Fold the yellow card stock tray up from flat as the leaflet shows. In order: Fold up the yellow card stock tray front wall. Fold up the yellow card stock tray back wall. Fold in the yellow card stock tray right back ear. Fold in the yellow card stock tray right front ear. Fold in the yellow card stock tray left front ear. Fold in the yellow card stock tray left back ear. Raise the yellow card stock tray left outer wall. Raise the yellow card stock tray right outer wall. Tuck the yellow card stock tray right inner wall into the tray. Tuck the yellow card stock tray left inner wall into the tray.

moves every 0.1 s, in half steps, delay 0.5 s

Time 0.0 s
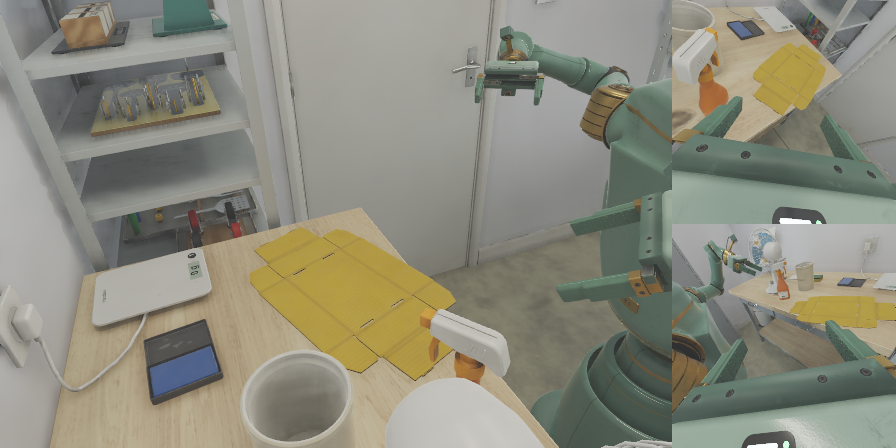C532 R590582496465525410407500536110e676596553 L568587363430554546548488587110e636603290

hold
B501497504
B504491515
B509482531
B514474545
B518467557
B521461567
B523458572
B524457574
B523458573
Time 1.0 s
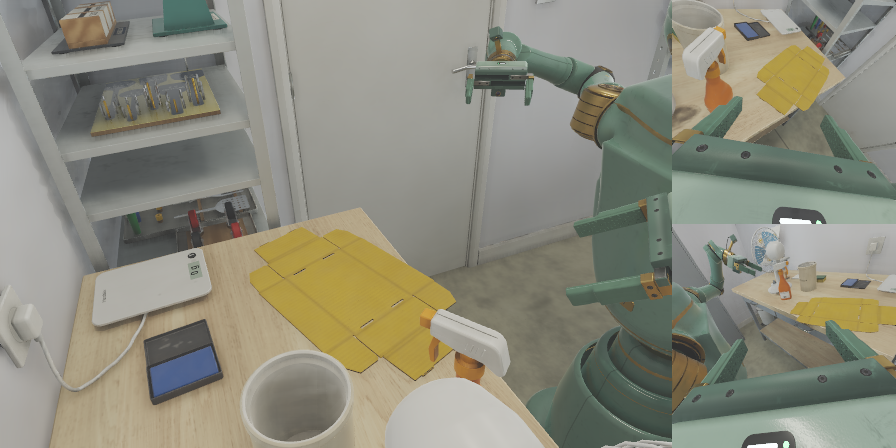C532 R583582496471525408405500530110e668596556 L569587361427554542542488590110e640603292

B521461567
B519465559
B515473547
B510480534
B505489518
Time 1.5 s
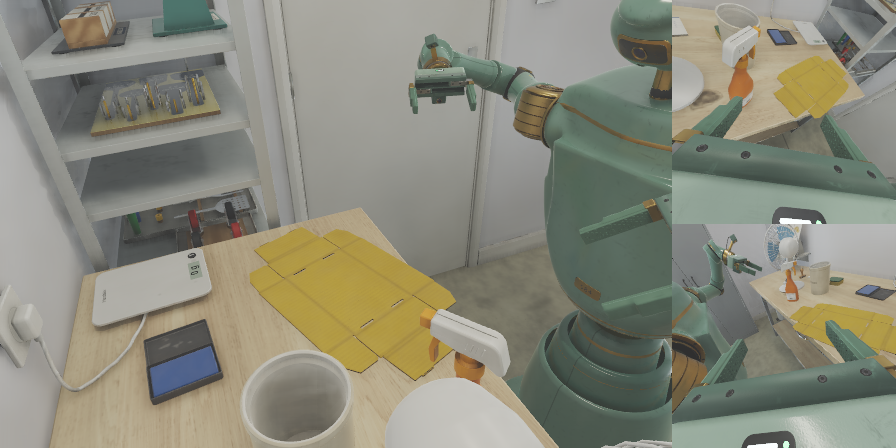C532 R552582489495525403400500505110e622596568 L573587356419554522519488598110e658603305

R504498500 L504498500
hold
hold
hold
hold
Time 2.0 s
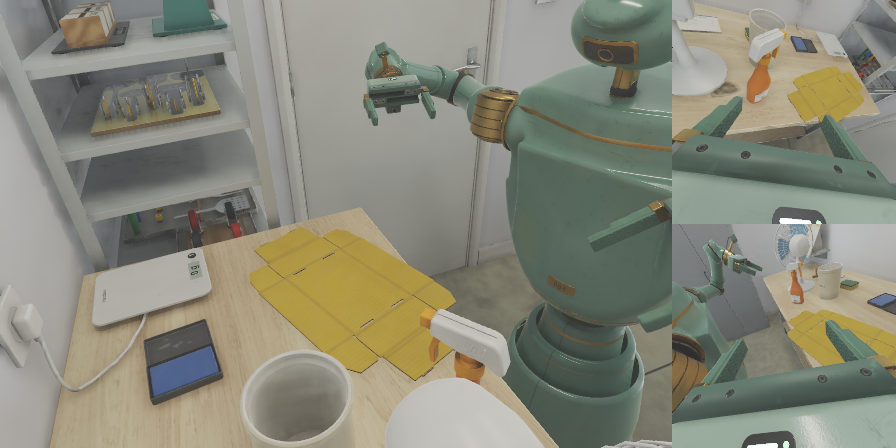C532 R532582480512525404401500487110e581596570 L576587352416555507501488599110e671603319

hold
hold
hold
hold
L500498500
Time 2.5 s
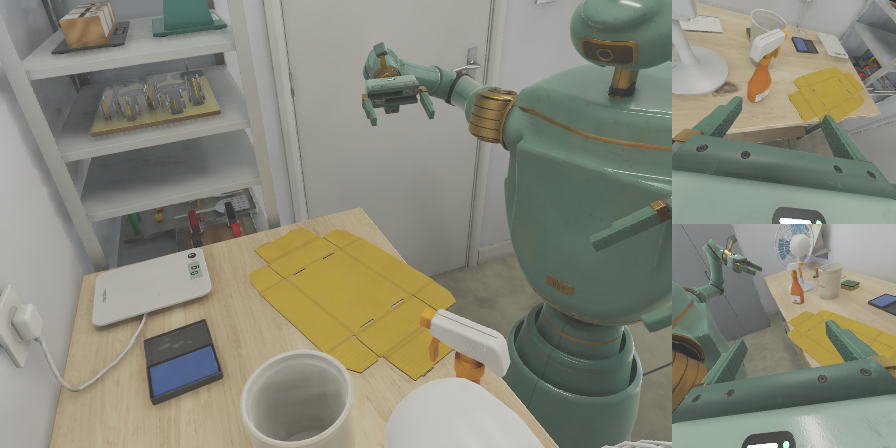C532 R533582480512525404401500487110e581596570 L576587352416554507501488599110e671603319

L495494498502498504500
L487486495506494508500
L478478490510492513500e496500500
L470468487512488519500e495500498
L466456482516486526500e491502500
L460446478518486531500e487506499
L456436475521484537500e482506499
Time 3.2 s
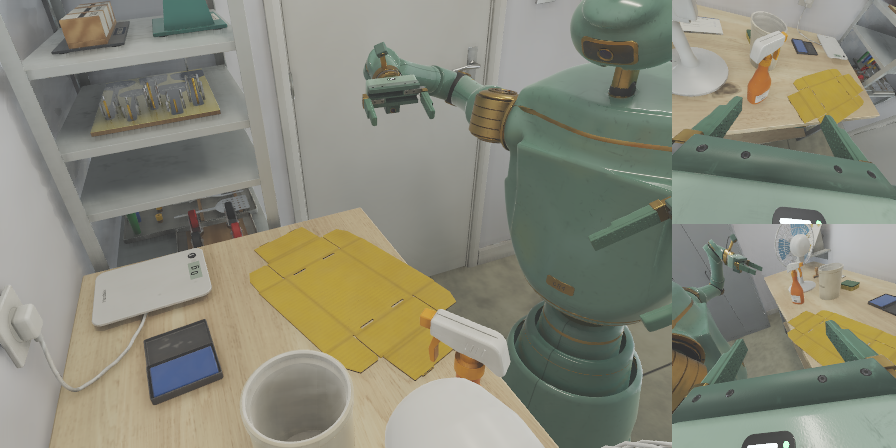C532 R533582480512525404401500487110e582596570 L576586351415553507500487599110e671603319

L454426474523484542500e479506498
L456418475523488547500e478506499
L461410476520492550500e476508500
L465404480520496555500e476508500
L473400488516500556500e471506499
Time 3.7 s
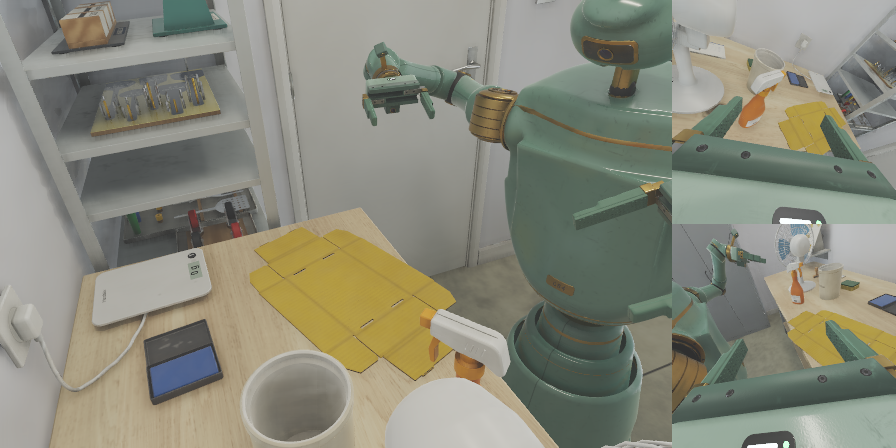C532 R533582479512525404401500487110e582596570 L567575347406534503493472596110e668603319

L479402498512506556500e470508500
L487408510507512556500e468508501
L495418524499518553500e466508502
L500428539493524549500e464508503
L502444554488528542500e464506503
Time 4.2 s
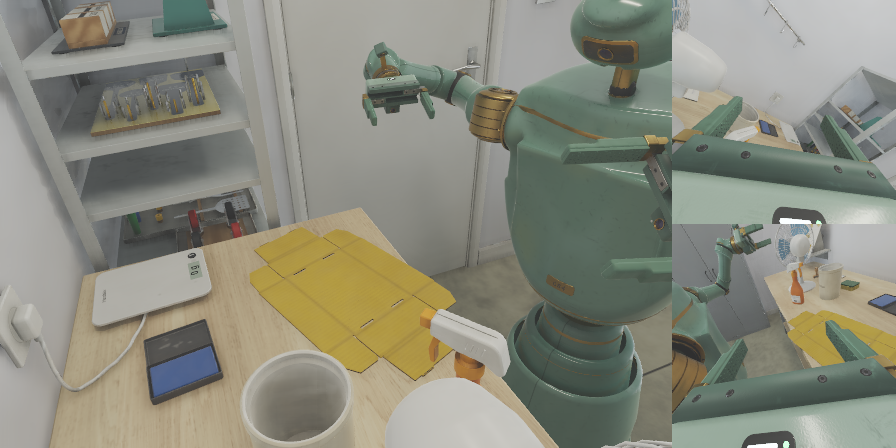C532 R533582479512525404401500487110e582596570 L556553341400491498503452588110e661604318

L501462567480532535500e463504505
L499484577474534526500e463504505
L497504582470536517500e465502504
L493524584468536507500
L488540582465532500500e469500505
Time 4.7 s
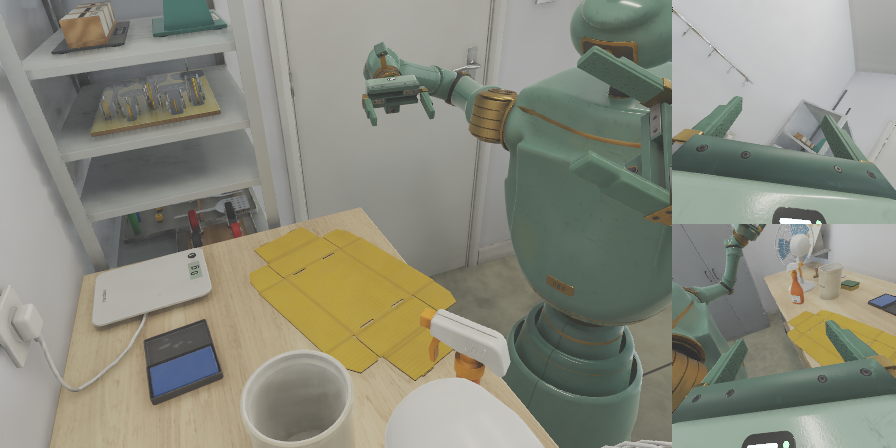C532 R533582479512525404401500487110e582596570 L553531347415448512537459583110e653605318

L485552576464530494500e470500507
L482564569466526487500e472498506
L480570559466522482500e476496506
L481570546468516481500e480494504
L482566538470514481500e482494504
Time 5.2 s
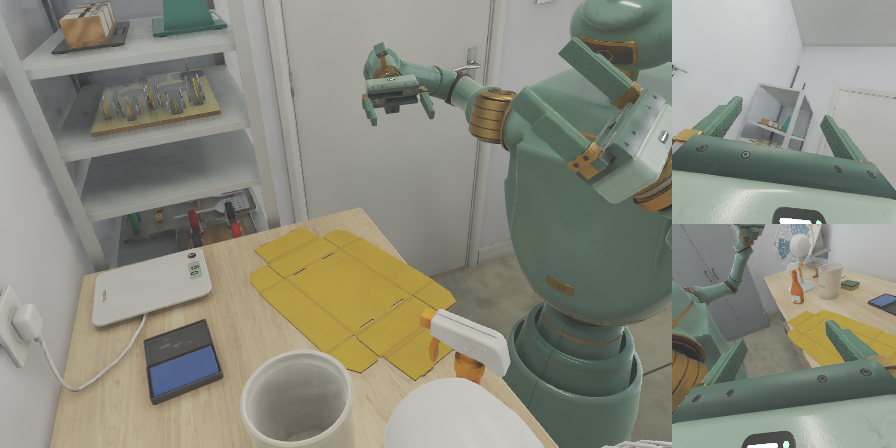C532 R533582479512525404401500487110e582596570 L552531367435443550567487573110e644605319

L482564530474510481500e484494503
L485554520479508483500e486494502
L489542514485504485500e490496502
L493532510488502488500e492496501
L496520506490502493500e496496502
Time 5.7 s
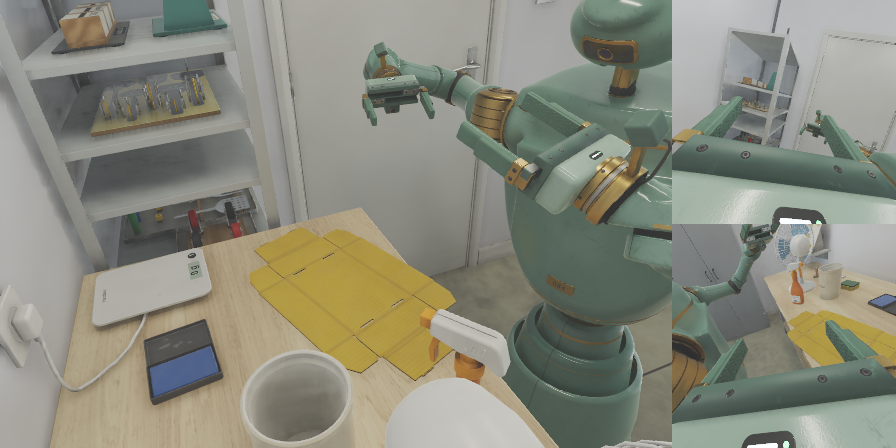C532 R533582480512525404401500487110e582596570 L547550384442473577580498560110e636605322

Le498498501
L500500500499500498500
hold
hold
hold
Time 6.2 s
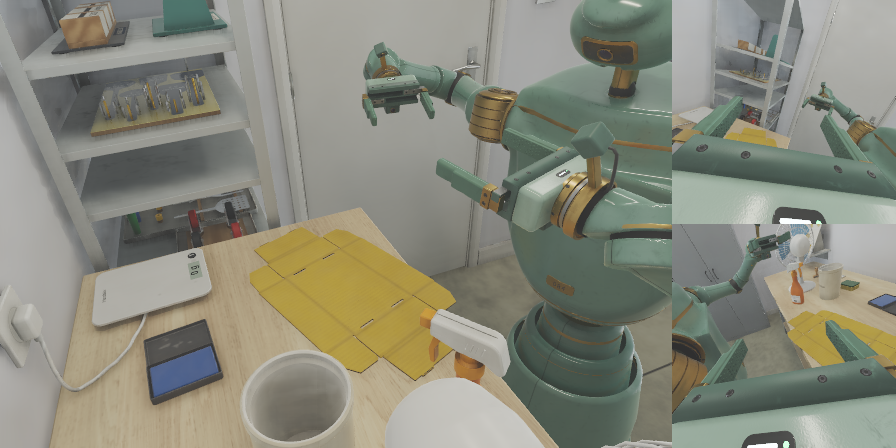C532 R533582480512525404401500487110e582596570 L544561387443490582582496557110e634605322

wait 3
R485508476511492504470 L481514512491494489460
R470516452522482510500 L460532524480488478460
R461522441527478512500 L449542529477486473460
R463524440527480512500 L451544528476484471466
R468526442525480511500 L457546527475484472500
R470530441525480513500 L461548526475484472500
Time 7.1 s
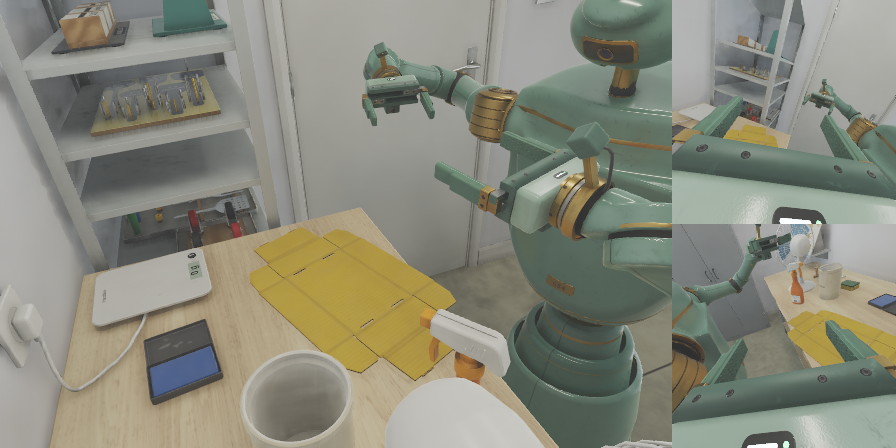C532 R533582480512525404401500487110e582596570 L544561387444491582582496556110e633604322

R471536443527480512500 L461554526475484472500
R473540444527480512500 L464554527475484472500
R481544447525480513500 L466554526476484471500
R487548451525480513500 L468556527476484471500
R491554456525480513500 L470558526475484472500
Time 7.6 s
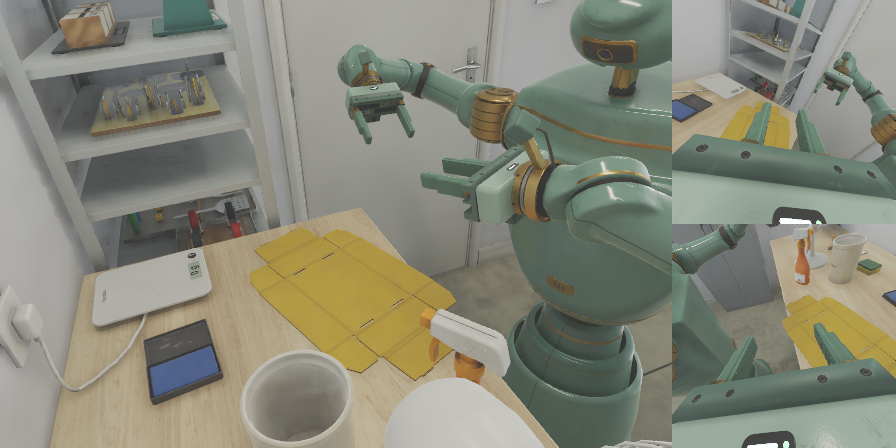C532 R523588464527548417406496467080e549586561 L531573395435523572573490568036e626585323

R495560459527480512500 L473558527475484472500
R502562464527480512500 L474558526475486472500
R505558472525482513500 L476558526475486474500
R505536482515490509500 L476560526475484474500
L478562525476484471500
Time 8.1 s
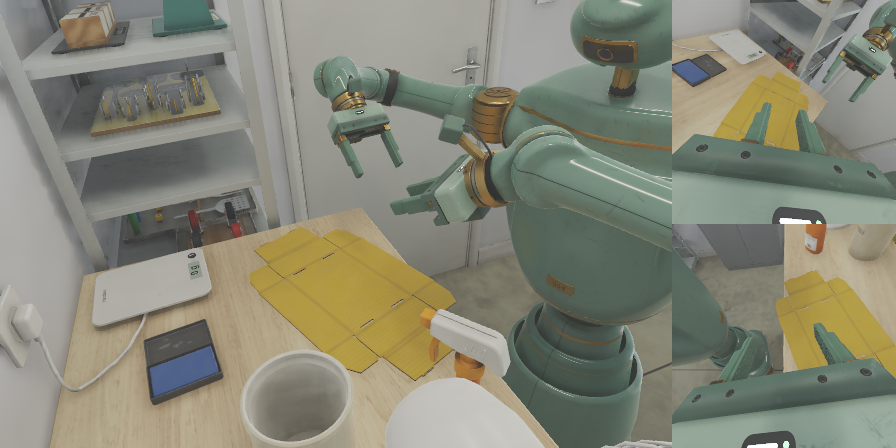C532 R518599451534568435413496451080e530586548 L523586401436551557561489578036e617572330

L479560527476486471500
L481556526478486475500
L489536516485490485500
hold
L502498499
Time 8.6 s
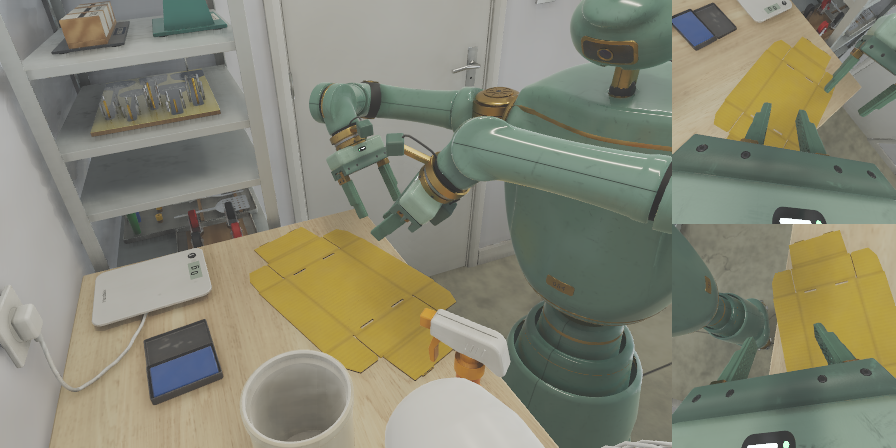C532 R518613442536583457422500437080e518588533 L515604408447579532546495588036e600561349

hold
R502504499500498500500 L497504499
R509530490e498500495 L487532490498500496500
R516560478 L475562478496500491500
R519576474 L470580476495500489500
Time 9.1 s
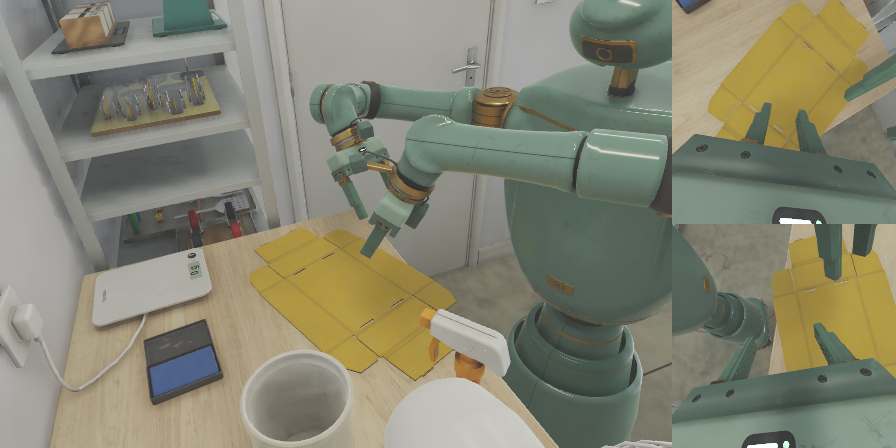C532 R517613442535583456422500437080e518588533 L511614412458589517539500592036e593560360

R517578479 L473582479496500491500
R510578489 L484584488496500491500
R507578497 L495584493496500491500
R503560501 L500564500
R501538502 L501540502
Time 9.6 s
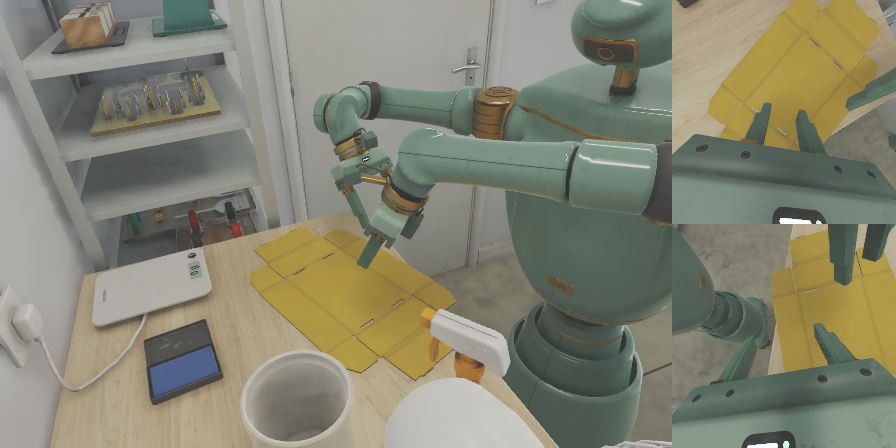C532 R519619440536583457423500436080e518589532 L509620410461591516539500592036e591564362

R500522500 L502524499
R502516499 L502520499
L502516499
R500504500 L502518499
hold
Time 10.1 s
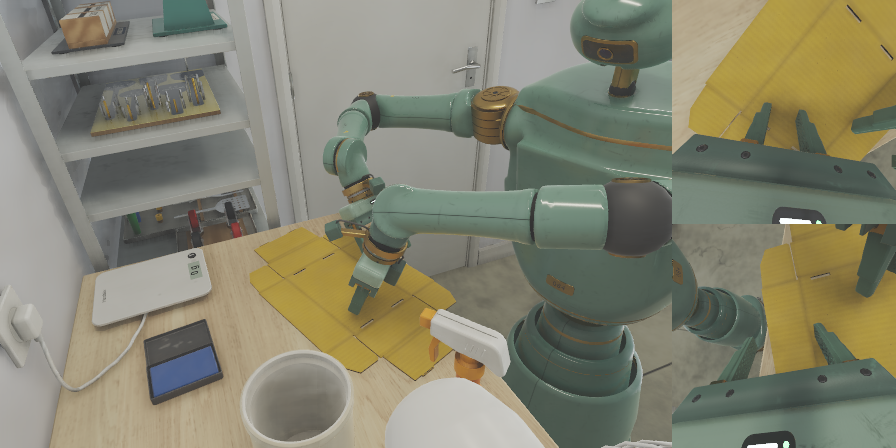C532 R521639437536583457423500436080e517595531 L505641407469594514539500592036e585576366

R500504500
hold
hold
R494500496498500505500 L503520501
R487498490493500510500 L503522503
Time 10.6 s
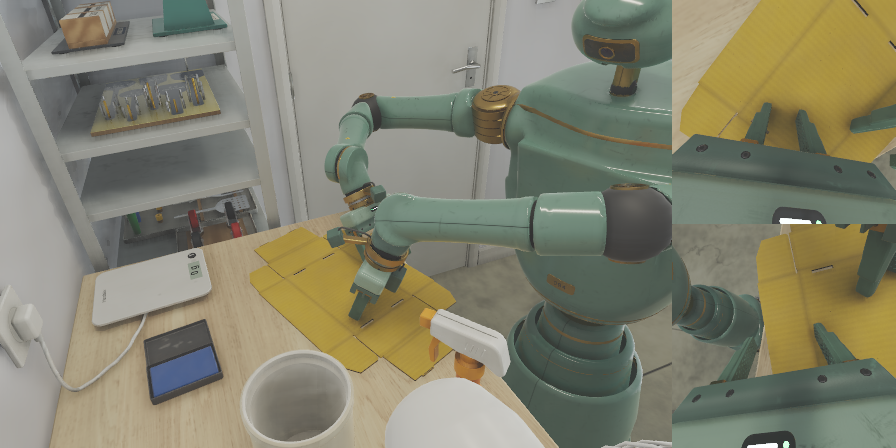C532 R522643437535583456423499436080e518596531 L505644407467593514539500592036e585578366

R480496485494500507500
R480498485
R486500489
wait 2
R491496495
R491494495497500503500
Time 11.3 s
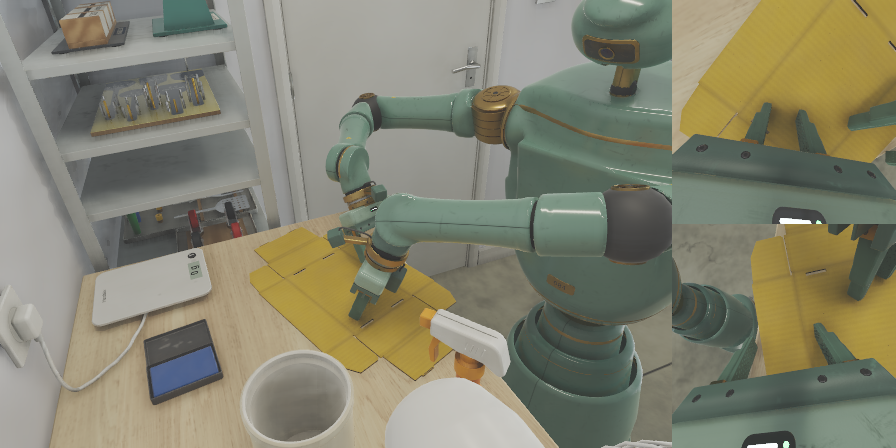C532 R519642435531583454423493436080e518596531 L505644407467593514539500592036e585578366

R490488493
R488484492
R488480492
R487478490
R484476489
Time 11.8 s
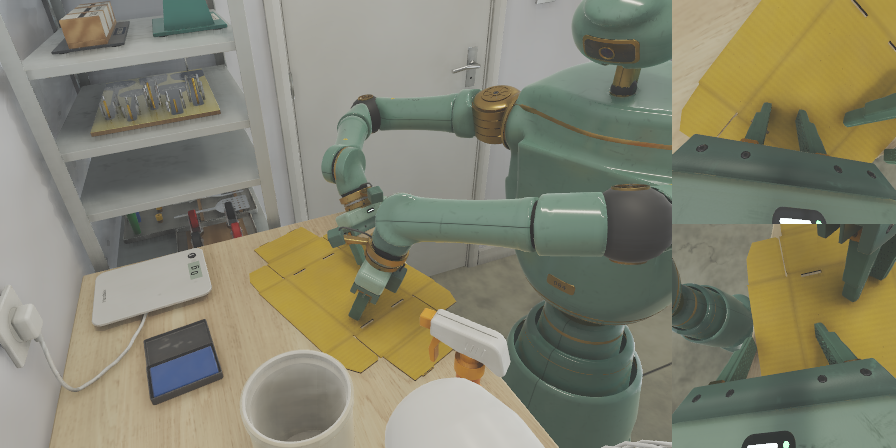C532 R519642434532583454423495436082e517596530 L505644407467593514539500592036e585578366

R484480488
R499498498
R508516509
R511524515
R508524514
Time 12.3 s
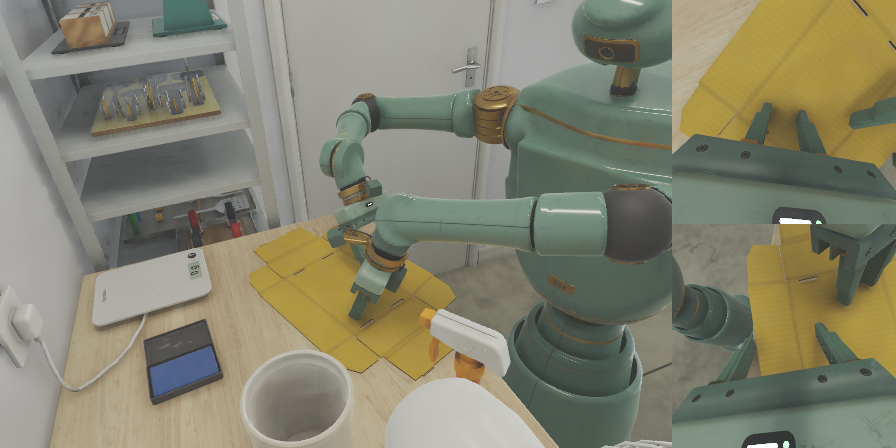C532 R518638434532583454424494436081e516595529 L505644407467593513538500592036e585578366

R498520516
R489516514
R485510506
R487502495
R489496494
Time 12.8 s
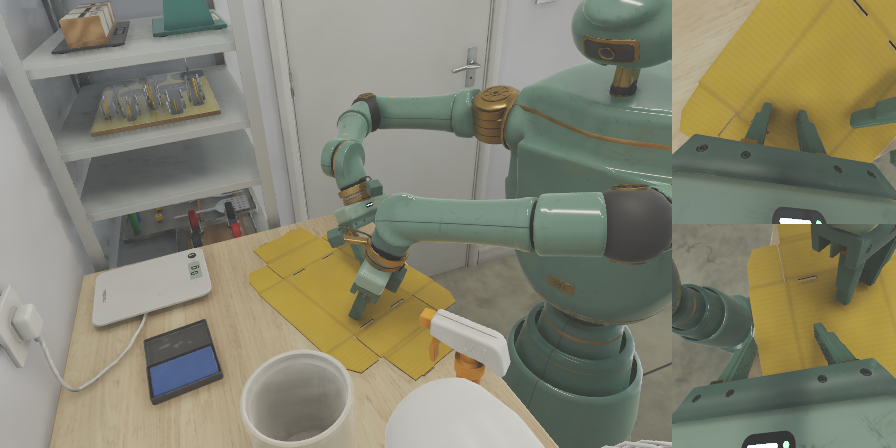C532 R518640434531583453423493436080e517595530 L505644407467593514538500592036e585578366

R490490493
R488482492
R487474490
R484468488
R479462481497500503500
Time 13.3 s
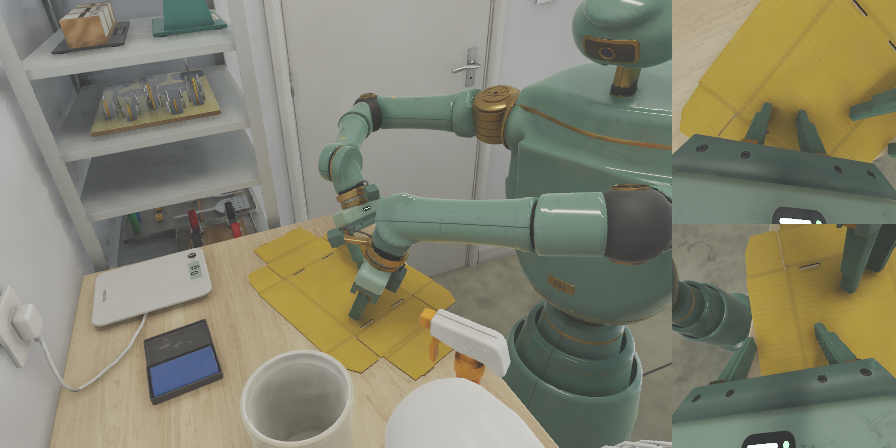C532 R517642436532583454423494436082e518596532 L505644407467593513538500592036e585578366

R472462475494502507500
R474466476492500508500e492486486
R471472478491500510500
R466478473491500510500
R468488472492500508500
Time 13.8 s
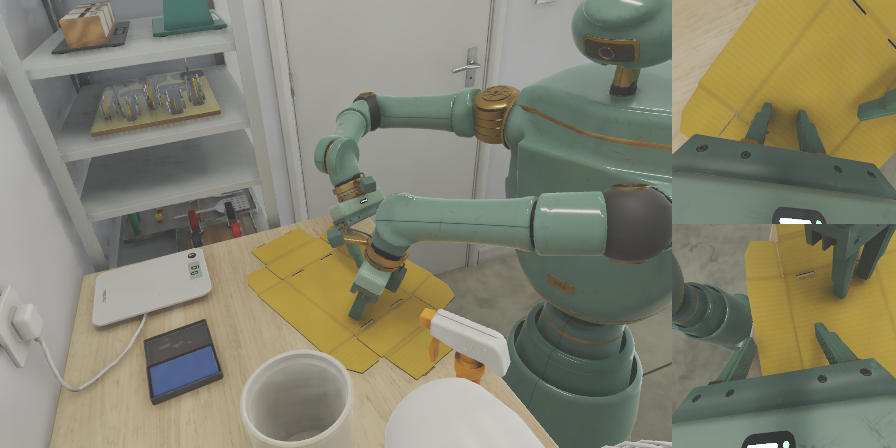C532 R515637435532583454424493436080e517595530 L505644407467593513538500593036e585578366

R466494471492500508490
R470502476493502510500
R476510480493502510485
R484516488492500508500
R490520491492500508485
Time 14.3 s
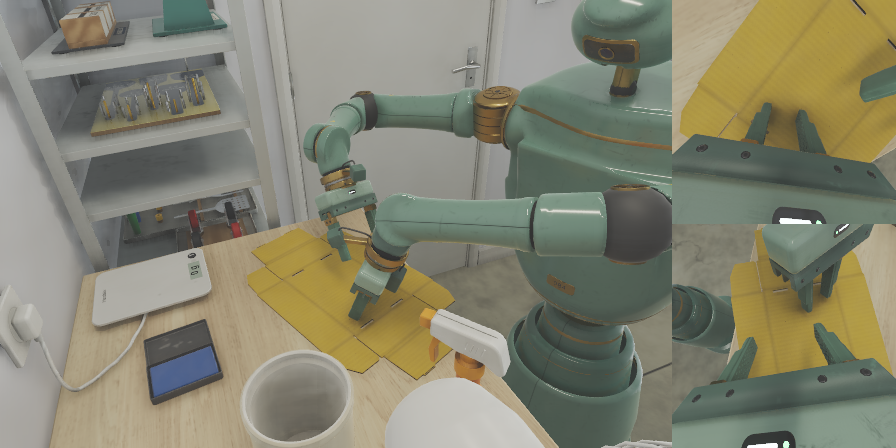C532 R507629429526582449425484436080e515592526 L505644407467593513538500593036e585578366

R494524496
R497524499
R500516500
hold
hold
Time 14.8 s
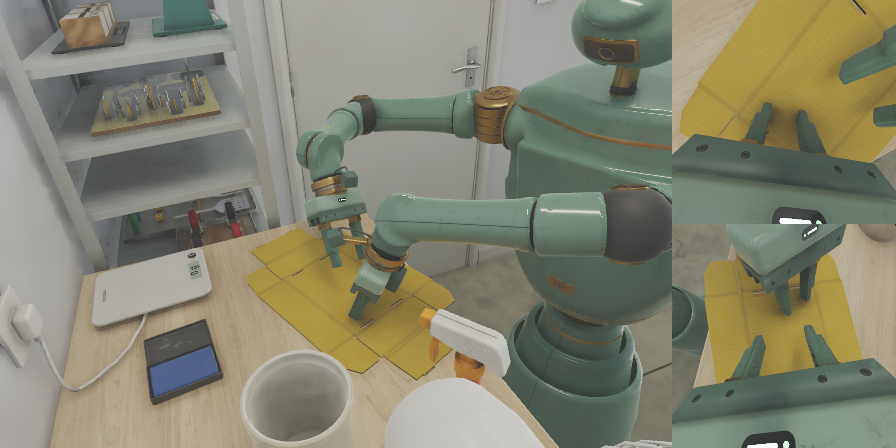C532 R501632424519580443426474438041e513594523 L505644407467593513538500593036e585578366

R498500501
hold
hold
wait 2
R535494520498500501500 L502516504
R571488539498500501540 L503512501
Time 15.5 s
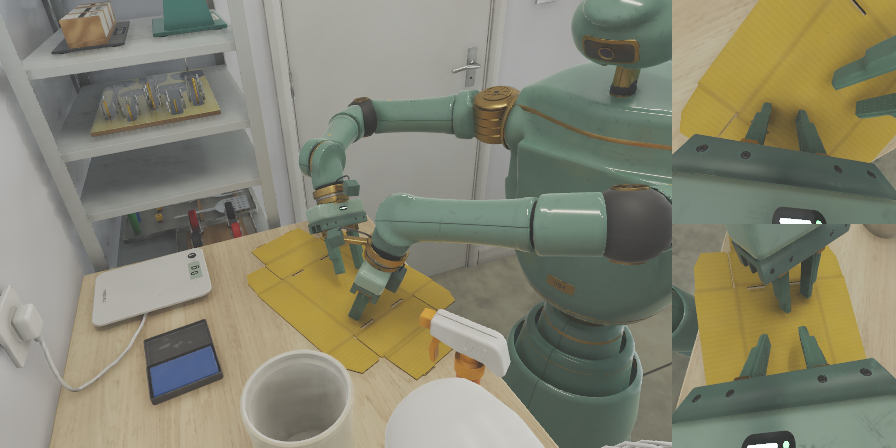C532 R501635423518580443426473438041e514595523 L505644407467593513538500593036e585578366

R589484548497500503540 L511510500499504498500
R588488547497500503540 L522510499499506498500
R579510540498500501521 L534510498499508498500
R564534531 L540510496499510498500
R538548518500500500500 L537512495499508498500
R514546507 L531512495498506496500
R503528501 L521510497498504496500
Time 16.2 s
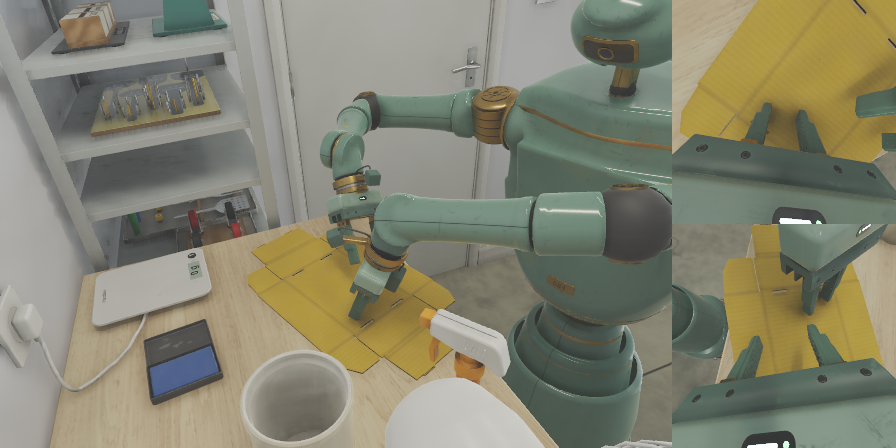C532 R512633430517579442426471439079e518594533 L505644407467593514539500592036e585578365

hold
hold
R500500500 L506510499
R498500496 L504512500
R490502487500498500500 L505518502
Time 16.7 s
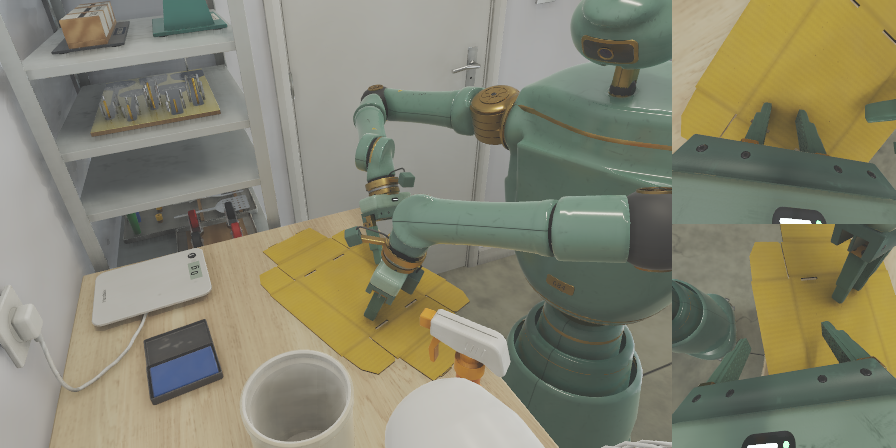C532 R525641437515579441427469440100e524594541 L512644406468593516544500590035e589575359

R480502478 L503522503
R480502478500498500500 L503524503
R485500487
R490492491
R490482491498500501500
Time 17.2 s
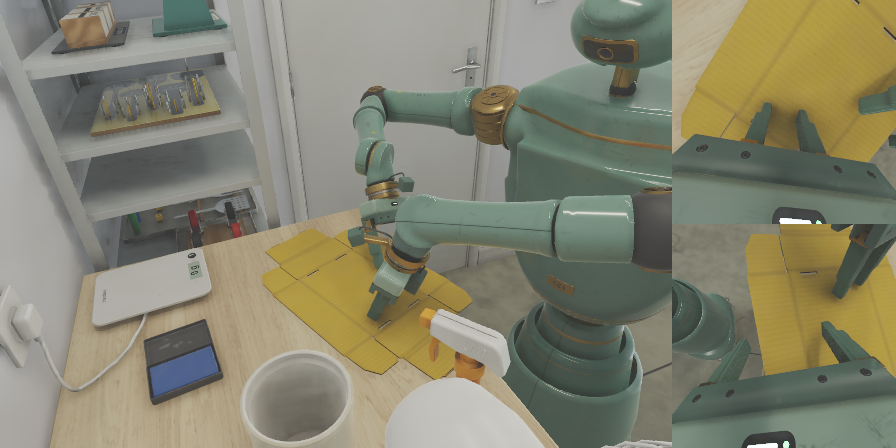C532 R525642435516579441427469439100e523595540 L513644406468593516545500589036e589575358

R488474492
R487474490
R487482490
hold
hold
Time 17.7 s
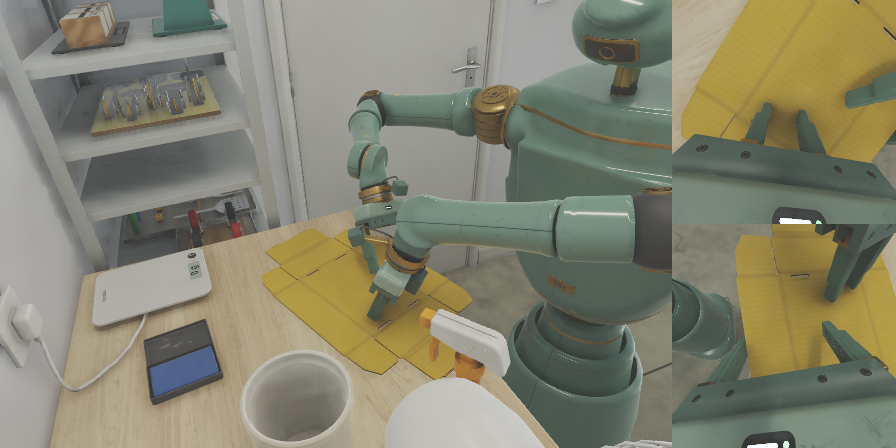C532 R522641433517579442427470438102e521596537 L513644406468593516545501589036e589575358

hold
R492494497504502494488
R493490499513502485478e486492484
R488486497517502479500
R484488494519502479500
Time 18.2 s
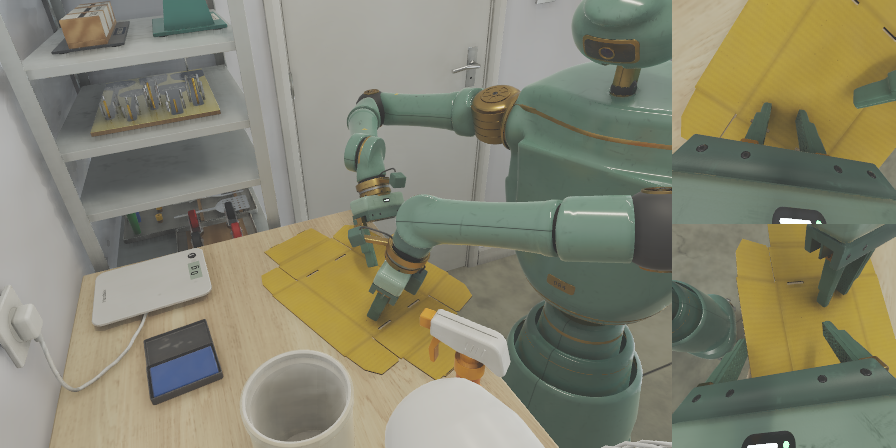C532 R522637432518579442428471438102e520595536 L513644406468593516545501589036e589575358

R477478488509502490500
R472470482498502501500
R465472476492502508500
R462478473491500510500
R460486469491500510500
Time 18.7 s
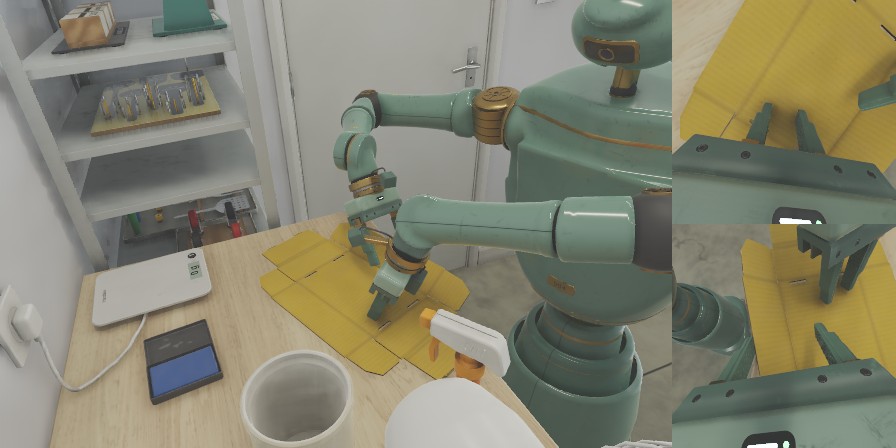C532 R521636433528582451425487435082e518594532 L513644406468593516545500590034e589575358

R462492469491502510489
R466502473491502510500
R471510478491500510475 L504524505
R478518485491500510500
R485520491493502510484
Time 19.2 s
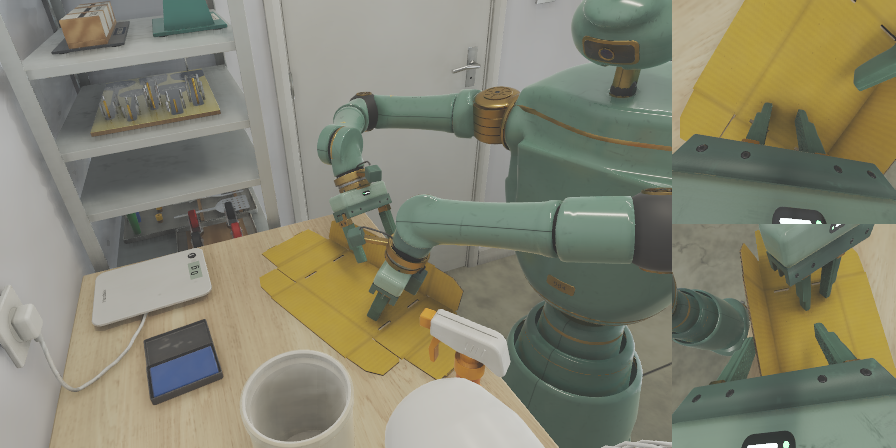C532 R514629428527582449425485436081e515593526 L513644406468593516545500590034e589575358

R492526497496502506500
R497526499497500503500
R498524501
R497522499
hold
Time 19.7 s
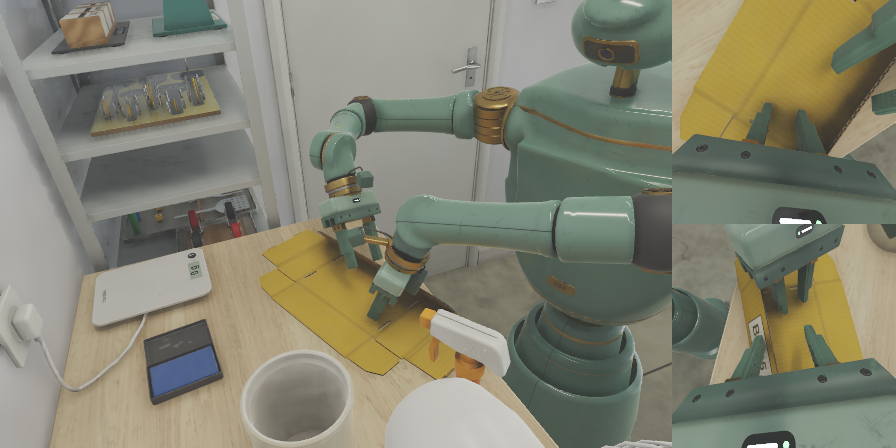C532 R508632422520580443426474437040e513595523 L513644406468593516545500590034e589575358

R497516499
hold
hold
hold
hold
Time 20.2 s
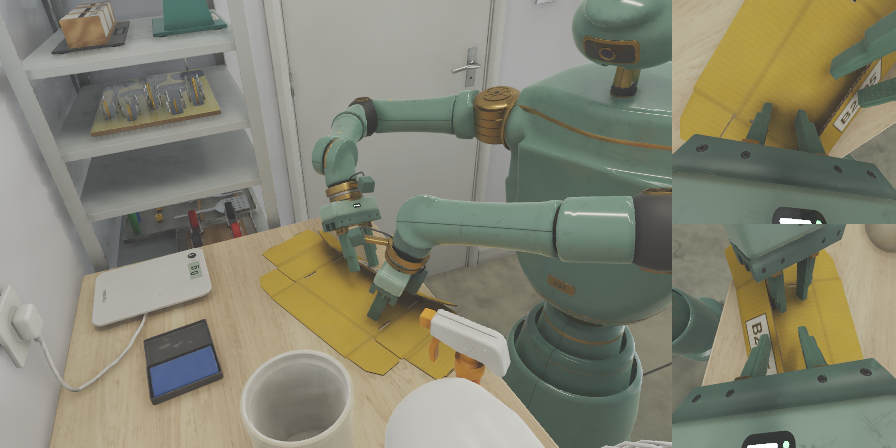C532 R508633422519579442427472438039e514596524 L513644406468593516545501590034e589575358

hold
hold
hold
hold
hold
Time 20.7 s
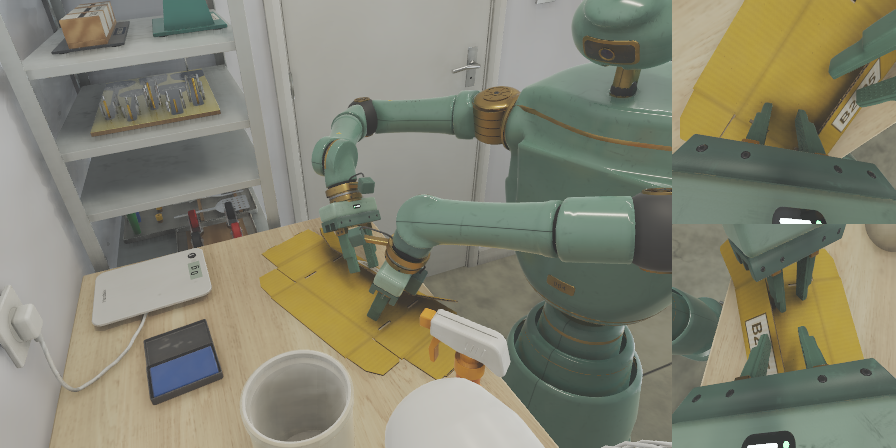C532 R507634422519579442427472438039e514596524 L513644406468593516545501589034e589575358

R508496508504498498500
R516482517507496495500
R526476526508498492500
R533478531509500490500
R543488538510500489500
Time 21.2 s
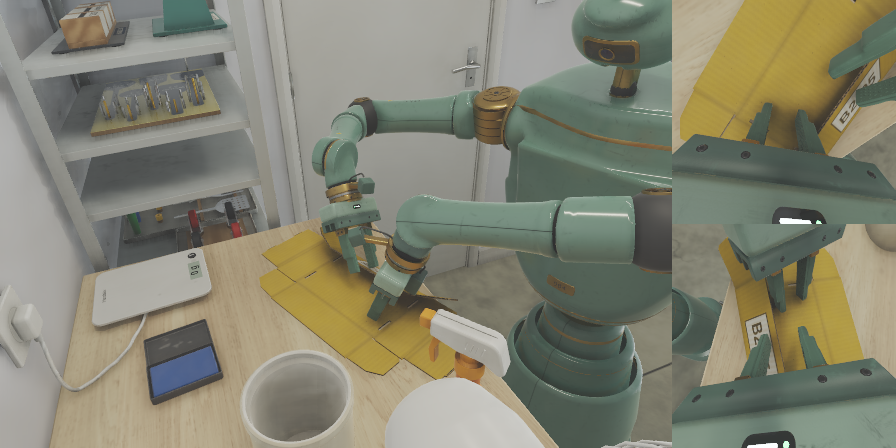C532 R507634422519579442427472438039e514596524 L513644406468593516545501589034e589575358

R539492540510500489500 L504522505
R506472528507500490500 L497508503498490496500
R462450508506498493540 L493494503498482496500
R433458481505498496540e476480451 L500490509499498498500
R425480459505500496540 L512490512500520500500
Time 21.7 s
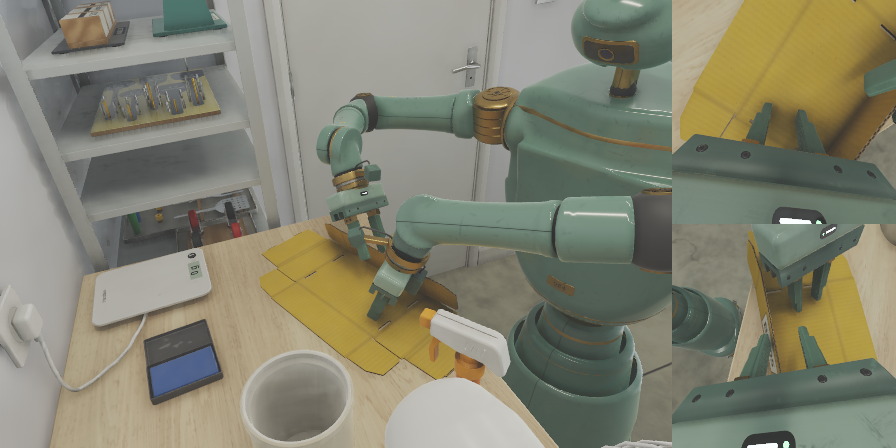C532 R515629429525582448426482435040e515593528 L513644406468593516545500589034e589575358

R424498446505500496533 L520494515501532502500
R424508442505500496500 L521498517500534500500
R424514442505500496500 L520498520500532500500
R430520439505502496500 L520498520500532500500
R456538439503502497500 L521498517500534500500
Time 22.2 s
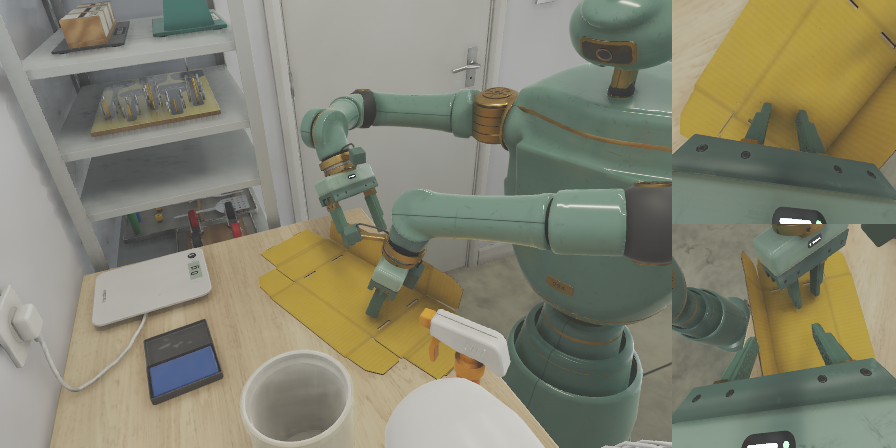C532 R508621430530582452425489434084e514590525 L513642407469594514542500591036e589574360

R482558438504500498500 L520500515502532499500
R501572438504500498500 L514506511502520499500
R511572445504502498500 L504514505
R510560467 L502522504
R506542489 L501522502
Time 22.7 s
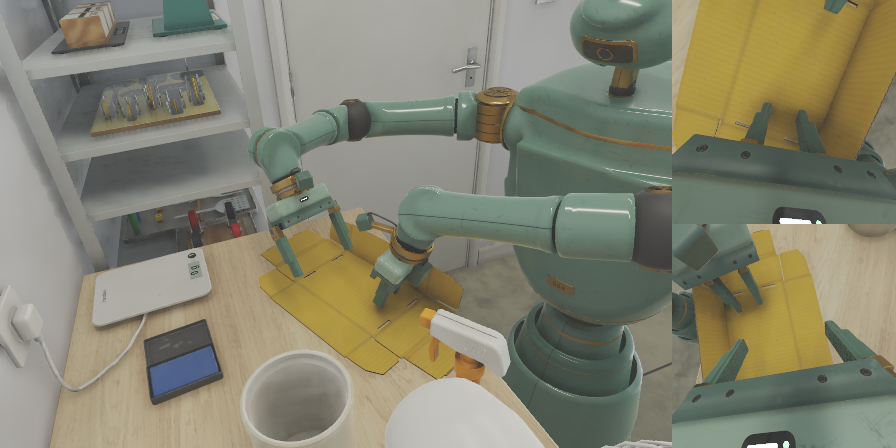C532 R489624415535582456425496434108e507589502 L518642412474594522567501574036e590574358

R502526499500500500500 L503520501
R498518501
R497510499
hold
hold
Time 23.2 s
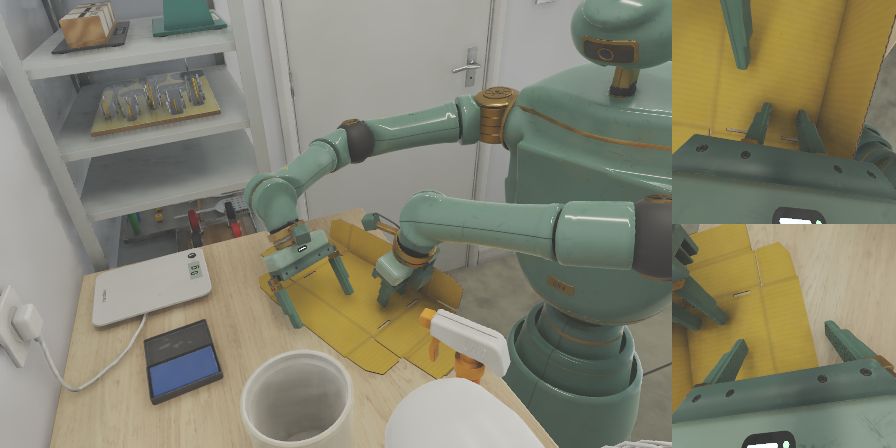C532 R489641402537583458425500434108e507596487 L520644413477594526575500566036e590577357

R509504496503500497500 L497524499
R520500496507498495500 L494528496
R522500499505498496500 L493530494
R513502505 L493530494497500499500
R508504508
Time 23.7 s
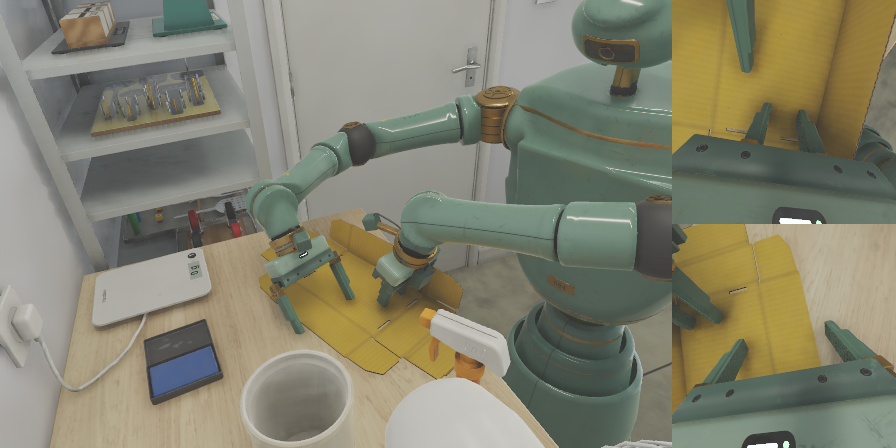C532 R489643402538583458425501434108e507597486 L520644413477593527575500566036e590577357

R508504508
hold
hold
R504498505
R504494505
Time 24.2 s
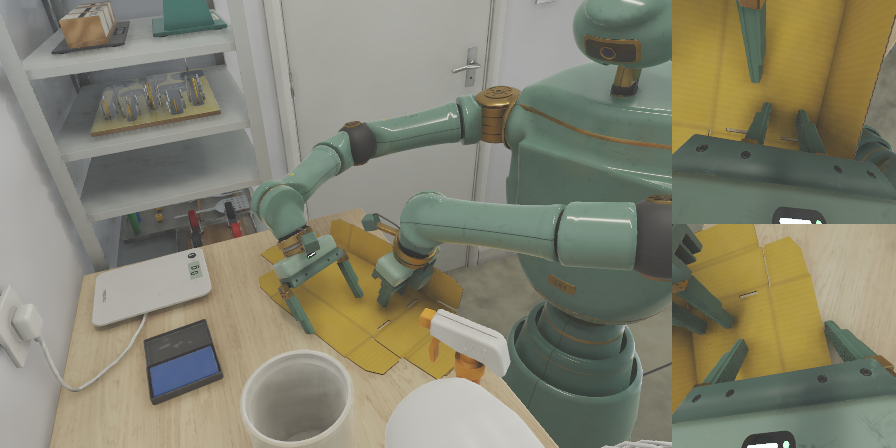C532 R494643403540583461425504434109e507597487 L520644413477594527575500566036e590577357

R505490507
R507488506
R507484506
R510480507
R511478510
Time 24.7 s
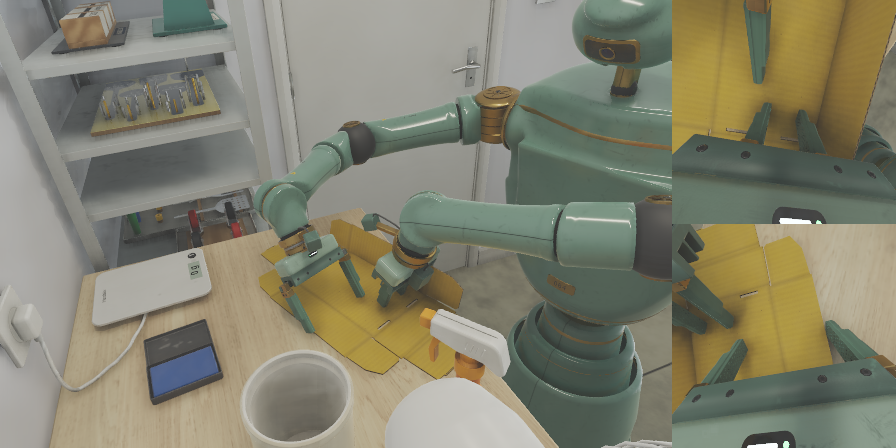C532 R494642403539583460425503434110e507598488 L520644414477594527576499566036e590577357

R513478510
R510488509
hold
hold
hold
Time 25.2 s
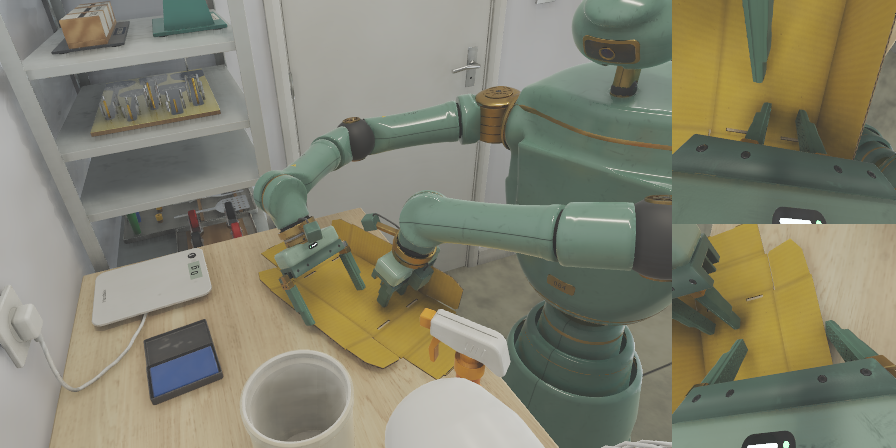C532 R494638404538583460425502434110e507596489 L520644414477594527576499565036e590577357

R500516500
R494528496
R485532496
R476528504 L493528494
R455524533 L493526494
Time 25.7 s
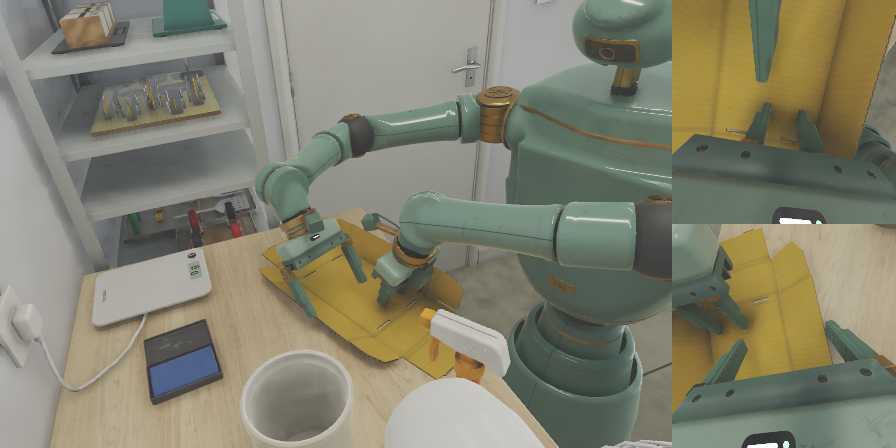C532 R495635404538583459425502434110e507594491 L520644414477594527576499565036e590577357

R445520555 L494524496
R464512548
R492504526
R504498509
R505494507
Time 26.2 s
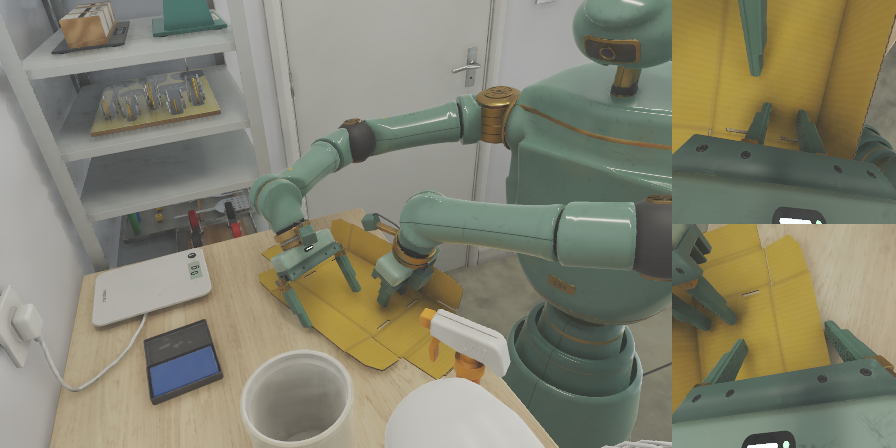C532 R492641405540583460426504433108e507596488 L520644414477594527576500565036e590577357

R505486507
R507480506
R510472509
R515466513
R521466519503498497500
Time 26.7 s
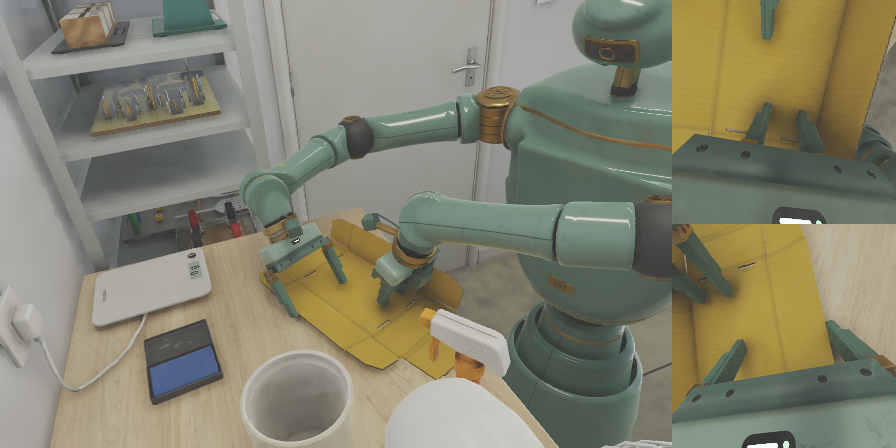C532 R486642413540583460425504434110e507596493 L520644414478594527576499565036e590577357

R526468524
R529476527503500497500
R532482528502500495500
R533492529
R532500528505498496461
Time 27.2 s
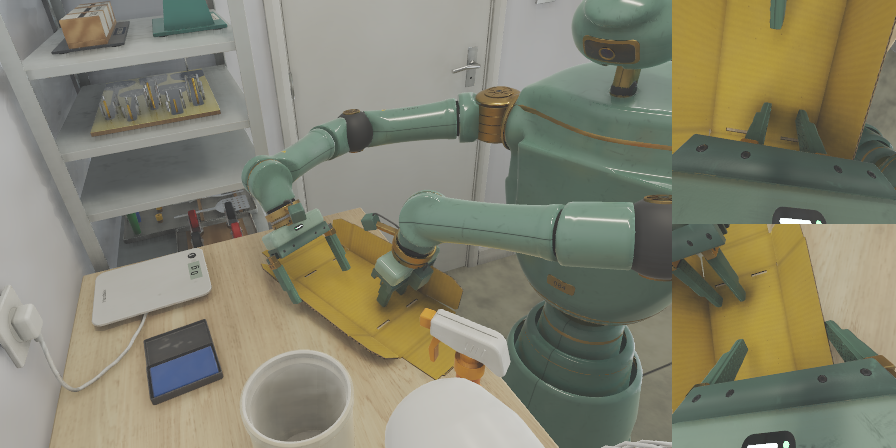C532 R489635415540583461425504434110e507593496 L520644414478594527576500565036e590577357

R519508518505498496500
R507514506505498496460
R503520503503500497481
R503526503503500497475
R503526501
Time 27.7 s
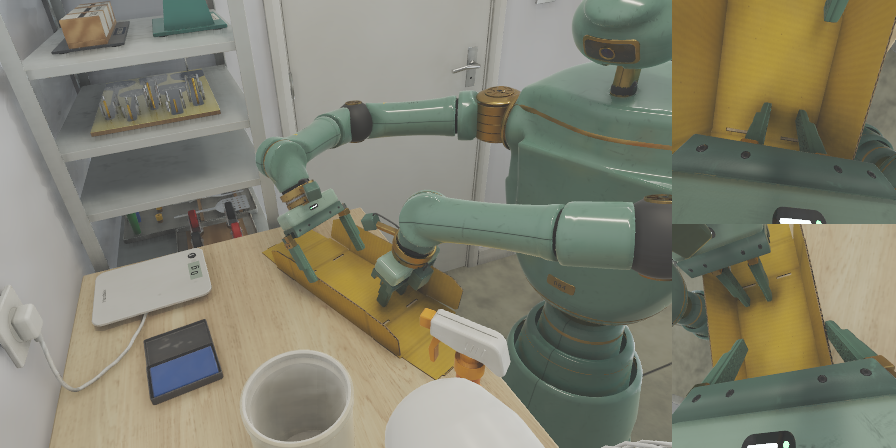C532 R497629423541583462425507434105e508592507 L520644414478594527576500565036e590577357

R500526500
R500524500
hold
hold
hold
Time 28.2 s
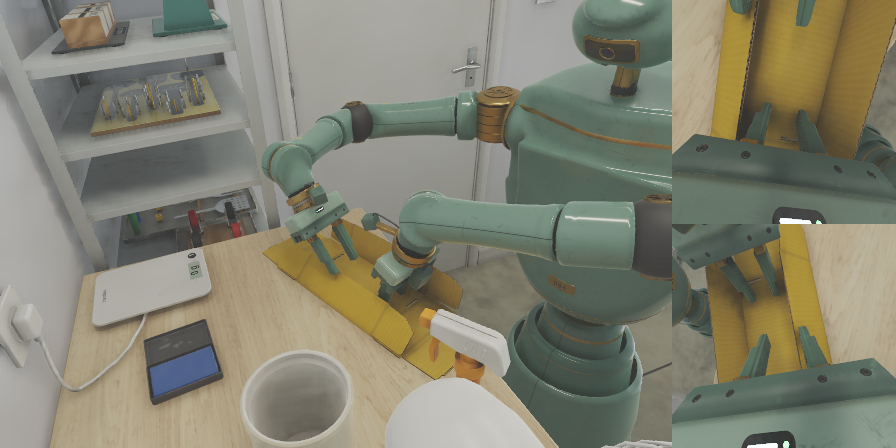C532 R498633424543582463426509434041e508593508 L520644414478594527576500565036e589577357

hold
hold
hold
hold
hold
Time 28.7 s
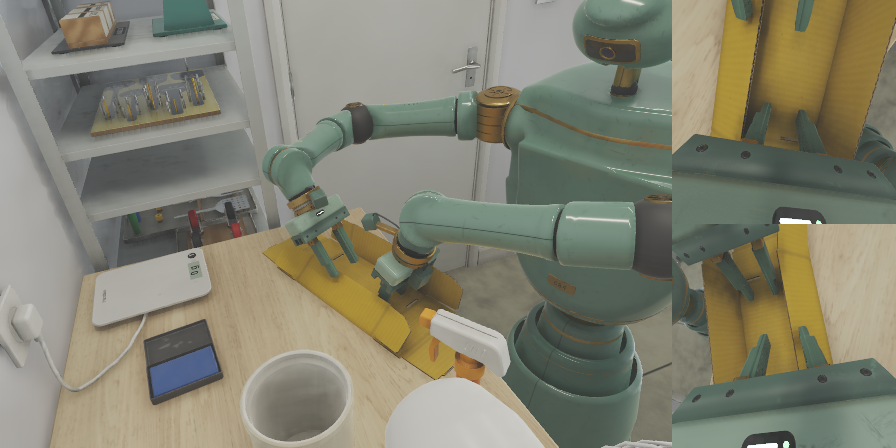C532 R498634424543582463426508433041e508594508 L520644414477594527576500565036e589577357

hold
hold
R488496488
R474482476502502499500
R464476468
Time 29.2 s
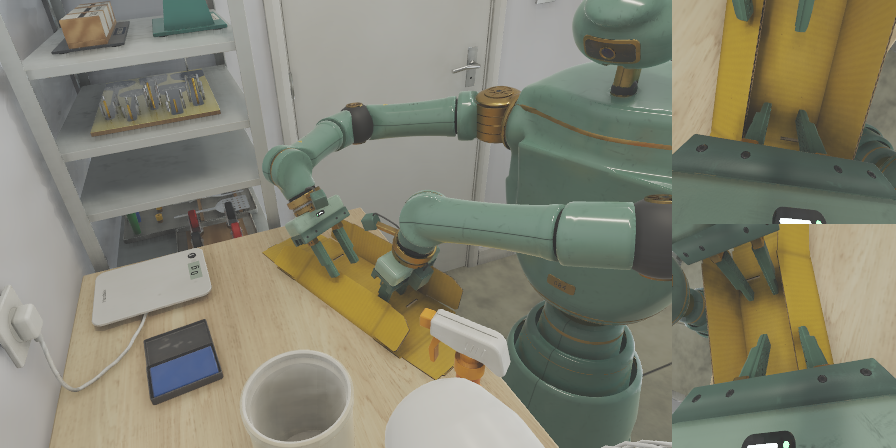C532 R499634424543582463426509433041e508594508 L520644414477594527576500565036e589577357

R460480463499500503500
R453488457
R450494461497500503500 L493520494497496499500
R451478487499508503500 L488504497497486499500
R455460517502516504500 L480488500498476501540
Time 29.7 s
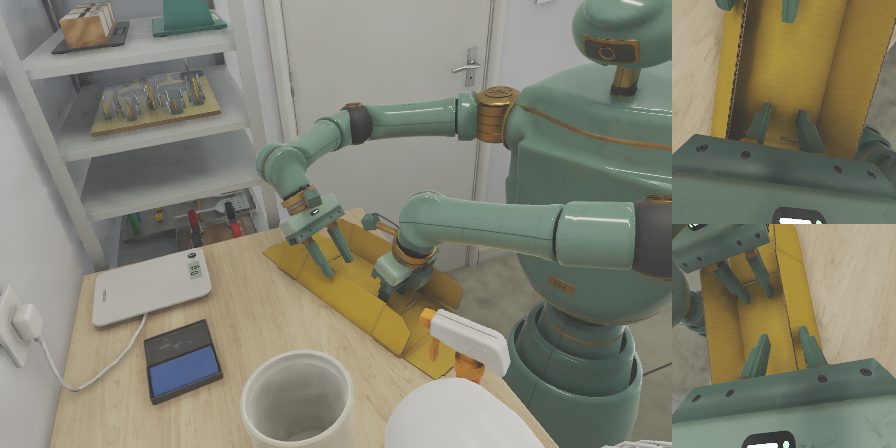C532 R495632421543582463425509434041e508593505 L520644414478594527576500565036e590577357

R453456532505526507500 L474482509500470500540
R452468530506532508478 L471482515501466502540
R447484523505536507500 L470492515499464503512
R443496519507536506500 L467500514500466500500
R440502518508536508500 L467504514500466500500
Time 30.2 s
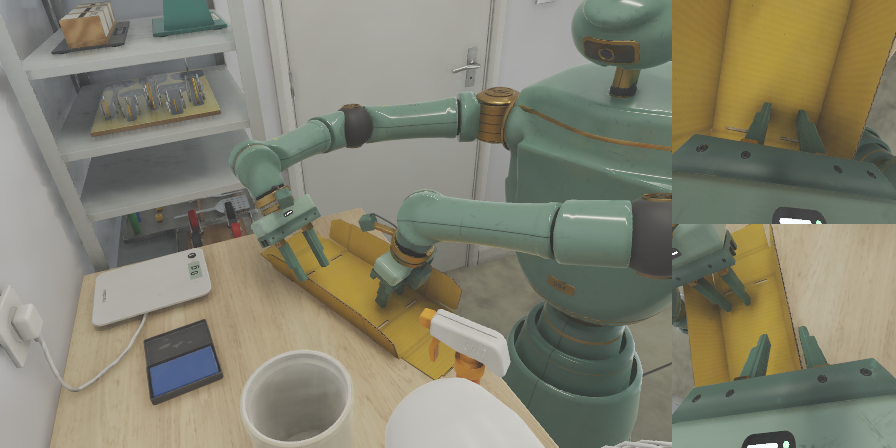C532 R484626415540583461423507436041e507589492 L518643413477594525572500569036e589577358

R443502519506534508500 L471504513500468500500
R443500519506536508500 L482508510498480501500
R440502518508536508500 L493516503
R444514516507532506500 L499522498501498502500
R449530514505528507500 L502522499
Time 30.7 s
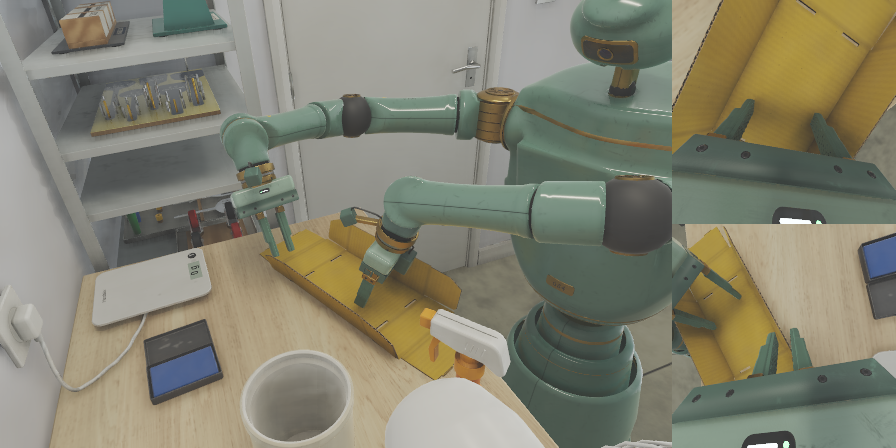C532 R468621422521587456406505465019e507584497 L509641417470594516545500589080e585575368

R465558511 L503518501
R483582505501506502500
R494570501
R500542500
R500516500
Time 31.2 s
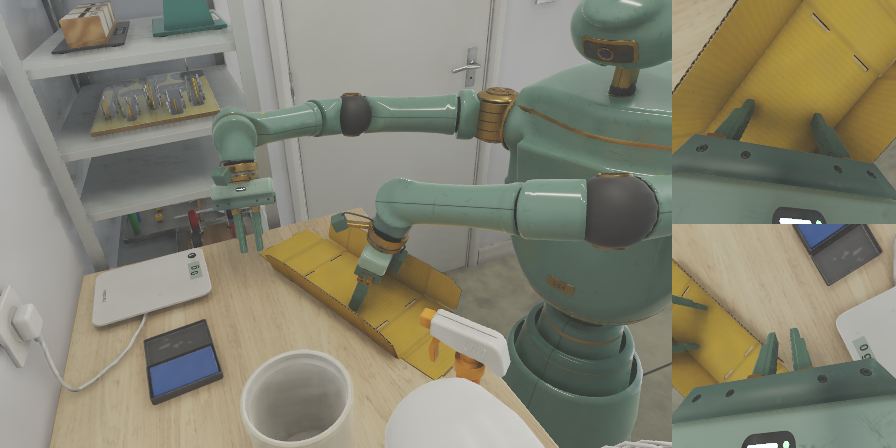C532 R453624427503590457400501495019e507584496 L507644418467594513537500593080e583577372

R500506500
hold
hold
hold
R523486527500492500514 L502520499
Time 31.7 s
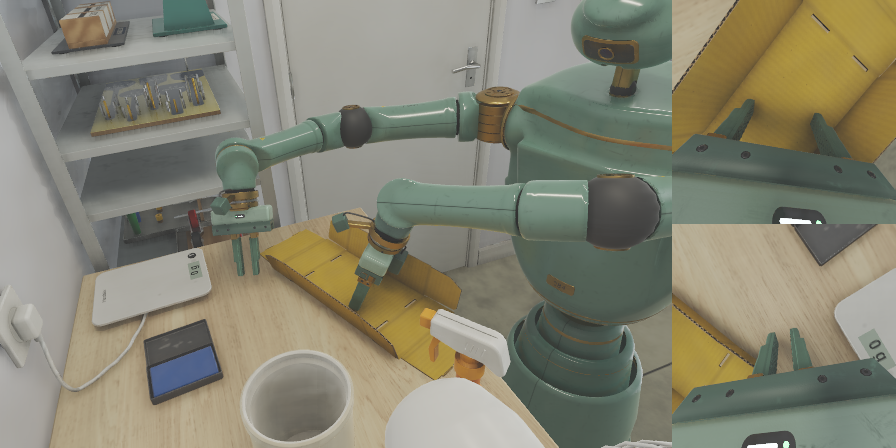C532 R451637428501591458400500497019e507591496 L507644418467593513537500593080e583577371

R545474552500486500540 L502522499
R546478554497480499540
R538492536499476498535
R534502513499474498500
R539504498498474496500
R543508483498474496503 L501522497
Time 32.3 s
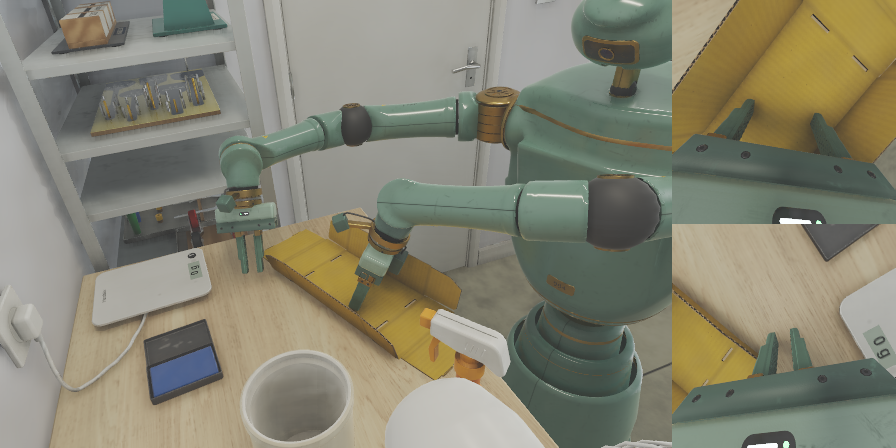C532 R454636431502591458400499494032e507591500 L507644418467593513537500593080e583577371

R545514474499474498500
R539514465499476498500
R531512462499478498487
R528510459499478498500
R525508458499480498469
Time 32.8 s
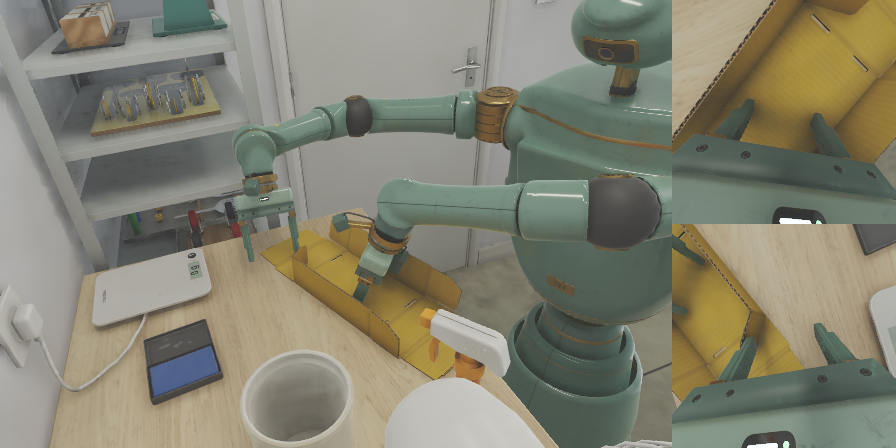C532 R464634437511590457404499473083e509590511 L507644418467593513537500593080e584577371

R523506464500484500500
R521504469500486500472
R518502477497488499500
R512500484499492498497
R509500490500496500500
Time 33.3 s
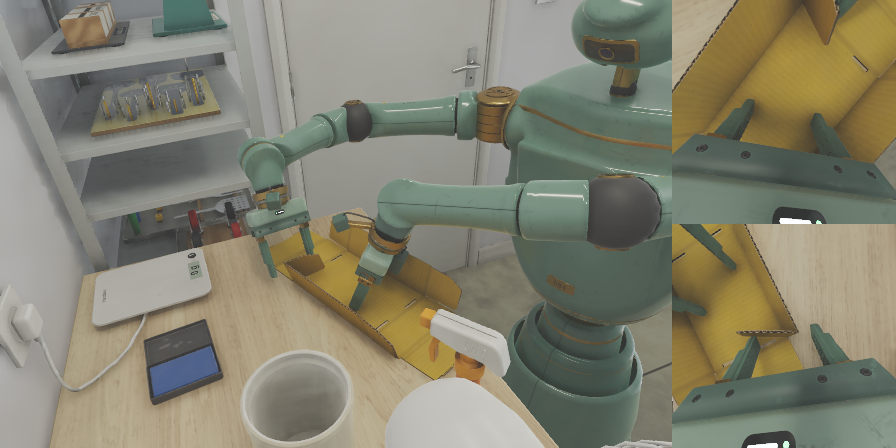C532 R474637427521589460412500453058e508591506 L507644418467593513537500593080e584577371

R505500491498498501527
R505492502
R506480513500502500500
R505448515500504500500
R504424514500506500500
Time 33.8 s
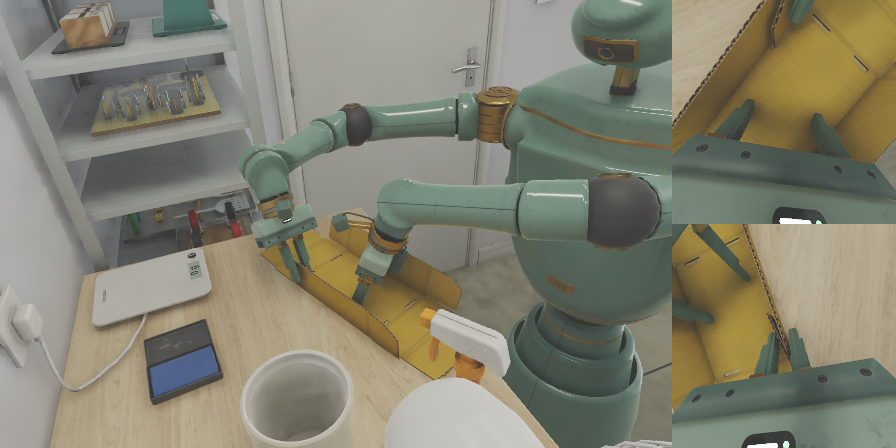C532 R479637422525589463417500444016e507591500 L507644418467594513537500593080e583577371

R514430533500508500500
R527454560502512499473
R535480581502514499500
R539496588502514499500
R541502589501514497500
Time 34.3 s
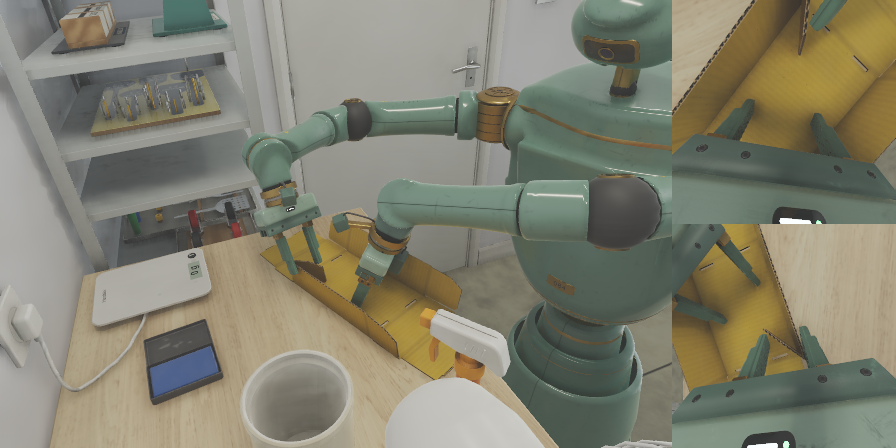C532 R480629424525589462417499445043e507590503 L507644418467594513537500593080e584577371

R541504589501514497500
R539504590501514497500
R539504588502514499500
R539514583502514499500
R536532576502514499500
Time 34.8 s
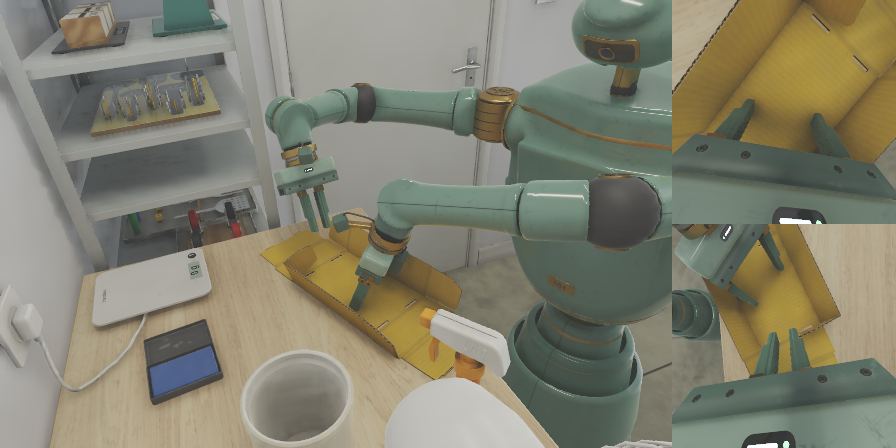C532 R490621444519590460410499456016e515587527 L507644418467593513537500593080e584577371

R522560549501512497500
R507580521501508497500
R500570504
R496540495502502499512
R472506475500496500500
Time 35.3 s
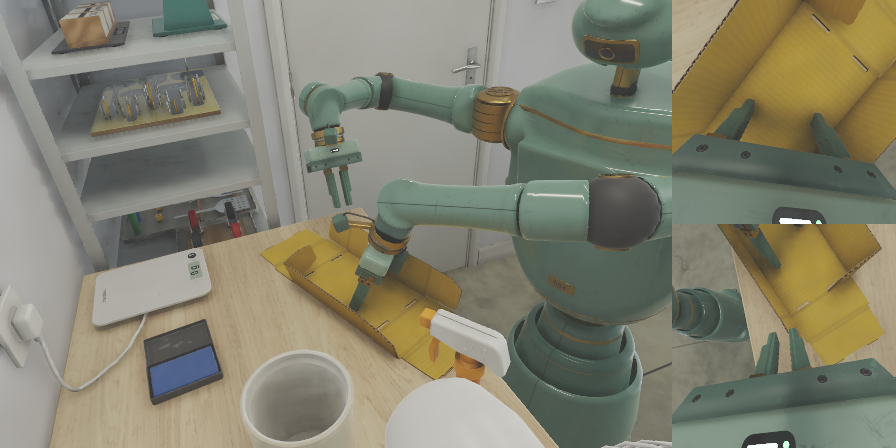C532 R500623464513590458406499467016e528587545 L507644418467593513537500593080e583577371

R451482454500490500531
R455480448500486500500
R475490452500484500518
R491500456498482501500e468496462
R503506457498482501506
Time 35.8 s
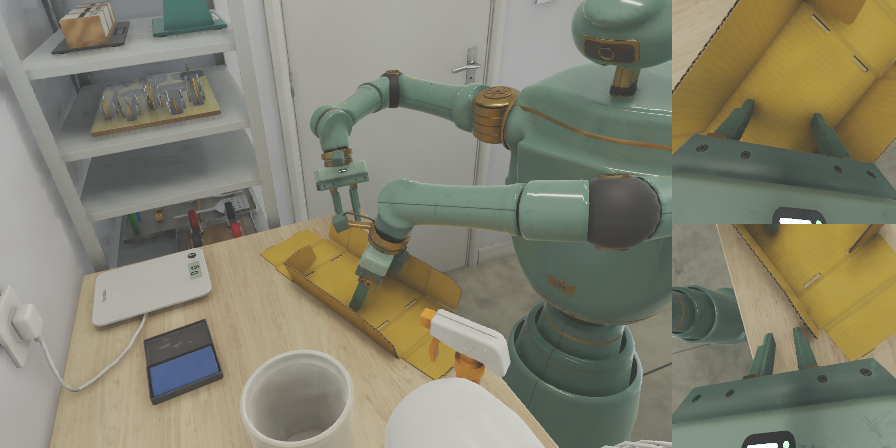C532 R501637468512590458404500472028e535588552 L507644418467594513537500593080e584577371

R512510462498484501500
R516512467499484498500
R519510470499484498500
R521510473500484500488
R524510476500484500500
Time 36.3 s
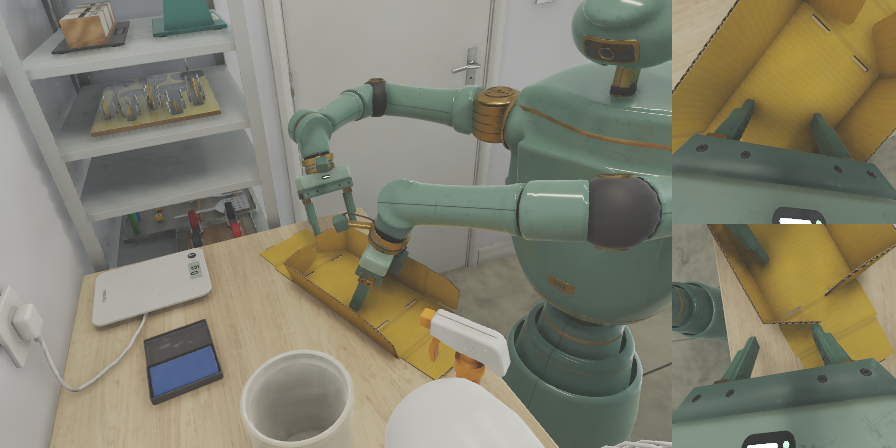C532 R494634456518590459409500458080e523589540 L507644418467594513537500593080e584577371

R528508479500486500473
R525506482499488498500
R518504486499490498470
R510502489500492500500
R507500490498494501500
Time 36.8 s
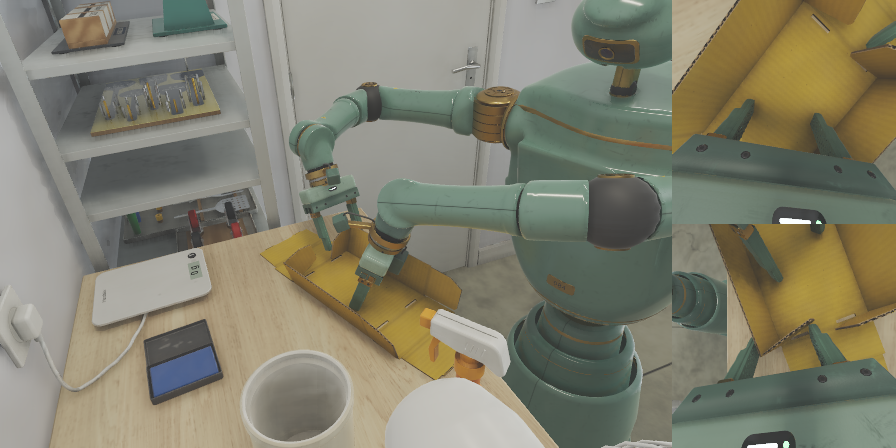C532 R500636447525589463417500444068e518590532 L507644418467594513537500593080e583577371

R503500492
hold
hold
hold
R490492493500500500529
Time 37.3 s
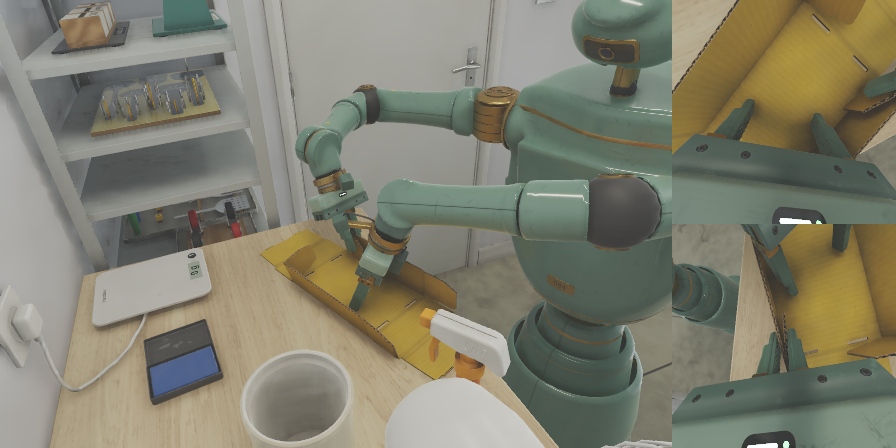C532 R504637444528589465422500437012e517590530 L507644418467594513537500593080e584577371

R484480489
R481452495502504499500
R481428502503510501500 L500518500
R477428482505520502500 L500498500
R474452455508528503539 L504474494
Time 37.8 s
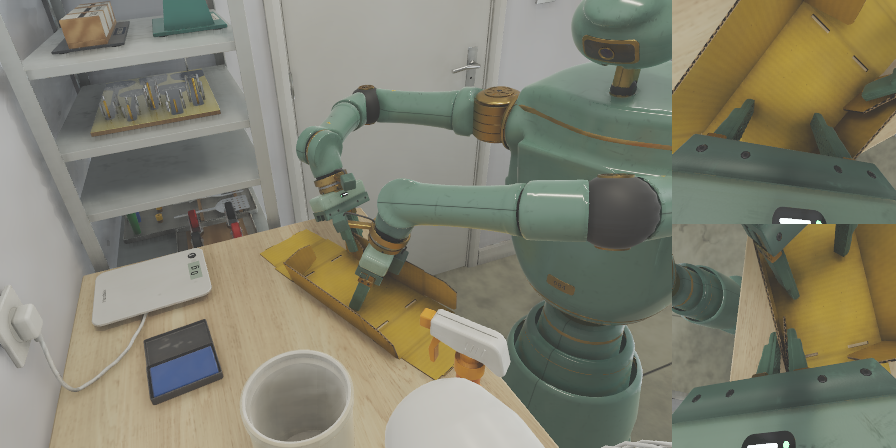C532 R505637443529589465423500437012e516590530 L507644418467594513537500593080e584577371

R475480432509532505500 L529456466
R480506426509534505500 L556450438500500500460
R495540439509534505500e484502453 L561446434500502500460
R508568457509532505500 L554436444501502502460
R515584474506524504500 L556432458501502502474
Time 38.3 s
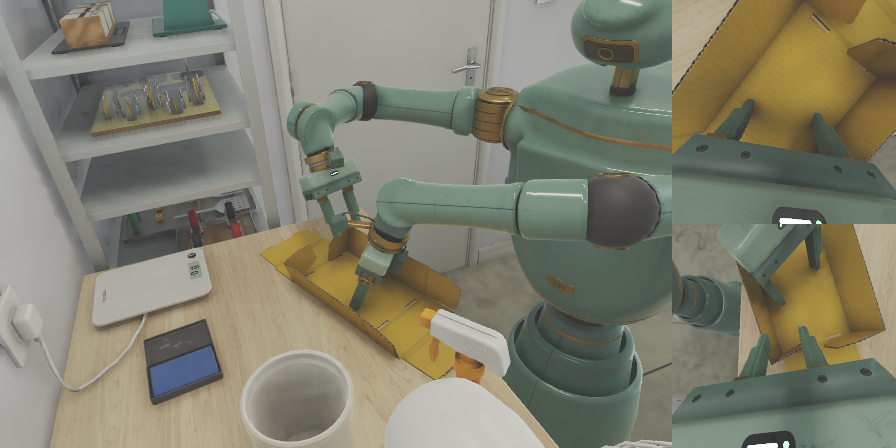C532 R500623440524590464417500445054e515586527 L507643418468594513537500593080e583577371

R518584481502514504500 L561438471502502504500e559448450
R514566487501506502500 L575460498502502504500e552458460
R507542495 L585482524503502503500e542470471
R503528501 L590494541503504503500e534476478
R502524504 L590502546502504504500e527480486
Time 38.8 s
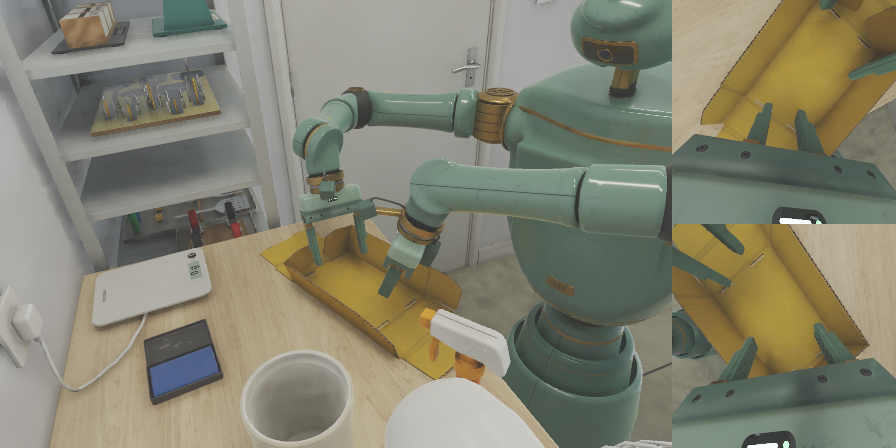C532 R498633424510594467404501473080e509588513 L520627404466593513537500593016e596563353

L585514546502504504500
R502520504 L574532540503502503500
L545558524503502503500
L520580511
L504570505500502500500
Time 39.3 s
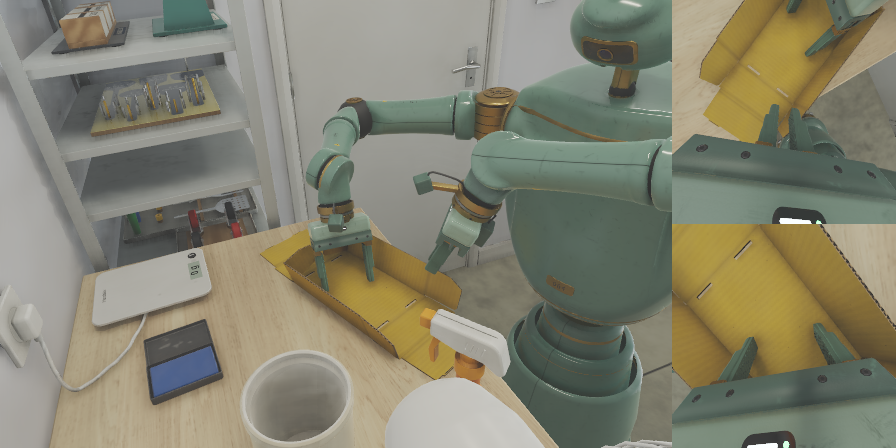C532 R499643423508594466403499475080e509592512 L542621408462591516539501592016e607554345

L501544502
L500516500
hold
L498500501
hold
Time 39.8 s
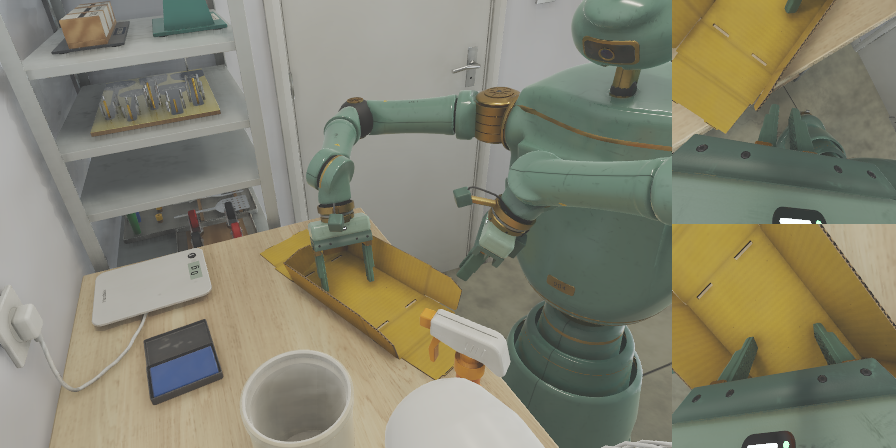C532 R499643423508594466403499475080e509592512 L553636414460590518541500591016e605560344

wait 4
L495500498
hold
L497502499
hold
hold
R501524502 L477484482501504502512
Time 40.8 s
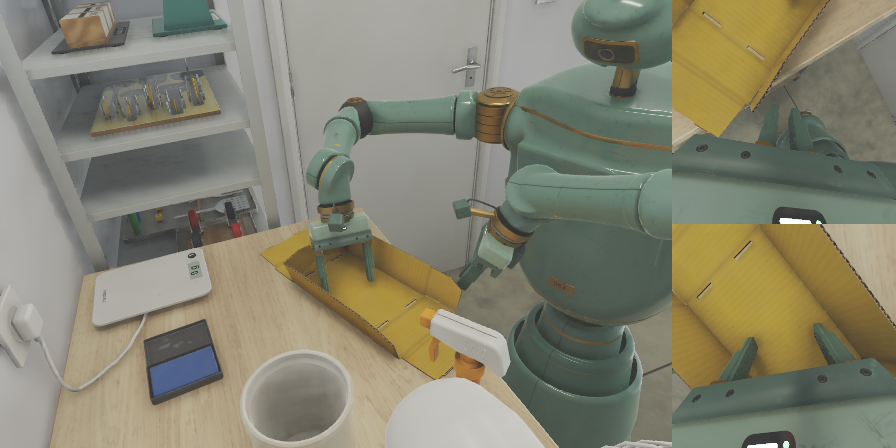C532 R499643423508594466403499475080e509592512 L553638414460590518541500591016e604561344

L456472465501510502540
R500526500 L450478470500514500540
L452492484500516500529
L454502500500516500500
L456506509500516500506
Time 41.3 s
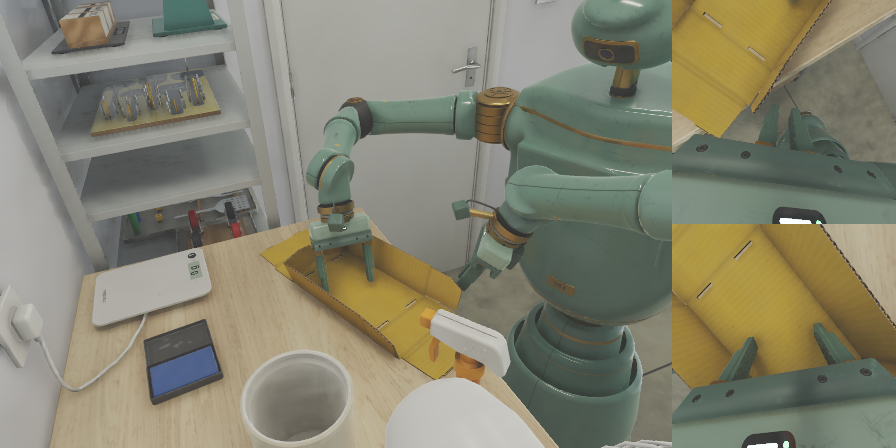C532 R499643423508594466403499475080e509592512 L551637413460590518542500591016e605561343

L461510515501518502500
L466510522501518502500
L471510524501516502500
L474508526501514502488
L477510528500514500500
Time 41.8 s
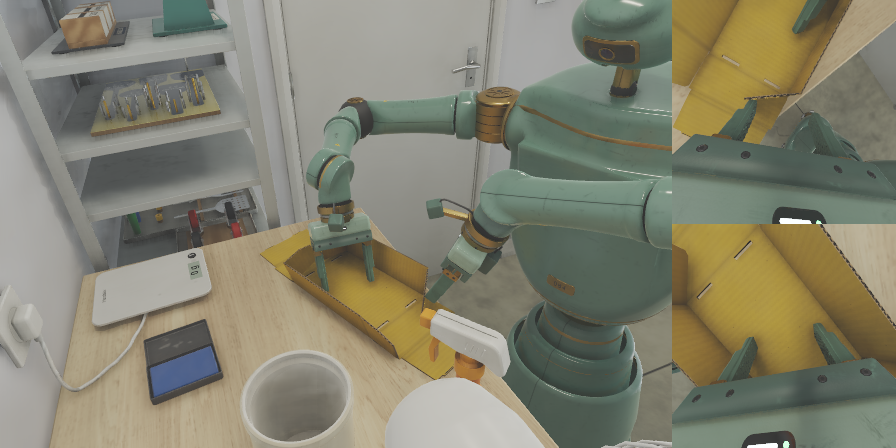C532 R499643423508594466403499475080e509592512 L540634409463590523553500585080e605563342

L480508529500514500461
L483506527500512500500
L485504522501510502470
L489502514503508501500
L491500508502506499500
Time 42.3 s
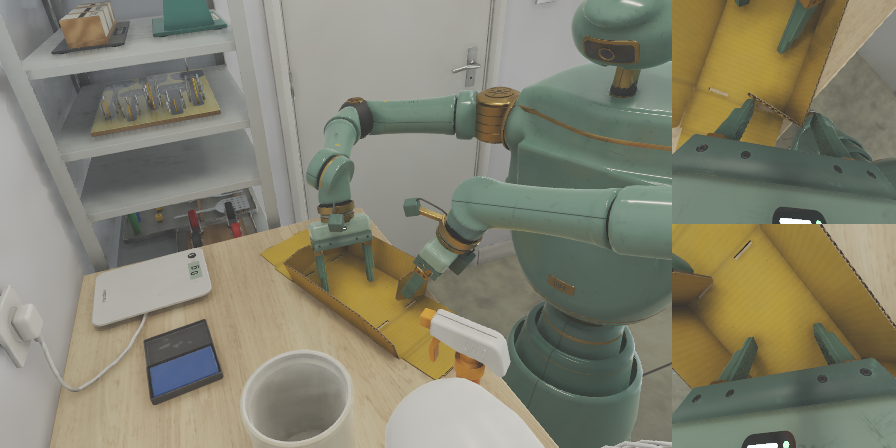C532 R499643423508594466403499475080e509592512 L532637416466589529566500575068e598569348

hold
L494500501500502500530
L490492491500500500500
L485480485
L487450486500496500500
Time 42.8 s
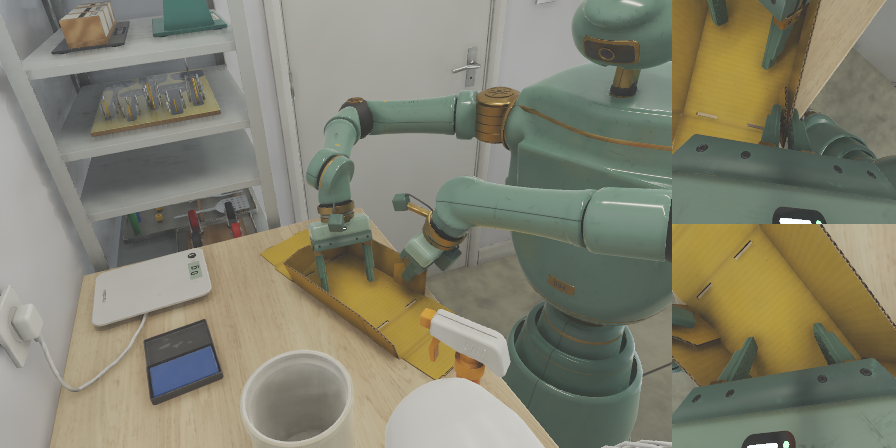C532 R499643423508594466403499475080e509592512 L529638421468589533572500569011e594571351

L493426488500490500500
L488430477500480500500e518450501
L480452461500468500490
L473478444501462502478
L471494434501462502500
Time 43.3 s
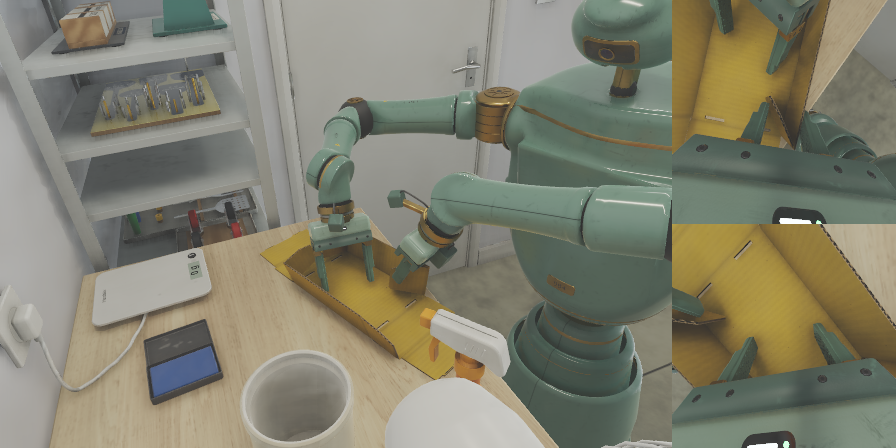C532 R499643423508594466403499475080e509592512 L527635420469589533572500569042e595571352

L470500432501464502500
L469500435500464500500
L469502435500462500500
L468502433500462500500
L471502434500462500500
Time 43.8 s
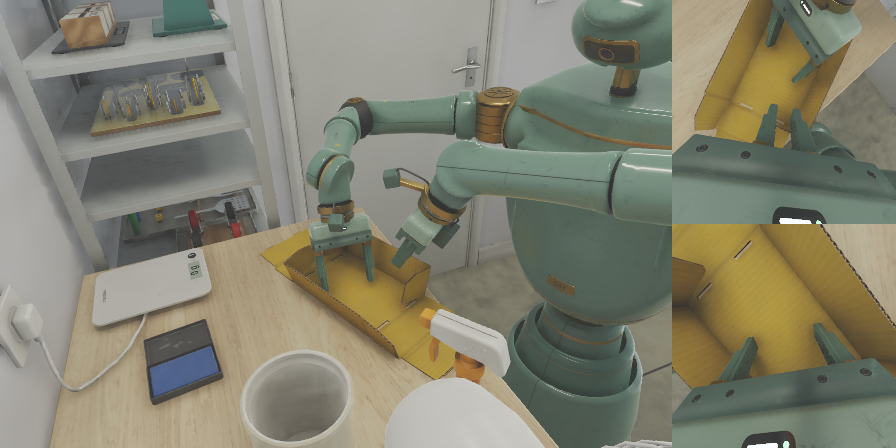C532 R499643423508594466403499475080e509592512 L523621408460589523551501586019e600561350

L471502434501464502500
L470502432499462503500
L470502432498462501500
L469502435500464500500
L469504435500462500500
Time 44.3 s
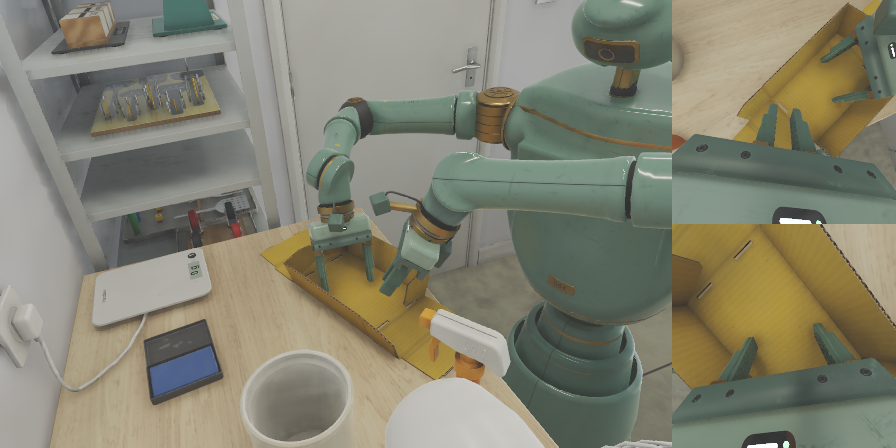C532 R499643423508594466403499475080e509592512 L516621393454588510522500597019e601560349

L474520441499462503500
L480542454499464503500
L486562473500468500500
L493572490500474500500
L497562499
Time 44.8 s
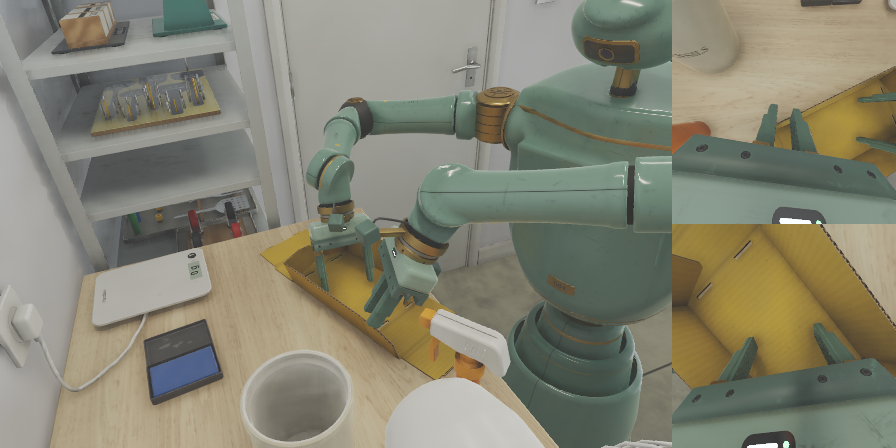C532 R499643423508594466403499475080e509592512 L508622374453588493485500599019e599561350

L502540504500496500515
L516512512500506500500
L535494524500516500500
L543484529500520500500e530464478
L545486528499520498540e529466481
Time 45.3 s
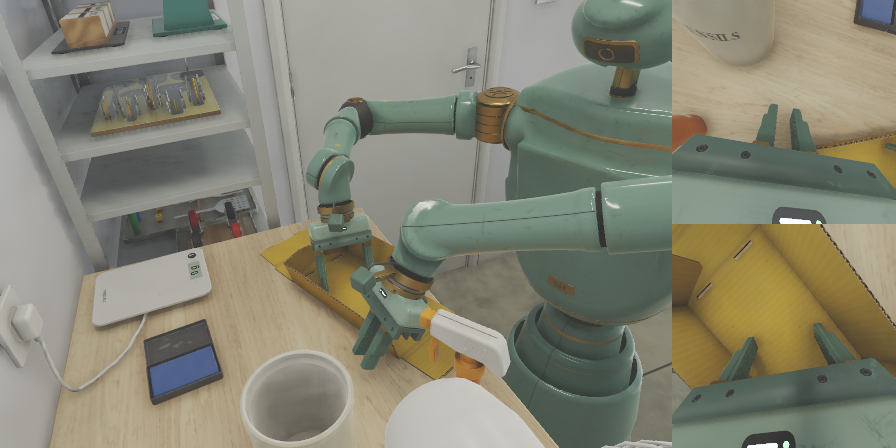C532 R499643423508594466403499475080e509592512 L505634368455588481461500592019e595566353

L537492521501520497540
L528498514501524497515
L524500509501526497500
L522502510501524497506
L514504516502524499500
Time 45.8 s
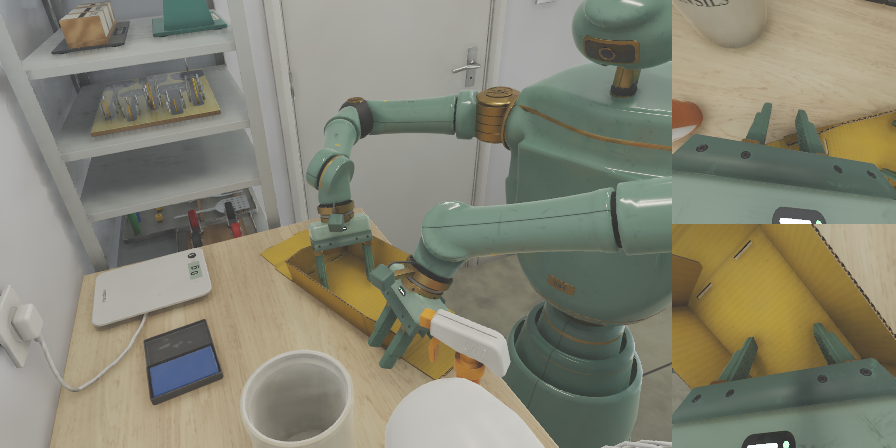C532 R499643423508594466403499475080e509592512 L514635373453587486472501596063e600562349

L502504523499526498500
L497504528499526498500
L495506528499524498500
L492506526502524499500
L484506522502526499500
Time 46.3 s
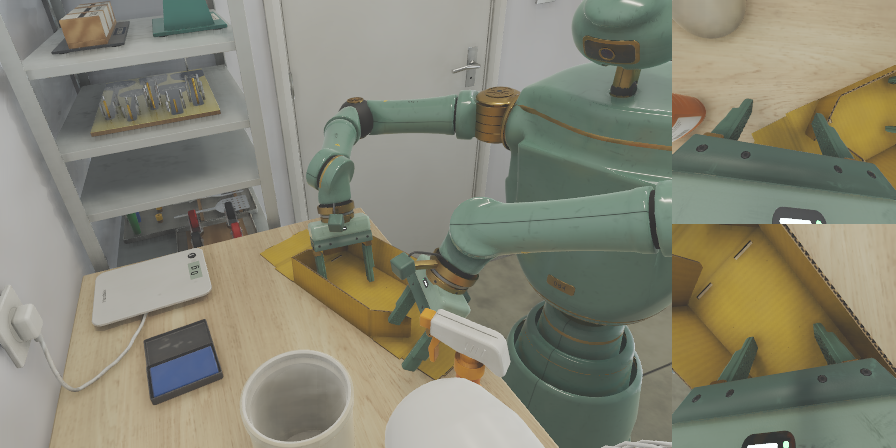C532 R499643423508594466403499475080e509592512 L520634376452588495491500600084e605561344

L481506521502526499500
L481506521499524498500
L480508520499522498500
L478508519500522500500
L476506515500522500500
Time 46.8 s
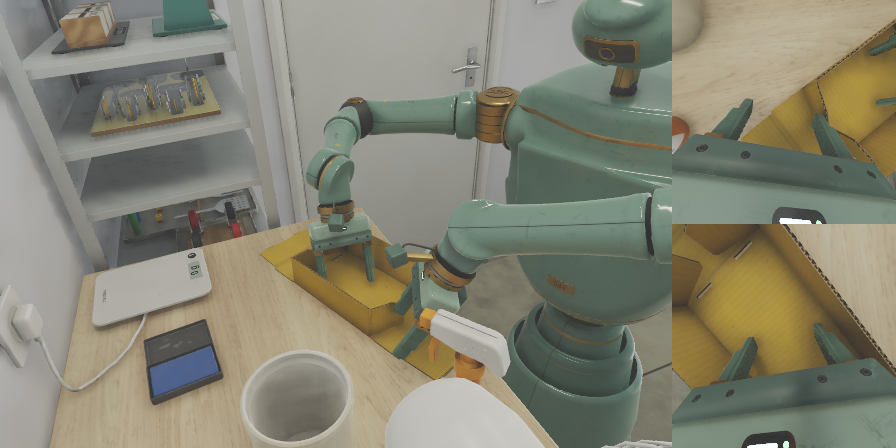C532 R499643423508594466403499475080e509592512 L519635383453588507516500599084e603565343

L472508517500522500491
L464508522499528498500
L457508527499532498469
L459506531500532500500
L468504532500528500469
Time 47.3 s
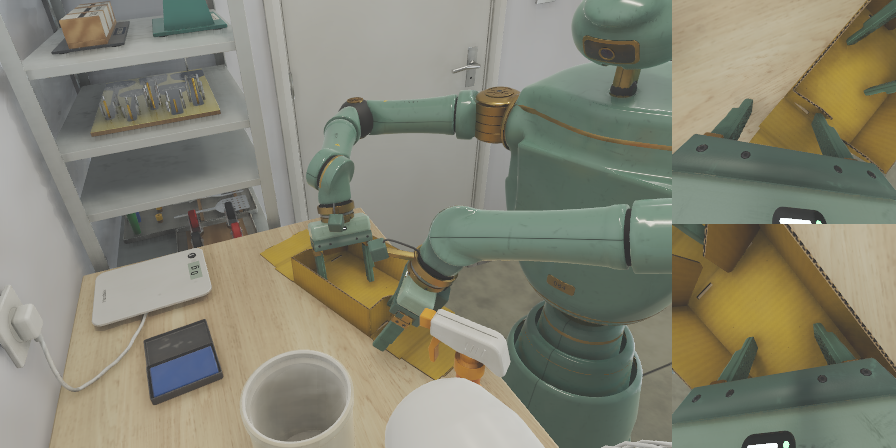C532 R499643422508594466403499475080e509592512 L515636388456588516535500594084e600568345

L476504530500524500500
L484502522500518500500
L491502515
hold
hold
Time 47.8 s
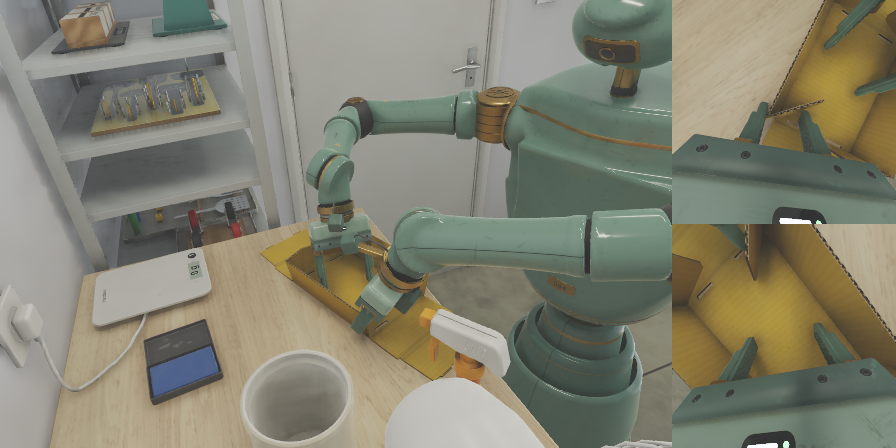C532 R499643423508594466403499476079e509592512 L506638396464589527560500580018e592577354

hold
R502526504 L496502502500502500492
R502524505 L495502498
L493502499498504501500
R502524504502500499500 L493500499498502501531
L496494506
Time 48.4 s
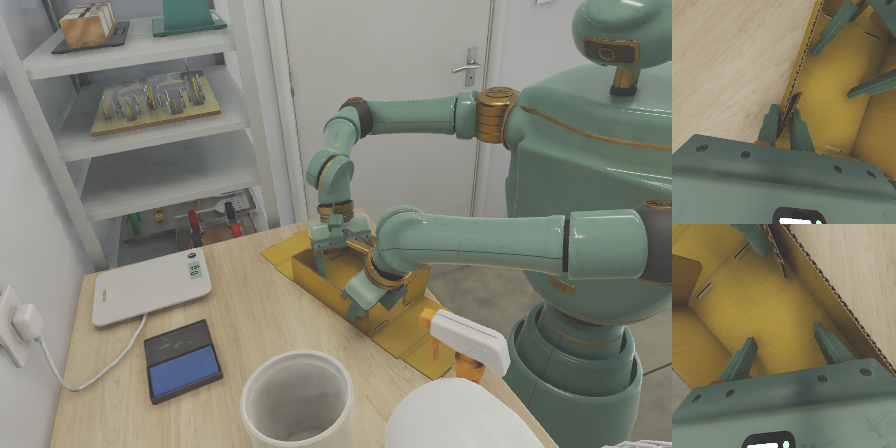C532 R499643423508594466403499476079e509592512 L504638398466589530566500575017e589579357

L504482514
L507450510498496501500
L505424502500492500500
L512430493500480500500
L525456487501468502500
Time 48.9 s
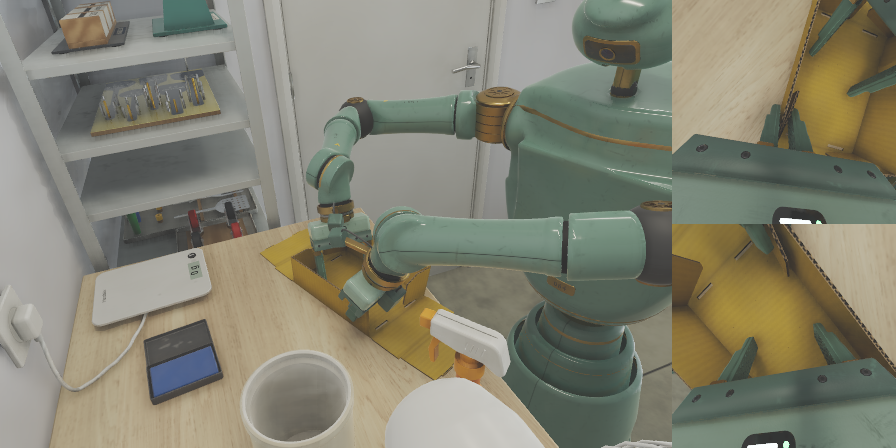C532 R499643423508594466403499475079e509592512 L503637398467589532569500573028e589579358

L533478481501460502500
L538490477500460500540
L541498478500462500540
L542500477501462502535
L542502477501460502500
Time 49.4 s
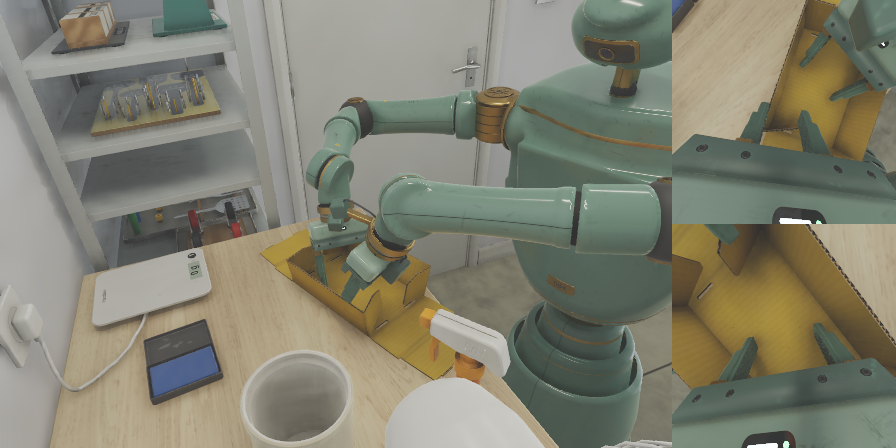C532 R499643423508594466403499475079e509592512 L505625399464589529563500578043e591570356

L542502477502460499500e528460494
L542502477502460499500
L542502475500460500500
L540502476500460500500
L541502478500462500500
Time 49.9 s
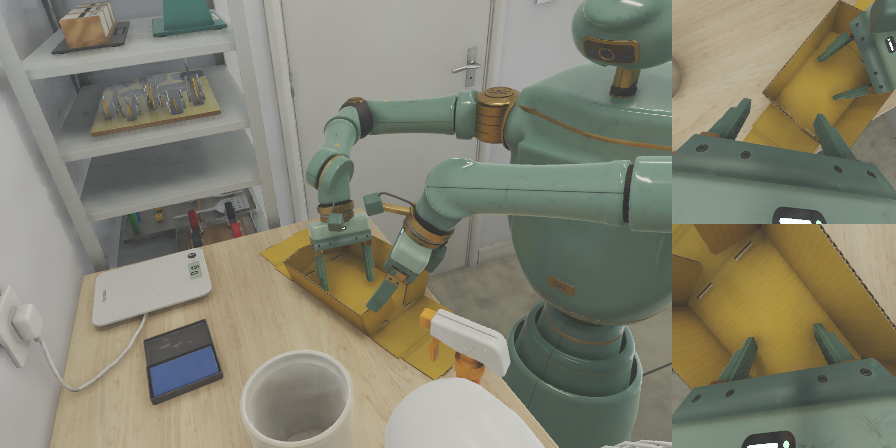C532 R499643423508594466403499475079e509592512 L515621393454588514532501595088e601560349

L541506478500462500500
L539516479500460500500
L529530485500460500500
L518540490500460500500
L508548494500462500500
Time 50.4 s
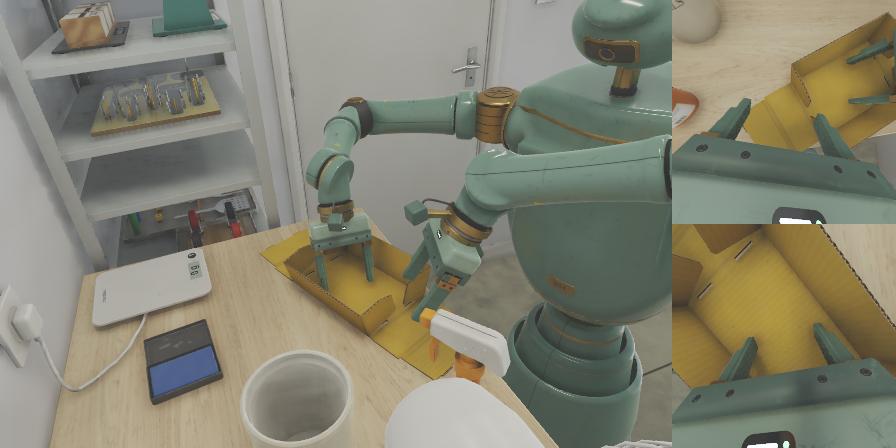C532 R499643423508594466403499475079e509592512 L527622387451587497496501600088e608550347

L502550499500462500500
L498554501500464500500
L498556501500468500500
L498548501500480500500e473520518
L498536501
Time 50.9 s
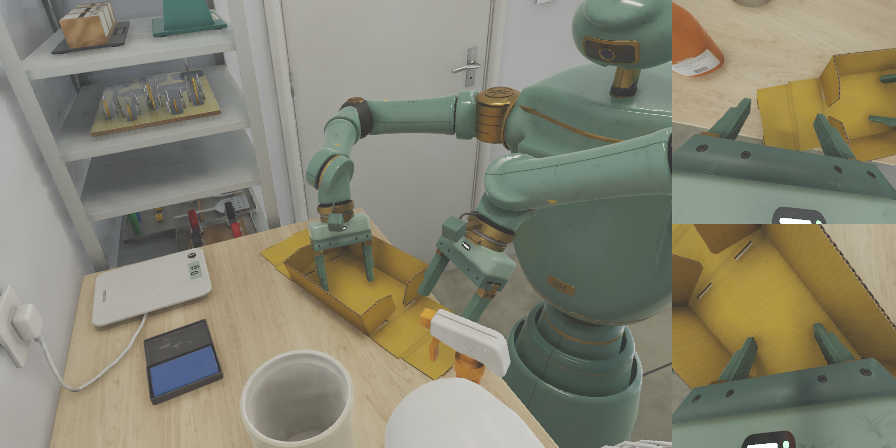C532 R499643423508594466403499475079e509592512 L536627382454587480461501592088e609547349

L498522501
L498516501
L498510501
hold
hold
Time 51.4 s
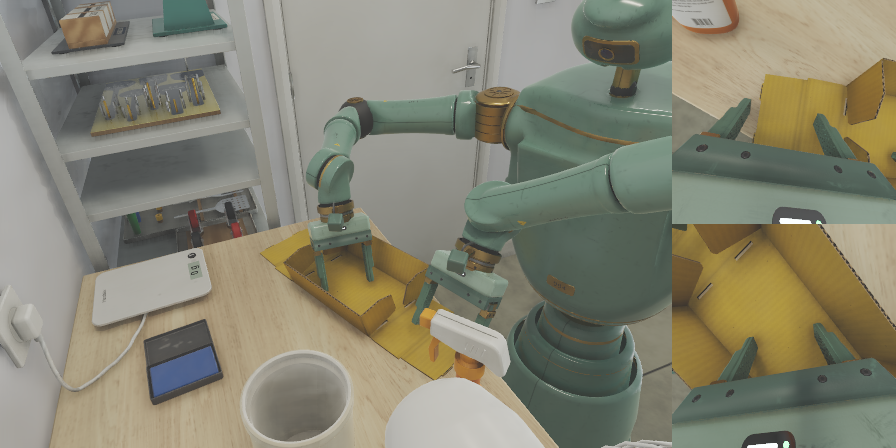C532 R499643423508594466403499475079e509592512 L536641382462587468436500577088e599554356

R501526502 L500504504505498502500
R502528499 L500502511509494505500
L495502518506496504500
L489502520
L488502516
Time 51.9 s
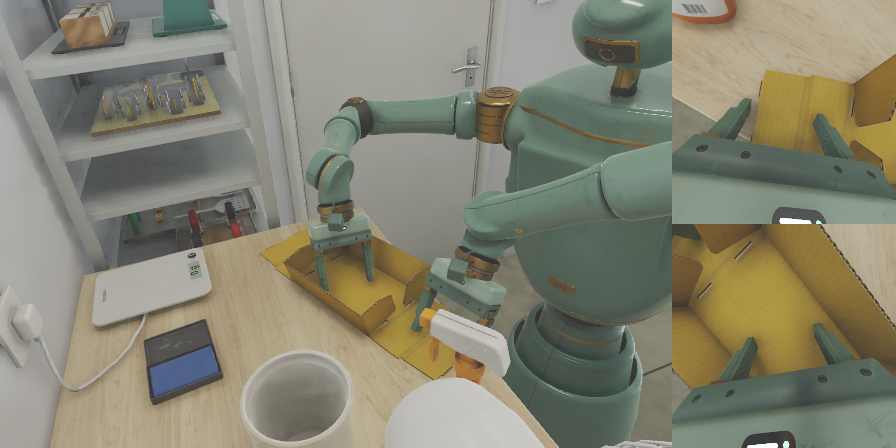C532 R499643423508594466403499475079e509592512 L536643382461586468436500577088e598555355

hold
hold
L492496508504500505500
L492490508507500506500
L492478508513502510500
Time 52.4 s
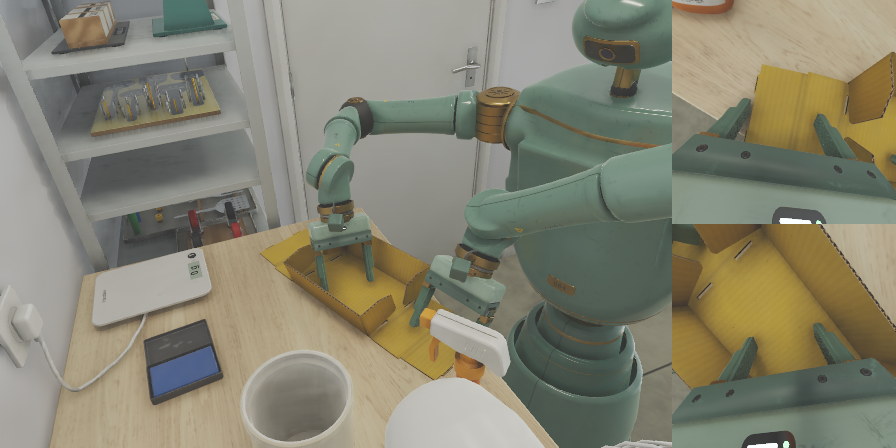C532 R499643423508594466403499475079e509592512 L536643384460586470434495575089e598556355

L491468508517502514500
L490462511521502519500
L486460513522502521500
L483458516525502522500
L482460519524502520500
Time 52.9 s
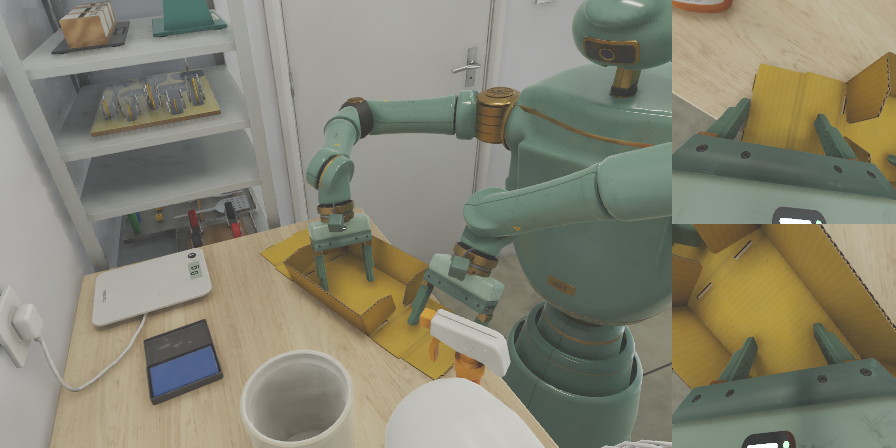C532 R499643423508594467403499475080e509592512 L536643384459586470433494574091e598556355

L485476515
L490492507507502506500
hold
hold
L505524491493500494500e493494510
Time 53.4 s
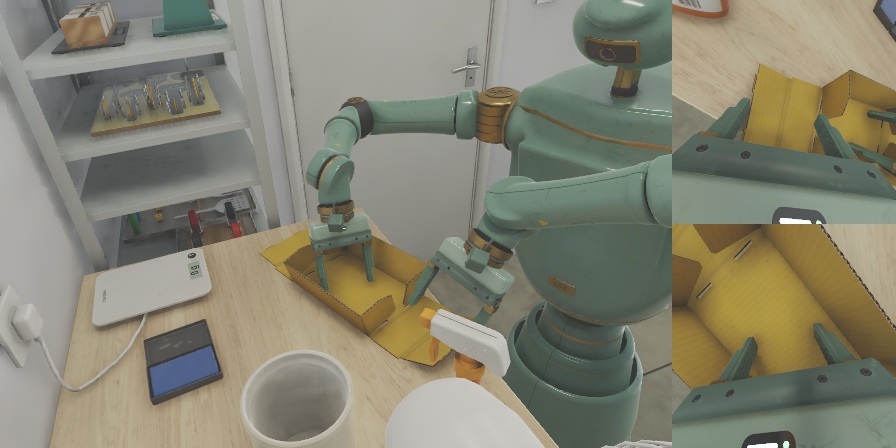C532 R499643423508594467403499475080e509592512 L534632386446583485436470571089e607556344

L512546482485500487500
L513554481483500486500
L512548484489500490500
L504524494504500505500
L495496502521500517500
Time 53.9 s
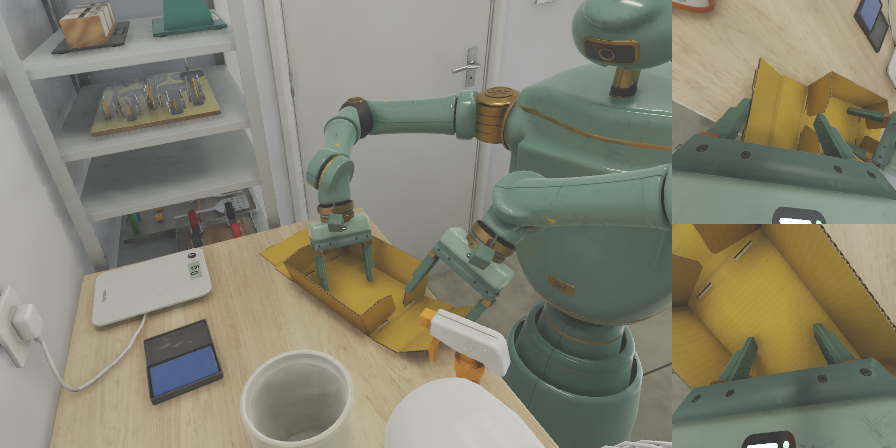C532 R499643423508594466403499475080e509592512 L533630388443581489438465570089e608556343

L492474506528500523500
L491466508528502525500
L490464517526502526500e536522462
L489466531526502524500
L484474544517500514500
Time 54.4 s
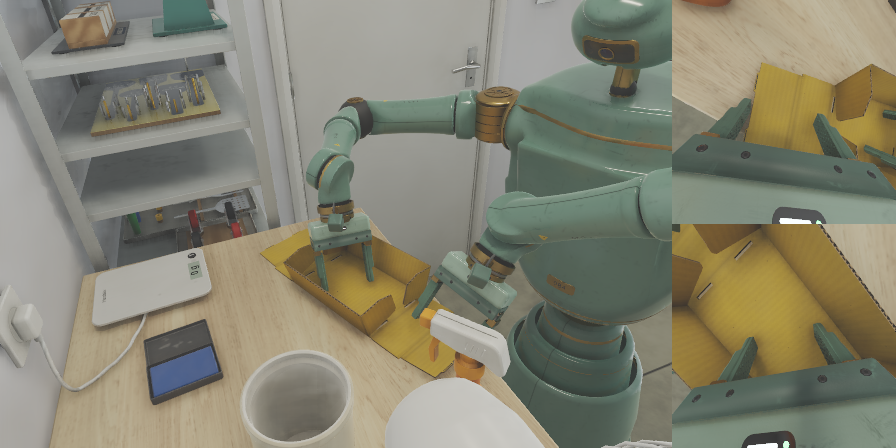C532 R499643423508594466403499475080e509592512 L536640384448583483436475572088e605558345

L477482556
L473492569e450496541
L472492567500500500494e449492548
L472484551499500498500e462482543
L470478541496502495491e471474543
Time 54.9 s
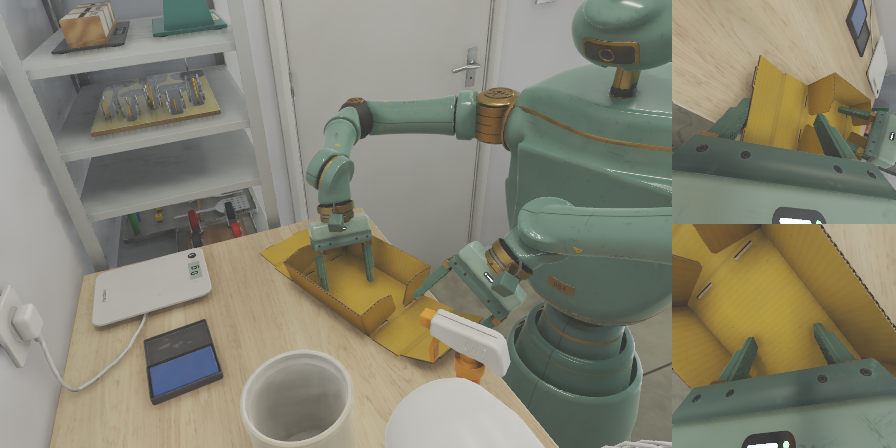C532 R499643423508594466403499475080e509592512 L535632387431573501444446563089e614564334

L468478532490500491500
L467484530488500488495
L467492530485500487500
L469498529485500487500
L480500520490500491500
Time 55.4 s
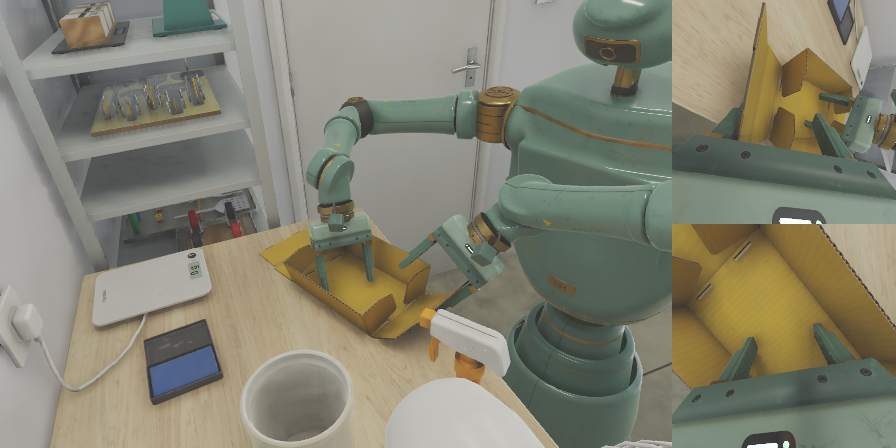C532 R499643423508594466403499475080e509592512 L529628403430572502445444562075e603561346

hold
hold
hold
hold
hold
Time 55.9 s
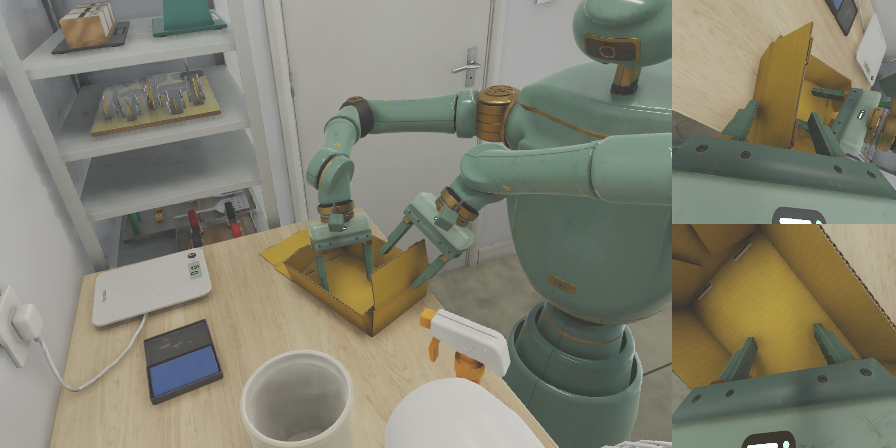C532 R499643423508594466403499475080e509591512 L522625411439579493439459568071e595556360

hold
L497504497
hold
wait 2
L502496471496500495505
L510486443489500490490
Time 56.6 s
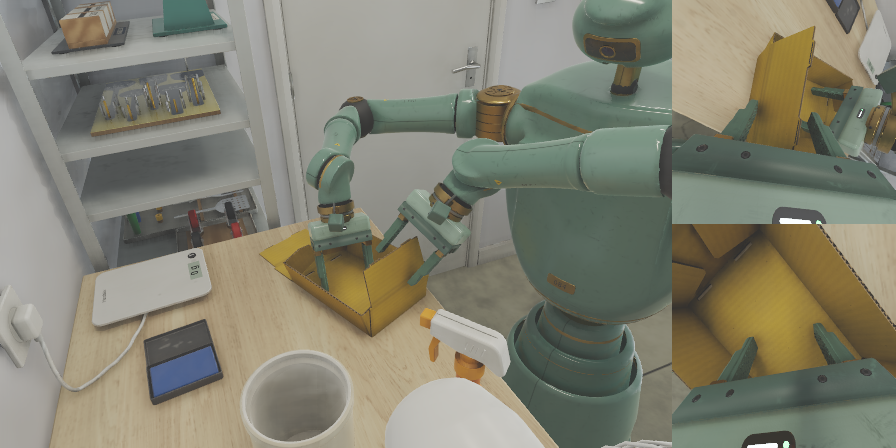C532 R499643423508594466403499475080e509591512 L522625411439579492439460568071e595556360

L520462432485500487500
L527440442488502488500
L511428465492502492500
R498522501 L486434489496506495500
R490492511 L468460512495518493500
R479454522 L465488529492530492500
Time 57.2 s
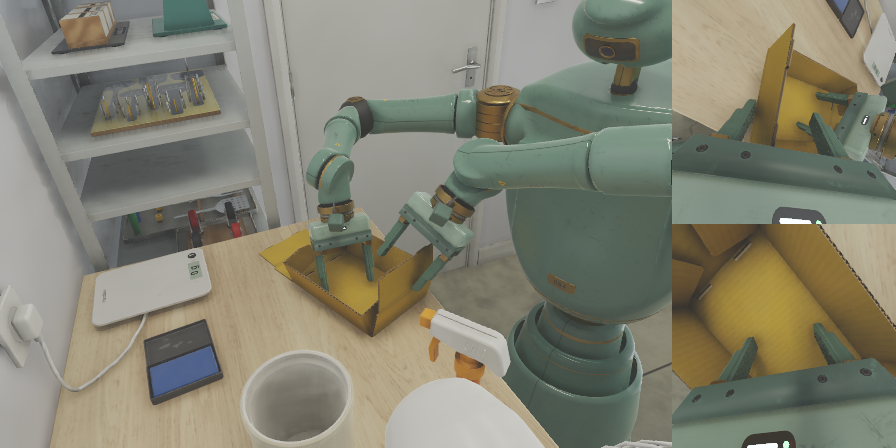C532 R499643423508594466403499475080e509591512 L524623404443581488437466570061e599552357

R473422527 L466502537490534493500
R473412534 L471502539491536495500
R465426544 L471504539490536493500
R452442554 L469508538492536492520
R443464564 L468510536492536492500
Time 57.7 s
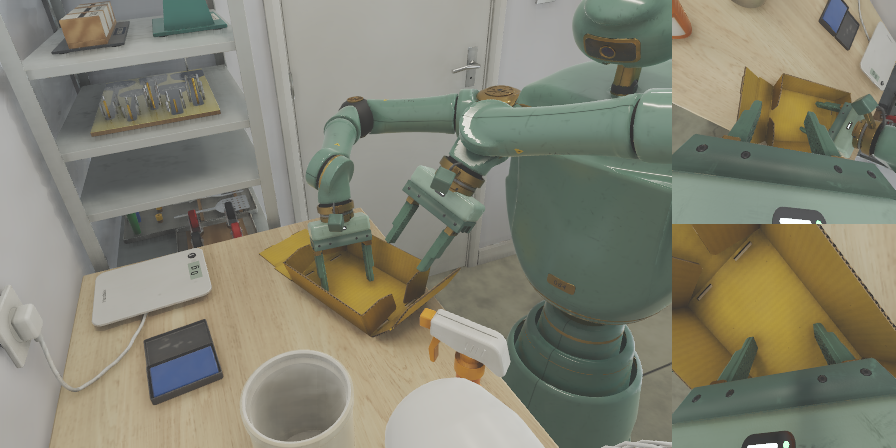C532 R498641424508594467403500475080e510590513 L522609399447584488443475578060e602547358

R446478565 L471514534492538492500
R466492541 L476522530492538492500
R488498516 L480534524493536494500
L487544515491536495500
L492548508490536493500
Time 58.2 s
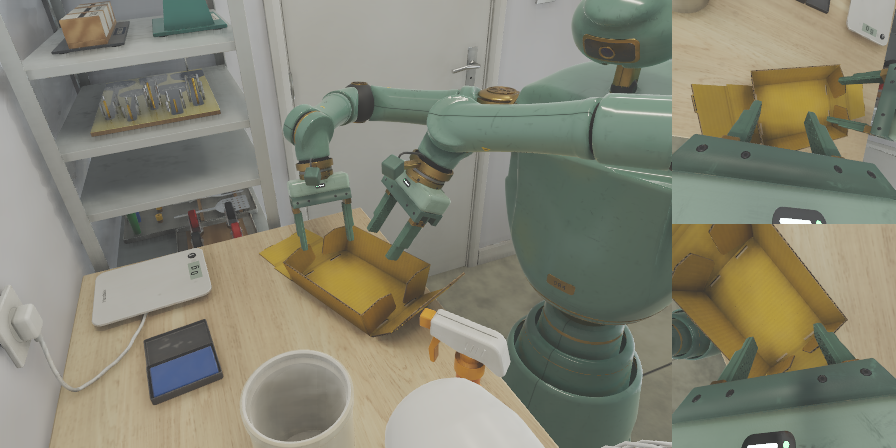C532 R489624434508594467403500476080e512584519 L515610409450587497467485593074e596551363

L494548507490536493500
L496548506492536492500
L496550506492536492500
L495552504492534492500
L494568507494524496500
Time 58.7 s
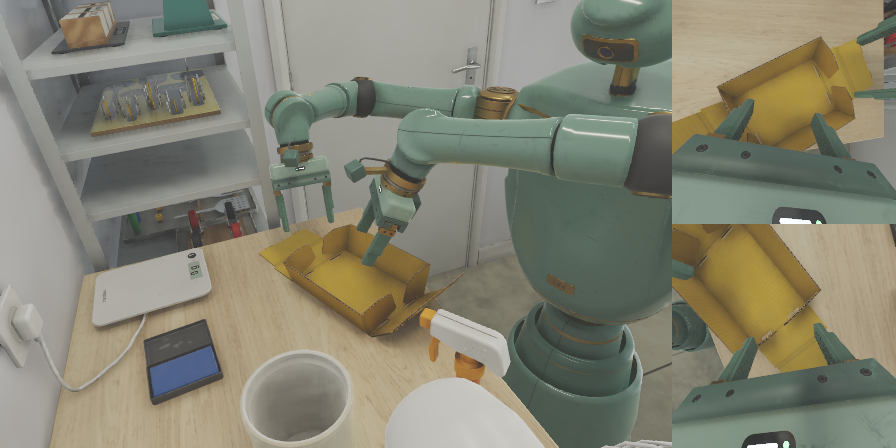C532 R481621443508594467403500476080e513583523 L509617416457590506499493600080e590559369

L493580510497512499500
L496566506
L499540503
L500522500
L500512500500500500500
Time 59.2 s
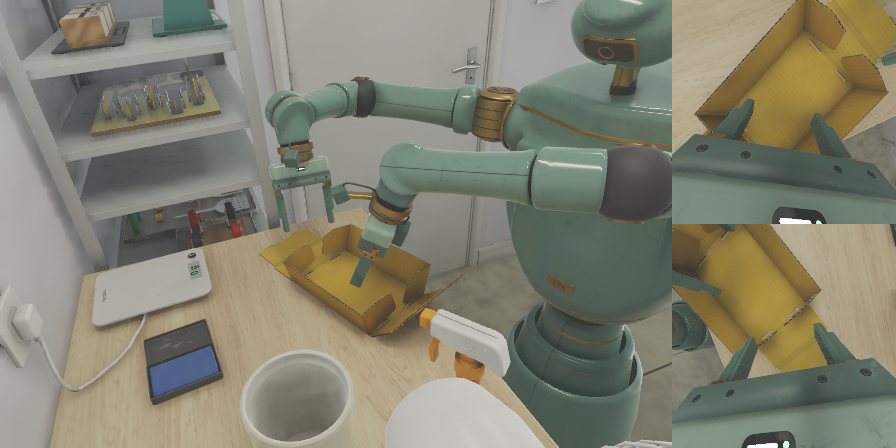C532 R482621443508594467403500476080e513583523 L507632417468594512533499594080e585570372

L500512500
hold
hold
hold
R505500487500502500500 L505512487500502500500
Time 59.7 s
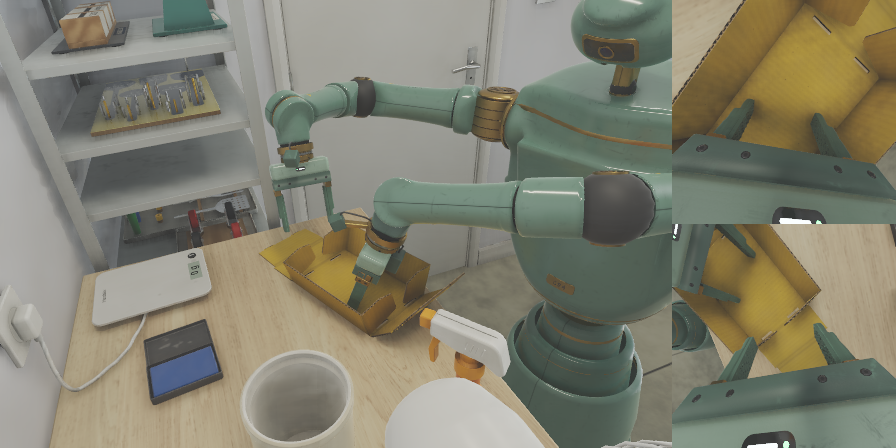C532 R482621443508594467403500476080e513583523 L506644419468594513536500593080e583576373

R511500475 L512512473
R517500464500504500500 L517512455499504498500
R520500456500506500500 L521512447499506498500
R523500453 L520512445
R523500457500504500500 L520512445499504498500
R518500462500504500500 L518512451499504498500
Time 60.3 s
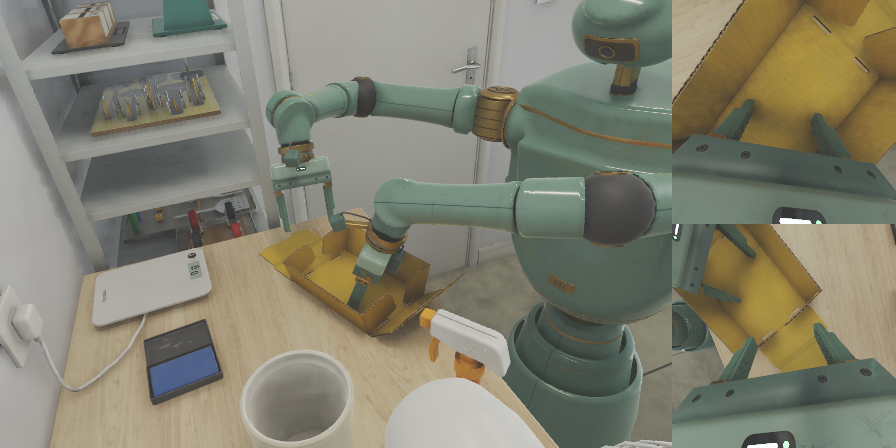C532 R482621442508594467403500476080e513583522 L506644418467594513537500593080e583577372

R514498468500504500500 L515514459499504498500
R507500482 L510514474
R503500492
hold
hold
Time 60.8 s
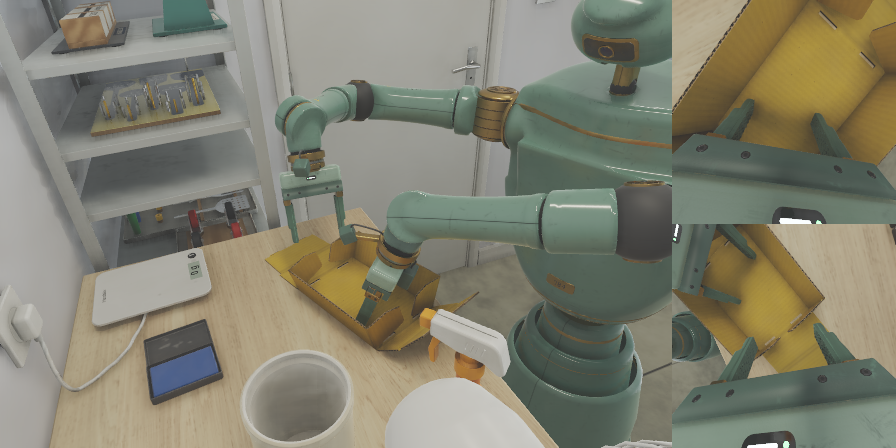C532 R488621431507594467402500480080e510583515 L511644406468593515541500591080e589575360

L501512493
hold
R489500514498504501500 L502514495
R470500537498512501500 L499518498
R463500549496522502500 L500520500
R465502546496532502500
R470502537495536502509
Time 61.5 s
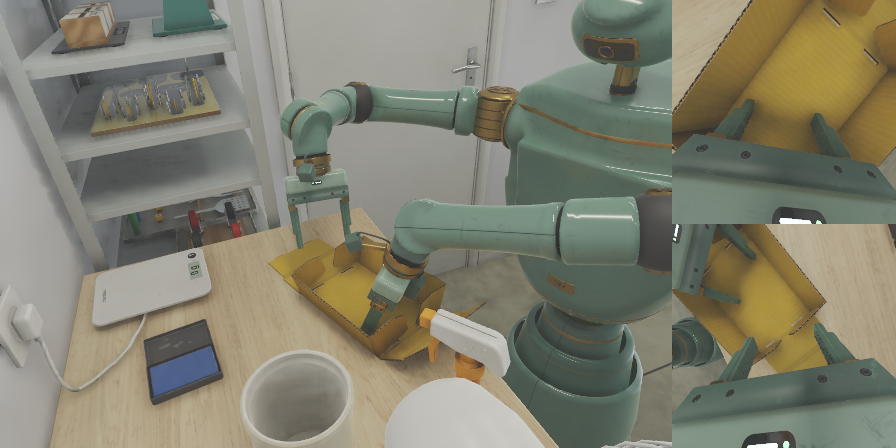C532 R490621428506594466402500482080e510583513 L512644403468593515542500591080e590575357

R471502534495540502500
R471502534495540502500
R471504534495538502500
R475510533494538501500
R476518530495540502500
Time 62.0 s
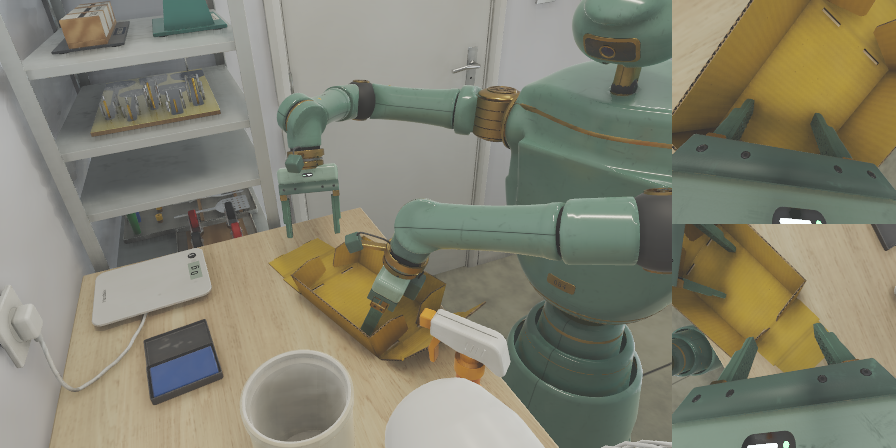C532 R483621436500593464400498496080e512584521 L512644403468593515542500591080e590575358

R482528523495540502500
R489536514495538502500
R493542505493538503500
R496546502493540503500
R498548501495538502500
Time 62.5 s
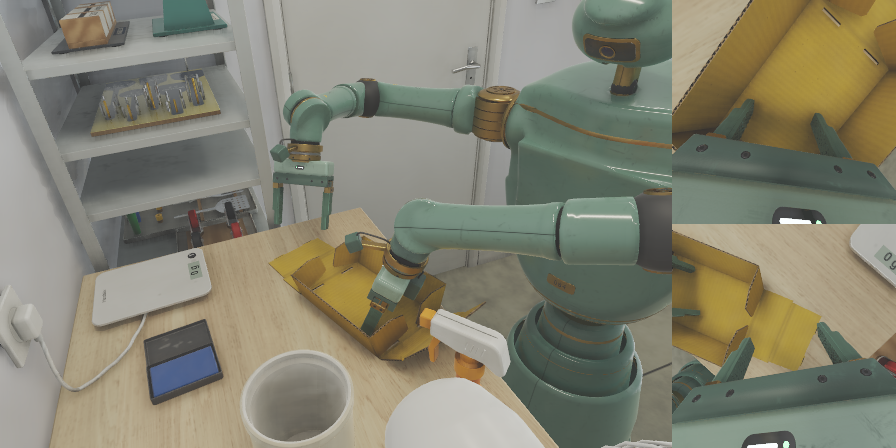C532 R476622446483591461406498535089e518586532 L512644403468594515542500591080e590575358

R499550498494536501500
R499546498496528500500
R500538500498514501500
R498528501
R498520501
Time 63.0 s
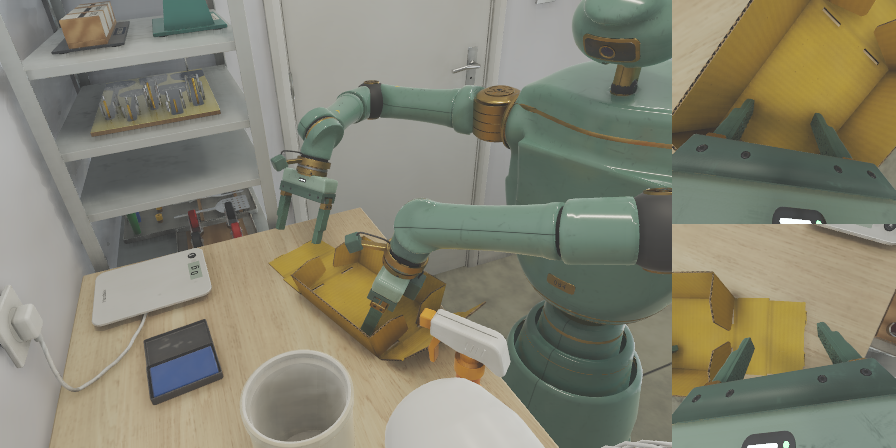C532 R474633449467588465425498566089e520590535 L512644403468594515542500591080e590575358

R497514499
hold
hold
hold
R499506494498502495500 L498522501
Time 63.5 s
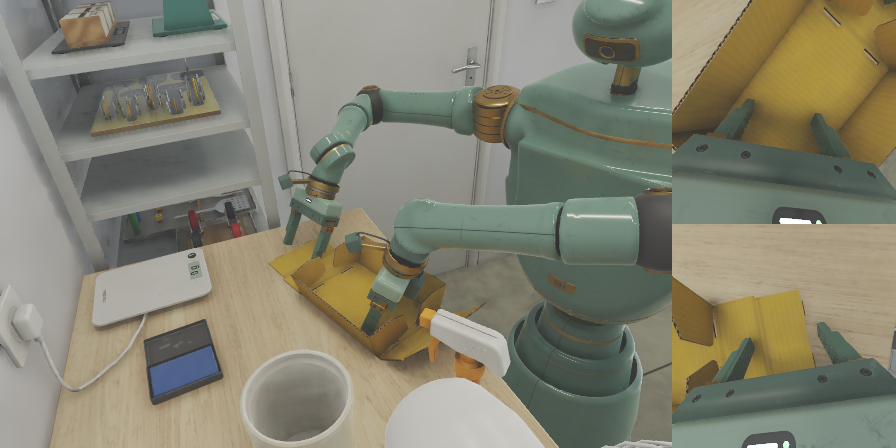C532 R474642449461586468437500577089e520592535 L512644403468594515542500591080e590575358

R499502487494502492500
R505502481496502495500
R508502479497500499500
R509502485 L498522501
hold
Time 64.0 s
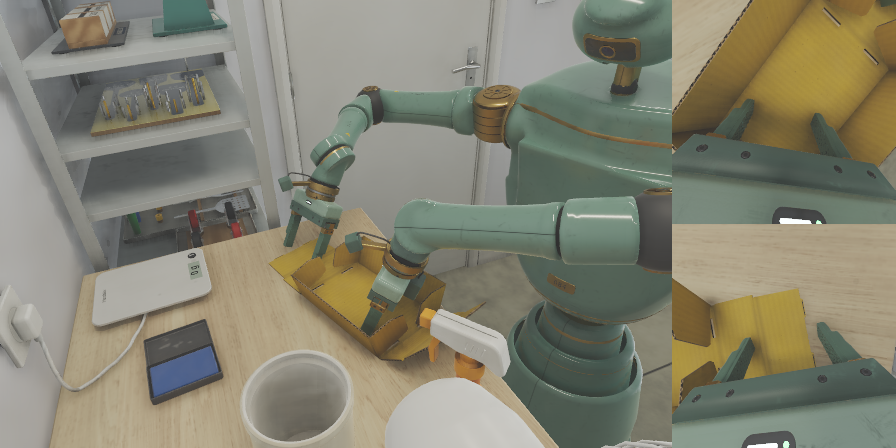C532 R474643449461586467437501577088e520593535 L512644403468593515542500591080e590575358

hold
R501496493497498497500 L496522502499500498500
R501490493495498493500
R503480492490498491500
R504472489484500488500
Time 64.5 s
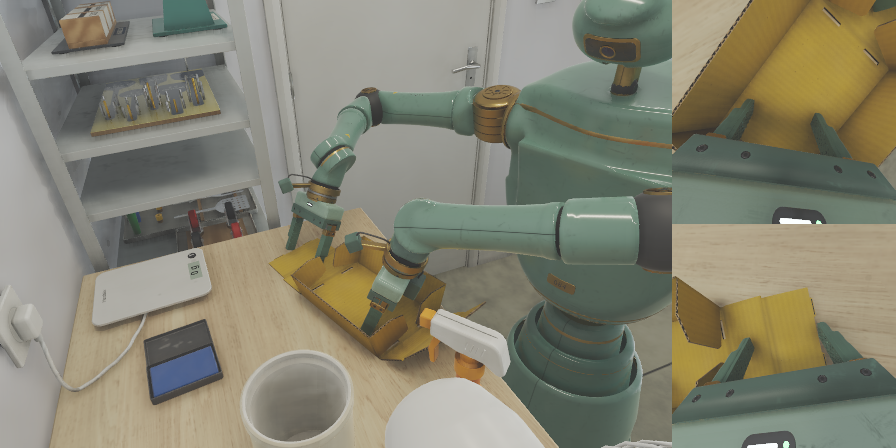C532 R475642446463586466438505578090e519593533 L512644403468594515542500591080e590575358

R506464489479500483500
R507460486477498482500
R510458483474498481500
R511462480476498480500
R508478483483498486500
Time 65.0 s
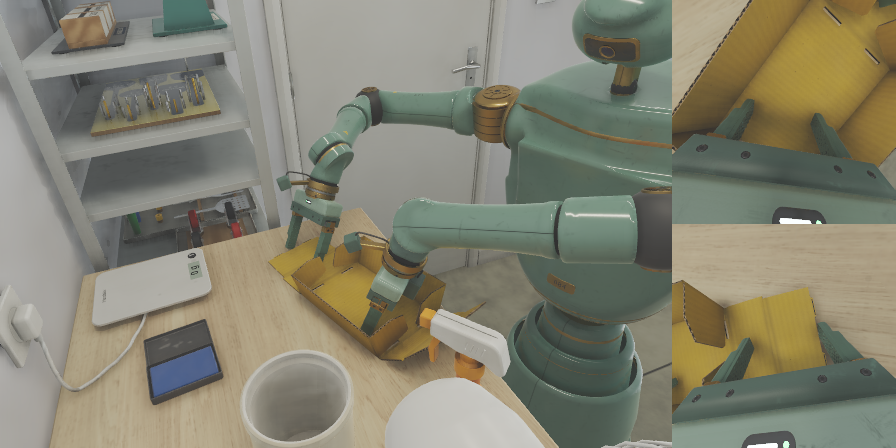C532 R475640446466586463438509578091e519593534 L512644403469594515542500591080e589575358

hold
R502502490497498497500
hold
hold
R495528502506498504500
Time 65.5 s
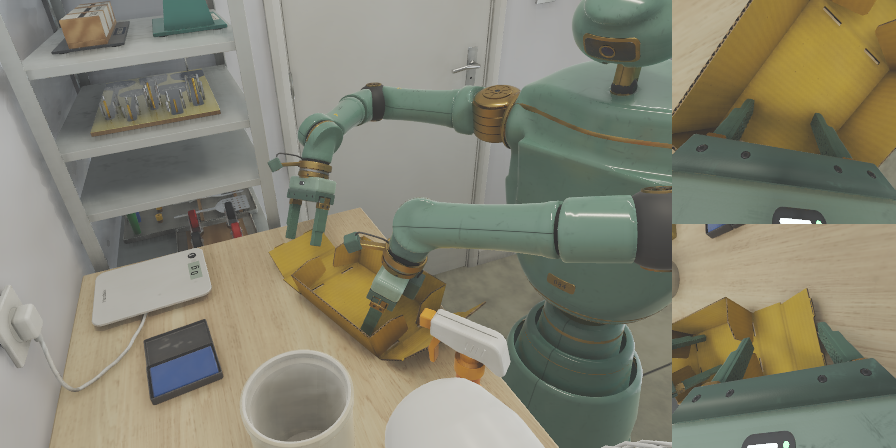C532 R477630445477582448441531575091e521591537 L512644403469594515542500591080e589575358

R485550511514498511500
R484560514514498511500
R489550509510498507500e497502499
R495526502495500493500 L498522501e493506505
R500496496479500483500 Le495506504
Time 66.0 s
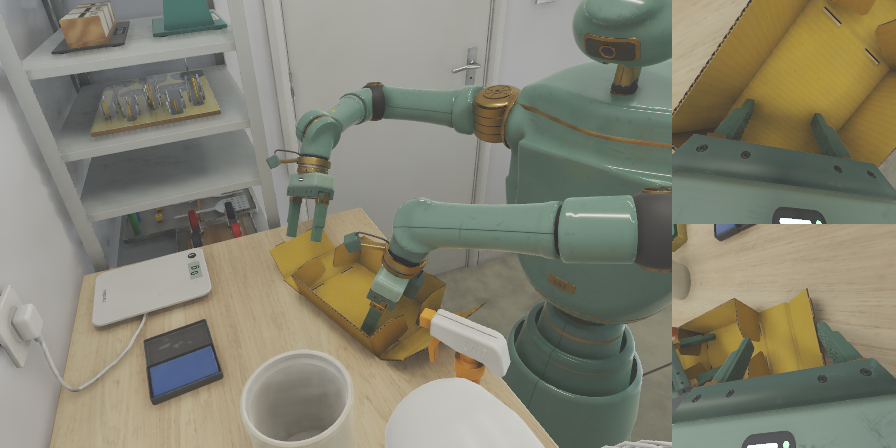C532 R477629444479581446442534574090e521591538 L512644403469594515542500591080e589575358

R504476494470500476500
R506468493470500476500
R515464489470500476500
R527464488473500479500
R541474480485500485500
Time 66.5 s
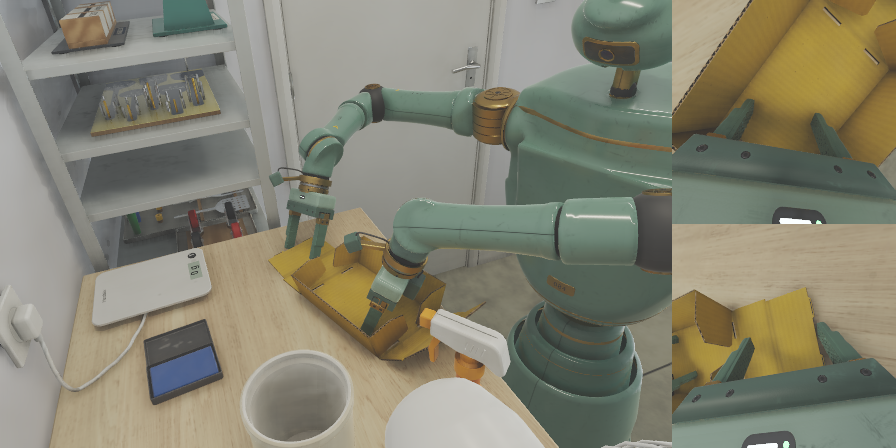C532 R475639446476583450440528575089e522592538 L512644403469594515542500591080e589575358

R551484471
R557492466
R556494464500500500493
R549486463500500500500
R535480465505500502485
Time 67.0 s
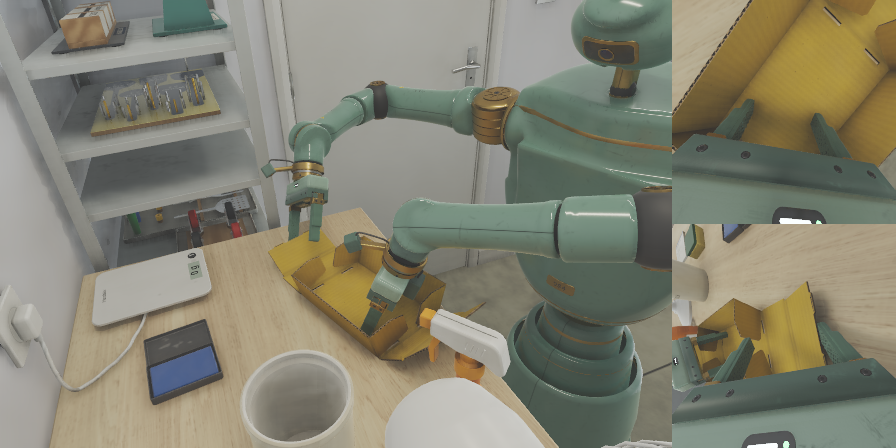C532 R478631445490573432447554566089e525591542 L512644403469594515542500591080e589575358

R524482465510498507500
R523486464513498510495
R524494465516500512500
R523500468516500512500
R513502479510500509500
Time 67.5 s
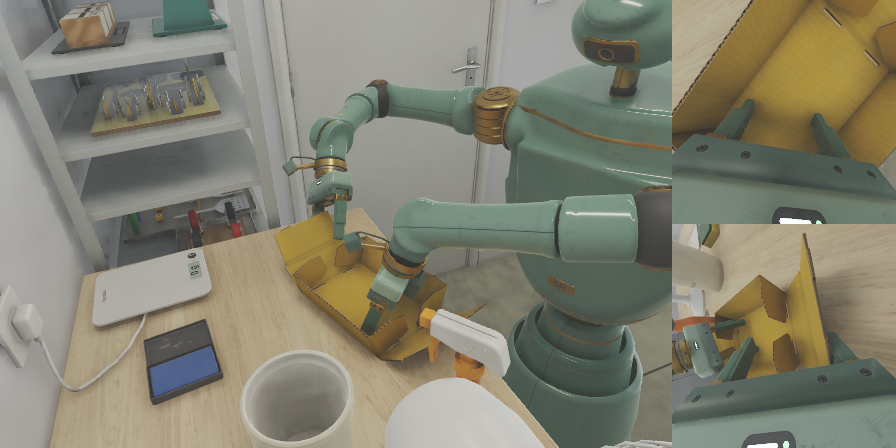C532 R491627437490572431448556565083e525591542 L512644403469594515543500590080e589575358

R502502490
hold
hold
R469494509506500504505 L500524500
R443484520511498510489 L502524499
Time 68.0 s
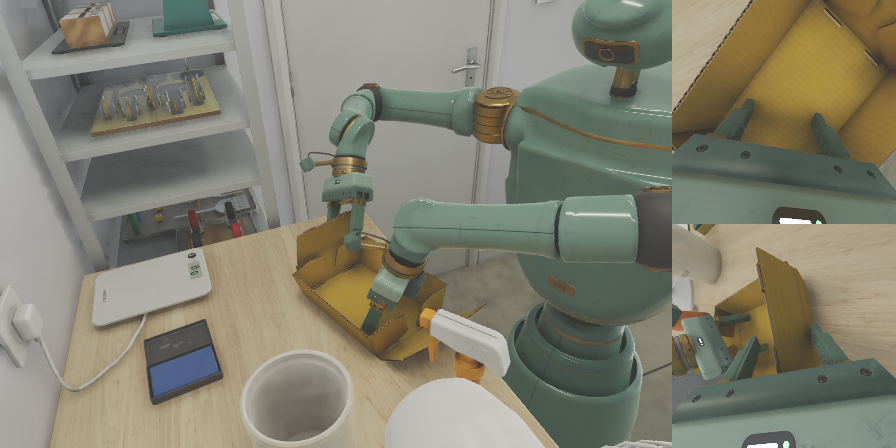C532 R498624429484578440443542571071e518590533 L512644403469594515543500590080e589575358

R435462531514498511500
R444442537514500511483
R449432538
R449436538502502505500 L502518499
R445456548500502504500 L502484499498500496500
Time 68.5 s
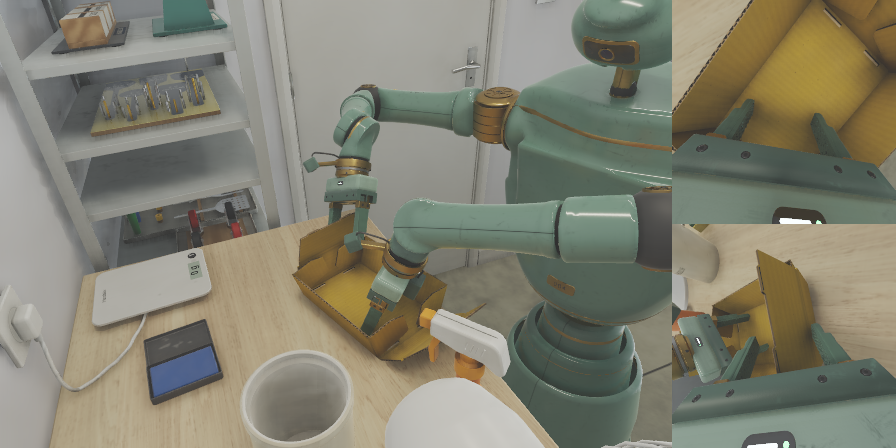C532 R495623429481580444442537573075e517589531 L512644403468594515543500590080e590575358

R443480560497502503500 L502444499496504495500
R443494569497502503500 L499412498492514492500
R447506569497502503500 L504410500487526486530
R458534553498502505500 L513422490488532481500
R471564534498502505500 L524436476488532481500
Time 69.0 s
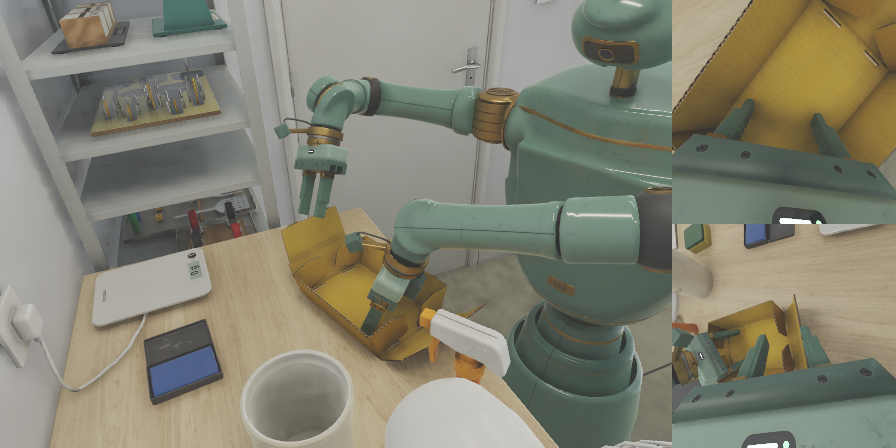C532 R482609438475583449440528575045e517585532 L512644403468594515543500590080e590575358

R488582516495502504500 L541460458488532481500
R499582507495502504500 L551486447486532482500
R503552501 L549520448486528484500
R502520499 L540542456489524485500
L526540474493516490500
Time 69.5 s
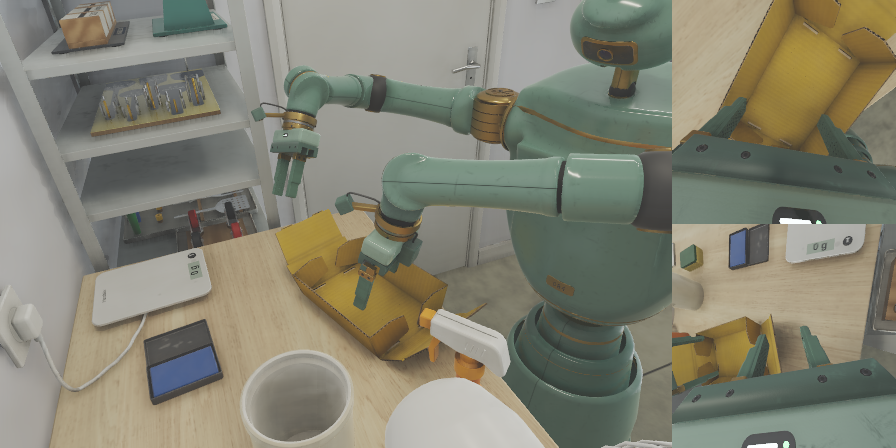C532 R468610454472581448440527575045e523586540 L513626401480597512557502582110e590565363

L511526491
L502518499
L500514500
hold
hold
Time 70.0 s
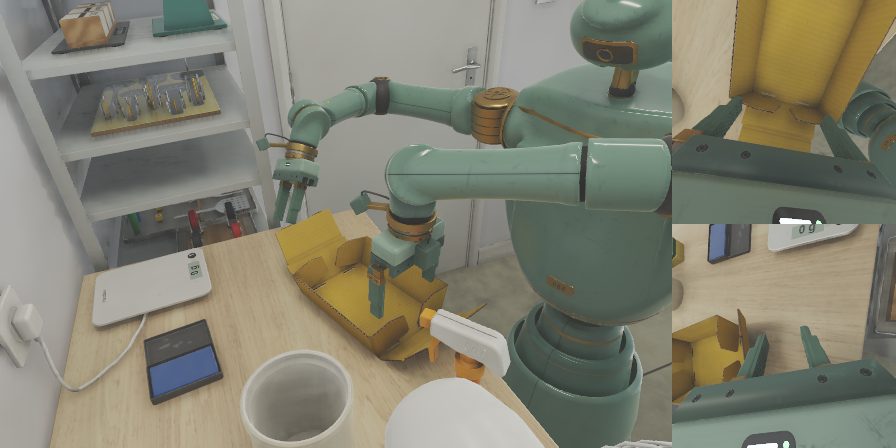C532 R467625456469579446440527575045e526589544 L524625390496600504577500564110e593561360

hold
R522498480494502496500 L501512502
R543496459490502491515 L501516502498500501485
R547496449492500492500 L503518501
R539494444496500495500e483496481 L501520502498500501475
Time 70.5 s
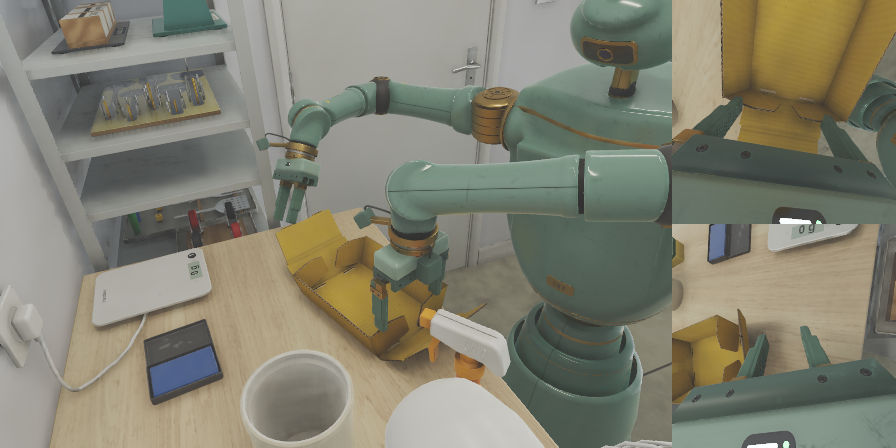C532 R467625456469579447440527575045e526589544 L525628388498600504579499562110e592562360

R533490431497500497500e471494465 L501520502
R531492416496500495500 L500518500500500500487
R525496417492500492500 L500518500
R522498427488500492495
R523508442488500492500 L502516499
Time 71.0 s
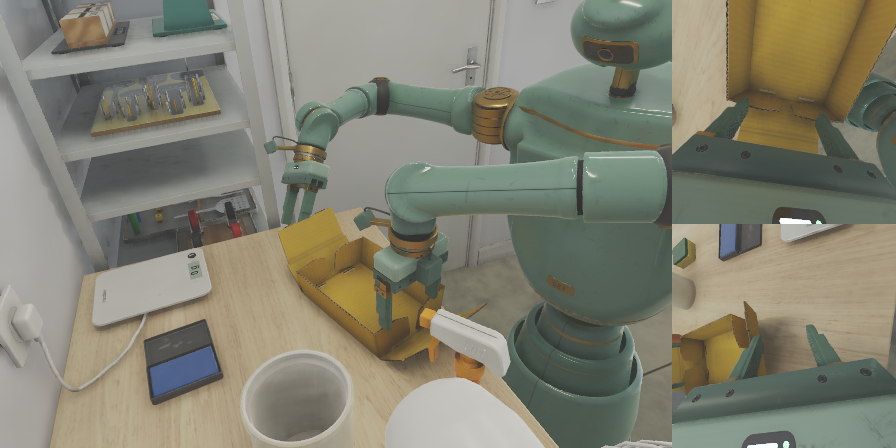C532 R473625450472577443442533574060e525590543 L525629388499600503579499562093e592563360

R523520453490500491490
R521526464
R517528473501498502496
R512528484514498511500
R507528490526500519496
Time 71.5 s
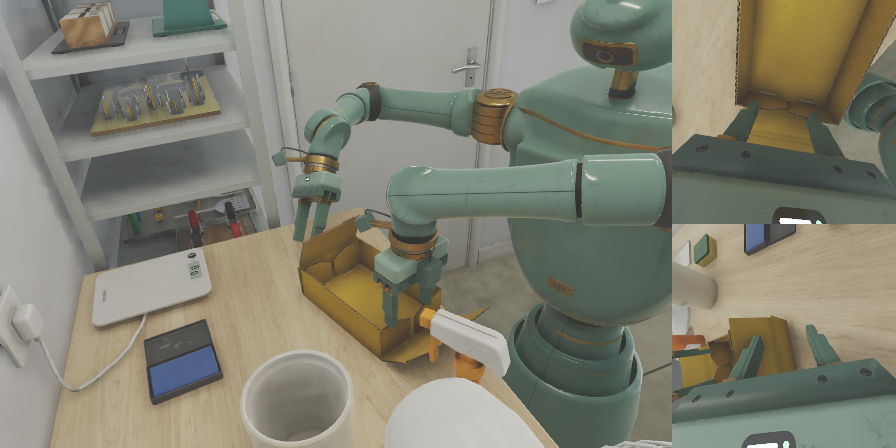C532 R481623431476575438444541572060e518589532 L525630389498600503579500562067e592563360

R502524495530500524500
R500524500533500525496
R495524504533500525500
R494522507533500525496 L502512499
R492520508532500523500 L503498501
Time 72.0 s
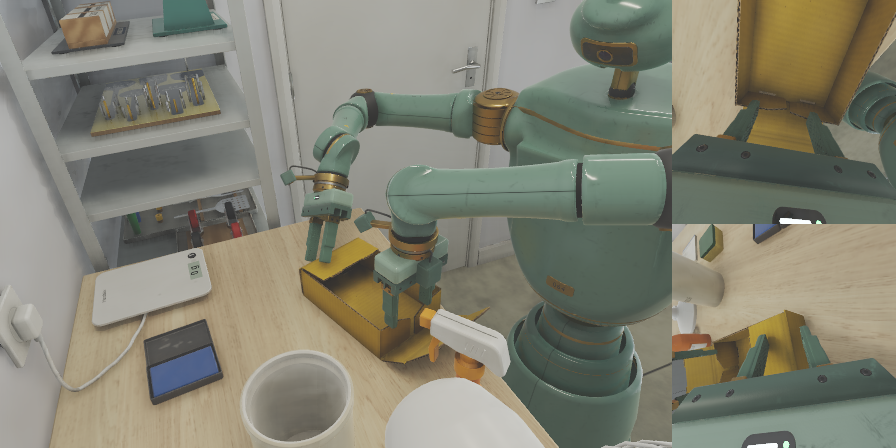C532 R486628422476574437443542571045e515592527 L525630389498600503578500562067e592563359

R492516508529500522497 L502480499502498499478
R492510508524502520500 L505466498504486505500
R497506508520502515490 L508456494508472509500
R499504507506500504500 L510458493510464513500
R499504507495500493490 L509458492510464513500
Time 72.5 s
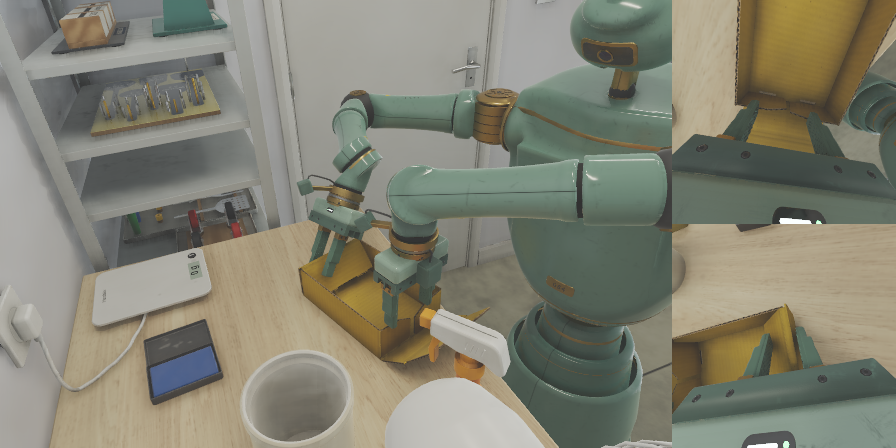C532 R486634422458581460438505578034e510589515 L525630388498600503578500562067e592563360

R500504511488500488490 L508460494510464513500
R500502511485500487490 L508458494510464513500
R501500508492500491490 L509458492510464513500
R500500504499500498492 L509462492510468513500
R501500502501500502493 L506476493508480508500
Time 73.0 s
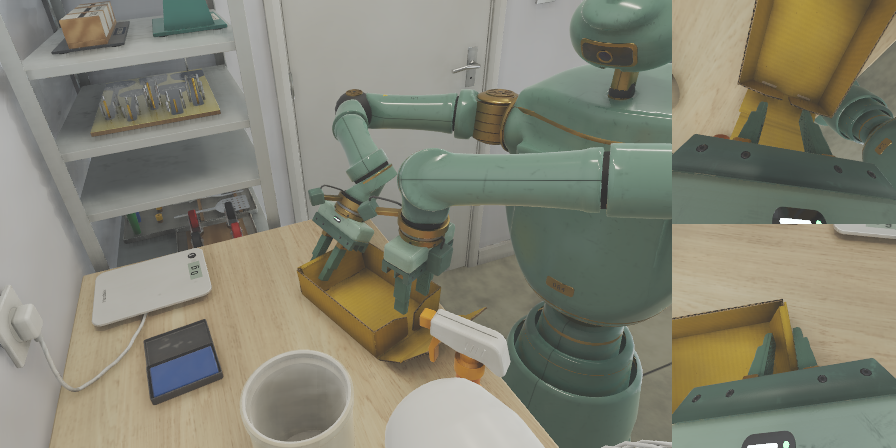C532 R485635423449581471438489578024e509587512 L526621387489599507564501577046e599558353

R501500502501500502494 L502492499503492503500
R499500503503500501494
R498500501503500501494
R500500500501500502495
R502500499501500502495
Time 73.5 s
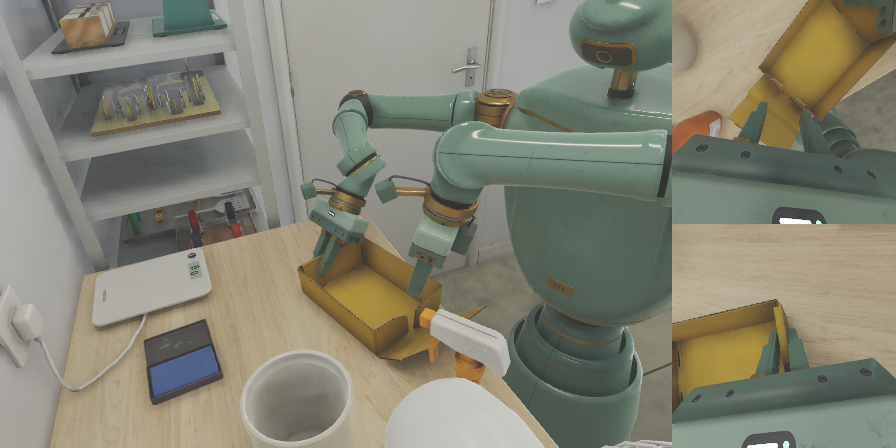C532 R485635425455582464438501578013e511589517 L528612385476597510539500592046e606554347

hold
hold
L502498499
hold
L504496500
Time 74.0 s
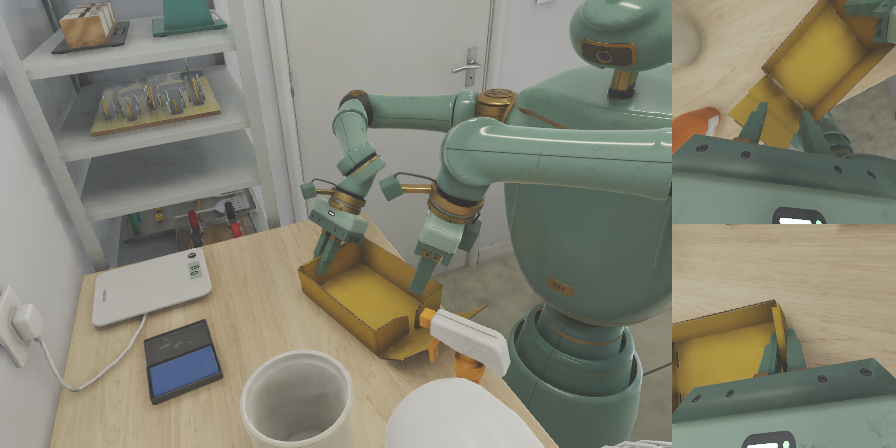C532 R485635425455582464438500579009e511589517 L528611385474596511536499593046e607554346

L505496502
hold
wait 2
R495512498498500501507e501500497 L512500484504486505500
R491524495499500503500 L523500468507474510500
R496532495499500503500 L529500461509468511500
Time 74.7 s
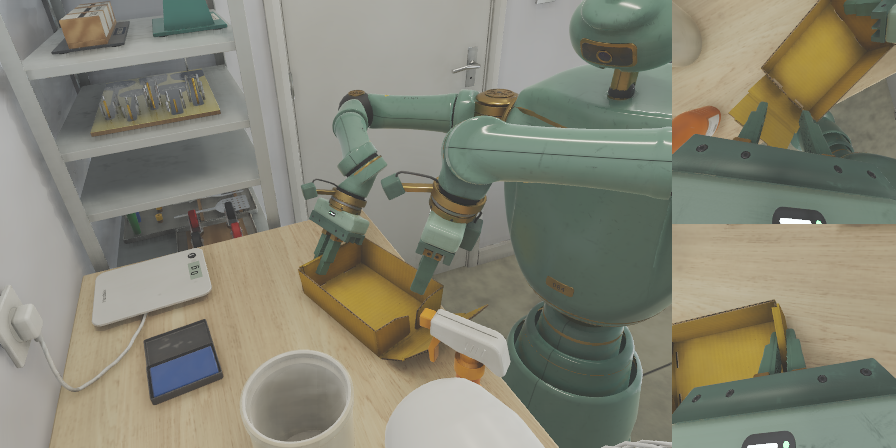C532 R485635425455582465438500579009e510589517 L529610385475596511536499593046e607553346

R497532497 L527502462509468511500
R497534499 L525500463509468511500
R498530501 L526498465509468511500
R499530503 L527498462509468511500e550498474
R498532501 L525500463509468511500
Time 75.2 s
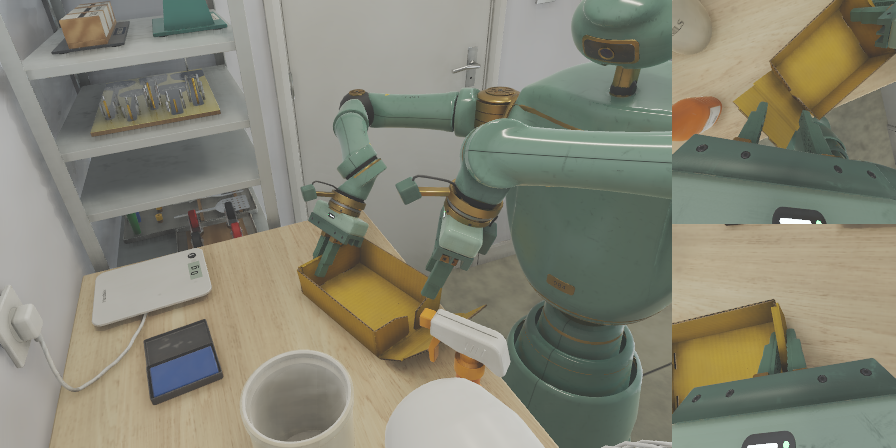C532 R484637424453581464438499579010e511589517 L533610380467594510522497598046e614553340

R498530501 L525502463509468511500
L525502463509468511500
L525508463509468511500
L522516466509468511500
L515528474509466511500
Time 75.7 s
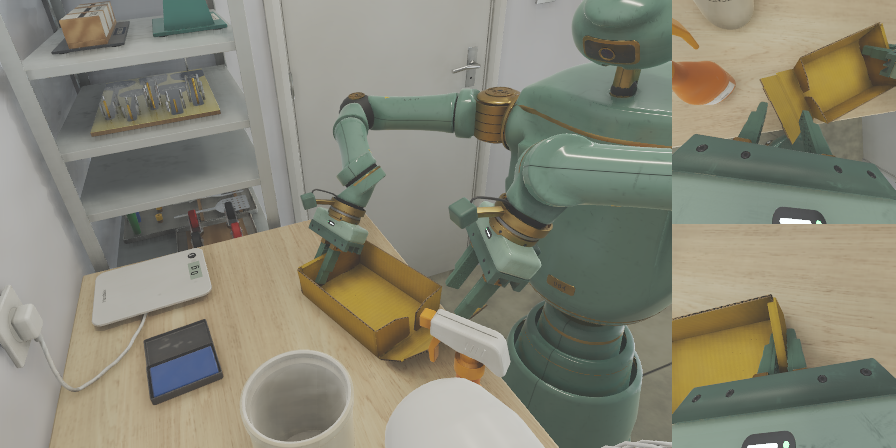C532 R484640424455582465438500578010e510590516 L540610370455589506493489599046e628554331

L510538483509466511500
L503544492507468512500
L498546496507468512500
L497548499509468511500
L498544501508470509500e481520497
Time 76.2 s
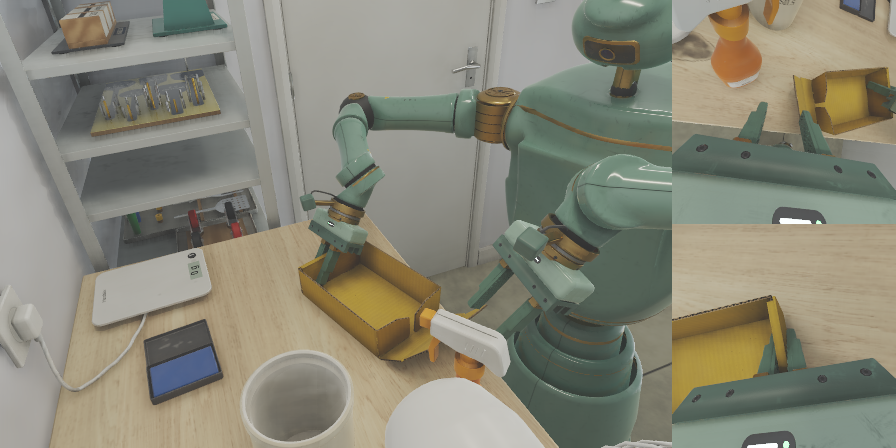C532 R484641424456583465438500578010e510590515 L547613361444583499466479592046e639557325

L498526501505480507500e486506502
L498508501e497502499
Le500500500
hold
hold
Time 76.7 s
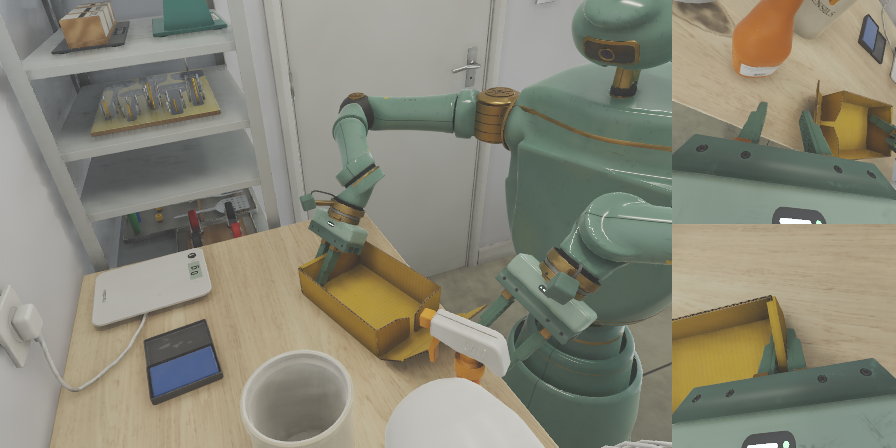C532 R484641424456583465438500578010e510590516 L547625360438577488444467576046e637564324

hold
hold
hold
L496502500
L494502501
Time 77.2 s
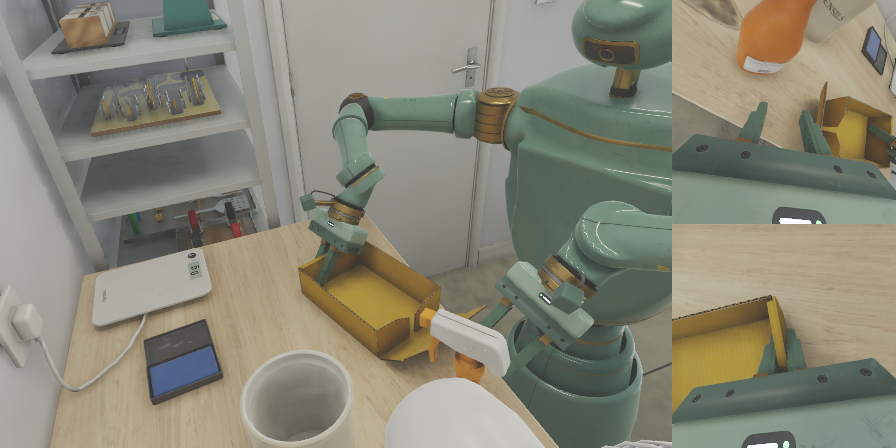C532 R484641424456583466438500578010e510590515 L548626360437577486442466574046e636564324

L494502501
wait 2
L479498522
L460496544500500500514
L453494551
L451494548
L439490546503500503500e440494533
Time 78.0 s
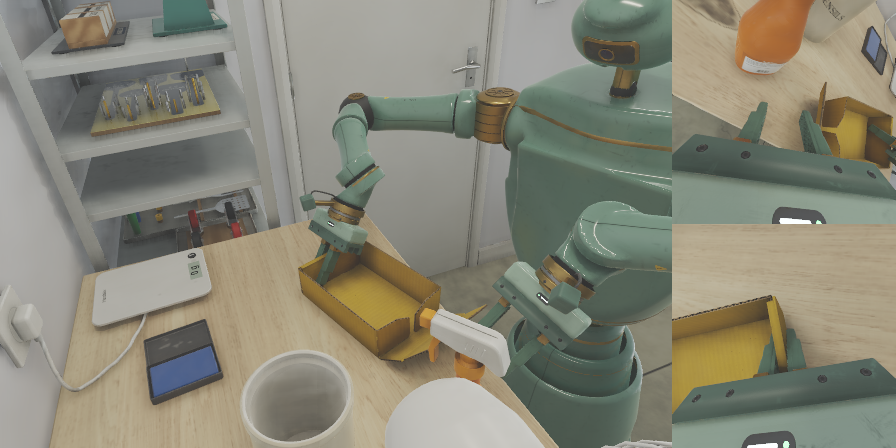C532 R484641424456583466438500578010e510590515 L547626360437577486442466574046e635564324

L424492546506500504500e437502536
L423496543510500507500e446510530
L434500540510500509496
L447510534511500510500
L457520532510500509495
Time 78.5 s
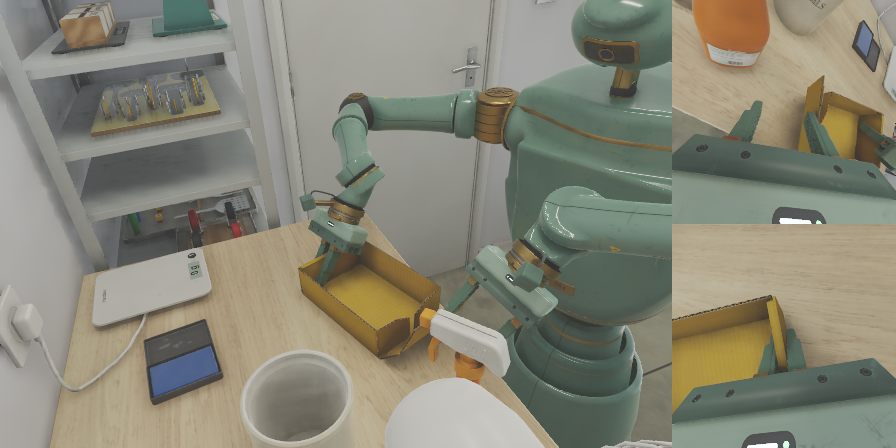C532 R484641424456583466438500579010e510590515 L539625369437577486442466574059e624563329

L468526527
L477528521497502499496
L483528516486502489500
L490528511476500480496
L493524505470500476500
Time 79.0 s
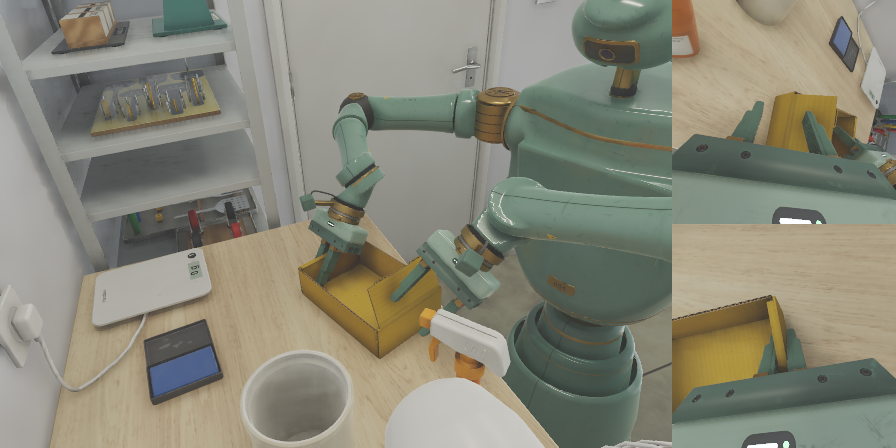C532 R484641424456583466438500579010e510590515 L522624381433574492444457571055e610566337

R496524500494500507536 L498522501470500476496
R496508500 L500520496470500476500
R496490500 L502520495469500474496
R495474498 L506520493470500476500
R497460499494498507500 L508516492473498479497
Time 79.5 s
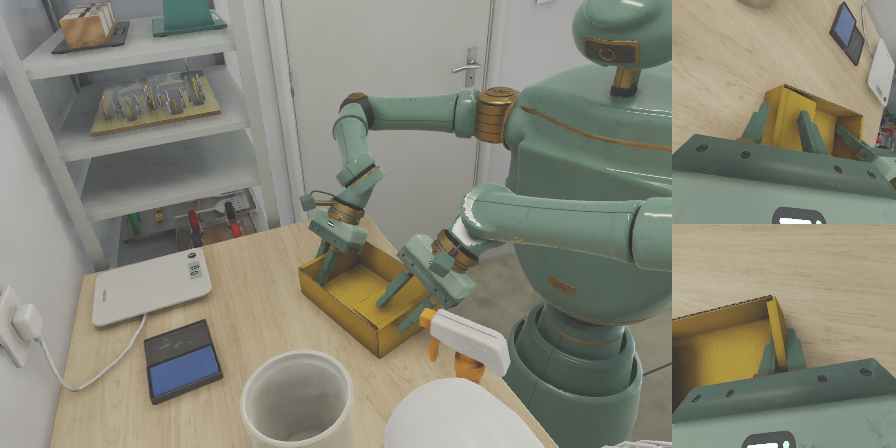C532 R484641424456583466438500579010e510590515 L517631386438577486442467574041e599567347

R502440499498494501500 L508512492476498480500
R502424504503492497500 L507508495482500484490
R505418515505490496500 L505506498495500493500
R510422528505488496500 L509506496506500504490
R517432543505486496500 L511504495514500511490
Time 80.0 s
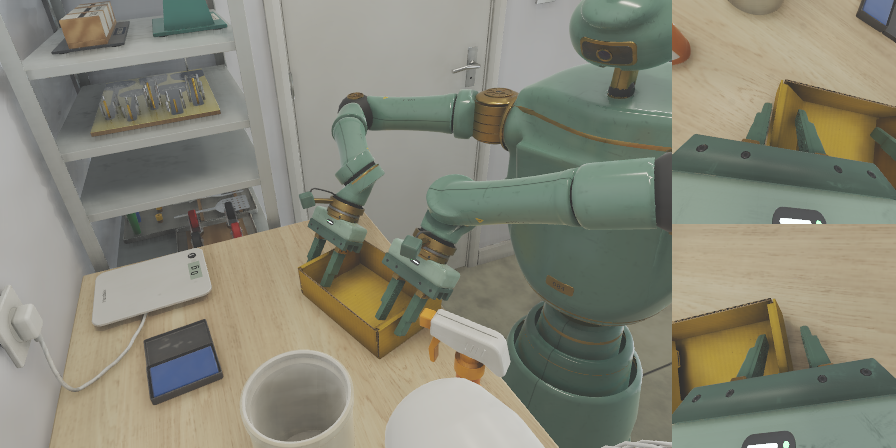C532 R483639424455582465438500579046e510590516 L517635385453582466439498579034e593563359

R518440556504488494500 L512504497516500511490e519498463
R518444560504488494500 L508502499510500507490
R519450557507488495500 L504500500503500501492
R514470537505492496500 L502500499499500498492
R506490513 L502500499499500498493
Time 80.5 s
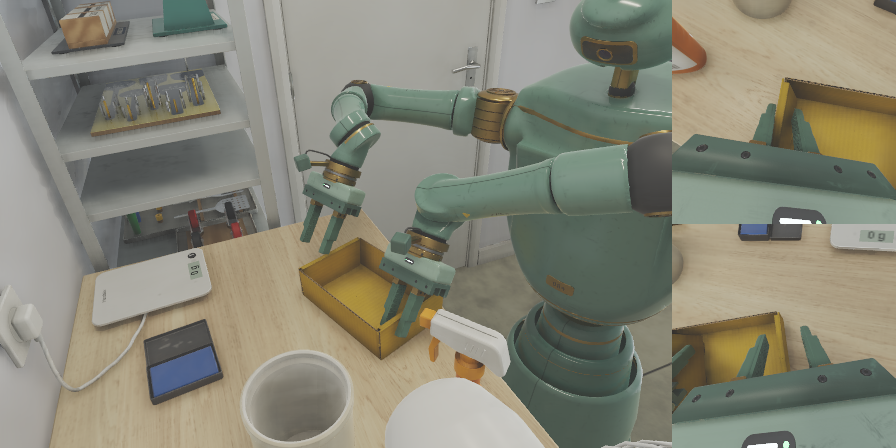C532 R485620428459583463432499574046e512583520 L518636384459581458439509578022e591562364

R501500502 L502502499499500498493
hold
hold
hold
hold
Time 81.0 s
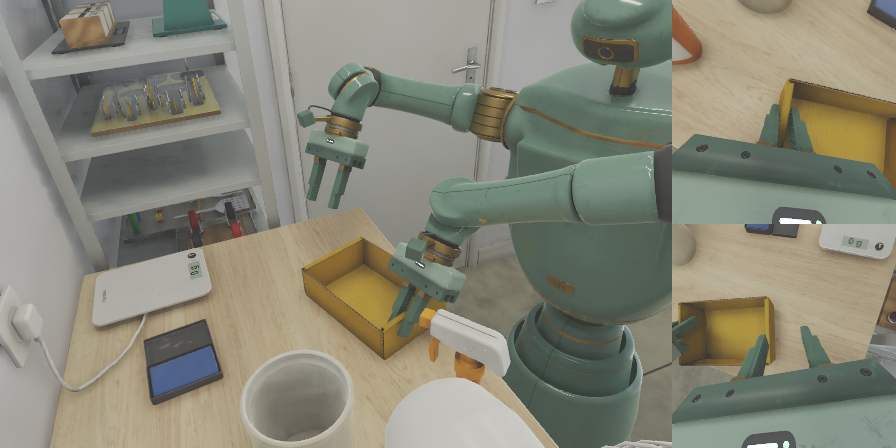C532 R489607441466586462425500566046e518579531 L520636384454582465438499578014e593561359

L500500500
L500498500
hold
hold
hold
hold
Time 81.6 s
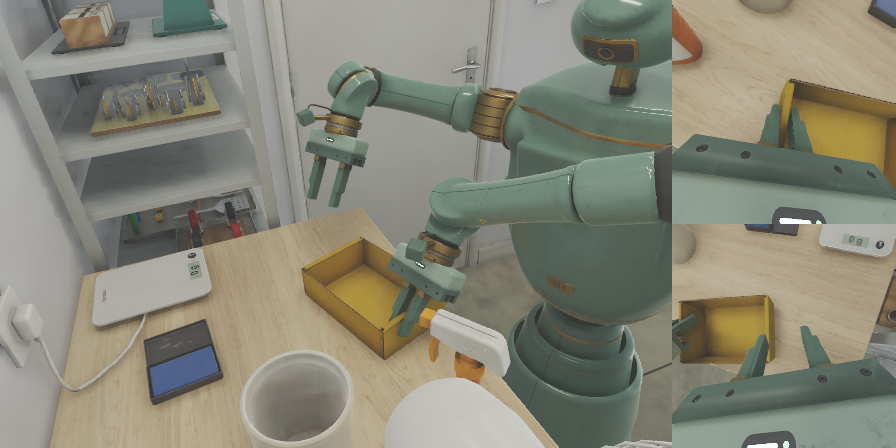C532 R489607441467587463425500566046e518579531 L520636384454582465438499578013e594561358

L503500501
L504500500
L504500500
hold
hold
hold
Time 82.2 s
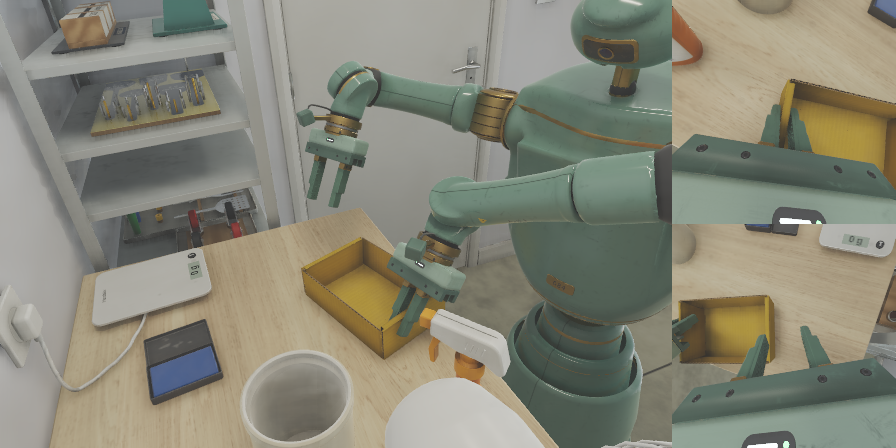C532 R489607441467587463425500566046e518579531 L519636384455582465438499578012e594561359

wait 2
L503498501499502498510
hold
L500498500
hold
L500502500495500498500
L500506500490500491500
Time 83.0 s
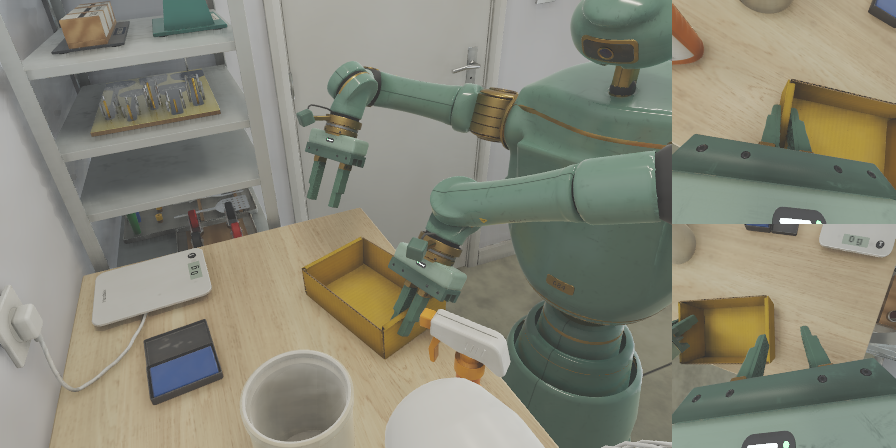C532 R489607441467587463425500566046e518579531 L520636384455582465438499578011e594561358

L501506502492500492490
L504502500503500501479
L508498499507500506500
L505498498503500503500
hold
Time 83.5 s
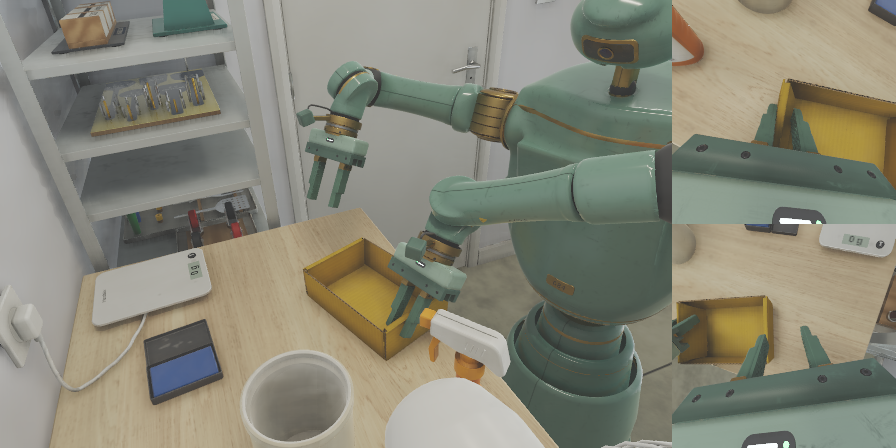C532 R489607441467587463425500566046e518579531 L520636384456582463439502579021e593561361

hold
hold
L502498499
hold
hold
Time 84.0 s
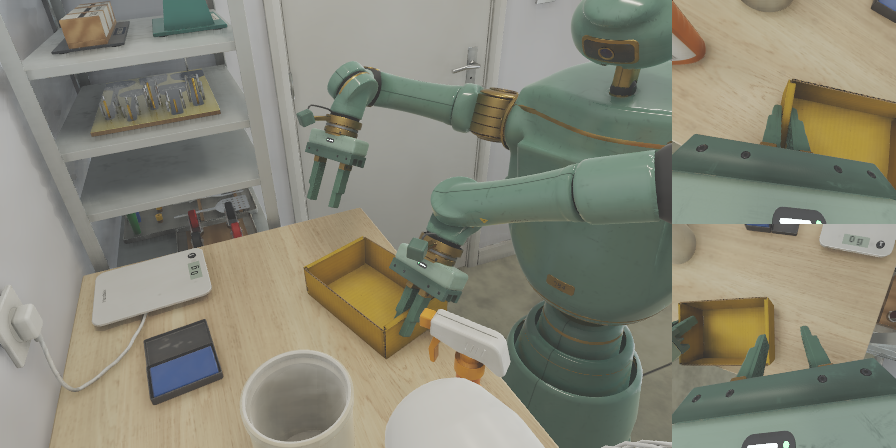C532 R489607441467587463425500566046e518579531 L521636384455582464438501579009e594561359

L503512501499500503507
L503524501
L503528501
L502528499
L502530499
L501528497
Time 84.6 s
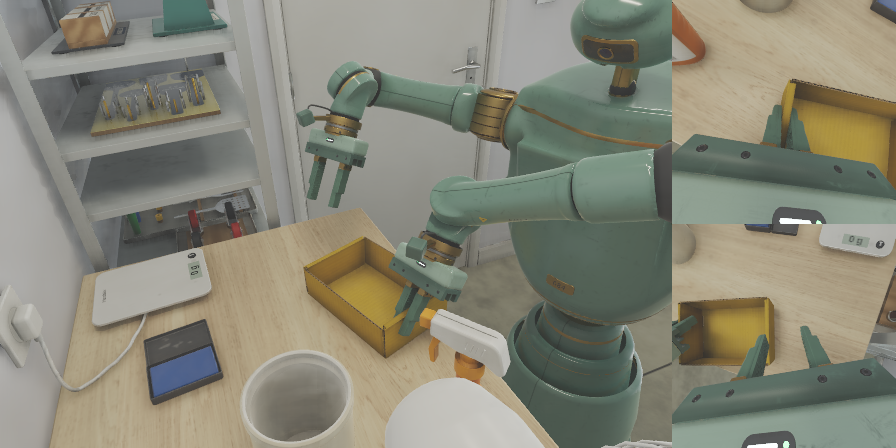C532 R489607441467587463425500566046e518579531 L520636384455582464438501579009e593561359

L501528497498500501500
L498530496
L498530496
hold
hold
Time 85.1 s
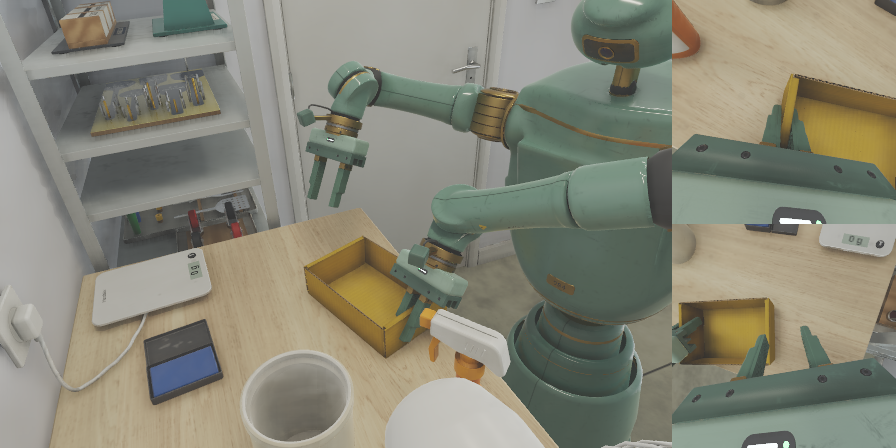C532 R489607441467587463425500566046e518579531 L521640384455582464438501579010e592563359

hold
hold
L498506495493502505535
L498490495
L498472495492500508500
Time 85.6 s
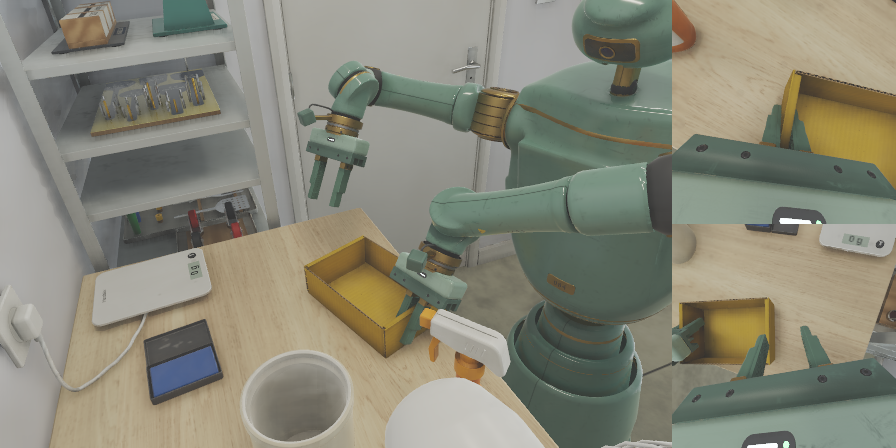C532 R490607441467587463425500566046e518579531 L521641385457583466438500579010e592564358

L499458498494500507500
L503438501499506503500
L504424500501510497500
L518418501502512495500
L532424503504512494500
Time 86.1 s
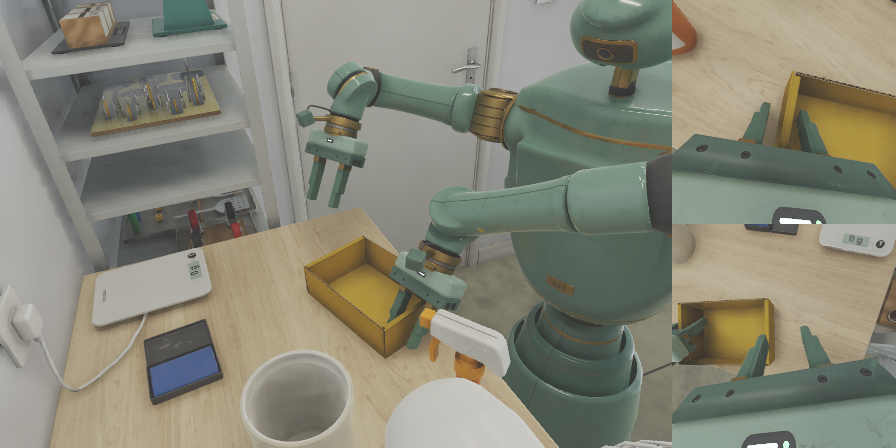C532 R489607441467587463425500566046e518579531 L521639384456582464438501579045e593563358

L548430505504512494500
L559440505504512494500
L565442504504512494500
L562448506504510494500
L539470505504506494500
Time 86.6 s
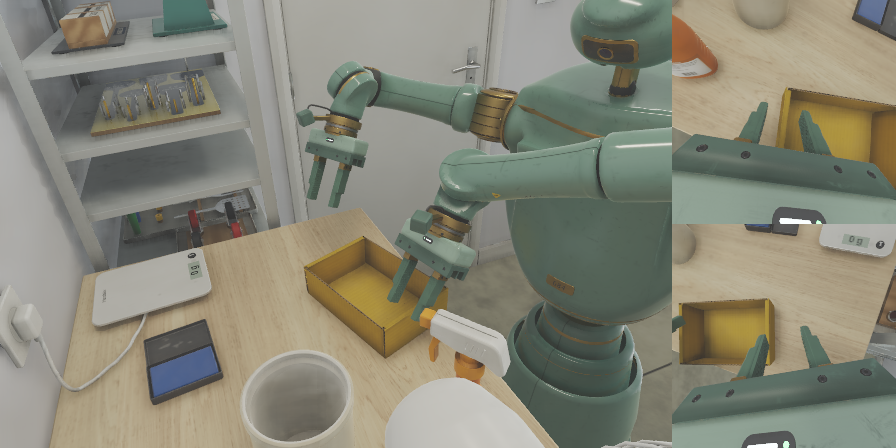C532 R489607441467587463425500566046e518579531 L524621384455583469445501584045e601552355

L516490502
hold
L500500500500500500500
hold
hold
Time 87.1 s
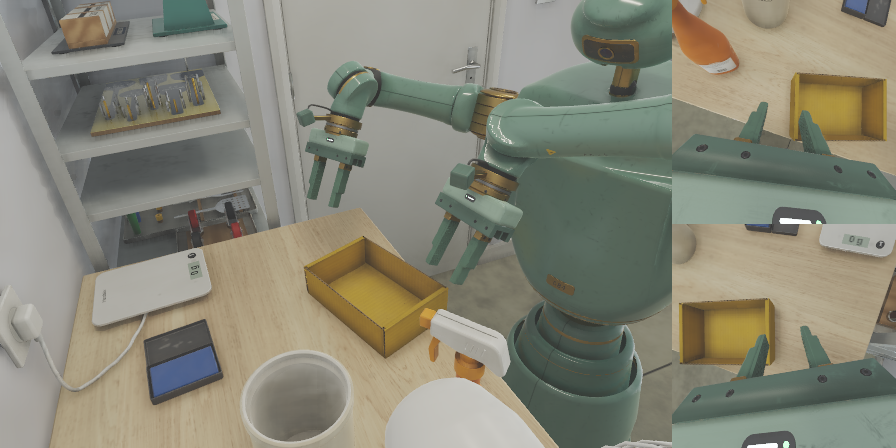C532 R489607441467587463425500566046e518579531 L538608385456586475453501588045e611544349

hold
hold
hold
hold
hold
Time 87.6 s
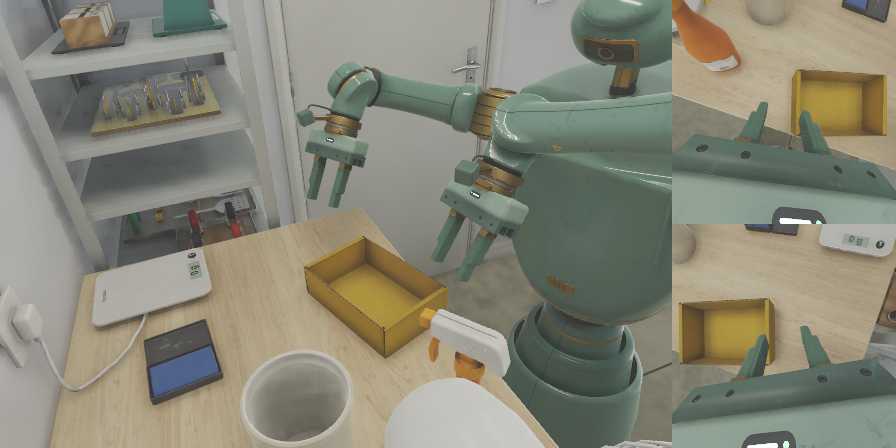C532 R489607441467587463425500566046e518579531 L539607385456587476453501588045e613544348

hold
hold
hold
hold
hold
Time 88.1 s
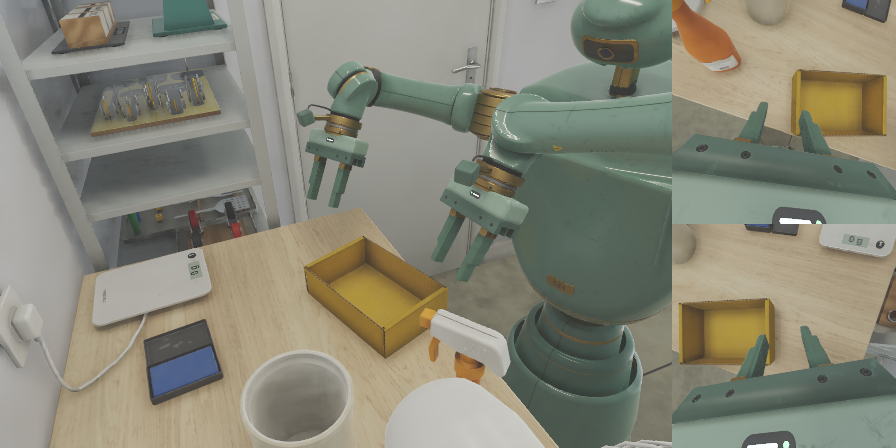C532 R489607441467587463425500566046e518579531 L539607385456587476453501588045e613544348

hold
hold
hold
hold
hold
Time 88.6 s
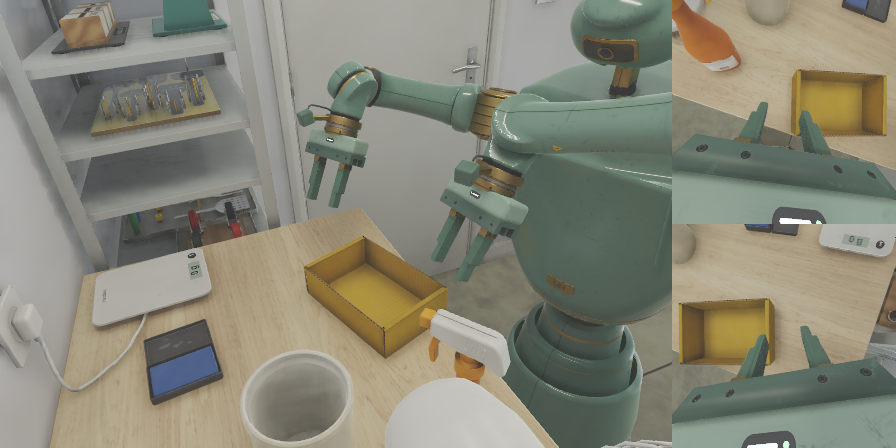C532 R489607441467587463425500566046e518579531 L539607385456587476453501588045e613544348

done
